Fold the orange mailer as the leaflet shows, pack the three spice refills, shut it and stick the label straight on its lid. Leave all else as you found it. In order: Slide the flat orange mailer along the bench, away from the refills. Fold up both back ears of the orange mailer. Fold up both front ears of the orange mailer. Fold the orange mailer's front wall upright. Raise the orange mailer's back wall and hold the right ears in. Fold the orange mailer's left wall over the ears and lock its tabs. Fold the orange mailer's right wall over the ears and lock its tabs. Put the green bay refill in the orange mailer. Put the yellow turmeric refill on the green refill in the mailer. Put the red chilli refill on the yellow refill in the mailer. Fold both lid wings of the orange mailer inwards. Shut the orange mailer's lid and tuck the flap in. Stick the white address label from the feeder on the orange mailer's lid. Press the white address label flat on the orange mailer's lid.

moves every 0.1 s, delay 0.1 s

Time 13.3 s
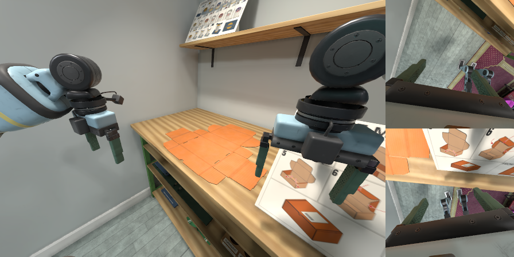C526 R547556294500600500586500450110e594516234 L437562326500600500587500451110e374542298 E530525

hold
R500498500 L500498500
R500494500e501503503 L500495500e500497500
R499489500e501503505 L500490500e500492500
R500486499e500499504 L500486500e500486499
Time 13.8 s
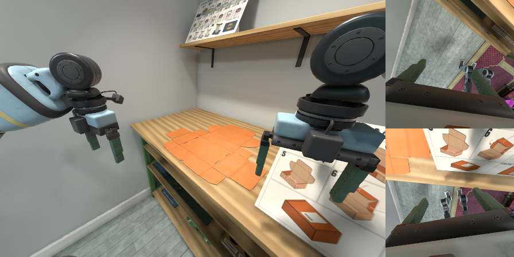C526 R548556295500600501586500450110e594518235 L437562326500600500587500451110e374543298 E529525

R500482499e499495503 L500482499e500482499
R500478500e498490502 L500477499e500479499
R500474500501500500500e496486502 L500473500e501476499
R500477500e497488502 L500476500501500500500e501479499
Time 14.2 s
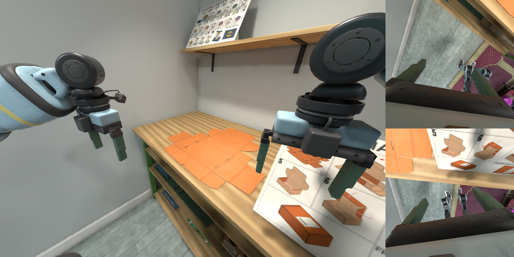C526 R549555296500600501586500450110e595523239 L438562328500600500587500451110e375542300 E529525

R500480500e497488502 L500480500e500482499
R500479501e496485501 L500480500500500500500e500479499
R500480500e497486501 L500480500e500480499
R500480500e497485501 L500480500e500480499
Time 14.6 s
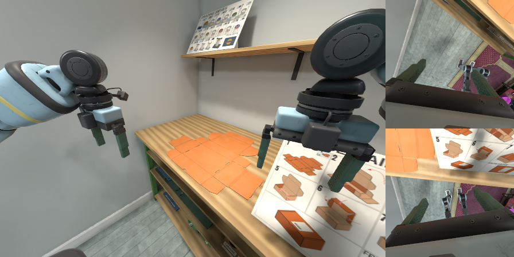C526 R550554298500600501586501449110e595527241 L439560330501600501587500451110e377543301 E530525

R500479500e497484500 L500479500e500479499
R500480500e497484500 L500480500e500480499
R500479500e497484500 L500479500e500479499
R500477500e496482500 L500477500e500478499
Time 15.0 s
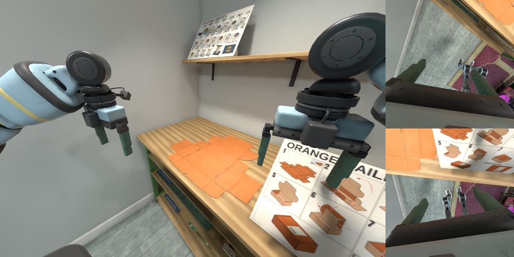C526 R551554301500600501586501450110e595529244 L440560332501600501587500451110e379543303 E530525

R500478500500500499500e496483500 L500478500e500479498
R500481500e496485500 L500480500e500481499
R499483500e498486499 L500483500e500484499
R500482500e498485499 L500483500e500484499
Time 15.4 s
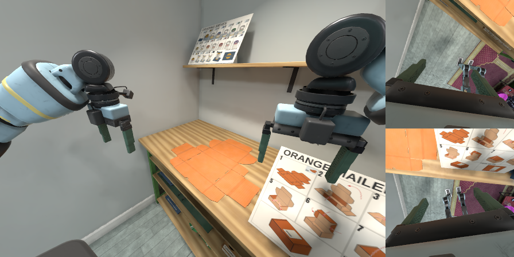C526 R552554303501600501586500450110e594531246 L442560334501600501587500451110e380542305 E530525

R500480500e497484499 L500481500e500481498
R500480500e497483498 L500480500e500481498
R500484500501500500500e498486498 L500483500501500500500e499484498
R500483500e497486498 L500483500e499484498
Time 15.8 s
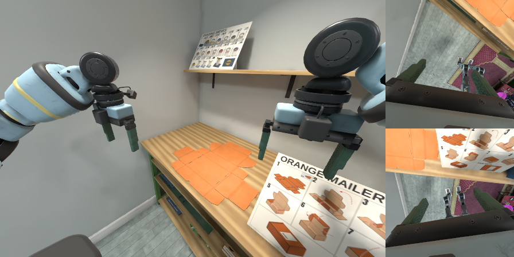C526 R554554305501600501586500450110e594531248 L443560337501600501587500451110e382542307 E530525

R500482499e496484498 L500483500e499483498
R500481499e495483497 L499481499e500481498
R499482500e494483497 L500481499e500481498
R499481500e493483497 L500481500e501481498
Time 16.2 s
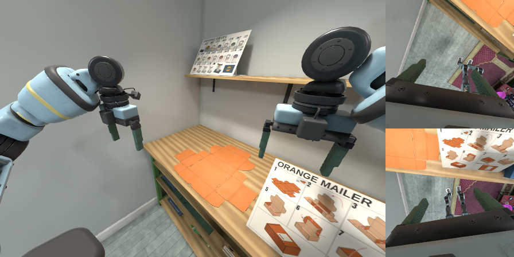C526 R556555309501600502586500450110e595535251 L445562341501600502587500451110e384544310 E529525

R500483500e493485497 L500484501e501483498
R501486500e492488497 L500486501e501485498
R501489501499500500500e491487495 L500488500499500500500e500483496
R500495502499500501500e493491496 L501493501e500487496
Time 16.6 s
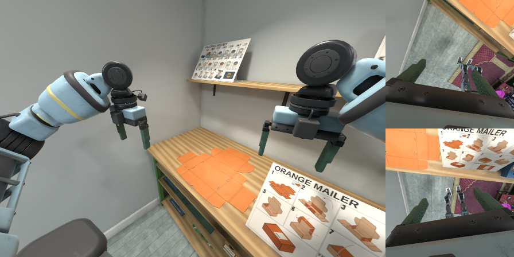C526 R560559315501600502586500450110e595539256 L449565347501600502587500451110e388547315 E529525

R500501502499500501500e496498499 L501499501499500500500
R501503501 L501502501
L500499501500500500500
hold
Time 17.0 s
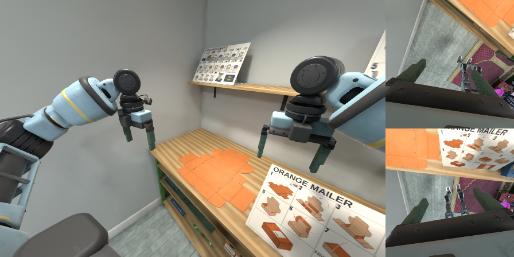C526 R561563319500600500586500450110e595541257 L451569350500600500587500451110e390547317 E530525

hold
R500502498500500500491 L503502500500500500492
R502521488500501499500e517502488 L520517504501501500500
R504542477500503499487e531500477 L539534508501503501492
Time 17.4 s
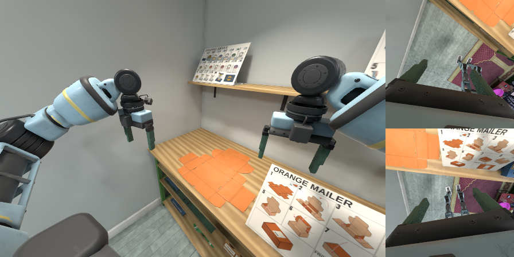C526 R562564318500600501586500449101e596541257 L452570351500600500587500451102e390547318 E529525

R506551471499504500500e533500473 L548541508500503501500
R506553469499503500491e529511477 L549542508501503501492
R504552469499503499500e525521480 L548542510501503500500
R504553470499503499491e522526482 L547543510501503500493
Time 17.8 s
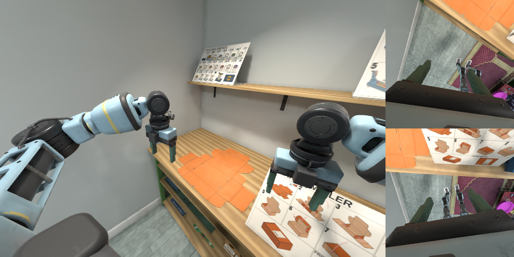C526 R563586305502600500584499446084e608543247 L472588354498600501585502447087e401550325 E529525

R504551471499503500500e519526482 L548542510501503500500
R505552471499504500492e517526482 L548542509501503500492
R505552471499504500500e515526481 L548542509501503500500
R504552470499503499491e513526482 L548543509501503500493
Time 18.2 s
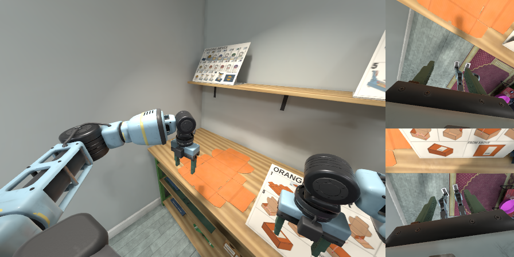C526 R565610292503600498581497441067e617555239 L493607358498600501582503443072e419555332 E529525

R504551471499503499500e511526482 L548542509501503500500
R504552471499503499492e509527482 L547543509501503500492
R505551471500503499500e508526481 L548541510502503500500
R504549473500503500500e506524482 L548542510501503500493
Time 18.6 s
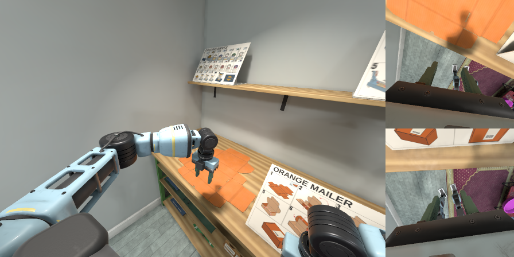C526 R567630281504600497578495438050e621567232 L511623361497600502580503440057e440563335 E530525

R503530483 L546542509501503500500
R501508495 L543538509502503500500
L528525506
L511509502
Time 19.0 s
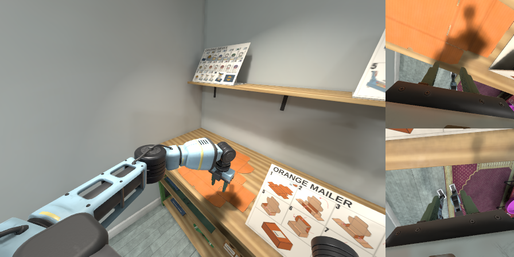C526 R568644274504600497577495436050e623573226 L533643365496600503576505436050e465573330 E530525

hold
L499500500500500500500
hold
hold
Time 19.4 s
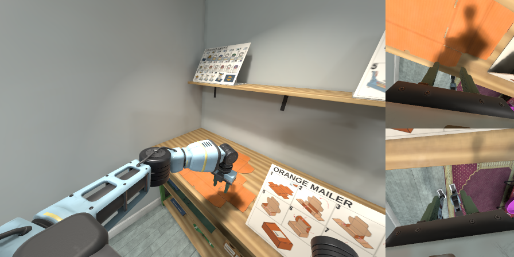C526 R568644274504600497577495436050e623573227 L534644366496600504577505436050e469574329 E530525

hold
R500500500
L500499501
hold
hold
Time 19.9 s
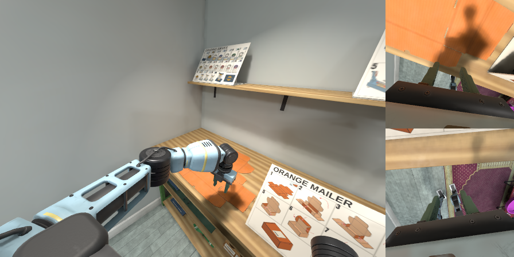C526 R568644274504600497577495436050e623573227 L534644366496600504577505436050e469574329 E530525

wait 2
B502503499
B505507498
B508510497
B510514497
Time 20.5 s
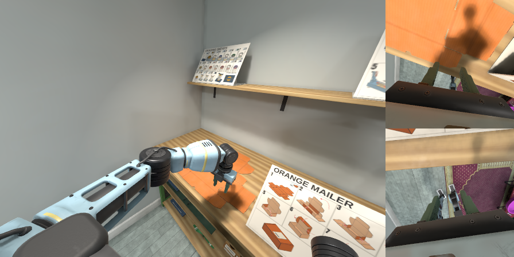C525 R568644274504600497577495436050e623573226 L534643366496600504577505436050e469574329 E529525

L500500501 B513518496
B515521495
B517524494
B520526493
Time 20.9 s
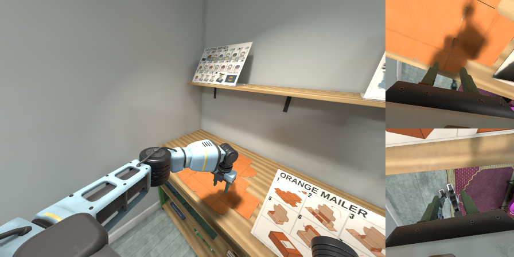C526 R568644274504600497577495436050e623573227 L534643366496600504577505436050e469574329 E529525

B522529492
B523531492
B525534491
B526535491
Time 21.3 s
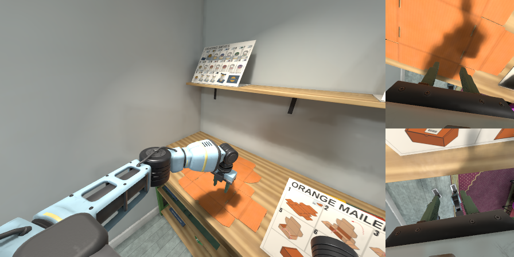C526 R568644274504600497577495436050e624573225 L534643366496600504577505436050e469574327 E529525

B527536491
B527537491
B528538490
B528538490
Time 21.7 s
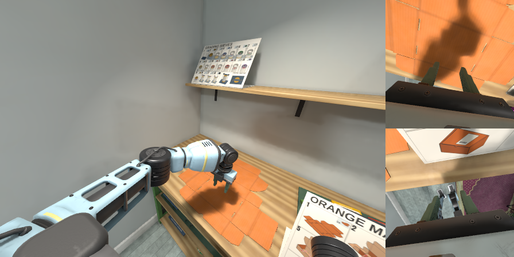C526 R568644274504600497577495436050e624573225 L534644366496600504577505436050e470574327 E529525

B528538490
B528538490
B528537490
B526535491
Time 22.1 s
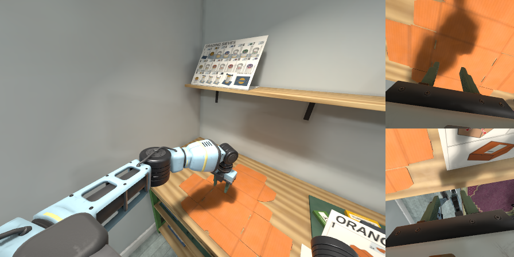C526 R568644274504600497577495436050e623573227 L534643366496600504577505436050e469574329 E530525

B525533492
B524532492
B522530492
B519527493
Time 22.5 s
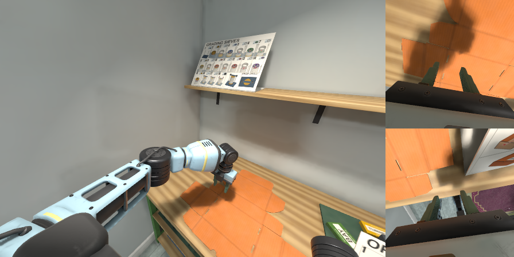C526 R568644274504600497577495436050e624573225 L534644366496600504577505436050e470574327 E530525

B517524494
B516521494
B513518495
B511514496
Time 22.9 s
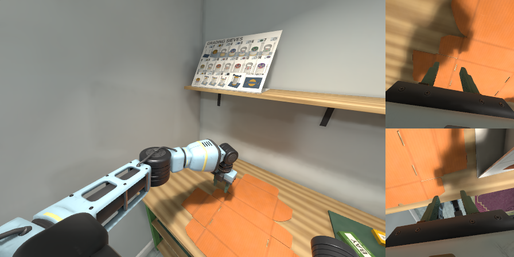C526 R568644274504600497577495436050e624573226 L534643366496600504577505436050e469574328 E530525

B508511498
B505507498
B502504499
hold
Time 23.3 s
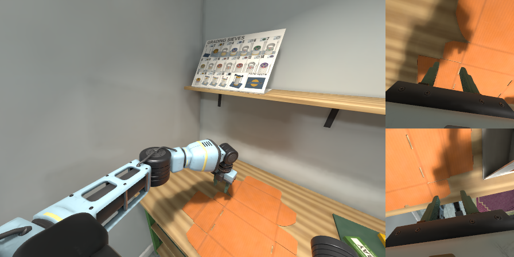C526 R568644274504600497577495436050e623573226 L534644366496600503577505436050e469574328 E530525

hold
hold
hold
hold
E488508
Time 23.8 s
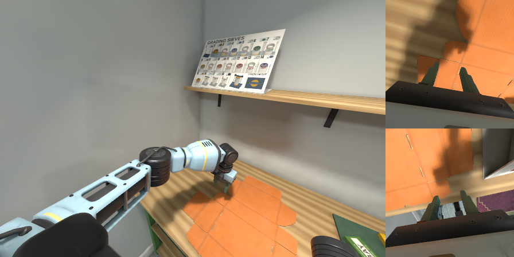C526 R568644274504600497577495436050e623573227 L534644366496600504577505436050e469574329 E529525

E462525
E429548
E401567
E388575
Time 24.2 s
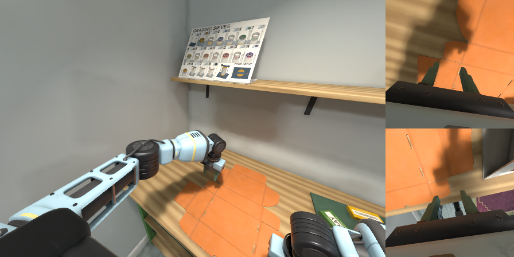C531 R561642283504600497584495446050e622571243 L515641369496600503584505446050e456572324 E522530

E394570
E419554
hold
hold
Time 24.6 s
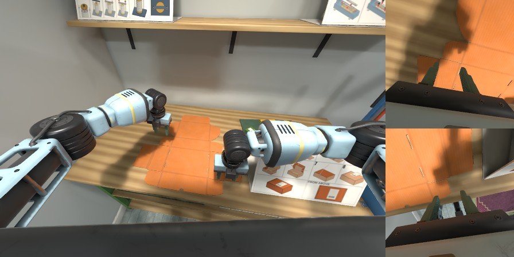C548 R530634306505600499599495488050e602564297 L451634364495600501599505488050e417565297 E496547

hold
hold
hold
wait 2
R498518501500500505500 L496517501500500495500
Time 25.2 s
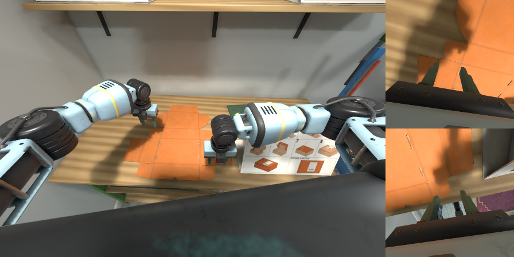C551 R525633308505600500600495496050e597563304 L442633361495600501600505496050e412564292 E492550

R495535503500500510500 L493535503499500489500
R495543504500500512500 L491543503499500487500
R495539504501501512500 L492538504500500488500
R497528502501501508500 L494528502500500493500
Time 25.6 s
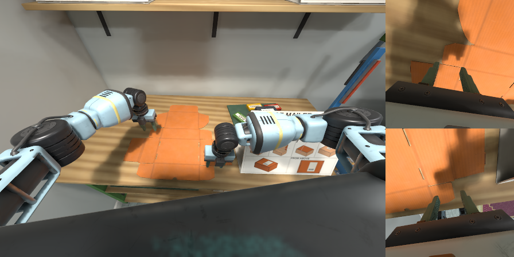C551 R523643309496600500600504496050e600570301 L440643361505600499600495496050e414571290 E492550

R499517500e501506497 L499517500
R500511500 L500510500
R500509500 L500510499500500500500
R500506500 L500506501
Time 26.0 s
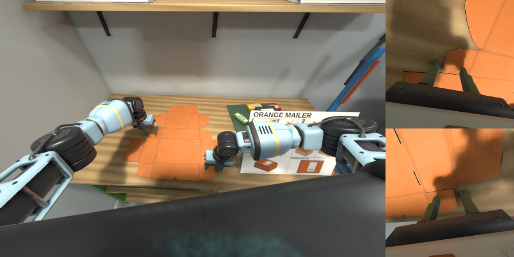C551 R522654310486599501599514495050e601575299 L438654362514599499599486495050e418576290 E492550

L500504501
hold
hold
R496504504 L504503497
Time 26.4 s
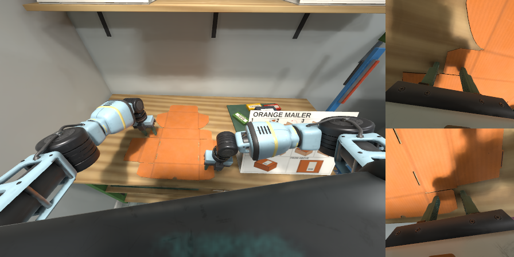C551 R522655311487599501599513495050e601575299 L437655363513599499599487495050e420577291 E492550

R492502507 L506502493
R486502506 L499502491
R480502501 L488502492
R472502495 L476502492
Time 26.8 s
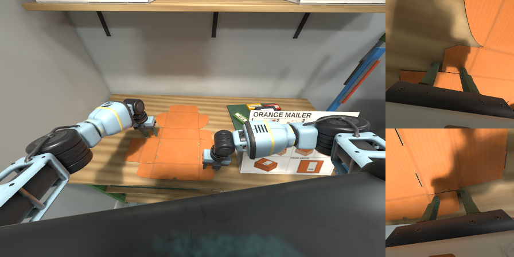C551 R520655311489599500599511494052e598575300 L438655360513599500599487495050e414577289 E492550

R468502491 L468502490e474497491
R464502489500499502500 L464502489
R462502488e471508507 L464502488
R464502488e471507507 L465502488
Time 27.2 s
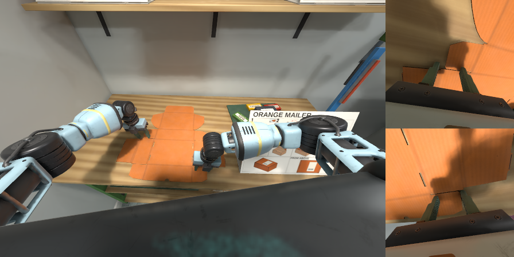C551 R508655309488599501599512495051e588578303 L427655357514599500599486495049e404576285 E492550

R467502489e473507504 L467502489
R470502490499499503500e478507502 L473502491499499500500
R478501493 L478501493
R489499494 L487499498
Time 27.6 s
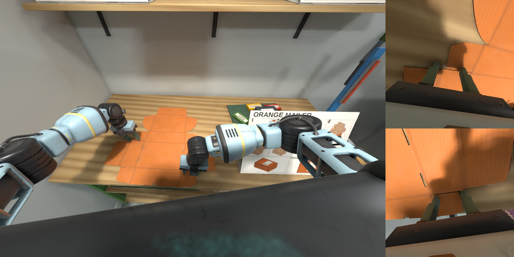C551 R496655305488599501599512496052e576580306 L414655353514599500599486496050e395576281 E492550

R498493495500500501500 L491492503500500501500
R504474501500500498500 L496470509500500504500
R505459509500500495500 L498452511500500507500
R504466527500500495500 L499464508
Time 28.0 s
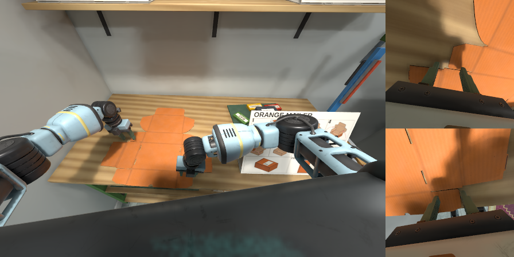C551 R493652303488599501599512496050e575579306 L410652353513599499599487496050e393573280 E492550

R502484544499500497500e496482506 L499490502
R501495553e495488505 L499501500500500500500
R501498556e493493503
R503500555e490496503
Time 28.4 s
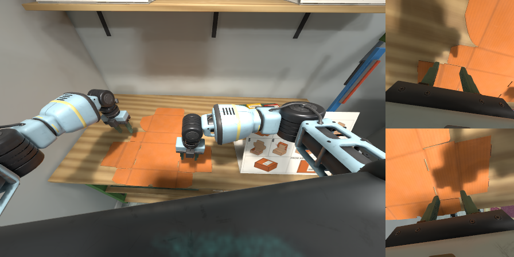C551 R495640320493600500600507496050e573571310 L409640356507600500600493496050e392568281 E492550

R502500555e486496503
R501501555e480498502
R501500551e477498501 L500501500
R501500532e485499501
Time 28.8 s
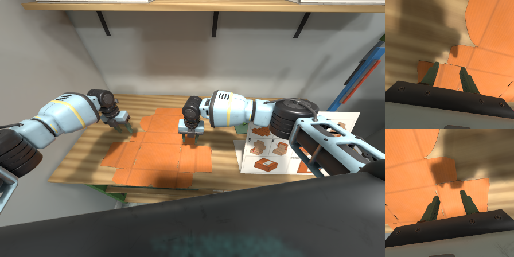C551 R496640344493600500600507496050e567569311 L409640355507600500600493496050e392568281 E492550

hold
hold
hold
R505525502500502500500 L508525505500501500500
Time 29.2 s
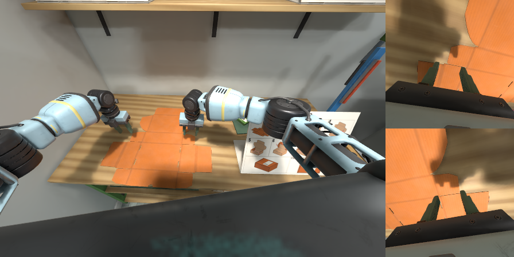C551 R496640352493600500600507496050e563569311 L410640355507600500600493496050e392568281 E492550

R509547503500503500500 L515547508500503500500
R507543502 L513543505
R502522502 L505521503
R495509499 L504509500
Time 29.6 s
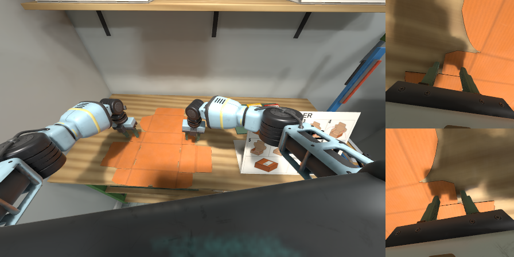C551 R499653353493600500600507494050e562576308 L414653357507600499599493493050e402575284 E492550

R492504498 L507504498
R491504498 L508502499e502498502
R491501499 L506500500e500496502
R491494499500500503500 L505492500499500498500
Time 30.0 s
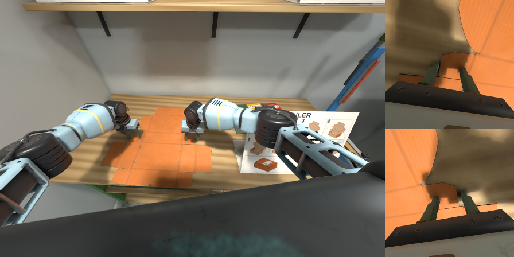C551 R498655354495600501600505493051e559577309 L415655358506600500600494493051e404576285 E492550

R494485499500500504500 L503483500499500497500
R493475500500500507500e514488504 L507475500500500493500
R490473500500500511500 L512474499500500489500
R485474500501500514500 L516475499499500486500
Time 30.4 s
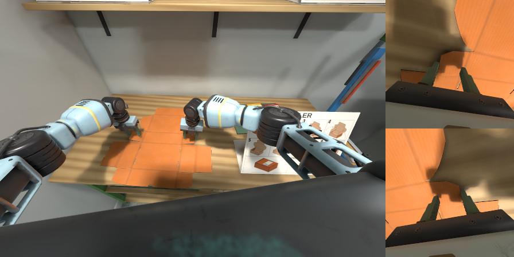C551 R496649354490599501599510493051e562575309 L417649357511599499599489494051e400573285 E492550

R480476500501500517489 L520475499499501483489
R477480500500500518500 L523480499499501483500
R473486500500499517500 L526486499499501483500
R471494500500499515500 L529494499499500484500
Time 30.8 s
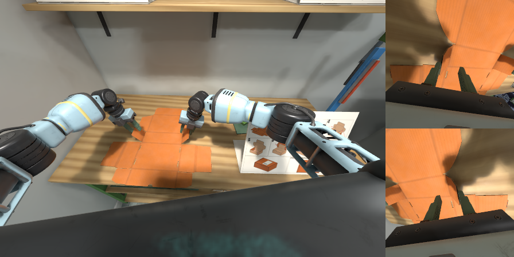C551 R489638355468595503594532493041e568574310 L423638357531595498595468494041e396571284 E492550

R468499500501500513500 L530500498499500486500
R469508500500500509500 L531507498499500491500
R471515500499500505500e475508498 L529514499
R477522500e475508497 L523520499500500498500
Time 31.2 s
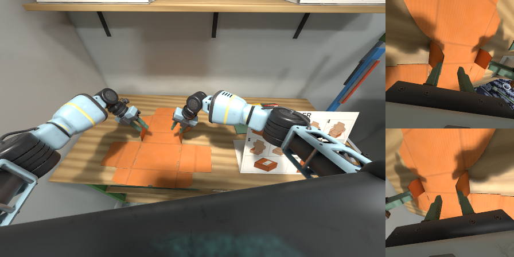C551 R476636355452587504587548495040e565577309 L436636356548587497587452494040e398574284 E492550

R484519502 L515519500
R493524499 L507524499
R499523500 L501523500
R502519500 L499519500
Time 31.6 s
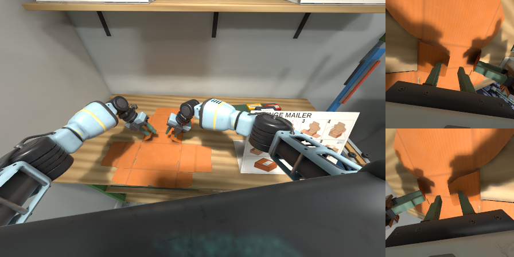C551 R470645355450587503587550494040e556581307 L443646356550587497586450494040e404579284 E492550

R503515500 L497515500
R502509500 L498509500
hold
hold
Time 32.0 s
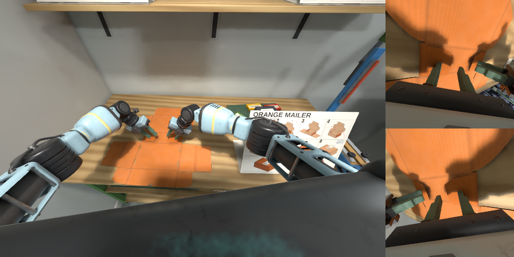C551 R470651356450586504586550494039e554584306 L443651357550586497586450494039e407581285 E492550

R502502500 L498501500
R503481500499500497500 L496480500500500503500e483487499
R507459497499500494503 L492458498500500506503e470476497
R511454486500500492500 L487454488501500508500
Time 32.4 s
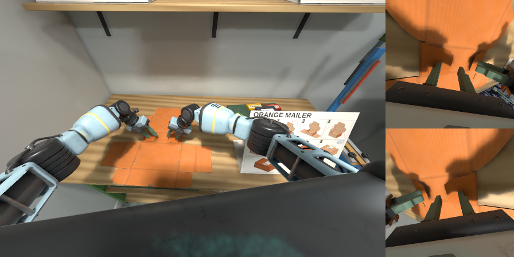C551 R471648355452587503587549494040e556583306 L442648355548587497587451494040e404580284 E492550

R517470470499500490500 L481471472500500510500
R521486459499499489500e525483505 L474486461500500510500
R523496452499499488505e524487503 L470496455500500511504
R525505447499500488500e521494500 L469505450500500511500
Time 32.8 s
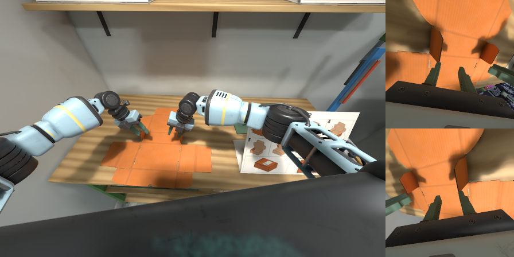C551 R477634344464593503593536494042e566573310 L434634346536593498593464494042e386571276 E492550

R525509446499500489500e517498499 L469509449500501511500
R524511445499500489500e513500498 L469512449500501511500
R523514446499500490503e508504498 L471515449500500510504
R523515447499500490500e505506497 L471514450500500509500
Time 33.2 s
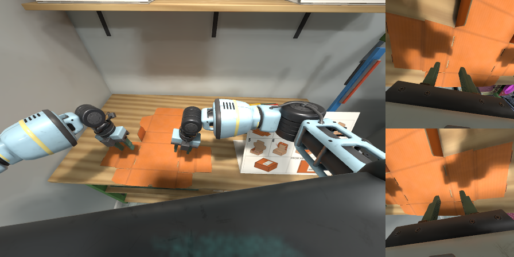C551 R487637321480598502598520493047e574571310 L421637324520598499598480493046e370568260 E492550

R523515448498500490500e501507497 L472514452500500509500
R515509465499500493500 L481510467500500507500
R506504486 L492505486499500503500
hold
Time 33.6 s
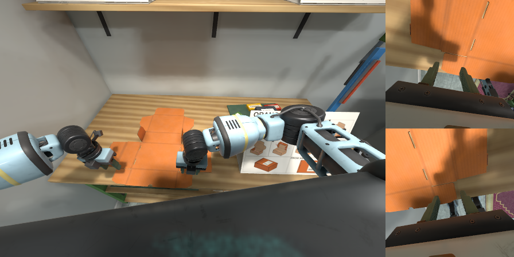C551 R496642301492600501599508493050e575574309 L410642305507600500600493493050e361566246 E492550

R500501500
hold
hold
hold
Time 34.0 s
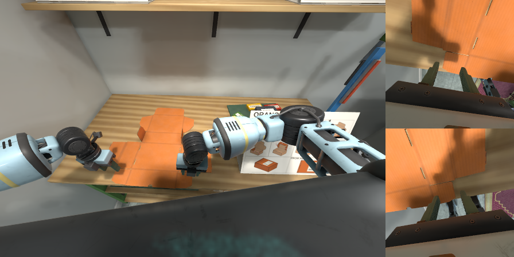C551 R496643300493600501600507493050e575574308 L409643304507600499600493493050e361566245 E492550

R499500500 L501501500
hold
R500500499
hold
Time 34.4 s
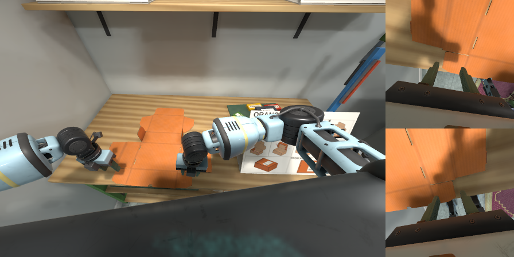C551 R496642300493600501600507493050e575574308 L410643304507600499600493493050e361566246 E492550

hold
R497520497 L500520498
R495537495 L501537497
R496535496 L501535498
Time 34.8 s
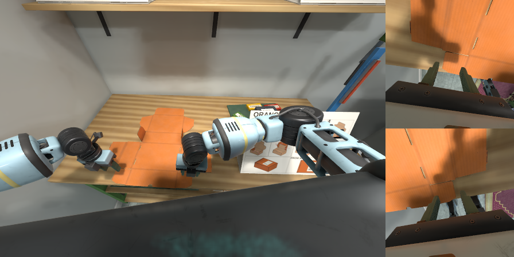C551 R495646300493600501599507493050e574576308 L410646304507600499600493493050e362567246 E492550

R497520500500500500500 L502520500
R496509500 L505509499
R493503499 L508504499
R492502500 L509503499
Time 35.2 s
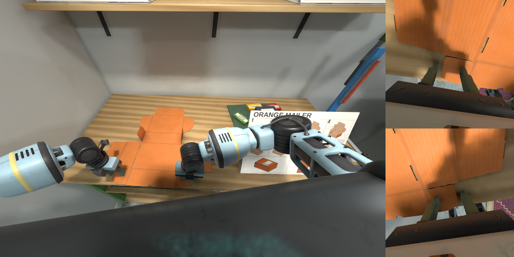C551 R494655299494600501600506493051e571581306 L410656304506600500600494493052e363572247 E492550

R492500500 L509500499
R493492500500500503500 L508493499500501497500
R496483500500500504500e505491504 L505484499500500496500e496490497
R493476500501500508500e510488504 L507476499500500492500
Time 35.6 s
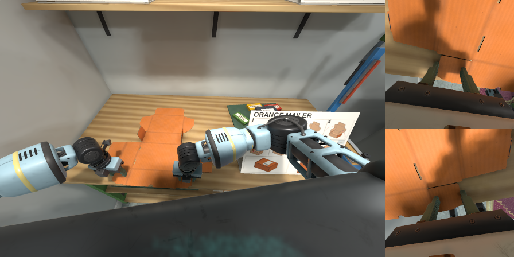C551 R492654298494600500600506493051e570581306 L413655303506600500600494493052e364572247 E492550

R490474500501500511500 L511474499499500489500
R485474501501500514500 L516474499499501485500
R481475502501500517489 L521475499499501483488
R478480502501500518500 L524480499499500483500
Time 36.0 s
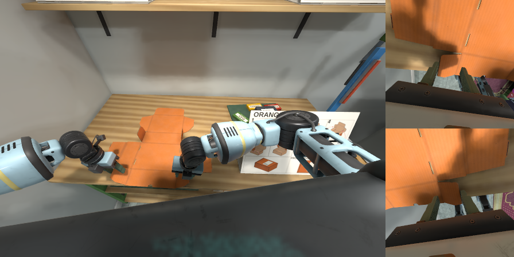C551 R489644299480598502598520493051e575577307 L416644303520598499598480493052e361567244 E492550

R474486502501500517500 L527487498499500482500
R471493502500500515500 L529495498498501484500
R469499502500500513500e493511497 L531500498498501486500
R469507502500500509500e485511498 L532508498499500491500
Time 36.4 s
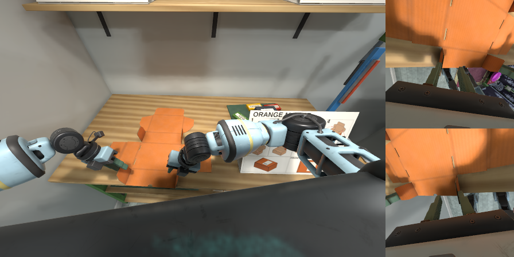C551 R478636300458591503591542494039e577579306 L426636303542591497591458494039e360567243 E492550

R472515502500500505500 L529515498500500495500
R478521502 L523519499
R484520501 L515520499
R493522500 L507523499
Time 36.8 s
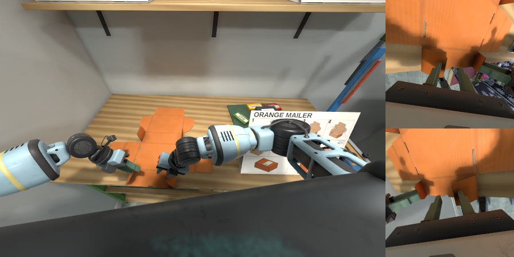C551 R467641300451587504587549494040e570584305 L438641301550587496587450494040e363572246 E492550

R499522500 L501523500
R502519500 L498519500
R503515499 L497514500e502502502
R502508500 L498508500
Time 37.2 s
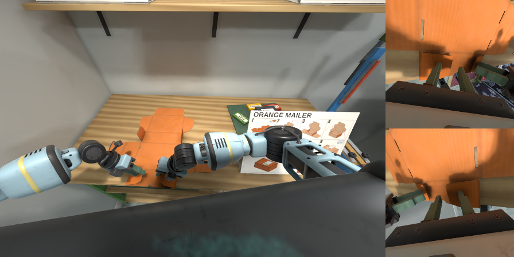C551 R465650300450587504587550494039e568589302 L439650301550587497586450494039e365576248 E492550

hold
hold
R502501500499500499500 L498501500
R504479500499500497500e499484509 L496479500500500503500
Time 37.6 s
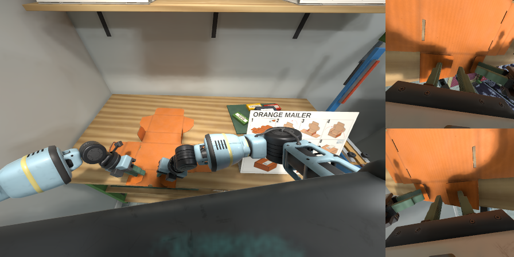C551 R465651301450586504586550494039e568590303 L439651302550587497586450494038e365576249 E492550

R507455500500498494511e498469517 L494458500502501506500
R510447499503488493500e500460518 L498464499510509509500
R515459496506477492515 L501488495516518511500
R514473498507471493500 L503497495520522512500
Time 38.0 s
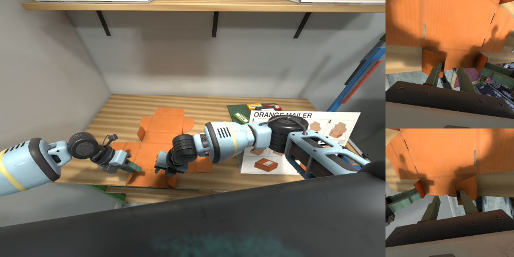C551 R468636300456590501590544501050e569579307 L438639301543591500590458486040e363570247 E492550

R511489499506470493508 L503499496520522512500
R508497499507471493500 L503499496521523512500
R507500498507472493508 L502499495521522512500
R507501498507471493500e489485504 L502499495521522512500
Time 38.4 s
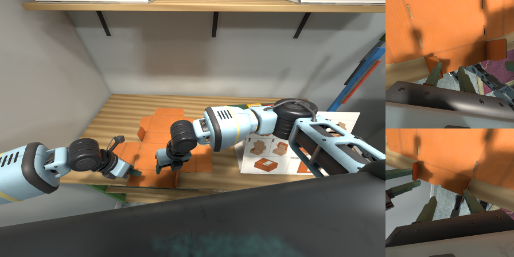C551 R473629299467594495584532543065e568569311 L439638299529594517583484447040e362569246 E492550

R507501498507471493507e488485504 L503500495520522512500
R508502499507471493500e488487503 L506500495521522512500
R507502499507471493508 L510500495521522512500
R507501499507471493500 L517501494521522512500
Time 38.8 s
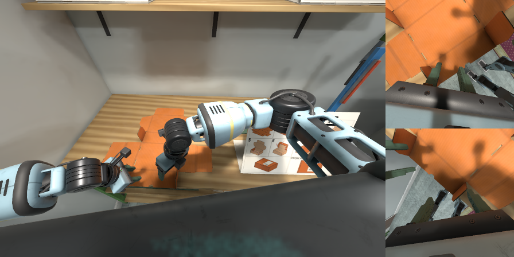C551 R476629298478597493564520575080e563563312 L440637297522591535564514424040e361570243 E492550

R507502498507472493508 L525503493521522511500
R508502499507472493500 L529504492521522512500
R507502499506473494500 L530504492521522512500e513521509
R504501500504483496500 L530504491521523512500e513520508
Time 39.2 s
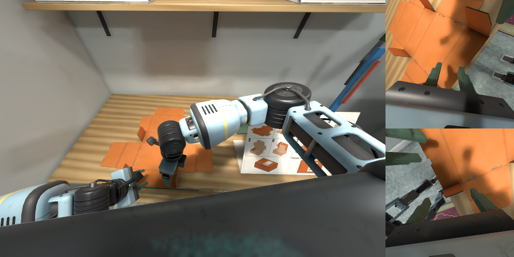C551 R479630298491600497527505596096e558559313 L449638294522580556531548418040e365578244 E492550

L527503492520521511500e512519506
L517502495512513507500e508513503
L506500499e503504501
R500500500500500500500
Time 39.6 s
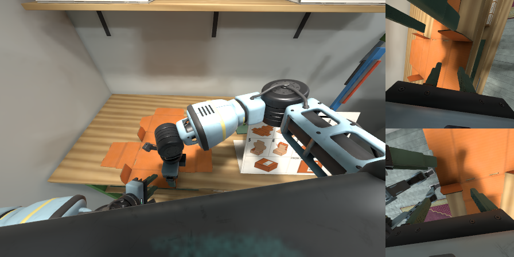C551 R481630298497600500507500600096e556557313 L461639290530565570495574433040e370585247 E492550

hold
hold
hold
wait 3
R501519502 L500500500501500500500
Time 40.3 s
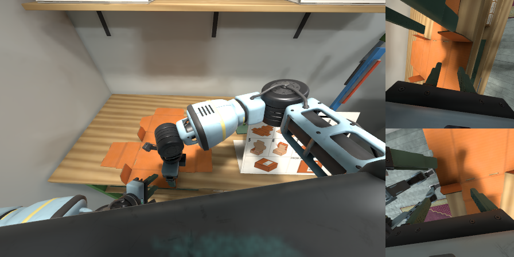C551 R481630298497600500507500600096e556557313 L461640290531565570495574433040e370586247 E492550

R501537503e498519497
R501544501e496522496
R500538501500500500464
R501523500
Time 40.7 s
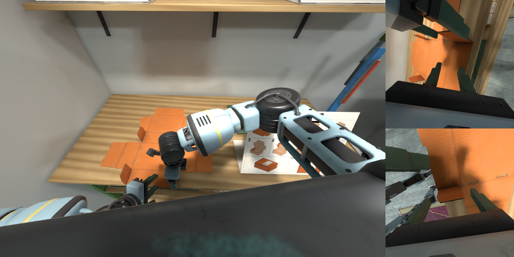C551 R481643299497600500507500600096e555564312 L461640290531564570495575434040e370586247 E492550

R500508500
hold
hold
hold
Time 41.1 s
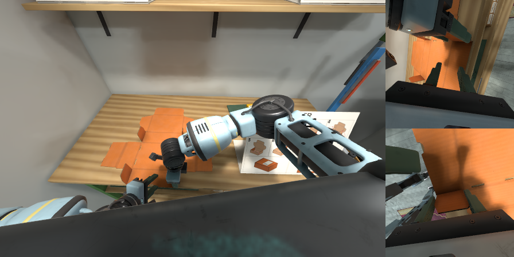C551 R481649299497600500507500600069e554568311 L461640290531564570495575434040e370586247 E492550

R500500500498500500500
R501497503487500501500
R501493507475500501500
R501492510468500502500
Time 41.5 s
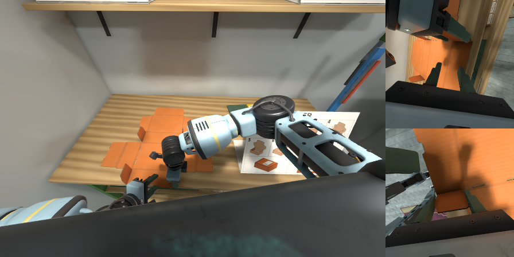C551 R481648299496600492506508599068e556568311 L461640290531564570495575434040e370586247 E492550

R500492511466501502500 L501501502
R500494510468501502500 L501505506
R499496509471501502500 L500509510
R499498506481501501500 L500513514
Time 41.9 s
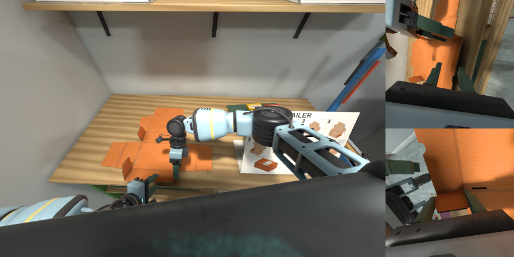C551 R482645304493585447505553585068e555576309 L462641291531564570495575434040e370586248 E492550

R500499502492500500500 L501515518500500500490
L501512514
L500506507500500500461
hold
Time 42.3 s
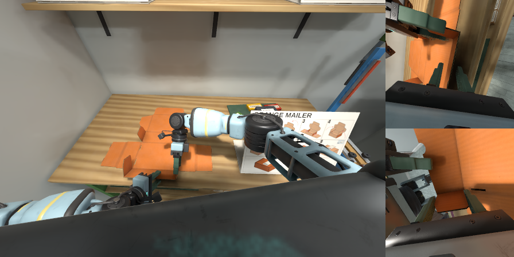C551 R482644305492575434505566575068e550580307 L462646298531564570495575434030e372588250 E492550

L500500500
hold
R500501499500500500528
R500495504
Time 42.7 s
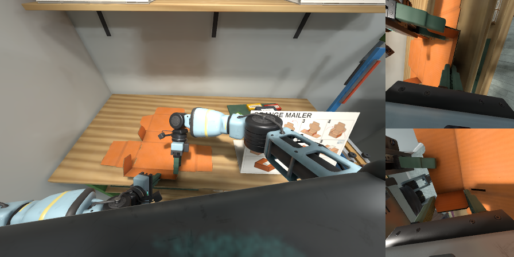C551 R482644305492574434505567574068e550580307 L462647298531564570495575434003e372588250 E492550

R501487512 L500500500498500500500
R501474525506500500500e500478508 L500498501492500501500
R502466535512500499500e503467511 L500495502485500502500
R502470542517500499500 L500492505480500502500e502469530
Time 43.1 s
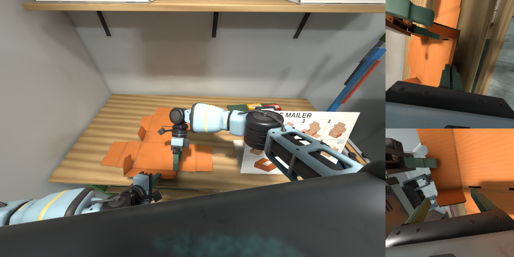C551 R482638311492577436505564576096e550576308 L462646298531566568496572431003e372586251 E492550

R503483544521500499500 L500492506476500502500e505464534
R503490546522500499500 L501492508474500503500e508465532
R503495546521500499500 L501493509474500503500e511468530
R502499545521500499500 L501494511475500502500
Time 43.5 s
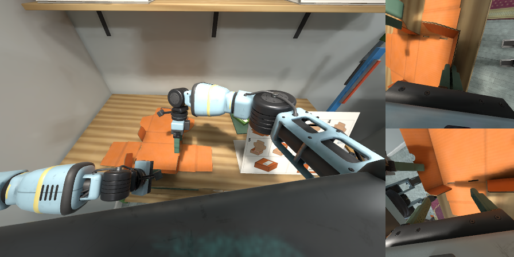C551 R483629327494590458506543590096e551563312 L462643301529583547494551414003e374573263 E492550

R502504547522500499500 L501496513474500502500e515484523
R502505551523500499500 L501496514473500502500e519498520
R502506540518500499500 L502501510478500501500e517505515
R501504519 L502508504489500500500
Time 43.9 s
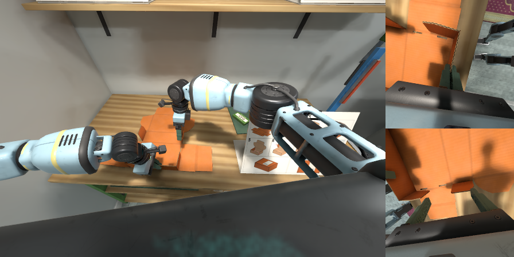C551 R485629351496600493506508600096e549559312 L462640307526596508493510401003e380566273 E492550

L500510500497500501500
R500500499
hold
hold
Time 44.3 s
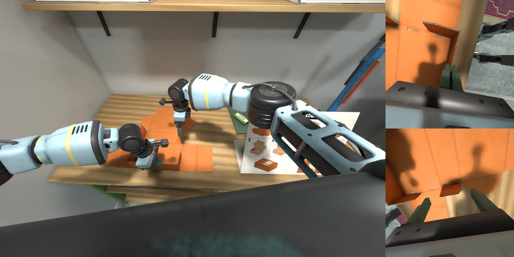C551 R485630356496600500506500600096e548558312 L463642308526596499493501400003e383568274 E492550

hold
R502519502500501500500
R505538504
R504545502
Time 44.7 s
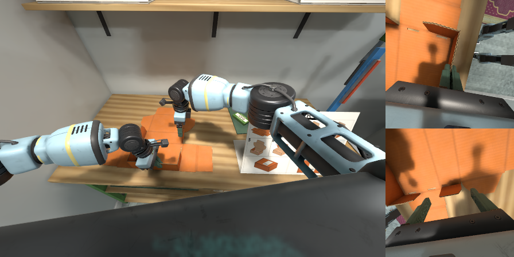C551 R485633356496600500507500600096e548560312 L463642308526596499493501400003e383568274 E492550

R501538501501500500464
R499523500
R500508500
hold
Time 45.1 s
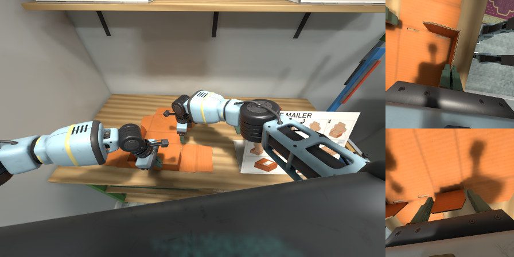C551 R486649356497600500507500600074e544570309 L463642308526596499493501400003e383568274 E492550

hold
hold
R501501501501500500500
R501499499508500499500e511490505
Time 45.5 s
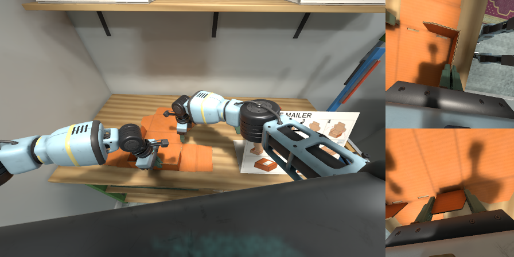C551 R486649356496600501507499600068e544570309 L463642308526596500493501400003e383568274 E492550

R501496497517501498500
R501495495521500498500
R501495492525500498500
R501496489529500498517
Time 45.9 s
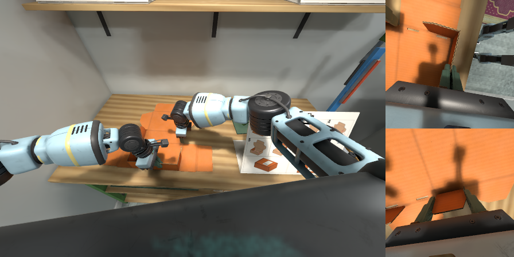C551 R486647355498597523507477597068e551564312 L463642308526596499493501400003e383568274 E492550

R500498491521499499500
R499499495509499500500
hold
R499499498499500499500
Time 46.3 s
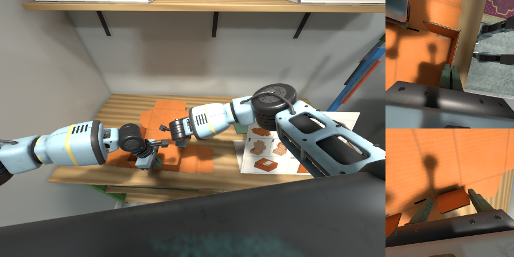C551 R486646352500586551507450586086e552560312 L463642308526597498492500400003e383568274 E492550

R499492489492499501500
R499484476482499502500e512485503
R499481471475499502500
R497482471471499503500
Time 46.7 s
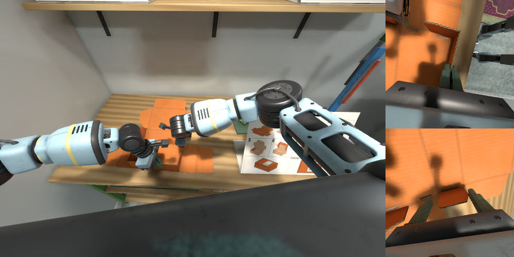C551 R487642348499592540507460592087e555557313 L463642307526597498492500400003e383568274 E492550

R497487473473500502500
R497492474478500501497
R498498476484499501500
R499503478487499501493
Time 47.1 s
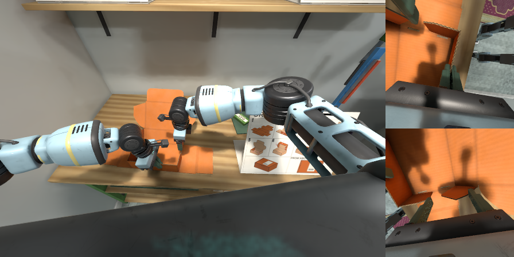C551 R485635338495600506508495600085e558556313 L463642308526597498492500400003e383568275 E492550

R500507480489500500500
R500510483490500500491
R500512486
R501512490497500500497e499504499
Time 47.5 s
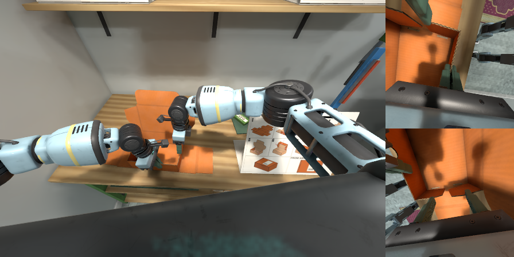C551 R485635330494600493507508599069e559558313 L463642308526597498492500400003e383568275 E492550

R500513493503500497500
R500512497508500494500
R500510499506500495500
hold
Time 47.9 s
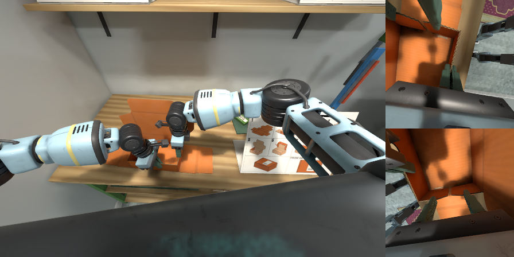C551 R484637327496600497507504600065e556557314 L463643308526597498492500400003e383568275 E492550

R501507501499500499500
hold
L500504501500499500522
R501508501
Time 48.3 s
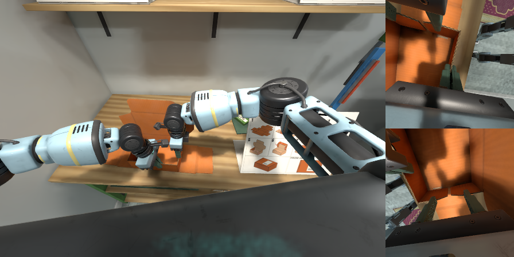C551 R484637327500600501507499600065e555557314 L463642308526597498492500400003e383568275 E492550

R501509501 L499500501500498500500
L493478502500493501500
L484455503499487503494
L467459506498479504500
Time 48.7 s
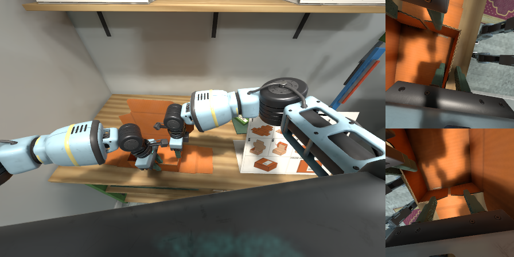C551 R484637327500600501507499600065e555557313 L461640308525597499497500400025e381566274 E492550

L449480510497472504488
L438495512496468505500e473489471
L435499513496467505496e477490473
L435500513497467506500e481492474
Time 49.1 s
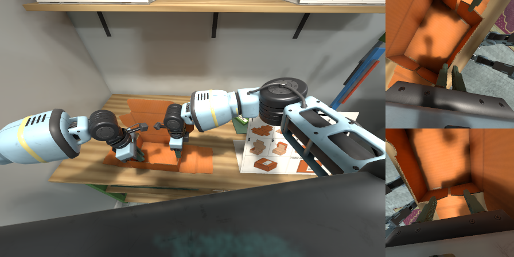C551 R484637327500600501507499600065e555557314 L442628312519598504535497406012e371559265 E492550

L435502513497467506494e485495477
L437505516497468505500e490496483
L438511518496468505500
L441516522497469506500
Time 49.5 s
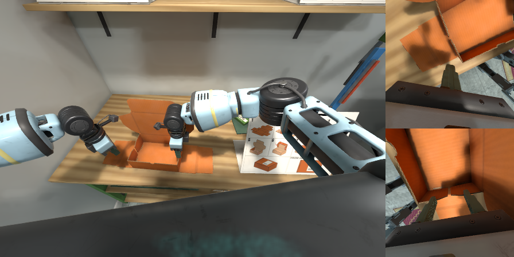C551 R484637327500600501507499600065e555557314 L414629318508599506576498435000e364556255 E492550

L445523526497470506500
L447529529497470505500
L450530529497471505500
L467521520498481504500
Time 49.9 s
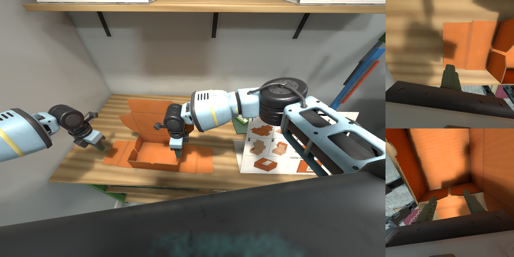C551 R484637327500600501507499600065e555557314 L389638328498600502597502476000e366560258 E492550

L488509509500493502500
hold
hold
hold
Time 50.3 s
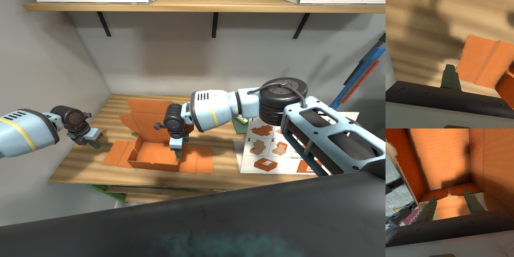C551 R484637327500600501508499600065e555557314 L380643333495600500600505493000e369563262 E492550

R501509500
L501502503
hold
hold
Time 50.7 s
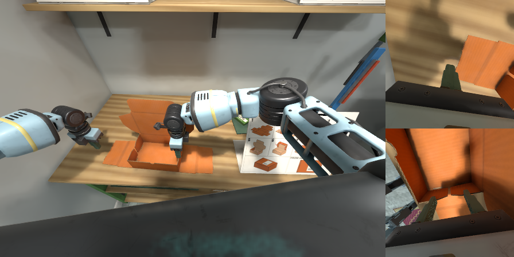C551 R484637327500600501507499600065e555557314 L380643333495600500600505493000e370563262 E492550

hold
L504519507500502500500e508506510
L508536511500503500500e516515517
L507535508
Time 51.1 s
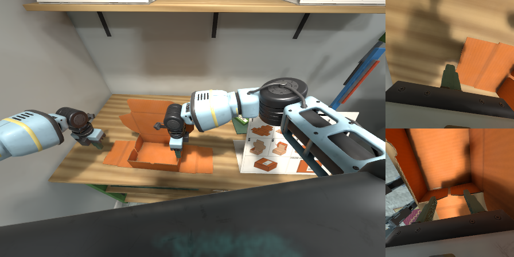C551 R484637327500600501507499600065e555557314 L382649335495600500599505491000e371564264 E492550

L503522503
L504511500
L508504500
L510503500
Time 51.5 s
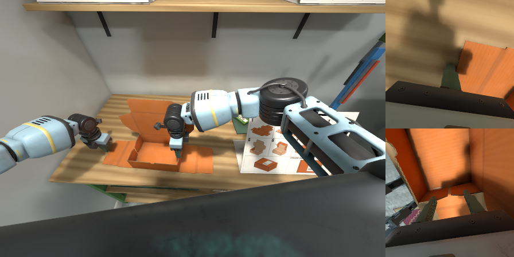C551 R484637327500600501508499600065e555557314 L383656336494600501599506490000e375569267 E492550

L509501500499501498500
L507495500499501491500
L506487500498500484500
L509480500498500481500
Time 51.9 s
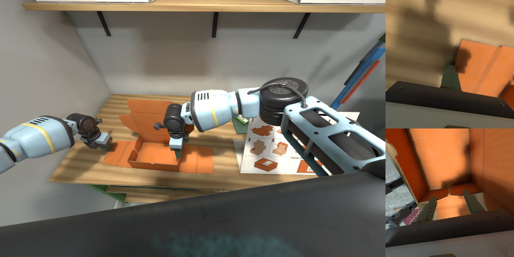C551 R484637327500600501507499600065e555557313 L385654336502600500599498490000e375569266 E492550

L513479500498500481500
L518480500499501480500
L523483500499501480500
L528488499499500480500
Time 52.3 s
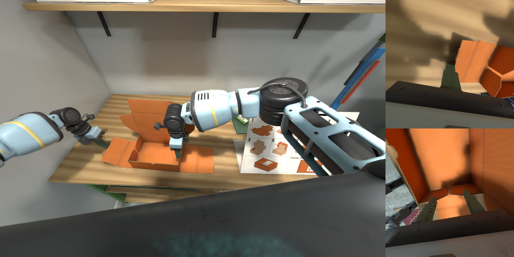C551 R484637327500600501508499600065e555557313 L389646335529596498595471491000e373568264 E492550

L532495498500500480500e500507497
L531505497503498482500
L526509498507495484530
L516503499510493489500
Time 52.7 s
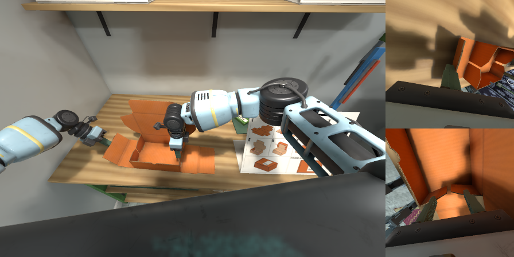C551 R484637327500600501507499600065e555557313 L401644334553585501585447492000e372571262 E492550

L515495500513492494540
L519487500514491498538
L524484498513491500530
L530486497512492503500
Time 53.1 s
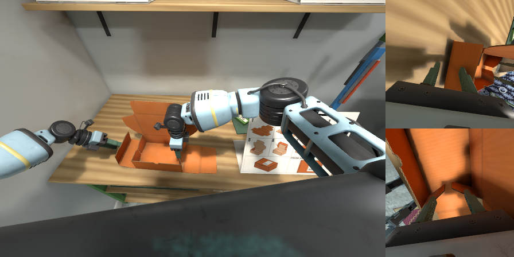C551 R484637327500600501507499600067e555557313 L408641334557578524582443492053e366573251 E492550

L534491497510493506500
L536494498508495506500
L535496500507497505500e501494507
L532498500505498502500
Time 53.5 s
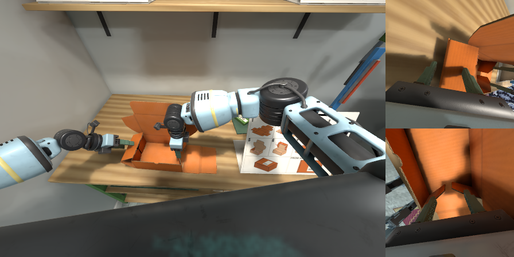C551 R484637327500600501507499600066e555557313 L423637332548578541586450492062e362569246 E492550

L528500499504498501500
L520502498502499503500
L512503499501500505500
L505503500
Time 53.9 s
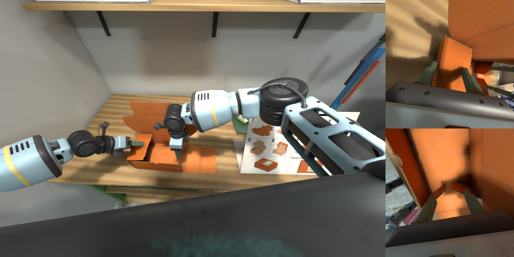C551 R484637327500600501507499600066e555557313 L433636332545577546588454491062e364569249 E492550

hold
hold
hold
R505508499 L504502500
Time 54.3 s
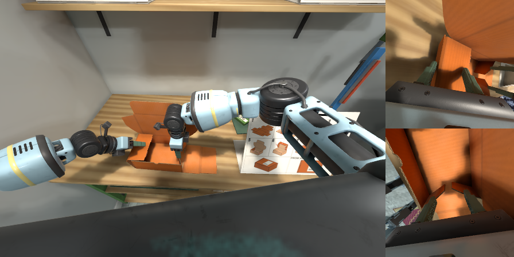C551 R484637327500600501507499600066e555557313 L434637331543577546589456490062e364570250 E492550

R509508499 L508501500
R512508498 L510501500500500501500
R512508499 L510501500
R509509499
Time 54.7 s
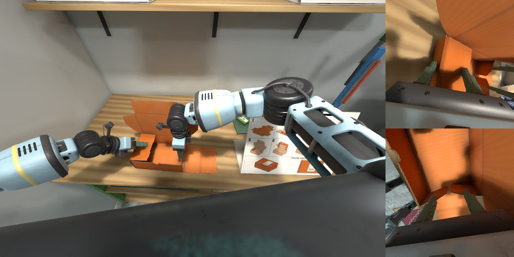C551 R487637327499600501507499600065e558556313 L437637331543578546590457491062e365571251 E492550

hold
hold
hold
L500507501501500511496
L497514501502500523485
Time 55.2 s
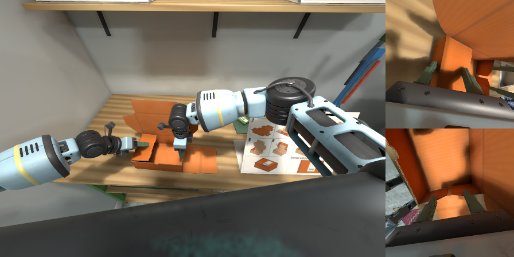C551 R488637326499600501507499600065e559556314 L438637331543578546590457491062e366571251 E492550

L494518502502500526500
L494522502501500522492
L492522502501499517500e513508514
L493519502501499512491e509506509
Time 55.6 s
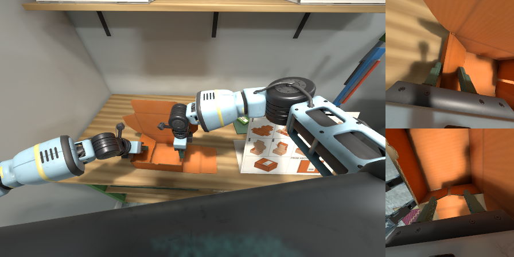C551 R487637327499600501507499600065e559556314 L437642331518586548598485489042e371574258 E492550

L494512501501500506500e504503504
L494506501500500502468e500501499
L493500502
L490498502
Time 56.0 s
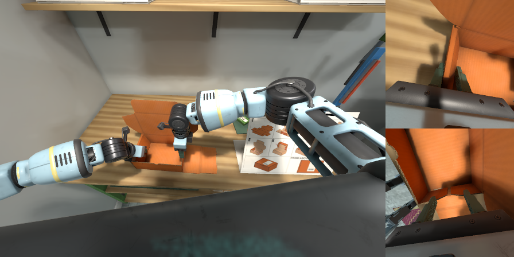C551 R487637327499600501507499600065e559556314 L435649331506586550599499489027e373576260 E492550

hold
hold
hold
L500506501500501501497
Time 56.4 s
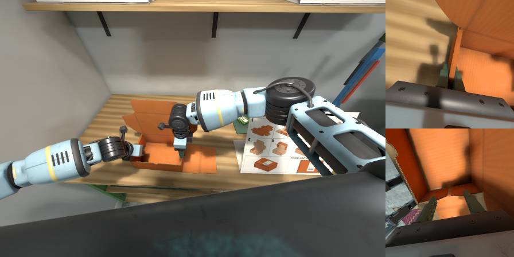C551 R488637327499600501507499600065e559556314 L432648332505587550600499490009e372575260 E492550

L501511501
L501516500
L500520500499500500504
L500522500
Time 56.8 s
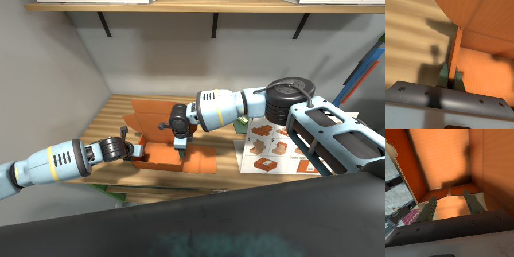C551 R488637327499600501507499600065e559557314 L432649333505586551600500490009e372576260 E492550

L501521500
L501520500
L500520501500501500510
L500520501500501500504
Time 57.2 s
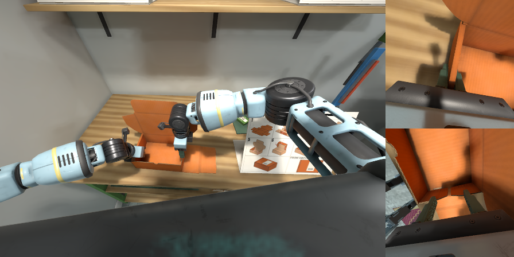C551 R488637327499600501507499600065e559557314 L432652333505587549600500491010e373578261 E492550

hold
L500517502503500500500
hold
hold
hold
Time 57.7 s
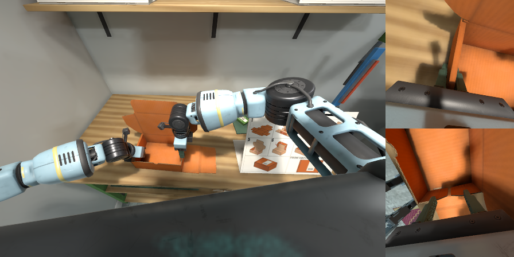C551 R488637327499600501507499600065e559557314 L432653332505588547599500490014e373578261 E492550

hold
R502490498 L500507502504500500486
R504473496499500499460e507480502 L500499502
R514470494500500500460 L500498503
R526483490500502500460 L500497503
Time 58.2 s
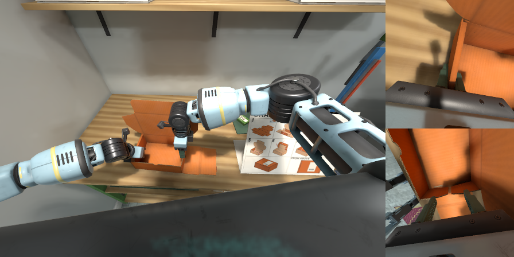C551 R488634325500600500507500600066e561553314 L432652331505589546599500489010e373577260 E492550

R527496491500512499460 L499499501
R522502496500524499464 L497500501
R518505498500529499500 L494502501
R517506498500530499500e513499498 L493502500
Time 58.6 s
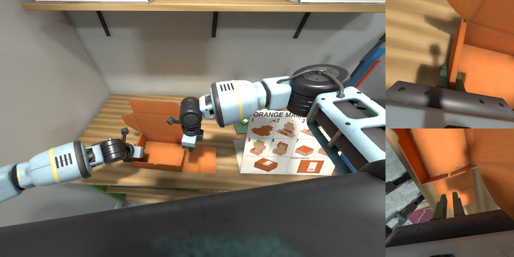C551 R499627322500600501526499597007e571549313 L432651332505587550599500490009e372577259 E492550

R517506497500530498500 L493502499
R517506498500530499500 L492501500e498495499
R517510500500529499500 L491502500
R518513502500530499500 L491501501500499500500
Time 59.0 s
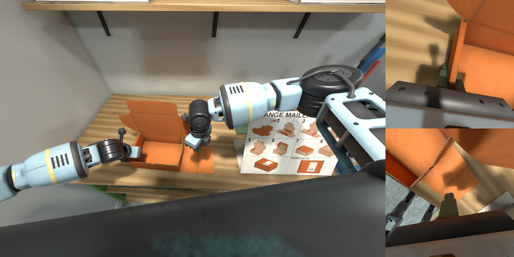C551 R506629321502600501565498576000e577549312 L429651332505586550599500490009e371576258 E492550

R519516503500530499500 L492502500
R520517504501530499500 L492501500
R522518505501530498500 L492502500
R522517504500530499500e514507496 L493502500
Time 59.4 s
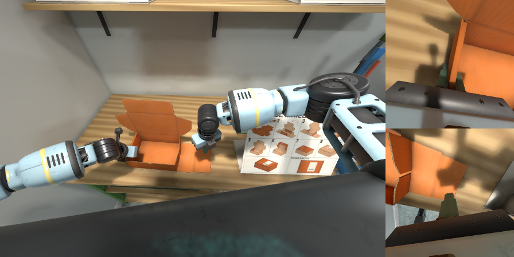C551 R515635323504600501592496539000e584553311 L425651332505587550600500491009e370575256 E492550

R522517504500529499500 L495501500
R522516504501527499500 L496502500
R514510502501517499500 L498507501
R505504500500506500500 L499513500
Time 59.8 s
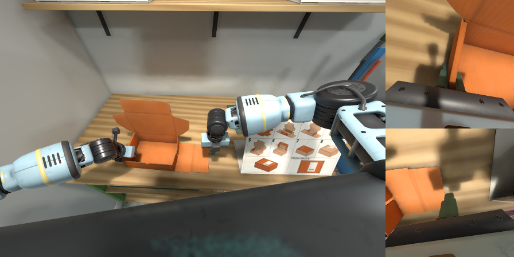C551 R525642324505600500600495496000e590556308 L422651332505587550600500491009e369574255 E492550

L499513500
hold
hold
hold
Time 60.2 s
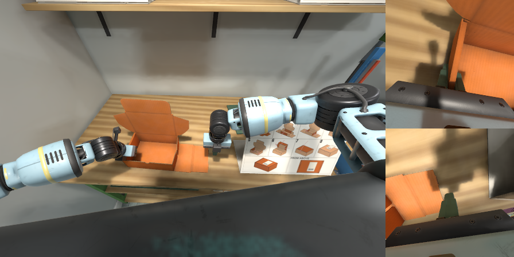C551 R526643325505600499599495490000e591557308 L422652333505588547600500490009e369574257 E492550

hold
hold
R499500502
R498499502
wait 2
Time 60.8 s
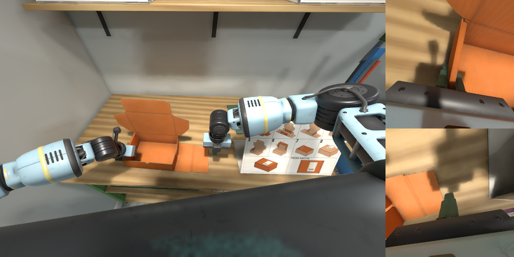C551 R525643325505600499599495491000e591557308 L422652333505588547600500490009e369574257 E492550

hold
R497519499
R494535497500499500500
R495534497e488518501
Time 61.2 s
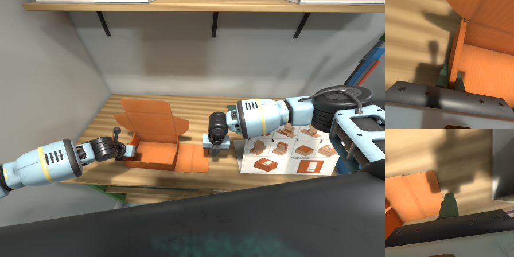C551 R525648324505600499599495491000e590559308 L422652333505588547600500490009e369574257 E492550

R496522500
R494511501
R492504501
R490503501
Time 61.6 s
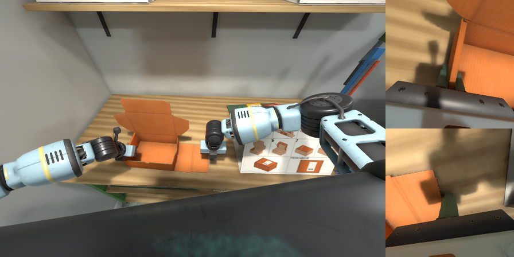C551 R523656324506600500599494491000e585564309 L422652333505588548600500490009e369574257 E492550

R489501501500499502500
R491495501500499509500
R495486501501500515500
R493479501501500519500
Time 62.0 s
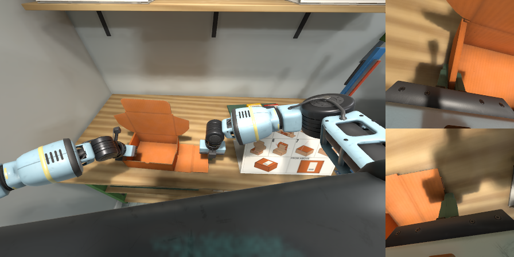C551 R521654324498600500600502492000e587564308 L422652333505588547600500490009e370574256 E492550

R489478501501500519500
R483480501501500519500e523497489
R478482502502500520500e517499491
R472486502503500520500 L499511499504500500500
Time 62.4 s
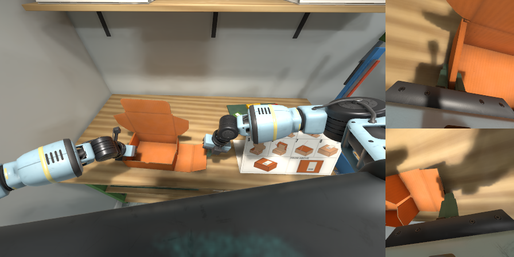C551 R517645325471596503595529491000e599563304 L422652333504588547600500491009e369574257 E492550

R469494501503500519500
R471502502506502517500
R476508502509505514530
R481503501512507509500
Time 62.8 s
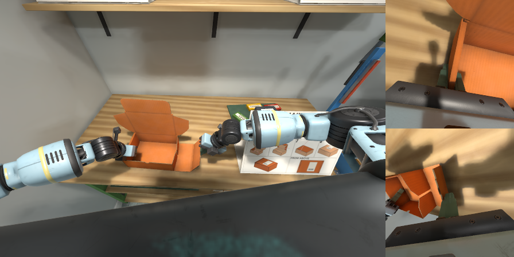C551 R506644326449585511585552493000e602567300 L422652333504588547600500491009e369574257 E492550

R485495501513508504540
R483487502514509500535
R476484503513510498528
R468485504512509495500
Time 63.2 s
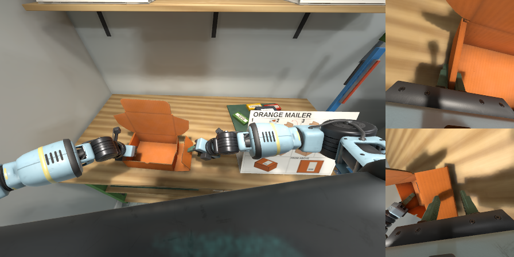C551 R500642326447579530582557494049e602576298 L422652333505588547599500490009e369574257 E492550

R464489504510507492500e454509517
R463492505508505492500e450504517
R465496506506504494500e454504513
R468498505505503496500e460505508
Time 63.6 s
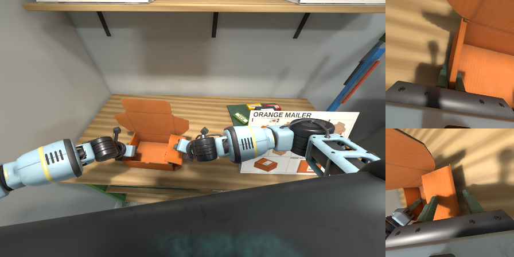C551 R484637328459577548586550493062e585581303 L422652333505588547600500490009e369574257 E492550

R473499504504503498500e467505504
R480500503502501497500e474501503
R487503502500500495500
R494503501500500496500
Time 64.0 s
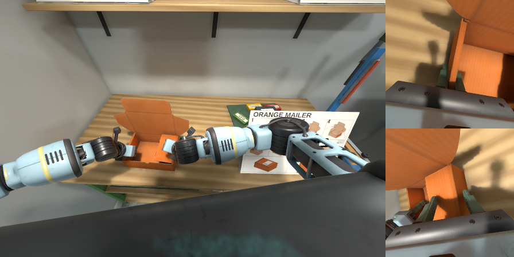C551 R473636329464577553588546493062e570583306 L422652333505588547600500490009e369574257 E492550

hold
hold
R501507500499500488495
R503514500498500477484
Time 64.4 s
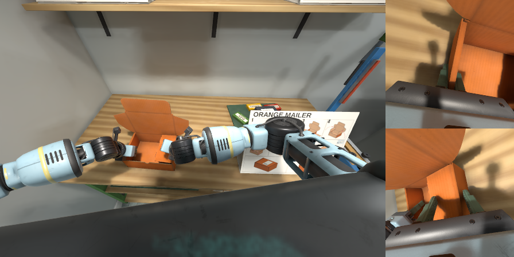C551 R473637329468579553590542492062e567583306 L422652333504588547600500490009e369574257 E492550

R505518500498499474500e463490503
R506522499498499477492e466495500
R507522499498500482500e475501497
R506520500498500488490e484504496
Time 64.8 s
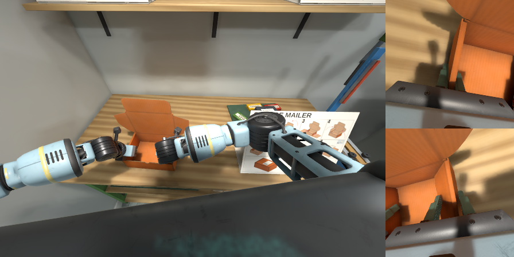C551 R475644329497586551599508492041e553579307 L422652333504588547600500490009e370574257 E492550

R506512501499500494500
R506505500500500498469
R506500500
R508499501
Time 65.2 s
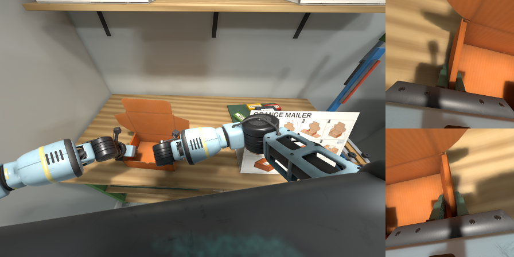C551 R477648328503587550600501492023e549580307 L423652333505588547599500490009e370574257 E492550

hold
hold
R501501501
hold
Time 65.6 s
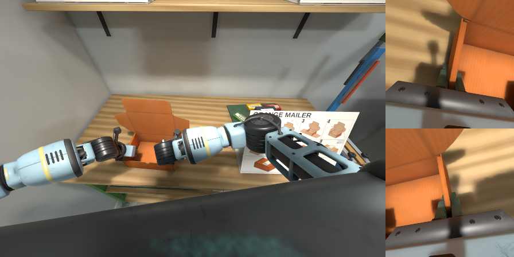C551 R479648328504587549600500491009e550580307 L423652333505588547600500490009e369574257 E492550

hold
R500506501500499500504
R500512501
R500516501
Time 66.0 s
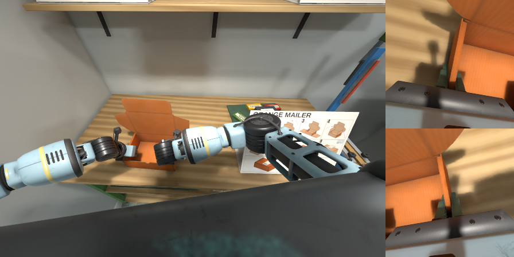C551 R479648329505587549600500491009e550580307 L422653333505588547600500490009e369575257 E492550

R500519500500499500504
R500521500
R500520501
R500519501
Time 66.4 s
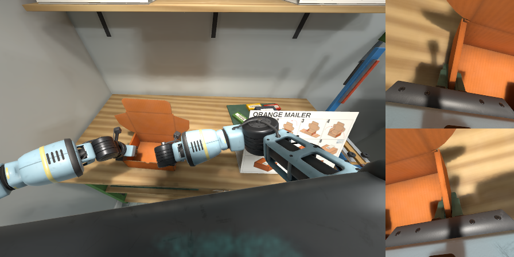C551 R479651329505586550600500491010e549582306 L422653333505588547600500490009e369575257 E492550

R500519501500499500510
R500519502501499500504
hold
hold
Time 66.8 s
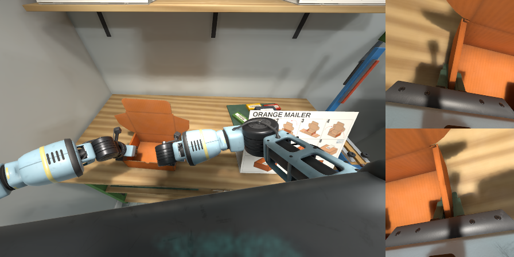C551 R478653328504588547600500491014e549583306 L422653333505588547600500490009e369575257 E492550

hold
hold
hold
R502507504505500499526 L497506500504499500531
R502496502e499495502 L496498498
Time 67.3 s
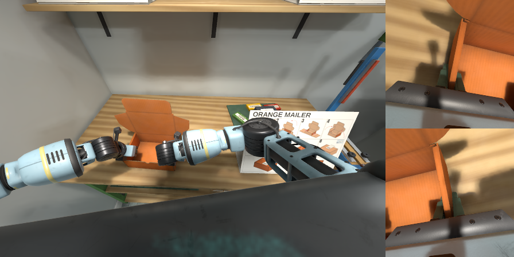C551 R478653328503589546600501492014e550583306 L422653333505588547600500490009e369575257 E492550

R500474492e499486506 L496479488
R501452479504499499508e501479508 L496459480
R510447473499497499500e512476509 L498448476501500500500
R523456474494494499511e525478509 L497450476496500499500
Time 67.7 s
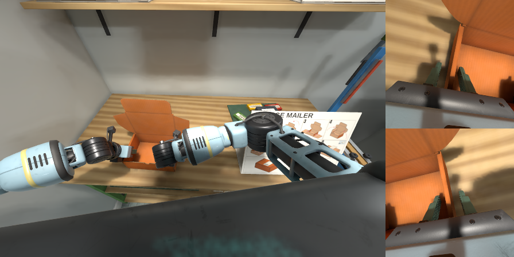C551 R479641322504587549600500492044e551578307 L422643327504587549600500491040e365570251 E492550

R540472481488489498500e546482507 L493452483488500499500
R554486485483485497510e564485502 L490455488481500498500
R561492487480484497500e571486495 L495470493485501498500
R564492486479483497511e572485488 L499490496
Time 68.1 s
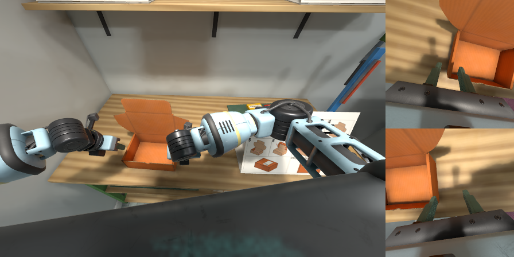C551 R495628314500594534600497508065e570570310 L418621320505593536600498492040e361559247 E492550

R565492485479482497500e569485482
R560492486480483497500e560486478
R539495491487489498500e537491484
R515498496
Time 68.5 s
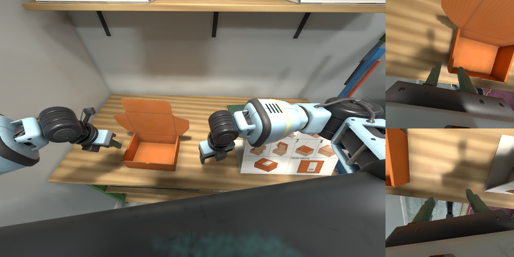C551 R522625308500600505594499533076e598563303 L418618319506595531600496491040e361557248 E492550

hold
R499500500499500500500
hold
hold
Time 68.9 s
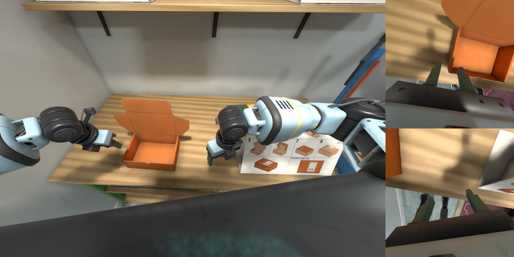C551 R526624307500600500593500537076e602562302 L418618319506595531600496491040e361557248 E492550

hold
L500501500
R500502500 L500501499
R501503500
L500501499
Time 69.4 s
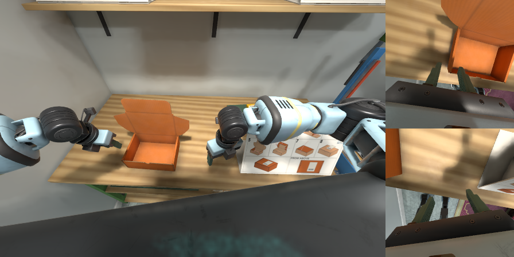C551 R525624307500600500593500537076e602563302 L418618319506595531600496491040e361557248 E492550

hold
hold
hold
B499497505
B497493513
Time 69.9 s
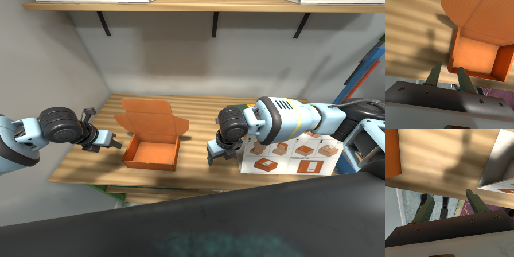C551 R526624307500600500593500537076e602563301 L418618319506595531600496491040e361557248 E492550

B496488523
B495482533
B493477543
L501500500 B492474550
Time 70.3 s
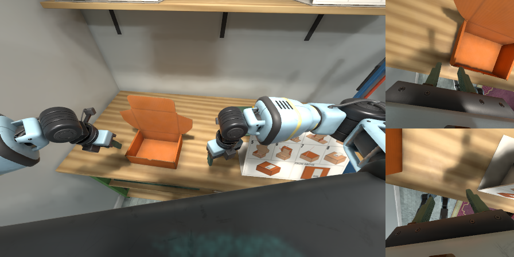C551 R526624307500600500593500537076e603563300 L418619319506595531600496491040e360557250 E492550

B491470556
B490467562
B490465566
B490464568
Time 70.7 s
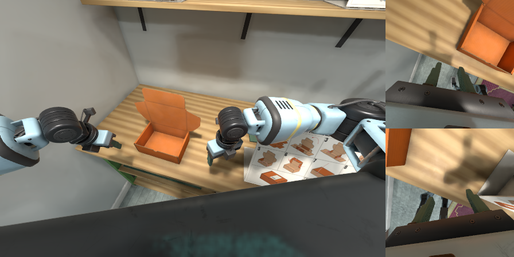C551 R526624307500600500593500537076e603563300 L418618319506595531600496491040e360557252 E492550

B490463570
B490463569
B490465567
B490467563
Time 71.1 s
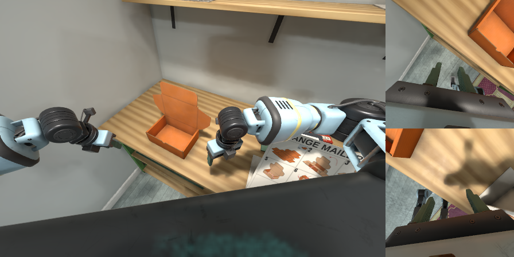C551 R526624307500600500593500537076e602563299 L418618319506595531600496491040e359557252 E492550

B491469558
B492472553
B493476546
B494481536
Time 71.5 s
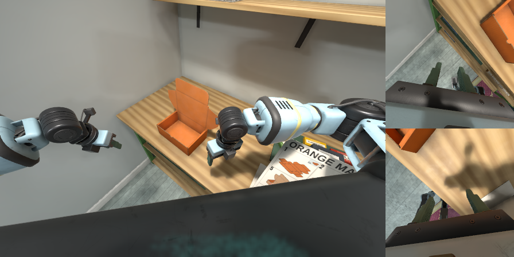C551 R526624307500600500593500537076e602563300 L418618319506595531600496491040e360557250 E492550

R499500500 B495486527
B497491517
B499496508
hold
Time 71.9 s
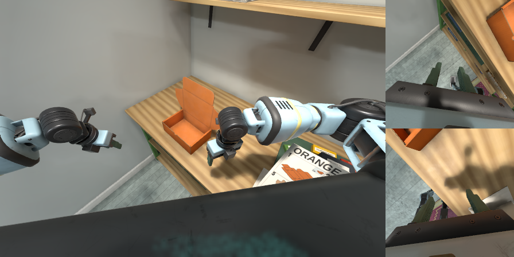C551 R526624307500600500593500537076e602563301 L418618319506595531600496491040e360557248 E492550

hold
hold
hold
hold
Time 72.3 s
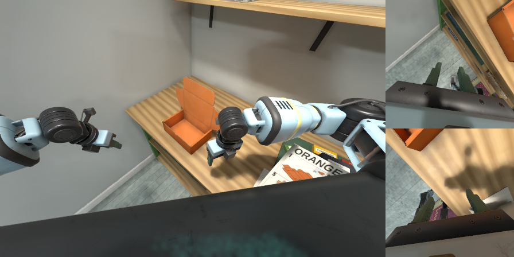C551 R526624307500600500593500537076e602563301 L418619319506595531600496491040e361557248 E492550

hold
hold
R520500517500503500500
R540500535500507500500
R549500542500508500500
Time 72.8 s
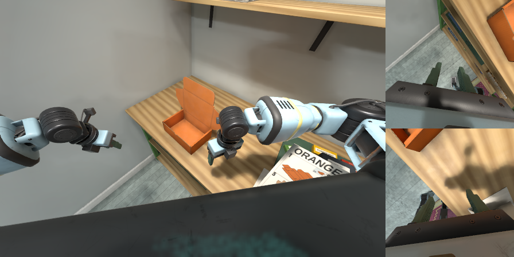C551 R529624309500600500594500535076e605562300 L418619319506595531600496491040e361557248 E492550

R548500540500508500500
R547499540500508500500
R547500541500508500500e517492486
R547500541500508500500e512492490
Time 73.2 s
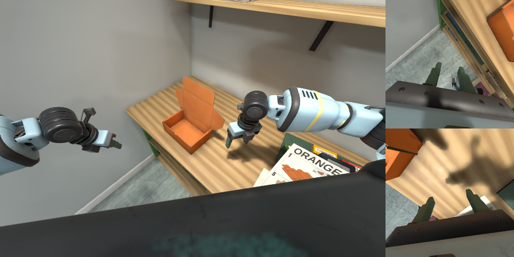C551 R547624325500600500597500525076e617560291 L418618319506595531600496491040e361557248 E492550

R548500541501508500500
R550500536501508499500
R553501530500508499500
R556502516500508500500
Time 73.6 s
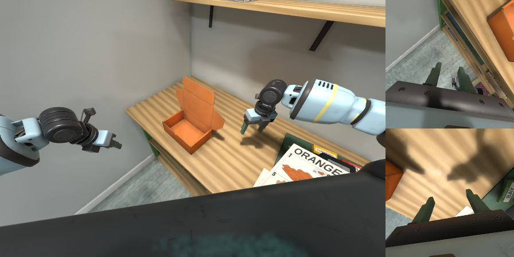C551 R569624342499600500599501513076e622557287 L418619319506595531600496491040e361557247 E492550

R558503500500507500500
R559504485501506499500e525493468
R555504474501505499500
R554504469500505500500
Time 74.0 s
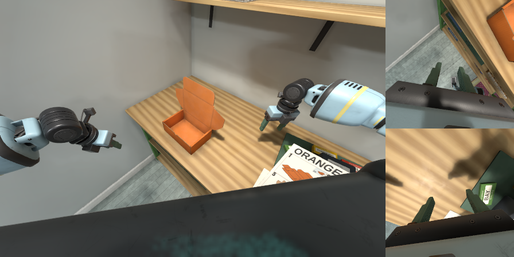C551 R597626345500600500600500501076e630556277 L418619319506595531600496491040e361557247 E492550

R553505468500505500500
R553504469500505500500
R549504470500505500500
R531503481
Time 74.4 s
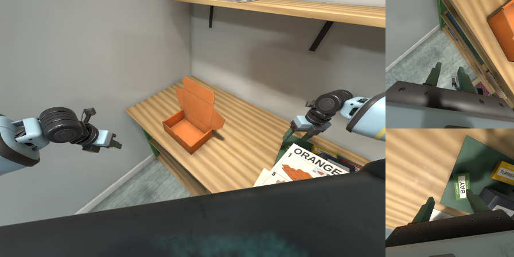C551 R618627333500600500600500494076e639553259 L418619319506595531600496491040e361557248 E492550

hold
hold
hold
hold
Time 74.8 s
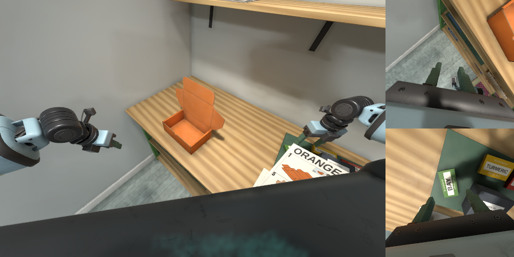C551 R628628326500600501600500491076e641552254 L418619319506595531600496491040e361557248 E492550

hold
hold
R500499500
hold
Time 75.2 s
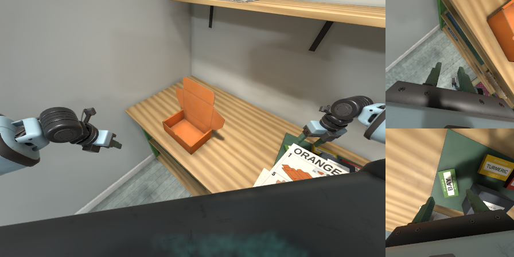C551 R628628327500600500600500491076e641552254 L418619319506595531600496491040e361557248 E492550

hold
hold
R500520501500502500500
R501540502500503500500
R501548501499502500500
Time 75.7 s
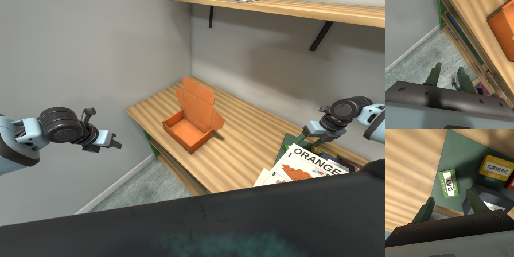C551 R628631327500600501599500489076e641553255 L418619319506595531600496491040e361557248 E492550

R500545501500501500500
R500534500
R500521500501500500472
R500509500
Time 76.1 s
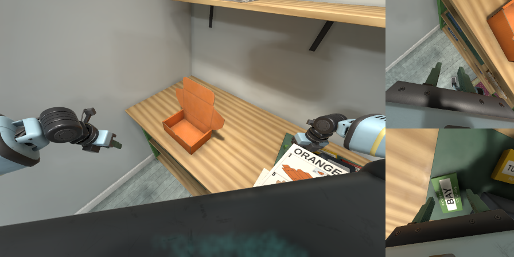C551 R628650327500600500599500488076e639558260 L418619319506595531600496491040e361557248 E492550

hold
hold
R500495500
R500471500
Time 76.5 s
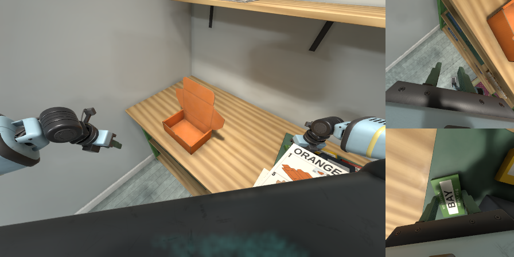C551 R628652327500600500599500488055e638559261 L418619319506595531600496491040e361557248 E492550

R499446501500500500492
R495437503
R486442508499498500500
R468464519499494499500e494496518
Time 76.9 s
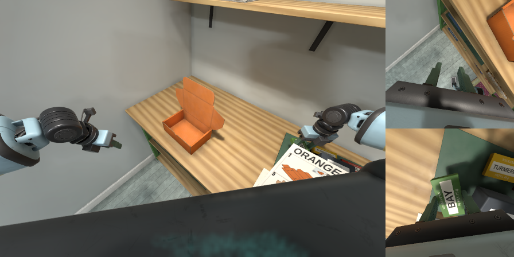C551 R628637327500600501599500487054e641554256 L418619319506595531600496491040e361557248 E492550

R450488529500491499500
R442498535500490499500
R440500534500490499500
R440500529501490499500
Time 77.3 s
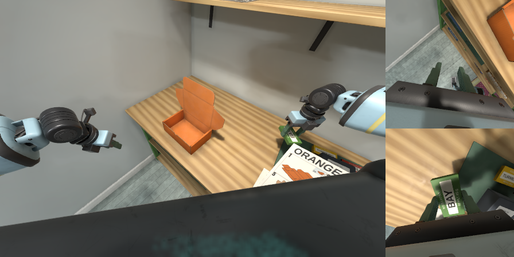C551 R609624339501600500600499499054e635554268 L418619319506595530600496491040e361557248 E492550

R439500523501490499500e472504539
R437499508501490499500e475502531
R437499491501490499500e480502522
R441499475501490499500
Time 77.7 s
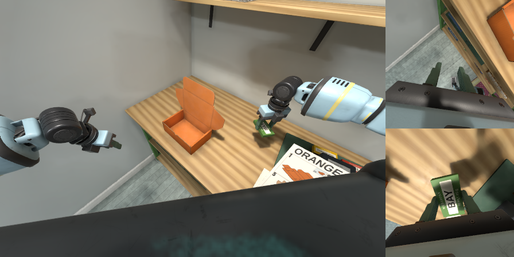C551 R586624348503600501599497512054e624556285 L418618319506595530600496491040e361557247 E492550

R446501463500490499500
R448500459500491499500
R448500458500491499500
R447500459500491499500e477504519
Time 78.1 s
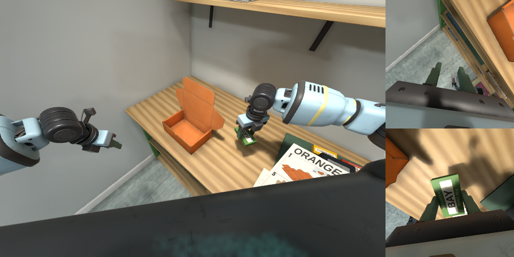C551 R557624335505600503596495528054e618558291 L418619319506595531600496491040e361557248 E492550

R446500463500491499500e469504523
R443501480500489499500e457505528
R441504498500487499500e448506529
R444505522500487499500e445505526
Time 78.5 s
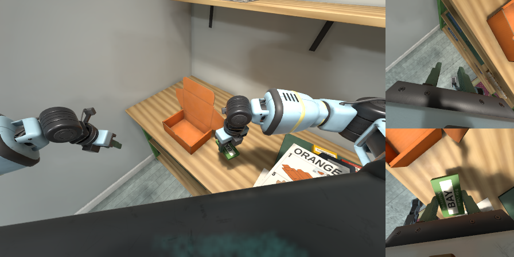C551 R533624321506600505590493542054e604561301 L418618319506595531600496491040e361557248 E492550

R450504541500488500500e446502520
R455505550500489500500e447501515
R458505552501489499500e446500511
R462505550502489499500e446501508
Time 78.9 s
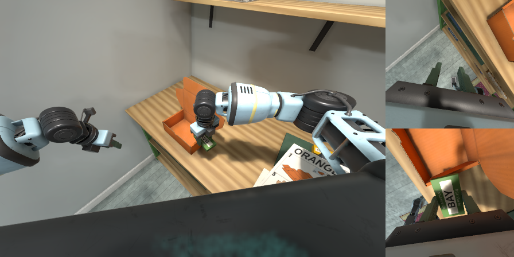C551 R513626332507600505582492557054e580562310 L418618319506595531600496491040e361557248 E492550

R464504547502490500500e448500503
R475503534501493500500
R490501516
hold
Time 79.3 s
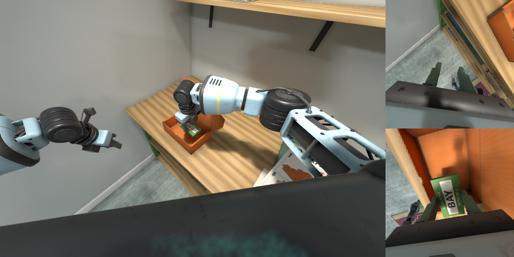C551 R496628354508599506572490569054e558562312 L418619319506595531600496491040e361557248 E492550

R502499501
hold
hold
hold
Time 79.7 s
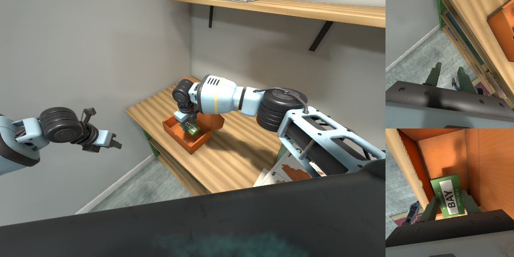C551 R495628355508599507571490569054e557563312 L418619319506595531600496491040e361557248 E492550

R500500501
hold
hold
R500503500
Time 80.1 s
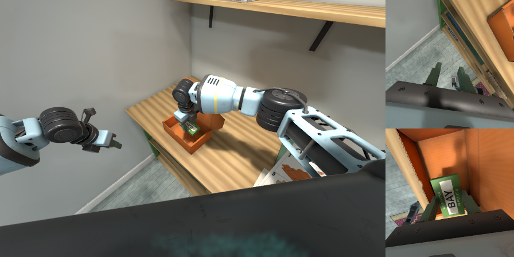C551 R495628355508599507572490569054e557563312 L418619319506595531600496491040e361557248 E492550

R502521502
R503540503
R503550503
R503546503
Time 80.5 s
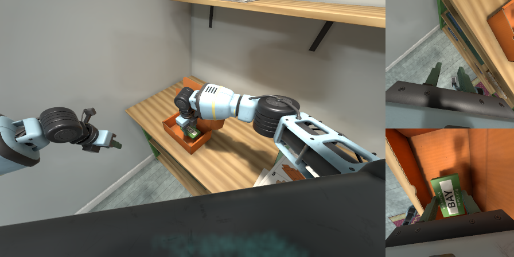C551 R496640356508599507571490569054e555567311 L418619319506595530600496491040e361557248 E492550

R503534502
R501519501501500500514
R501508501
hold
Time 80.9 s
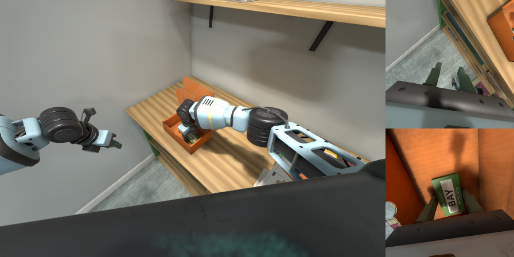C551 R497653357508599507571489569068e552575309 L418619319506595531600496491040e361557248 E492550

R500500500
R499496500e502494503
R498472498e508483507
R498447495e516472509
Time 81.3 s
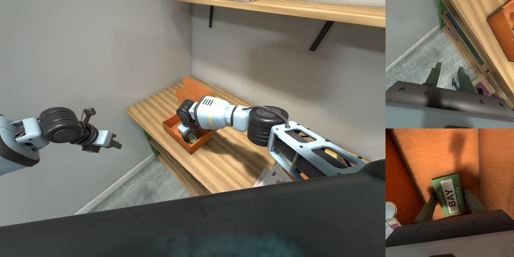C551 R497651356508599508571489569068e552575309 L418619319506595530600496491040e361557247 E492550

R503440488500499501500e524469509
R512452478
R524470466498498500500
R534485457498498500503
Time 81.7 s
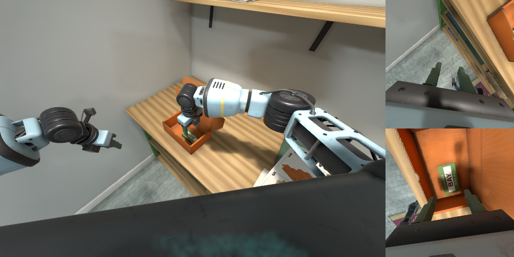C551 R500629350506599508571490570068e563563312 L418619319506595531600496491040e361557248 E492550

R539494452498498500500
R541494449499497501500e553495489
R545495452498497501500
R550495458498497500500
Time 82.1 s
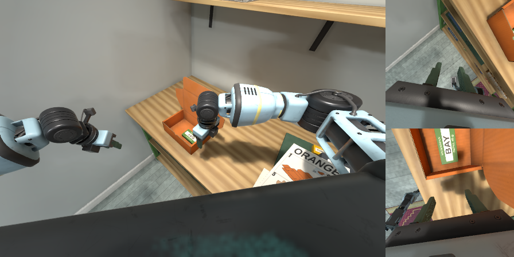C551 R516625328505600507568492573071e585561309 L418619319506595531600496491040e361557247 E492550

R555496479498497500500
R559498503498498501500
R558499523498498501500e543491472
R554500535498498500500e530490478
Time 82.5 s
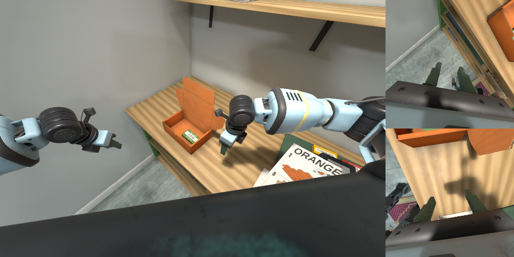C551 R541624323503600505565494576071e609559298 L418618319506595531600496491040e361557248 E492550

R551500541499498500500
R551501542499498500500
R551501541499498500500
R552500541500498500500
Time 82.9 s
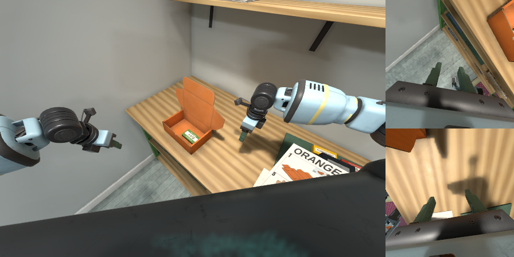C551 R563624341503600503563496578071e619557290 L418619319506595531600496491040e361557248 E492550

R553500535500498500500
R557500529500498501500e508496493
R560501515500498501500e513495487
R564502500e519497479
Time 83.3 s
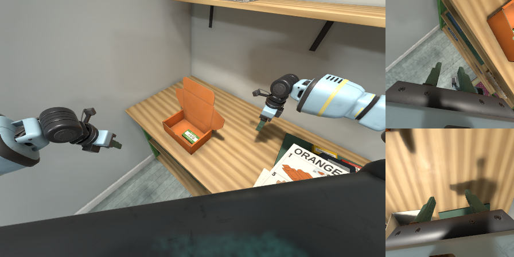C551 R588624354501600502560498580071e622556287 L418619319506595530600496491040e361557247 E492550

R564502488500499500500e522497473
R563503481500498500500
R561503479500498500500
R562504478
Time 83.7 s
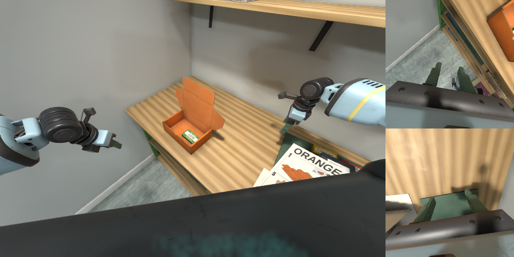C551 R616625348501600502558498581071e631554276 L418619319506595531600496491040e361557248 E492550

R561503478499499500500
R561503478
R561503478500499500500
R561503478500498500500
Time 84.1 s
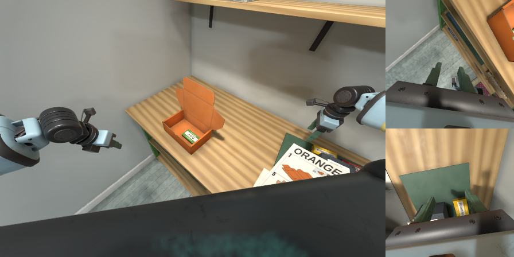C551 R639626340501600501557499582071e637554264 L418619319506595531600496491040e361557248 E492550

R561503479
R560503479499499500500
R541502485
hold
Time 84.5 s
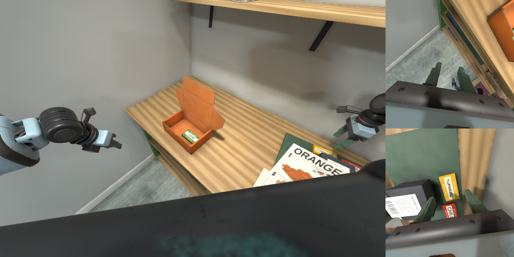C551 R668628329500600500556500583071e639554260 L418619319506595531600496491040e361557248 E492550

R501500500
hold
R500501500
R499517500
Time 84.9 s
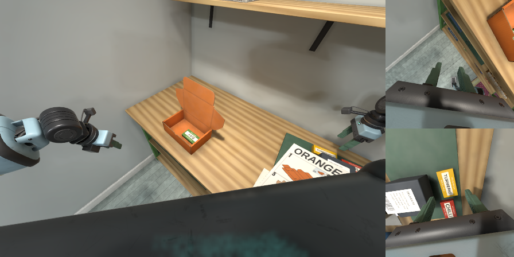C551 R670628328500600500555500583071e639554260 L418619319506595531600496491040e361557248 E492550

R498536500
R498546501500500501500e491513515
R499546500
R500535501
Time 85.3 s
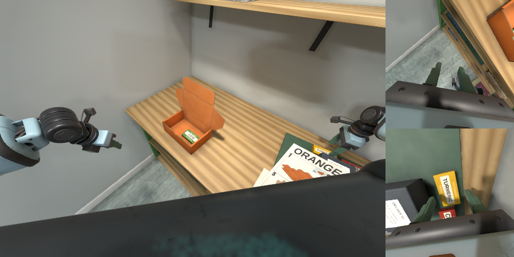C551 R669643328500600500555501583071e637558264 L418619319506595530600496491040e361557248 E492550

R500524499500500499476
R500511500
hold
hold
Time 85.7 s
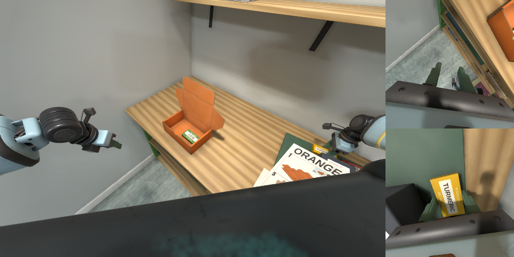C551 R669652328500600500555500583055e634563269 L418618319506595531600496491040e361557248 E492550

R500499500
R499479503500500500491
R497452507
R490438511
R481440515
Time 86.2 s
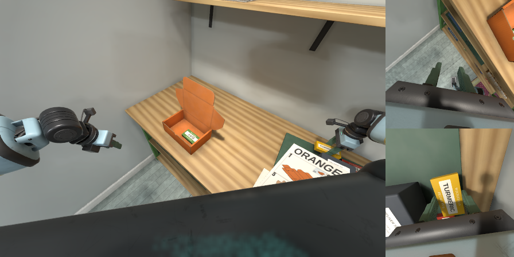C551 R669642330500600500555500583054e636559265 L418618319506595531600496491040e361557247 E492550

R465459518
R449482520500501500500
R439495520e497497508
R437498520501502500500e494497514
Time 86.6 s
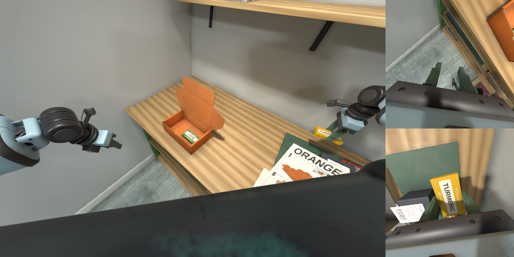C551 R654624337501600500556500583054e638553263 L418619319506595531600496491040e361557248 E492550

R437499519
R438500519501501500500
R438502519500501500500
R438500520500502500500
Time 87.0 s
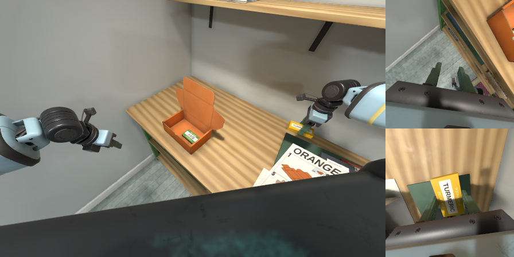C551 R627624346501600501558498582054e634554271 L418619319506595530600496491040e361557248 E492550

R436499518e480501529
R437499515501501500500e479500529
R437499507501501500500
R438500496501502499500
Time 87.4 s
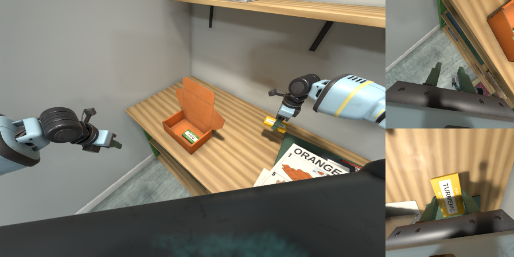C551 R599624354502600502560497580054e626554283 L418619319506595530600496491040e361557248 E492550

R441500482
R444500470500502500500
R448500463500502500500e494499506
R449500459500502500500e493498507
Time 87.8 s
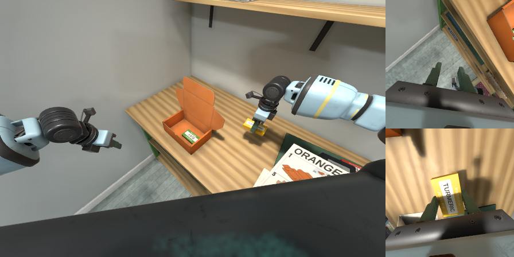C551 R576624350503600503561496579054e621556288 L418619319506595531600496491040e361557247 E492550

R450499458501502500500
R450500458500502499500
R449500460500502499500
R448500465500502500500
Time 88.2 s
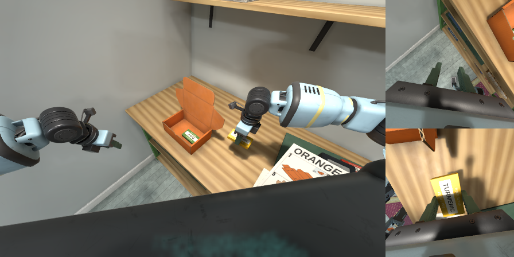C551 R550624330504600504564494577054e616556293 L418619319506595531600496491040e361557248 E492550

R445502479500502500500e459505527
R442504499501503499500e448504529
R445504522501503499500e445505526
R453504540501503500500e448504520
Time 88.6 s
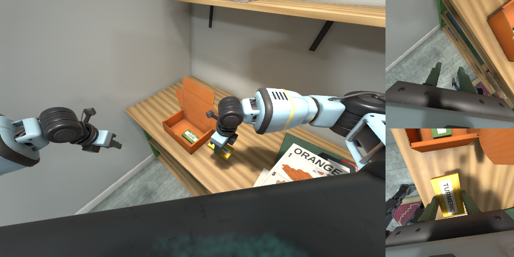C551 R526625322505600505567493574054e598559305 L418619319506595531600497491040e361557248 E492550

R459506549501503500500e450504515
R460505553502502500500e447502511
R463505550502502500500
R466505547502502500500
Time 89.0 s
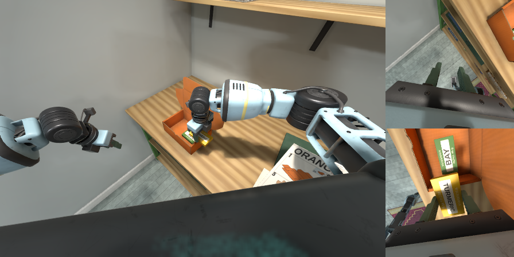C551 R507627341507600506570491571054e575561312 L418618319506595531600497491040e361557248 E492550

R474504536502502500500
R488502519
R499500506501500500500
hold
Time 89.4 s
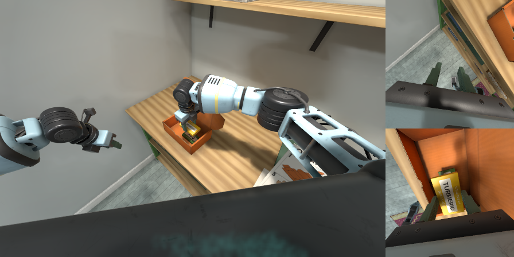C551 R496628355507599507572490569054e557562312 L418619319506595530600496491040e361557248 E492550

hold
hold
R500517501
R501533502
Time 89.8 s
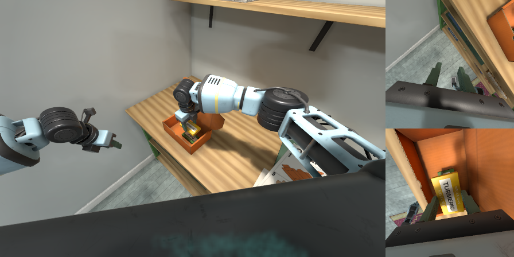C551 R496628356507599507571490569054e557562312 L418619319506595531600496491040e361557248 E492550

R502541502
R502537503e493516496
R501529501
R501517501500500500515
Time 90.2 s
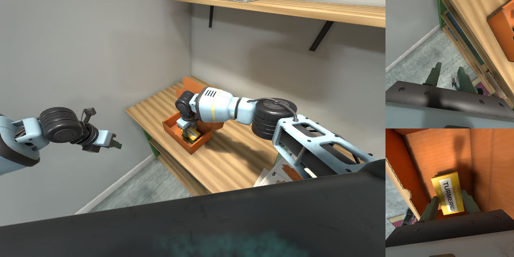C551 R497644356508599507571490569054e554570310 L418619319506595531600496491040e361557248 E492550

R500507500
R500506500
hold
R500495500
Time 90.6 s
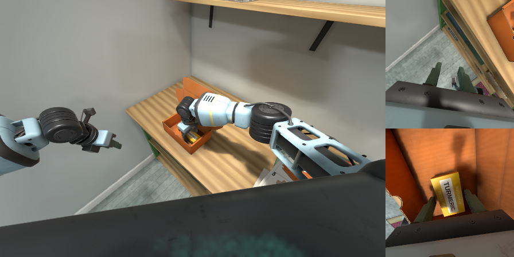C551 R497649356508599507571490569069e553572310 L418619319506595530600496491040e361557247 E492550

R499471498
R499447494
R509449482500499500500
R521466468500498500503e542480504
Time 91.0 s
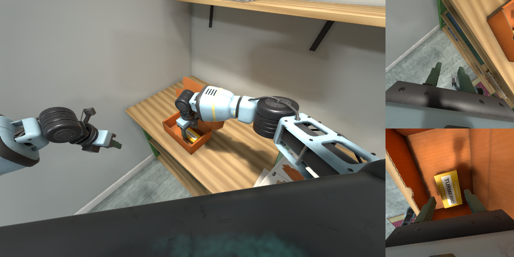C551 R497637355507599507571489569069e557567311 L418618319506595531600496491040e361557247 E492550

R532481458500498500500e550486499
R538489452499498500500e553492494
R542494448499498500500e554496490
R544495447499497499503e552497487
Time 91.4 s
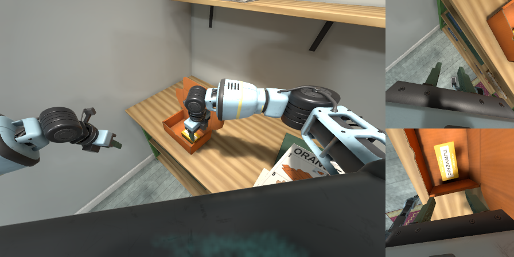C551 R508626339507599508569489571072e577560311 L418619319506595531600496491040e361557248 E492550

R550495458499497499500e553495481
R557496473499497500500e557494475
R560498497499497500500e554493471
R560500520e545493472
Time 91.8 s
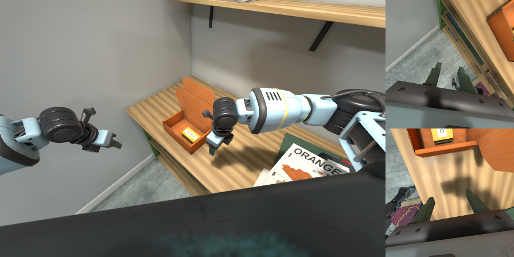C551 R526624322507599509566489574075e601558303 L418619319506595531600496491040e361557248 E492550

R556498536500498500500e534492476
R554501541e525495480
R553500544500498499500e518496484
R552499544500498500500e512496489
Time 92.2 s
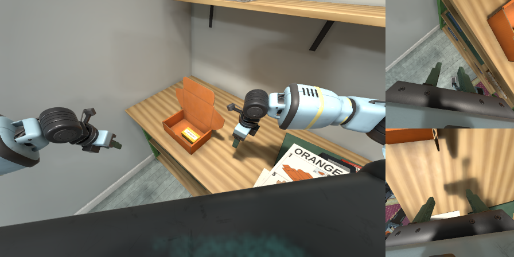C551 R555624333506599508564490576075e617555292 L418619319506595530600496491040e361557247 E492550

R554502541500498500500e510498491
R557501537500498499500e509499491
R561499525501498500500e513498486
R564501508501498500500e519498478
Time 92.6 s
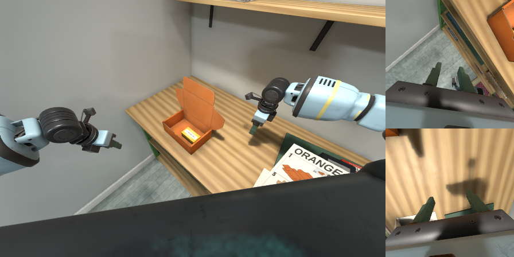C551 R579624351506600508561490578075e622554287 L418618319506595531600496491040e361557247 E492550

R566502491e525497469
R563502479500499499500
R561503472500499500500
R561501470500499500500
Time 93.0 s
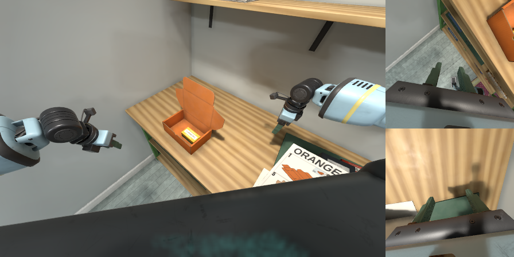C551 R607625349506599508559490580075e632553275 L418619319506595531600496491040e361557248 E492550

R560502470500499500500
R560502471500499500500
R562502470500499499500
R561502470
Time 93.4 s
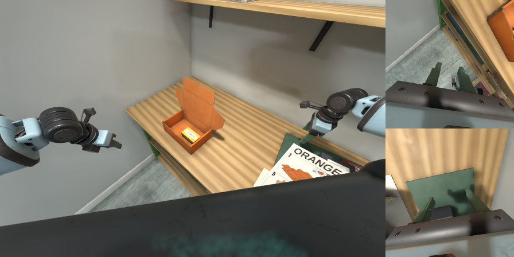C551 R630625337506600508558490581075e640552257 L418619319506595531600496491040e361557248 E492550

R561502469500499500500
R561502470
R561502471500499500500
R561502471
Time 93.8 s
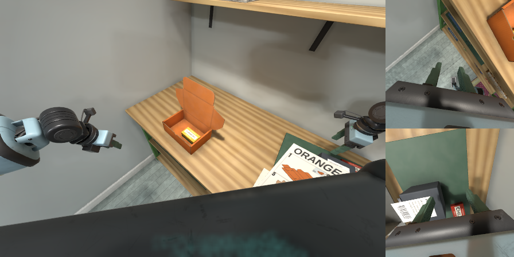C551 R660626322506599508557490582075e644549245 L418619319506595531600496491040e361557248 E492550

R561502470500499500500
R560502470
R542502479500499499500
R517501492
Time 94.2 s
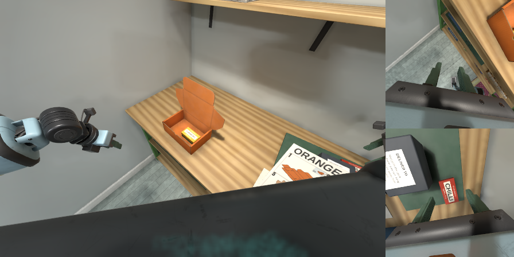C551 R687627308505600508556490582075e644549242 L418619319506595531600496491040e361557248 E492550

hold
hold
hold
hold
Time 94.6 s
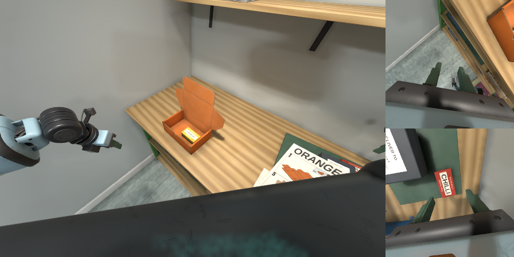C551 R691627306506599508555490583075e644549243 L418619319506595531600496491040e361557248 E492550

R500500500
hold
R500500499
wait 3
R499520500
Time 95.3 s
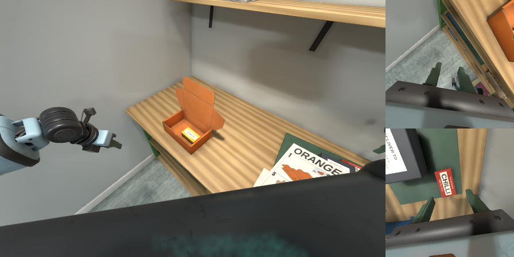C551 R691627306506599508555490583075e644549243 L418619319506595531600496491040e361557248 E492550

R498540499
R498548499
R499545499
R499533499
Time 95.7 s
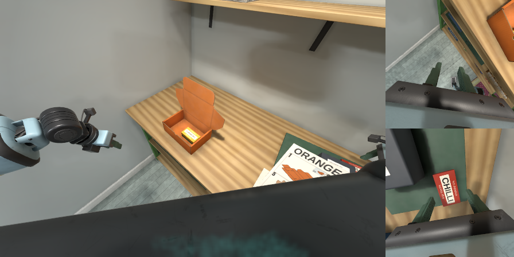C551 R691644305506599508555490583075e643553248 L418619319506595531600496491040e361557248 E492550

R500520500501500500473
R500509500
R500502500500500500500
hold
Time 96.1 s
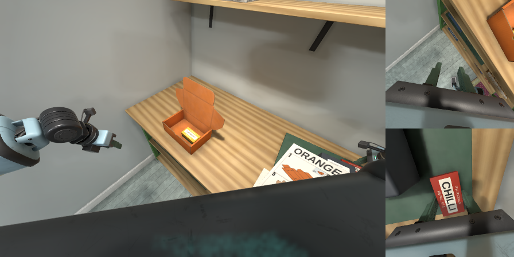C551 R691651305506599509555489583056e641557253 L418619319506595531600496491040e361557248 E492550

R500495500
R501472501
R501446502500500500490
R497436503
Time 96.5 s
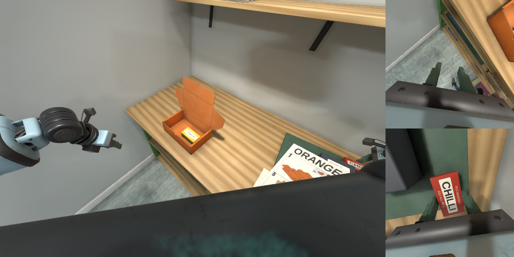C551 R691643306506599509555489583055e642555250 L418619319506595530600496491040e361557247 E492550

R489442507
R470464516
R451487525499501500500
R441499530
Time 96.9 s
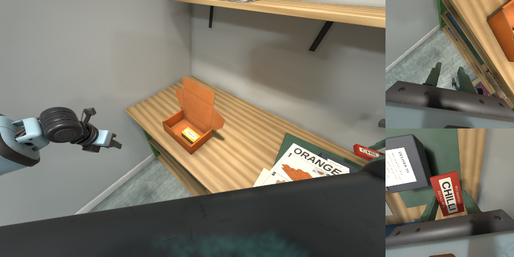C551 R685623309506599509555489582055e644548241 L418619319506595531600496491040e361557248 E492550

R440501529500501500500
R439501529500501501500
R440500529500501501500
R441501529
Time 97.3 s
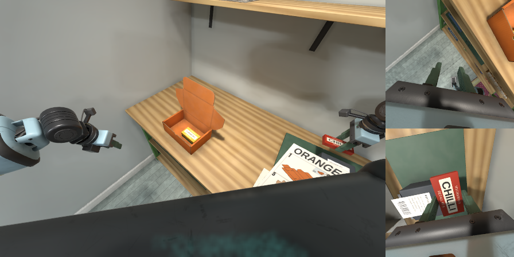C551 R655623324506599509557489582055e644549245 L418619319506595531600496491040e361557248 E492550

R441501529500501500500
R441501528e490508533
R440500529500501501500e487506536
R441499530e484506538
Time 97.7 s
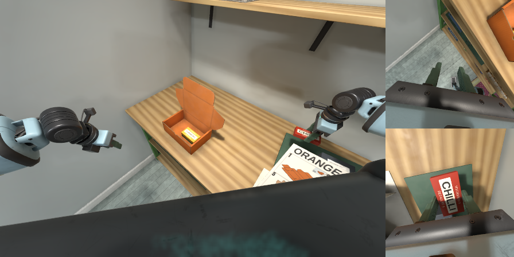C551 R630624337506599508558489581055e640552257 L418619319506595531600496491040e361557248 E492550

R441501529500501500500e480507541
R441501528
R439500526500501500500
R438500517
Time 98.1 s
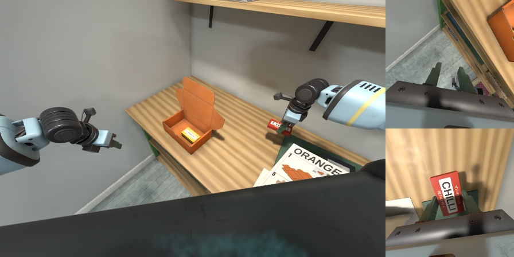C551 R607624349506599508559490580055e632555274 L418619319506595530600496491040e361557248 E492550

R437501505500502500500
R439500488e483503519
R442500474500502500500e489501512
R446500464e492502508
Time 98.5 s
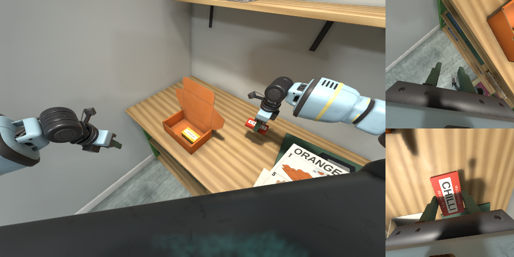C551 R577624350507599508561489578055e622558286 L418619319506595531600496491040e361557248 E492550

R448500459500502501500e490504509
R450499459500502501500e488504511
R449500458499502500500
R448500458499502500500
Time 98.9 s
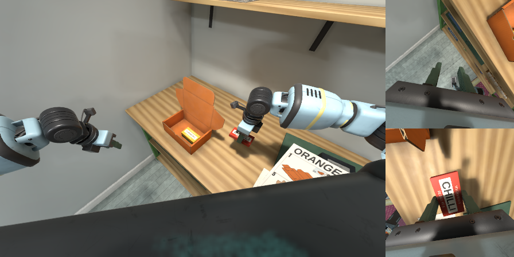C551 R553624332507599509564489576055e618559291 L418619319506595530600496491040e361557248 E492550

R448500463
R444502479500502500500
R440503499500503500500e446508529
R445504523499503501500e445504525
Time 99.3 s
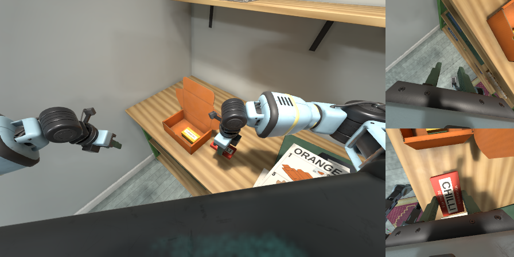C551 R533624320507599508565489575055e604564301 L418618319506595531600496491040e361557248 E492550

R452505541500503501500e448502519
R458506549500503501500e449502515
R460505552501502501500
R464505549501502500500
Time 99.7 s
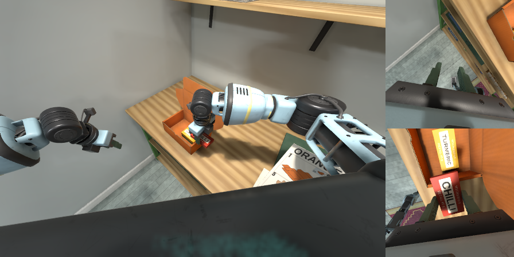C551 R511626335507600507569490572055e580565310 L418619319506595531600496491040e361557248 E492550

R466504547501502500500
R476503534
R490502515
hold
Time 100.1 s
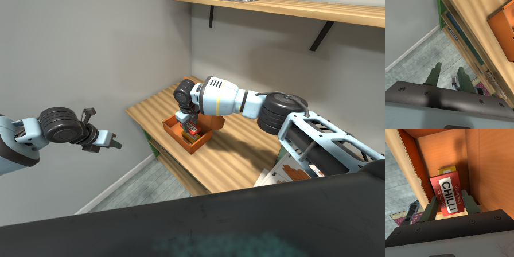C551 R497628354508599507571490570055e559566312 L418619319506595530600496491040e361557247 E492550

hold
R502500501500501500500
hold
R500505501
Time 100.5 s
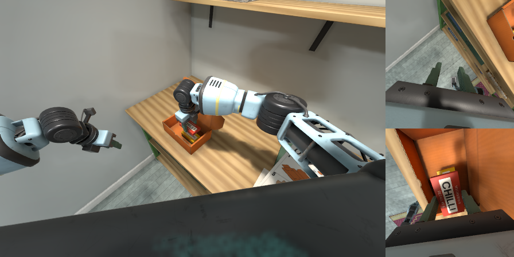C551 R496628355507599507571489569055e558566312 L418619319506595531600496491040e361557248 E492550

R502528502
R503546503e493520494
R503539503
R501519502501500500514
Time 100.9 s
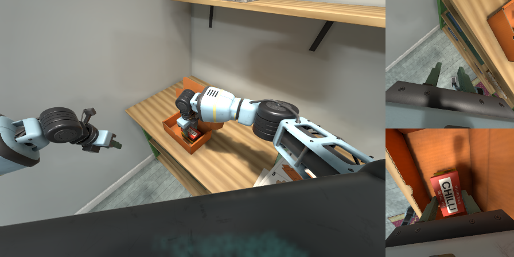C551 R498642356508599507571490569055e556571310 L418619319506595530600496491040e361557248 E492550

hold
R500501500
hold
R500495500
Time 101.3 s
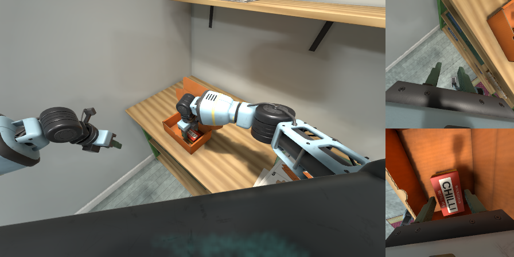C551 R498645356508599508571489569069e555573310 L418619319506595531600496491040e361557248 E492550

R498472498
R496451493500497502494
R495449479500489505500e526477506
R495460464500481508487e534483504
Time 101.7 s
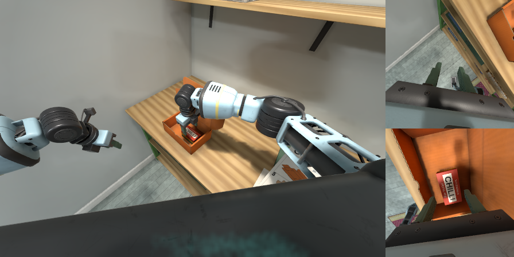C551 R496630354505600508569490572063e559568311 L418619319506595531600496491040e361557248 E492550

R495466456500475509500
R494469453500472511492
R494469451500471512500
R494471450500472512493
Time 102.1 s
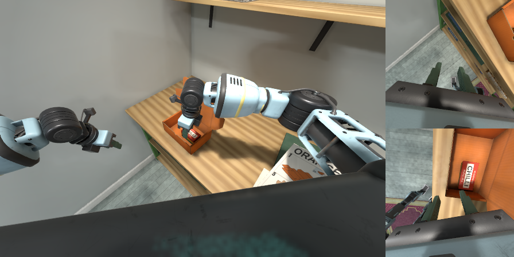C551 R493615334487599508538497592047e573563312 L418619319506595531600496491040e361557248 E492550

R494470450500471511500
R494472453500473511500e516495497
R496483471499483507500e509496498
hold
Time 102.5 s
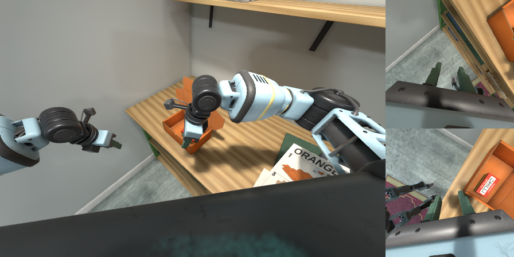C551 R491603314470595501500499600040e583561310 L418619319506595531600496491040e361557248 E492550

R499500499
hold
R500500500500500500500 B500500499
B501503494
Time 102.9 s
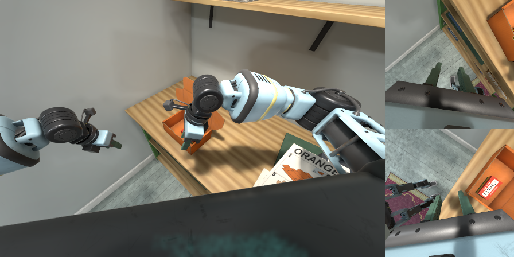C551 R491603313469595499497500600040e584561310 L418619319506595530600496491040e361557248 E492550

B503507485
B505511474
B507516463
B509520454
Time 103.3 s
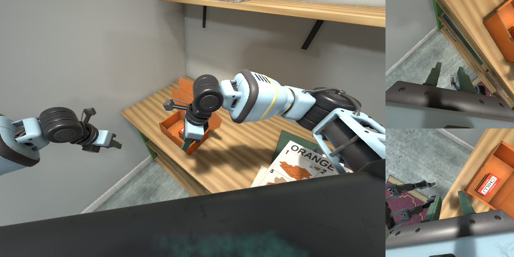C551 R491603314469595499497500600040e583561311 L418619319506595531600496491040e361557246 E492550

B511523445
B512526437
B514528431
B515530426
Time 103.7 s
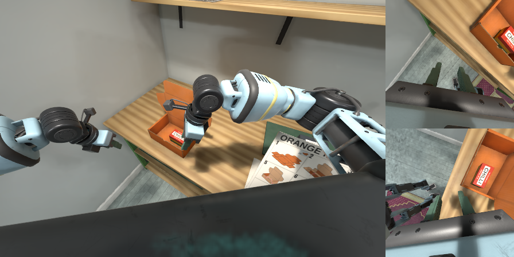C551 R491603314469595499497500600040e583561312 L418619319506595531600496491040e361557244 E492550

B515532424
B516533422
B516532422
B516531423
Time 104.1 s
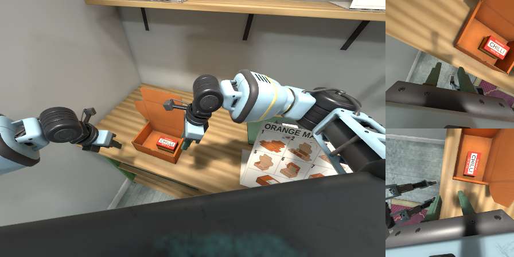C551 R491603314469595499497500600040e583561312 L418619319506595531600496491040e362557243 E492550

B515531425
B514529431
B512526437
B511523445
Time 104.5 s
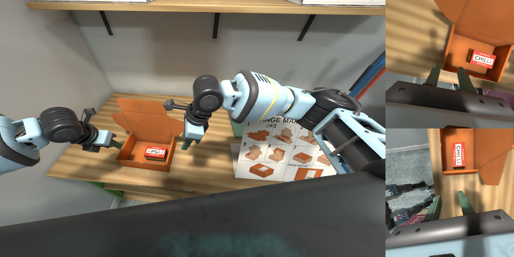C551 R491603314469595499497500600040e583561311 L418619319506595530600496491040e362557244 E492550

B509520453
B507515463
B505511473
R501500499 B503507483
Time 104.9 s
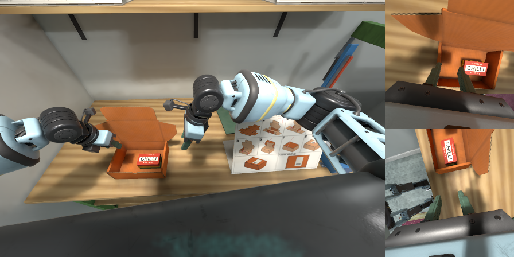C551 R491603313469595499497500600040e584561310 L418619319506595530600496491040e361557246 E492550

hold
hold
hold
hold
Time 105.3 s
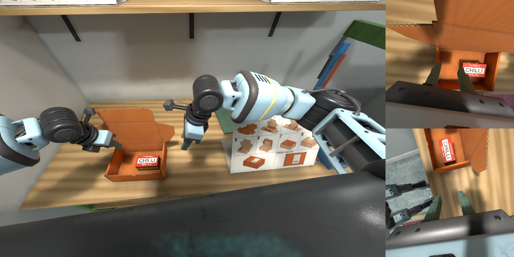C551 R491603313469595499497500600040e584561310 L418619319506595531600496491040e361557248 E492550

hold
R499500502500500501500 L497500500500502500500
R496501513499500509500 L483498499502512498500
R493502525499500517500 L469496498504522496500
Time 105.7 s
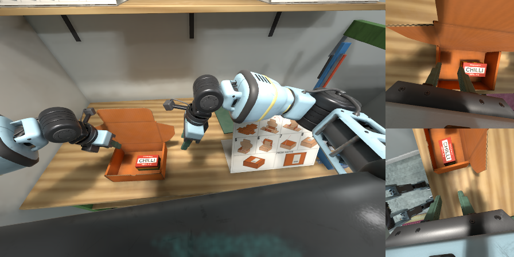C551 R490603314467594499497500600040e584561310 L417619319508595531599496487040e361557247 E492550

R492502530499499520500 L462495497504526496500
R492501531499499520500 L462495498505527496500
R493501531499500520500 L462495499505527496500
R493502530500500520500 L462495499505527496500
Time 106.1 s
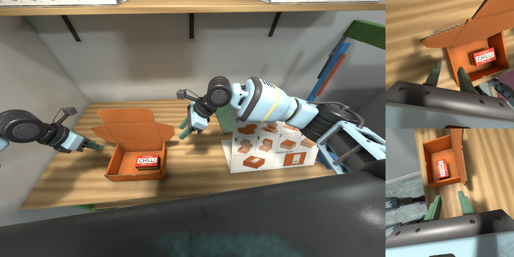C551 R487604327441581497496501600040e591569305 L400616318525592531587492451040e355555233 E492550

R493502530500500520500 L462495498505527496500
R494501523500500515500 L465495501505528496500
L467496506506530496500
R499500502 L477498516506529496500
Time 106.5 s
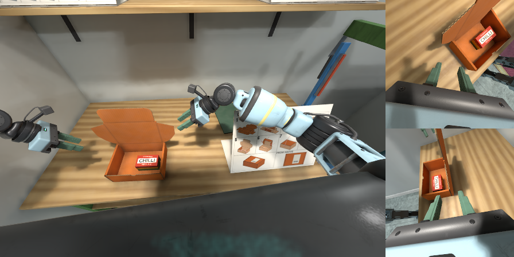C551 R485604338424564496495500600040e593578302 L384614319542588523559493420040e355554229 E492550

L494502532505527496500e515508550
L507505543504525497500
L512505541504520498500
L512504533503515499500
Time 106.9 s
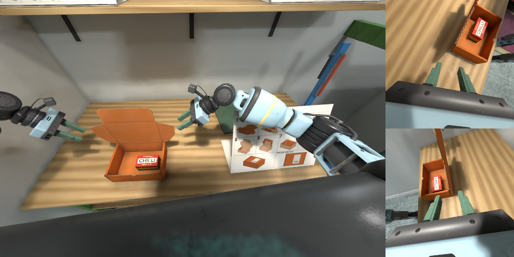C551 R485604338424564497496500600040e593579301 L382615332554583510524496403040e361558248 E492550

L510504529503512499500
L510504528503511499500
L508503520501508499500
L504501509
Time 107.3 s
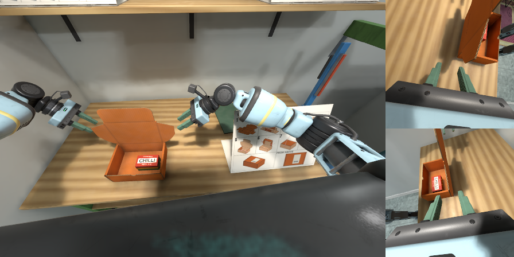C551 R485604338424565497496500600040e593579301 L387617345558582503505500400040e374561268 E492550

hold
L499500499501500501500
hold
hold
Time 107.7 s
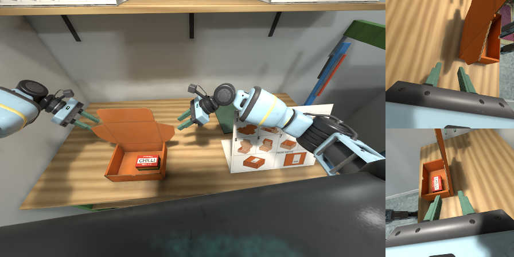C551 R485604338424565497496500600040e593579302 L387617346557582502504500400040e378561272 E492550

hold
hold
hold
L499500500
L499500500
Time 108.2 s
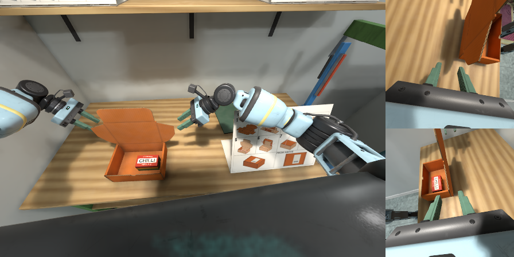C551 R485604338424564497496500600040e593579301 L387617346557582502504500400040e378561271 E492550

hold
hold
R473503499499500502500e481502506
R447507498499500504500e460506511
R437508497e450506512
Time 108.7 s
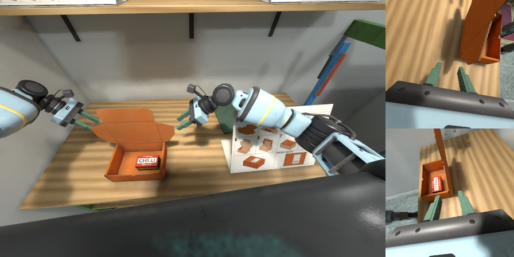C551 R480605338423563496496500600040e589579303 L386617346557582502504500400040e377561272 E492550

R443506497500500501460e452503509 L500501500
R465502498 L505501501
R488500499501501500500 L510503501
L515506500
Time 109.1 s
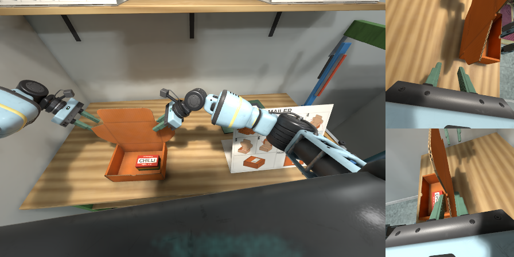C551 R458608337421562495495501600016e571581307 L387617346557582503504500400040e378562271 E492550

L516504497
L512502491
L508501486
L505500483e484496482
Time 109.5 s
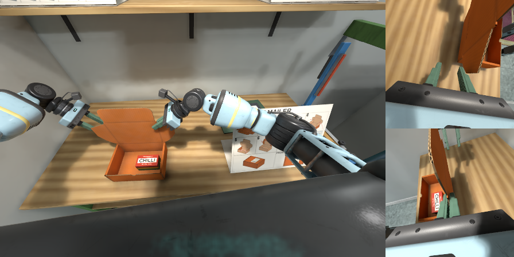C551 R458608337421562497496500600003e571581307 L393619344557582502504500400040e375563268 E492550

L505500483500500499520
L507500482500500497500
L510500482500500494528
L514500482500500490500
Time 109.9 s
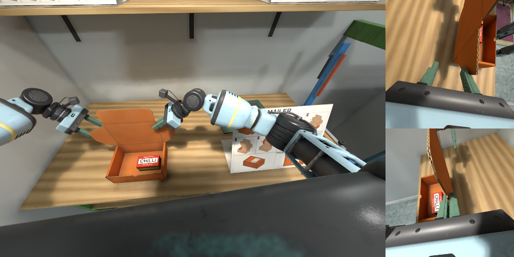C551 R458608337422562495495500600003e571581307 L395619337558581503504500400060e368562259 E492550

L517500482500500487505
L521499485500500486500
L524499490500501487496
L525500495500501489500
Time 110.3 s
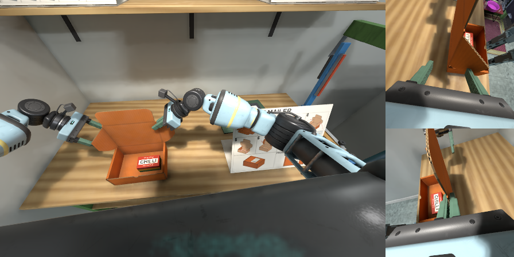C551 R458608336422562495493501600003e570581307 L403619330571570503505500400078e365566252 E492550

L524500500500500493493
L522500503500500495500
L519500504501500495489e503502505
L516501505
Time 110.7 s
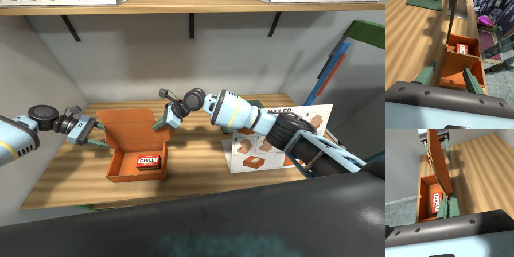C551 R458608337421562496496500600003e571581307 L412619329579562503504500400067e365569252 E492550

L512500507500499498486
L509500508
L505500508500500499482
L502500508
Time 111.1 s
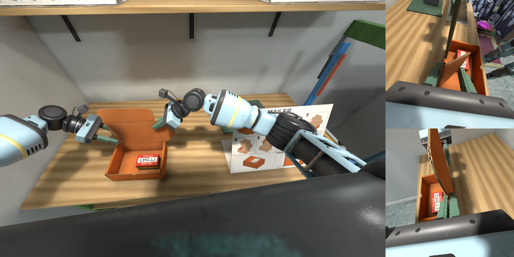C551 R458608337421562497496500600002e571580307 L419619331582558503504500400042e367570255 E492550

L500500507500500500472
hold
L500500501
hold
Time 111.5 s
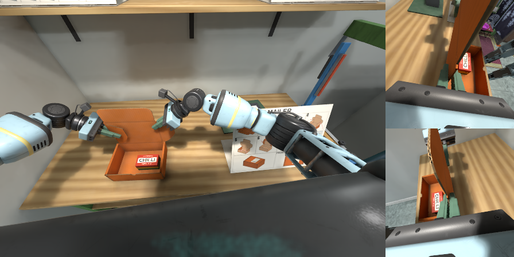C551 R458608337421562497496500600002e571581307 L419619334582557503504500400009e369570257 E492550

hold
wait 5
R504498500500500500527
R511498500
R530500502500500495500
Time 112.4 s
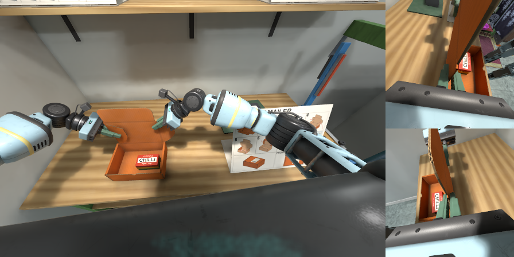C551 R458607337421562497496500600012e571580307 L419619334582558502503500400008e369570258 E492550

R547504503500499488500
R555507505501499481500
R553511507501500477505e520475504
R537514515501500478500e502477507
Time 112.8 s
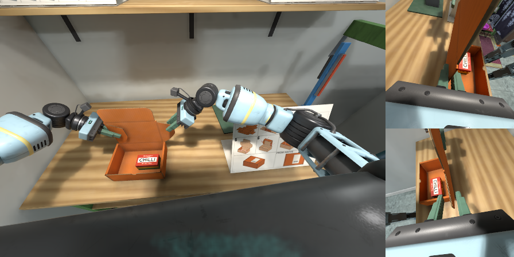C551 R473608338429571497496500600029e582576306 L419619334582558503503500400008e369570258 E492550

R517516524500500483505
R500517528500500490500
R488516525
R479512513500500501500
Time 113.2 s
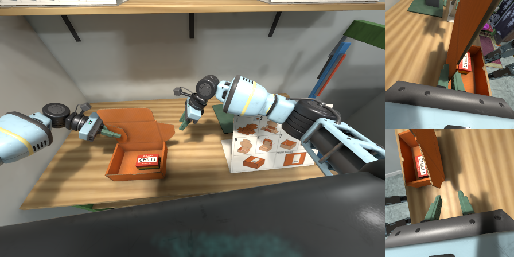C551 R485615347452588497496501600039e578570309 L419619334582558503504500400008e369570258 E492550

R474507499500500503500
R481503490
R490501486501500501500
R496500484
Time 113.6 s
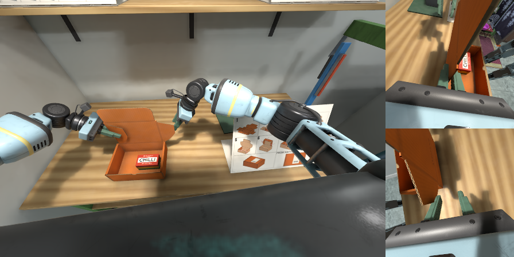C551 R477619348451587497495501600039e570572310 L419619334582557503504500400008e369570258 E492550

R497500482500500501521
R496500481500500504500e511504497
R493500480499500509528e514508495
R489500479499500514500
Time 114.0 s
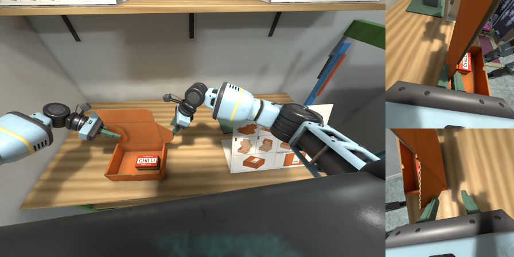C551 R475619341448585498496500600060e573573309 L419619334582558501501500400008e369570258 E492550

R486500480499500518505
R480499483498500519500
R476499488498500516496
R474499492499500512500
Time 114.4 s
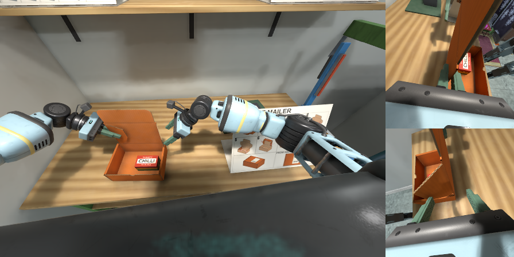C551 R468619333429571497496500600078e578582305 L419619334582558501501500400008e369570258 E492550

R475500497500500508491
R478500501500500505500
R481500502500500504490
R484500504500500504500
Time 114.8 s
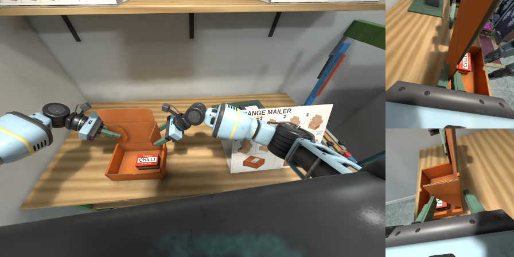C551 R458619331421561496496500600066e572587303 L419619334582558503504500400008e369570258 E492550

R487500506500500503486
R491500507
R494500507500501501481
R497500507
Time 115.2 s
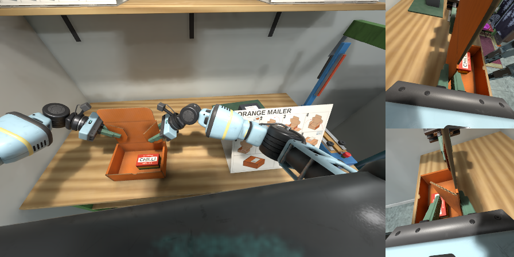C551 R452619334418558496495500600042e567589303 L419619334582558503504500400008e369570257 E492550

R499500506500500500471
hold
hold
hold
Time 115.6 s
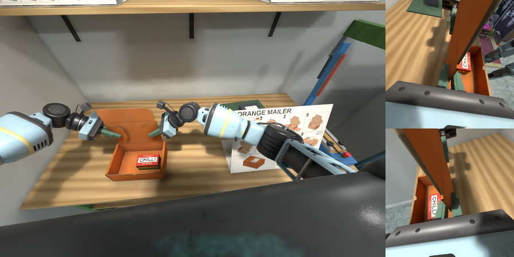C551 R452619336418557496496500600009e565589303 L419619334582558502503500400008e369570258 E492550

hold
hold
L498500498500499500522
L496500495500499500540
L490500492500499501539
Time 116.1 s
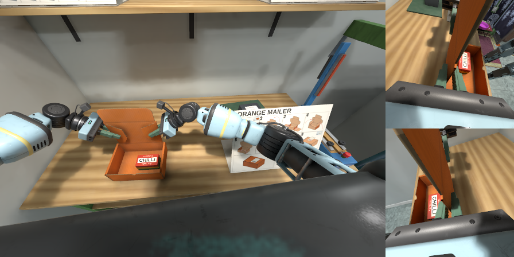C551 R452619336418557496495500600008e565589303 L418619333582558502503500400020e369570257 E492550

L486500491500499502539
L479499492500499503500
L473497495500500505504
L464488501500500510500
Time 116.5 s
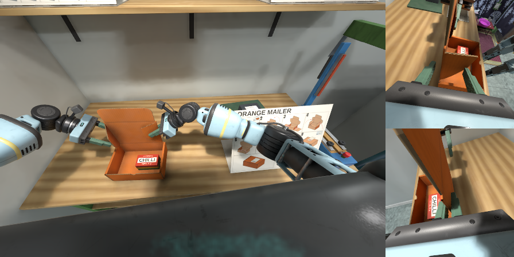C551 R452619336418557496496500600008e565589303 L411619330579561503504500400066e366569253 E492550

L461478509499500516489
L471464520499500521500e504469518
L487454529498500524495e512463529
L503451533498500526500e519463535
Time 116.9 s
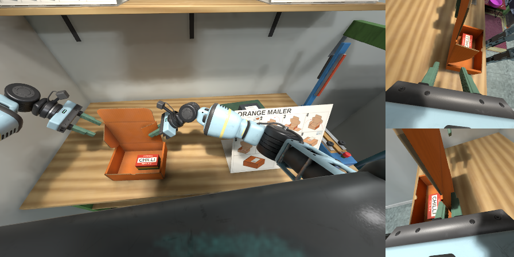C551 R452619336418557496495500600008e565589303 L398607336562579503504500400045e366561256 E492550

L513456531499500525500e523466534
L524467520503500519500
L531479508507500513500
L534487501509499510500
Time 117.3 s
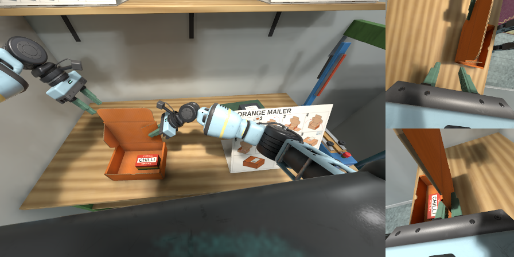C551 R451619336418557496496500600008e565589303 L404590347534594505504504400045e373547268 E492550

L535487501509499508500
L538491501505500505500
L542495502e512493513
L543497502e514494515
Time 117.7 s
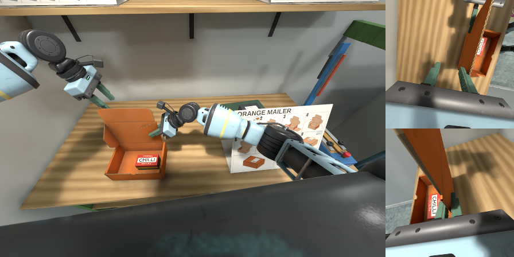C551 R452619336418557496496500600008e565589303 L421586347525596514504514401045e374544269 E492550

L540498499500500500505e513496513
L525500486498500501500e504497504
L509502474496500503511
L501508474493500503500
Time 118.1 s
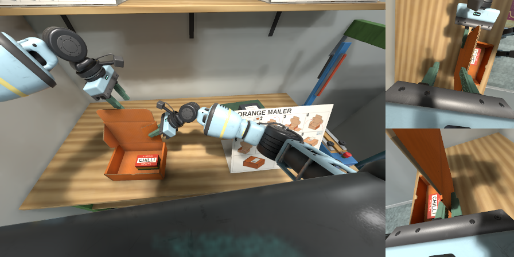C551 R451619336418557496495500600008e565589303 L434585343523596513504512401056e378541273 E492550

L501513480491500502507
L501519485488500501500
R500499504 L501523487486500501500
L501526488485500501500
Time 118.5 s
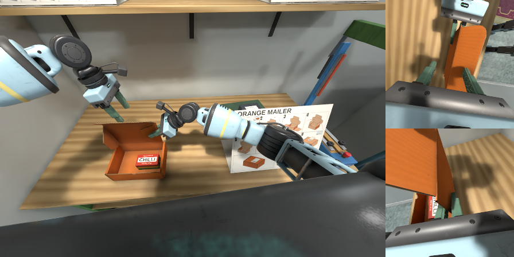C551 R452619336418557496494499600009e565589303 L434590335520598499504498400064e378542273 E492550

L501527489486500500496
L501526491487500499500
L501524493489500499486
L501521491491500500500e505507504
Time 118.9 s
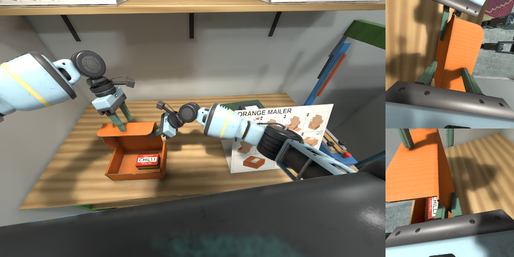C551 R452619336418557496495499600008e565589303 L435600331520596479504477403053e382547277 E492550

R500499500499501500522 L501518489494500501500
R502499496 L500511492
R505500491499501500534 L499507497499500500500
R510500490500500499500e514497500 L499503500500500500497
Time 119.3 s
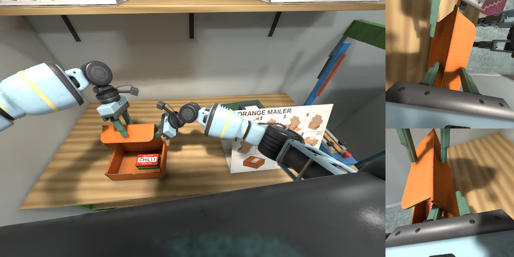C551 R452619335418557496495500600037e566589303 L435605327519594472504471405050e383549278 E492550

R515500491500500498521 L499503500501500500509
R521499494500500497500 L499504495506500502500
R527500495500500496485 L499507489511501504500
R534501488500500500500 L499509484517501506500
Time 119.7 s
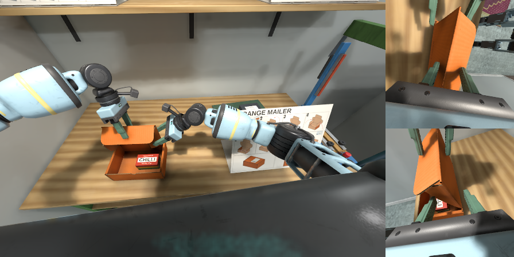C551 R460619331420560497496500600063e573588303 L435606326516596477504476403050e382549277 E492550

R535504479499500505474 L499512482521501508500
R519511473499500509500 L500515481523500508500
R499517471499500512500 L500517481523500508500
R489521470499500513500e505526479 L499518483522499507500
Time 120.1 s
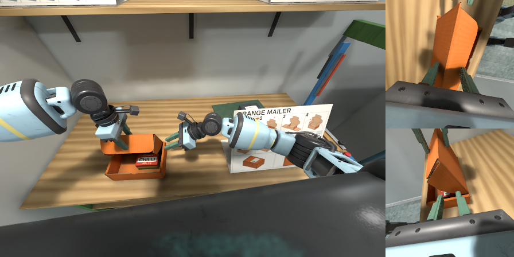C551 R470622322415553497496500600030e588591297 L435611318505600508504507400050e372549268 E492550

R488521472500500512500 L499518486521499506500
R489519480500500509500 L499518489520499504500
R489518489499500506500 L500517492518500502500
R493515497500500503500 L500511496511500500500
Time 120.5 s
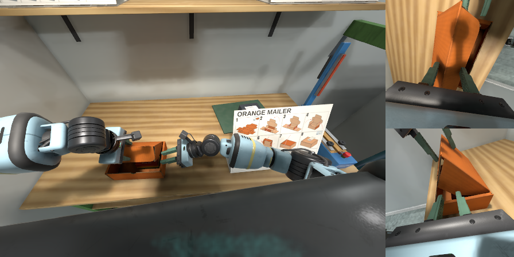C551 R465630312408539496496500600030e588602288 L435618311498593538504538407050e367553261 E492550

R498513500
R501507501
R501504501
hold
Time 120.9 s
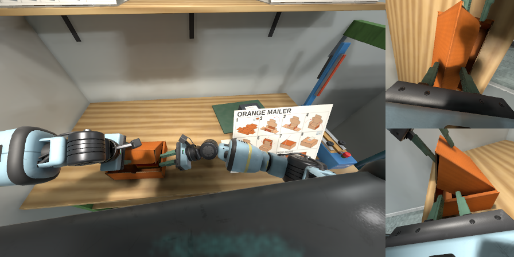C551 R464634311407537496496499600030e587605286 L436619311498590543504543410050e366555259 E492550

hold
L500508499505500501500
L500513496510500501500e498510495
L499517495514500501500
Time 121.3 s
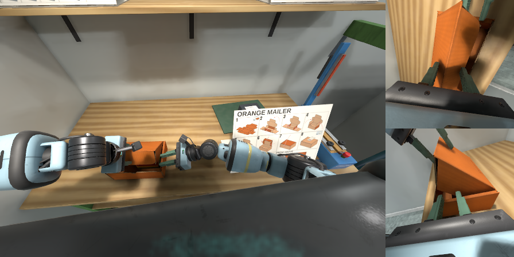C551 R464634311407537497496499600030e586606286 L436621310498588548504548412051e366556258 E492550

L499517496515500501500
L499518497516500501500
R501502500 L499517497514500501500
R503492500 L500513492501500500500
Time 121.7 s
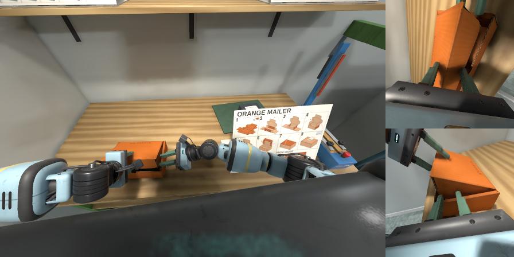C551 R464634311407537496496500600030e587606286 L436628307497575566503566425050e365564254 E492550

R505481499499499498500 L500508489488500500500
R507477497500499490500e505485512 L500504488484500499500
R510483494501499481500e501482516 L501504488484500499500
R512484494502500475500e495477521 L500506488483500499514
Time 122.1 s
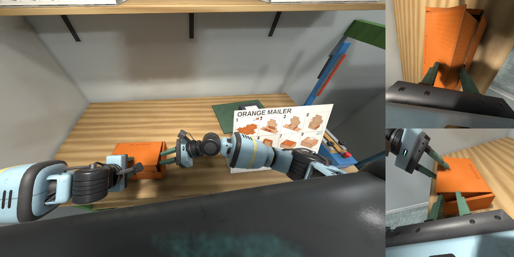C551 R466627310411546495495500600030e588602288 L436631302498584555504555416050e365565254 E492550

R514484493501500472500e488471526 L500511490481500499500
R515482492501500470500 L501514492481500499513
R516482492502500469500 L501514495484500500500
R516481491502500469500 L500513498488500500500
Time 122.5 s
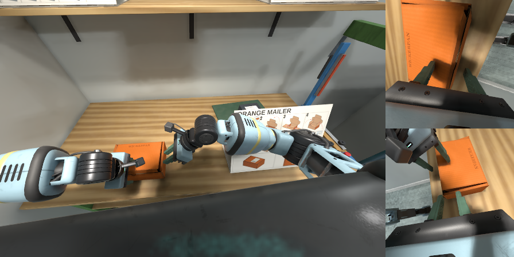C551 R473619307438578497496500600030e584590299 L436635298499595531504531405070e366562257 E492550

R515481490501500468500 L500514499492500499500e505500507
R512485492501499474500 L500512499496500499500
R506492495500499486500 L500506500498500500500
R502499498 L499496499
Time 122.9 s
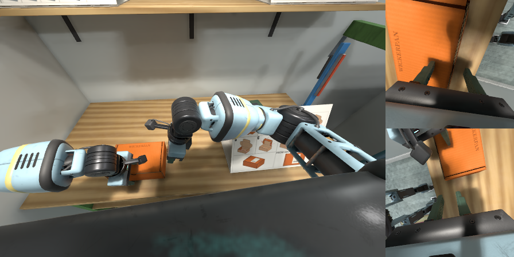C551 R478612304470596500496499600030e570574309 L436639298500598522504522403070e368562260 E492550

L496475499
R500499500 L491458511504499496500
L484458531512495489500
L479467547519492482500
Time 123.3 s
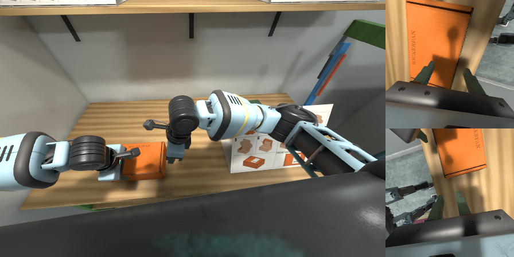C551 R479612303474597499496500600030e568573310 L433627302503597526507525404070e365557256 E492550

L476473556523491479500
L475480558524491479500e488500470
L474486560524490478500
L475490560524490478500
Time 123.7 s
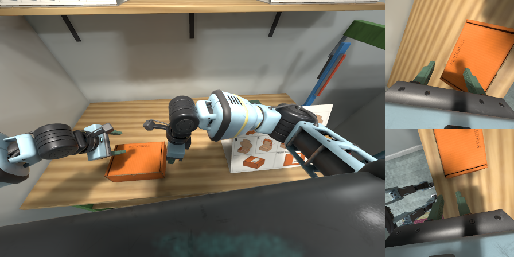C551 R479612303474597499496500600030e568573310 L423616326525578557531549419070e358555242 E492550

L476493557524491479500
L478495552523492481500
L481497545520493483500
L484497539517494485500e512540505
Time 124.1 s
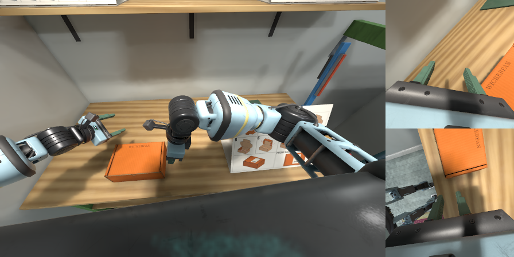C551 R479612303474597499496500600030e568573310 L413613350535545582557559443070e359563240 E492550

L485498534514494486500e515543504
L491500520508496492500e512531501
L496502506503498497500e506515499
Le502505499
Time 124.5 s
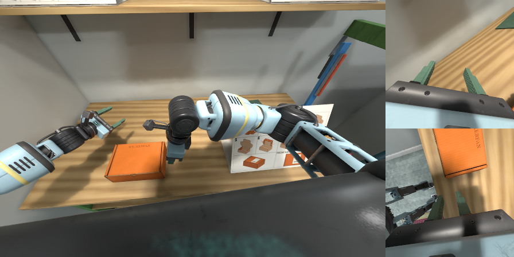C551 R479611303474597499496500600030e568573309 L408612361535526590569557456070e364578242 E492550

hold
hold
hold
L501501500
L502501500
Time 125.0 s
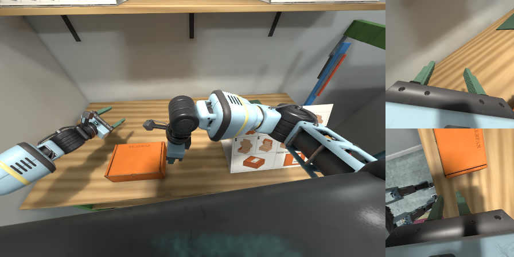C551 R479612303474597499496500600030e568573310 L408612361535526590570557457070e364579241 E492550

hold
hold
hold
B500499498
B501498491
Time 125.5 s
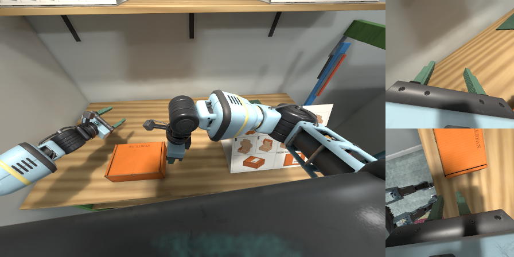C551 R479612303474597499496500600030e568573310 L409612361535526590570557457070e364579241 E492550

L500500501 B501498480
B502497468
B503495458
B504493449
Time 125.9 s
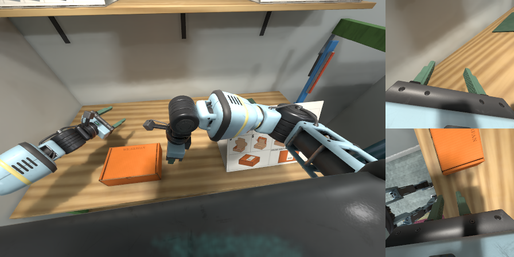C551 R479612303474597499496500600030e568573310 L409612361535526590570557457070e364579242 E492550

L501500500 B504492442
B504492435
B504491430
B505491426
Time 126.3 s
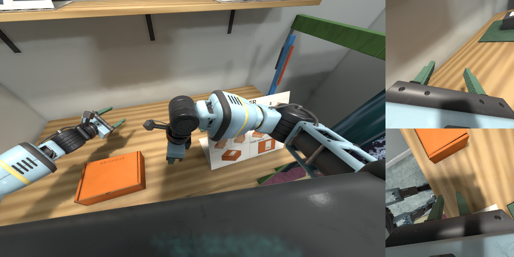C551 R479612303474597499496500600030e571573308 L409613361535526590570557457070e365579245 E492550

B505490423
B505490421
B505490421
B505490423
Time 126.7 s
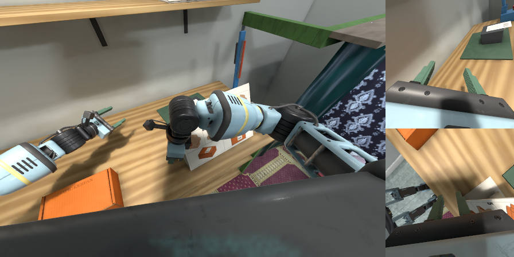C551 R479612303474597499496500600030e568573309 L409613361535526590570557457070e364579241 E492550

B505491428
B504492432
B504493439
B504493446
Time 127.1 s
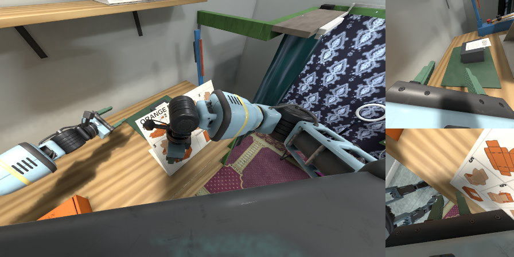C551 R479612303474597499496500600030e568573309 L409613361535526590570557457070e364579241 E492550

B503494455
B502495464
B502497474
B501498484
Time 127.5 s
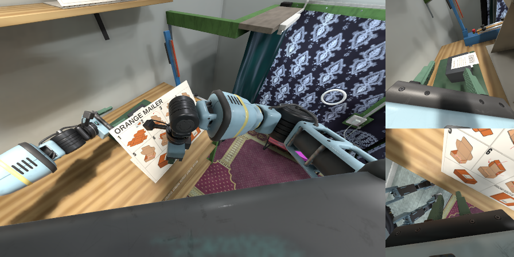C551 R479612303474597499496500600030e569573309 L409613361535526590570557457070e365579243 E492550

hold
hold
hold
hold
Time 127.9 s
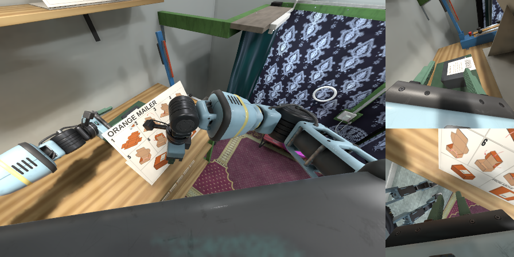C551 R479612303474597499496500600030e568573310 L409612361535526590570557457070e364579241 E492550

hold
L508519502500499500500
L516538504
L519548505500499500500
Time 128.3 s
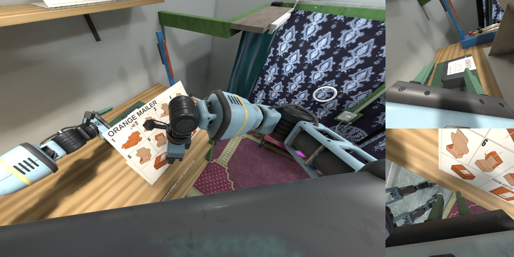C551 R479612303474597499496500600030e568573310 L410615362534526590570557457070e366582242 E492550

L517543508
L516532513
L515516518
L515506521
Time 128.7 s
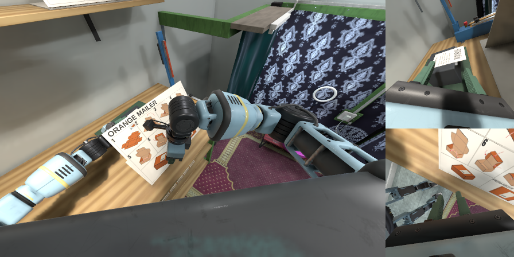C551 R479612303474597499496500600030e568573310 L418633365534525591570557458070e377597245 E492550

L514502522
L511500519
L508500514
L504500507
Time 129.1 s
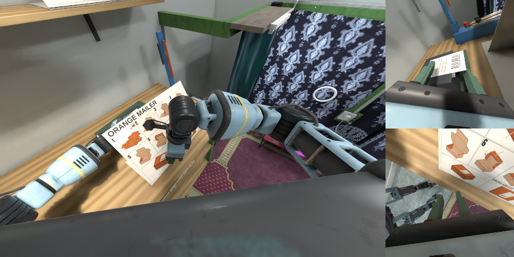C551 R479612303474597499496500600030e568573310 L424635374534525591570557458070e383598254 E492550

hold
hold
L500500500
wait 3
L499500500
hold
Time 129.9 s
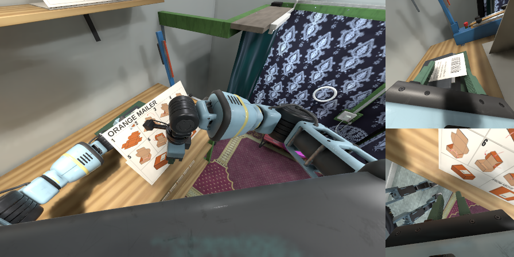C551 R479612303474597499496500600030e568573310 L425635376534526591570557458070e385598256 E492550

hold
hold
L499494500
L498489501
L498486501
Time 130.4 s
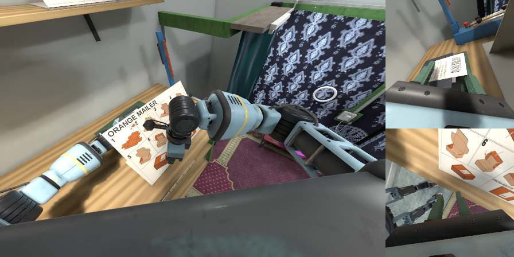C551 R479612303474597499496500600030e568573310 L424634376534526591570557458070e384597256 E492550

L497486501
L496487502
L496490503500500500491
L499495501
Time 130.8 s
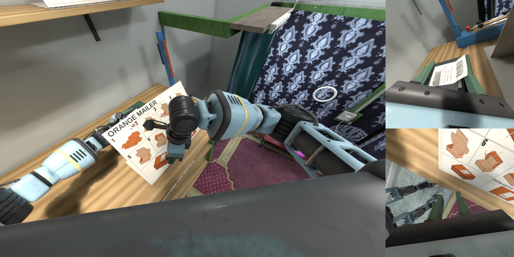C551 R479612303474597499496500600030e568573310 L423628377534526591570557458070e381593257 E492550

L504501498500500500482
L506504497
L506505497500500500479
L505504497
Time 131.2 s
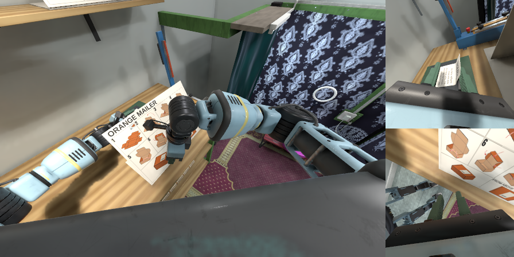C551 R479612303474597499496500600030e568573310 L424627377533526591570558458044e381594256 E492550

L505504497500500500470
L506505496
L506504497
L499501500
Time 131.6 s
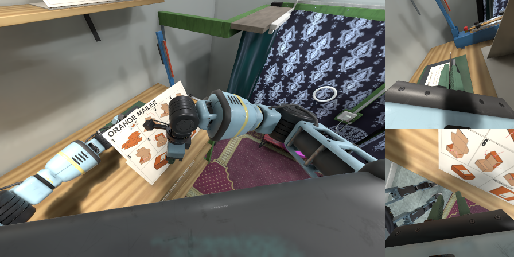C551 R479612303474597499496500600030e568573310 L427629375534526590570557457001e382596255 E492550

L499500501
L494489503499500497500
L489476507497500495500
L483465510497500494500
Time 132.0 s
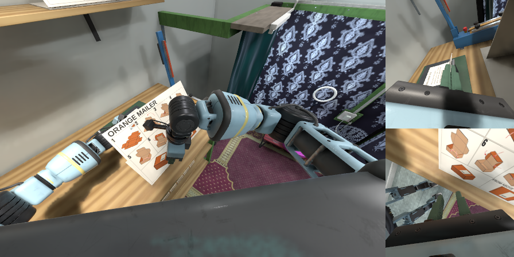C551 R479612303474597499496500600030e568573309 L426628375534526590571556457000e381595255 E492550

L480460512497500494500
L480457512496500494500
L481457511496500495500
L488474506498500497500
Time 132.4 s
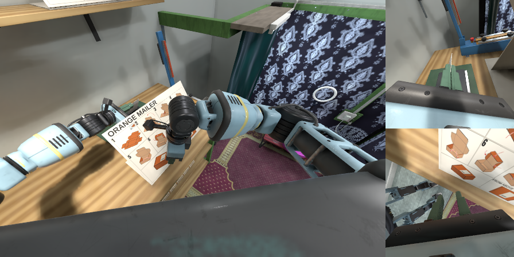C551 R479612303474597499496500600030e568573310 L418611380536527589576547455000e374576261 E492550

L495492502
L500501500
hold
hold
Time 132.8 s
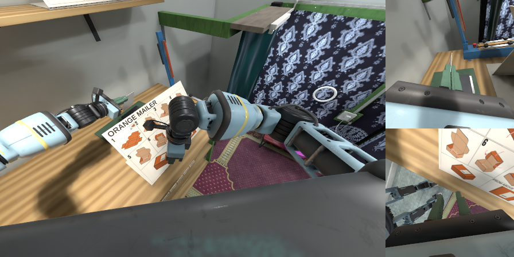C551 R479612303474597499496500600030e568573310 L415605382537528589577544454000e372568262 E492550

hold
B500500502
B500501509
B499502519
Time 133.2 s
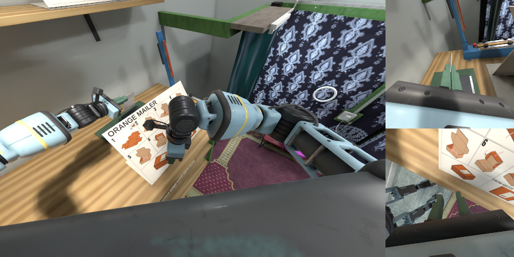C551 R479612303474597499496500600030e568573310 L415605382537528589577544454000e372568262 E492550

L499500500 B499502529
B499503539
B499504547
B498505555
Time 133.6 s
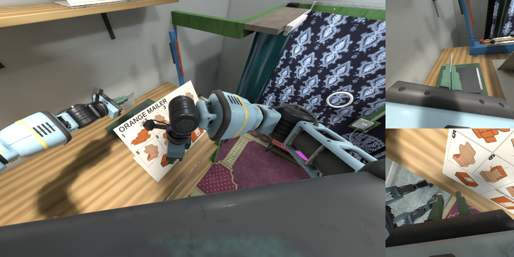C551 R479612303474597499496500600030e568573310 L415604382537528589577544454000e372568263 E492550

B498505562
B497506568
B497506572
B497506576
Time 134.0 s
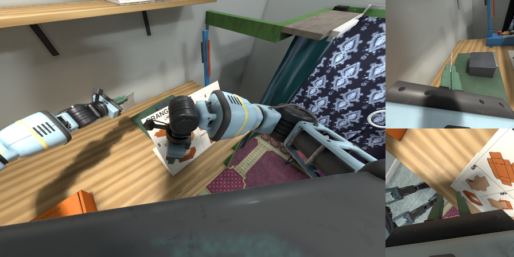C551 R479612303474597499496500600030e568573309 L415605382537528589577544454000e372568262 E492550

B498506579
B498507581
B497507580
B497506578
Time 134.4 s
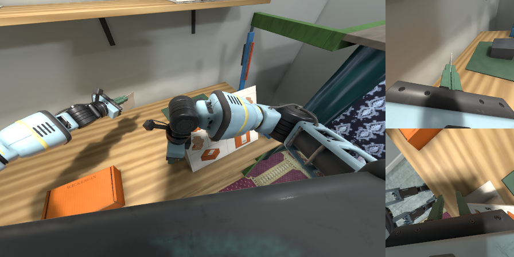C551 R479612303474597499496500600030e568573309 L415605382537528589577544454000e372568262 E492550

B497506575
B497506571
B498506567
B498505560
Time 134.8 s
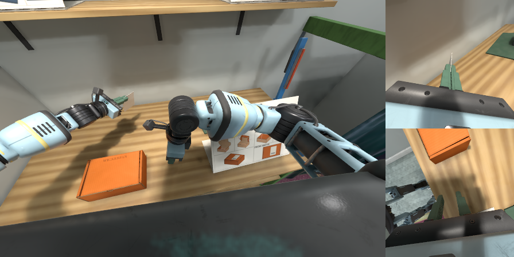C551 R479612303474597499496500600030e568573310 L415604382537528589577544454000e372568263 E492550

B498504553
B499503546
B499503536
B499502527
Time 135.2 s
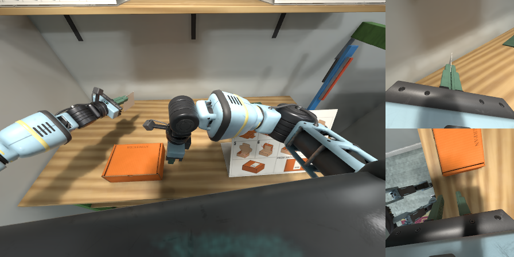C551 R479612303474597499496500600030e568573310 L415605382537528589577544454000e372568263 E492550

B499502517
B500501508
hold
hold
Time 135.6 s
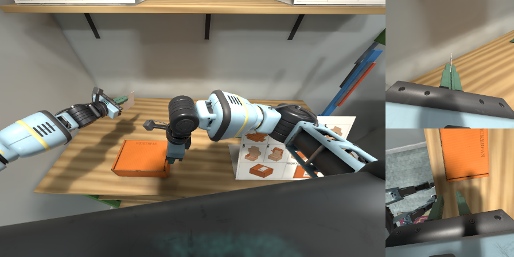C551 R479612303474597499496500600030e568573310 L415605382537528589577544454000e372568263 E492550

hold
hold
hold
L511501479502512501500
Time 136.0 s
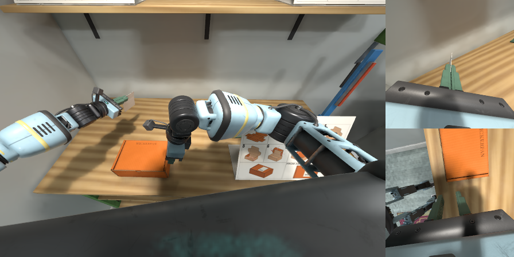C551 R479612303474597499496500600030e568573310 L415605382537528589577544454000e372568263 E492550

L522503457503524502500
L525503446504528502500
L526504445504529502500
L526505447503529502500
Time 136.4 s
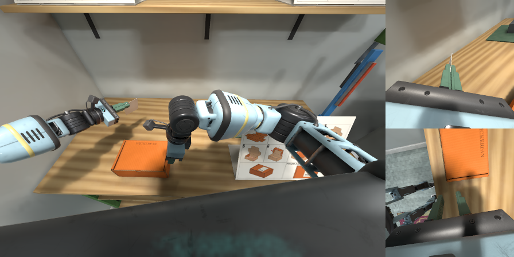C551 R479612303474597499496500600030e568573310 L423605367559525577561548437000e367561258 E492550

L526504447503529502500
L527504446504530502500
L526504446504530502500
L526504447504529503500
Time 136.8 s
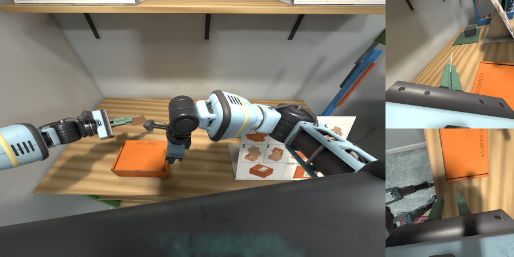C551 R479612303474597499496500600030e568573310 L433607343585524547529553420000e364557254 E492550

R498501503500500500490 L525505449503527503500
R485506518498502502500 L516513466502518501500e503500506
R471511533495503503483 L506521483
R465513540494503503500 L500523488499502500500
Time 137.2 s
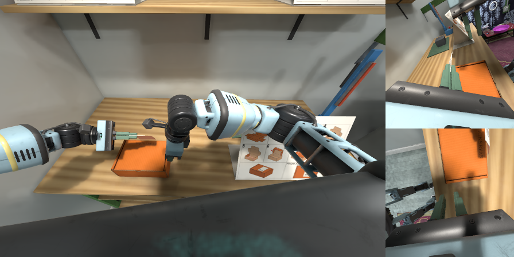C551 R476613307473596498497501600020e566574310 L443610324596525515498557418000e364556255 E492550

R464513541494504504489 L498519487498500500500
R463515540495504504500 L499519485495500501500
R463518537496504504500 L500518487492500501500
R462525527497503503500 L500519490491500500500
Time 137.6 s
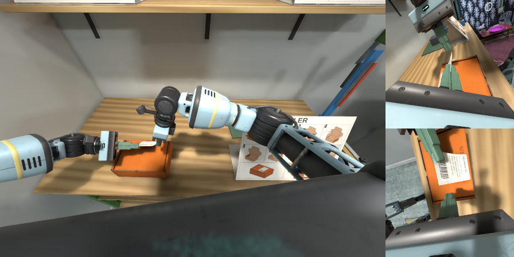C551 R461619324468594490502511599000e552576309 L443619318596526513497554416000e364559254 E492550

R464532515498502502500 L499518493491500500500
R477522506 L499511496
R492508501
hold
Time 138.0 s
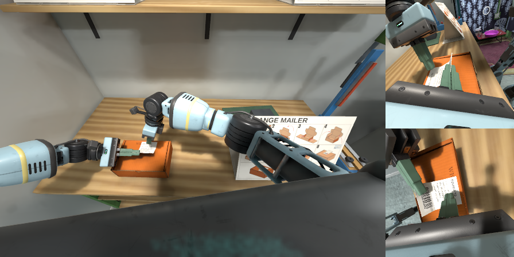C551 R448629332466593487504515599000e536577304 L442626314596527510497544410000e365562255 E492550

hold
hold
L500500500499500500500
R499500501
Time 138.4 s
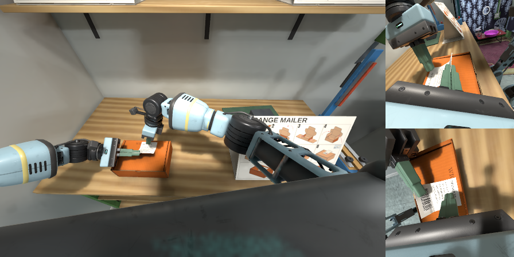C551 R448630332465593488504514599000e536578304 L442626314596528510496544410000e365562255 E492550

R499500501
hold
hold
R500507500
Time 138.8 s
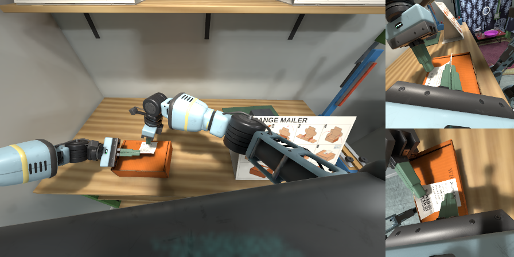C551 R447630332465593488504514599000e535578304 L442626314596528510496544410000e365562255 E492550

R500515500
R500516500
R500512500
R500507500
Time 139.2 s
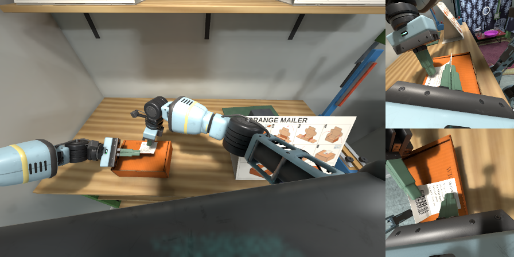C551 R447634332465593488504514599000e534580303 L442626314596528510496544410000e365562255 E492550

L500500499500500500518
R500505500
hold
L500500500
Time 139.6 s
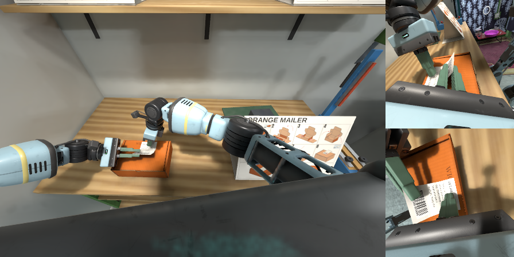C551 R447635332465593488504514599000e534580303 L442626314595528510497544410017e365562255 E492550

L499498498
L497488488
L493477479500500501500
L481476481501500507500
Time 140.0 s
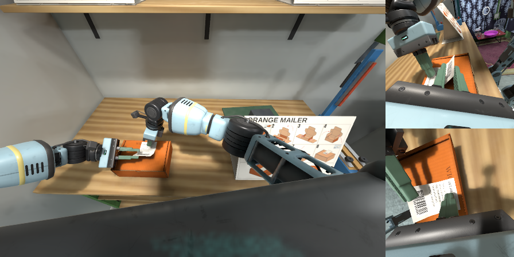C551 R447635332465593488504514599000e534580303 L442624312596528510496544410018e363560252 E492550

R500503499500500500528 L469481488501501515540e486474470
R499495494501500499500 L460485496500501522540e488477470
R498487488502499497500e503492504 L456488501500500526540e491480473
R498489476505499494500e502492504 L455491504501500528540e495483481
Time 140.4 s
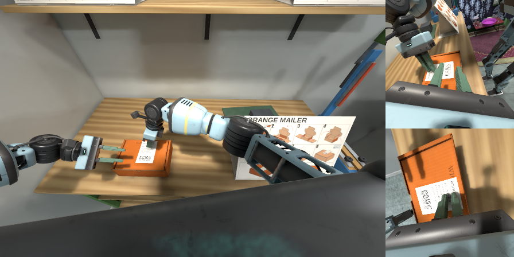C551 R447634331466593489504513599017e535580303 L430615306588547510487543411035e357550239 E492550

R498495467508499492500e500495501 L455491508501500529530e497486487
R499507473508500492500e495499498 L459495508500500529500e499489496
R500512487506500493500 L465496509501500526500
R500513496503500496500 L479497507501500516500
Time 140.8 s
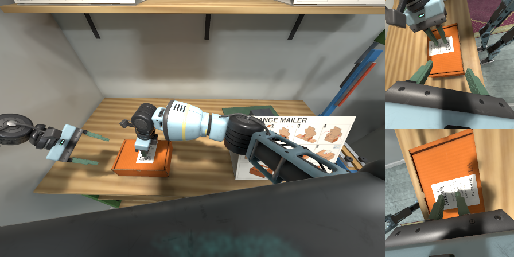C551 R446633320475597498504503600028e535578304 L411612309561578511471535411080e355544233 E492550

R500509499 L492500503
R503490500
R509472500500500499540 L500500500
R526461500500500500540
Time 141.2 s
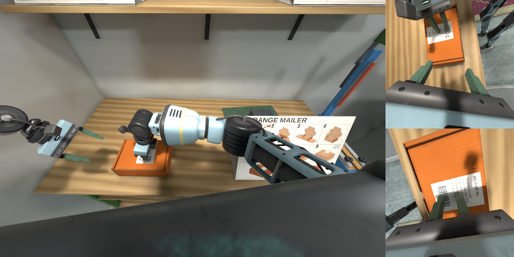C551 R447634319479598501505500600028e534578303 L406611310550586512466532412080e355543233 E492550

R545461499500500500540
R556463499500499500531
R555467498e552486511
R534480499
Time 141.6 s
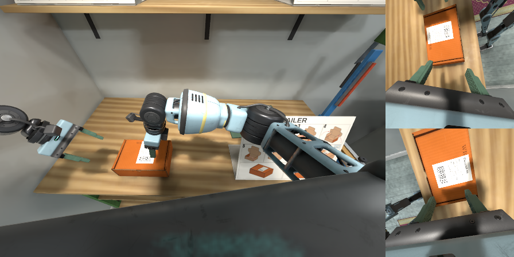C551 R463617318479598502504499600078e551572309 L406611310550586512466532412080e355543233 E492550

R511494499
hold
hold
hold
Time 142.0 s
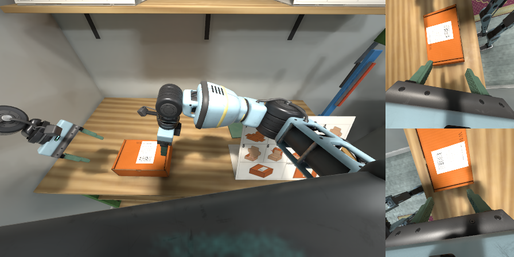C551 R472612318479598501504500600080e560570311 L406611310550586512466532412080e356543234 E492550

hold
hold
R501500500 L500500500
hold
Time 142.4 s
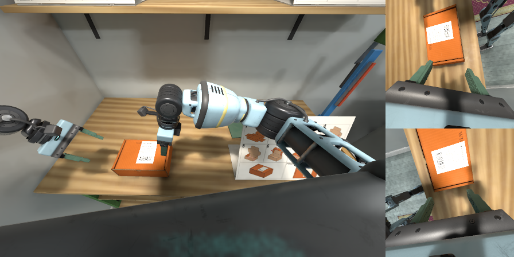C551 R472612318479598501504500600080e559570311 L406611310550586512466532412080e355542234 E492550

hold
hold
hold
hold
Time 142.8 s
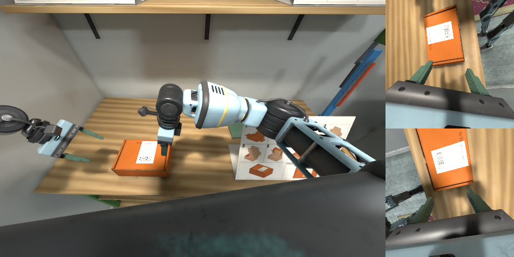C551 R472612318479598501504500600080e560570311 L406611310550586512466532412080e355542234 E492550

hold
hold
hold
hold
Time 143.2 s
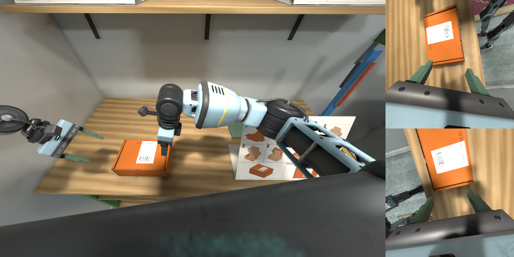C551 R472612318479598501504500600080e560570311 L406611310550586512466532412080e355542234 E492550

done
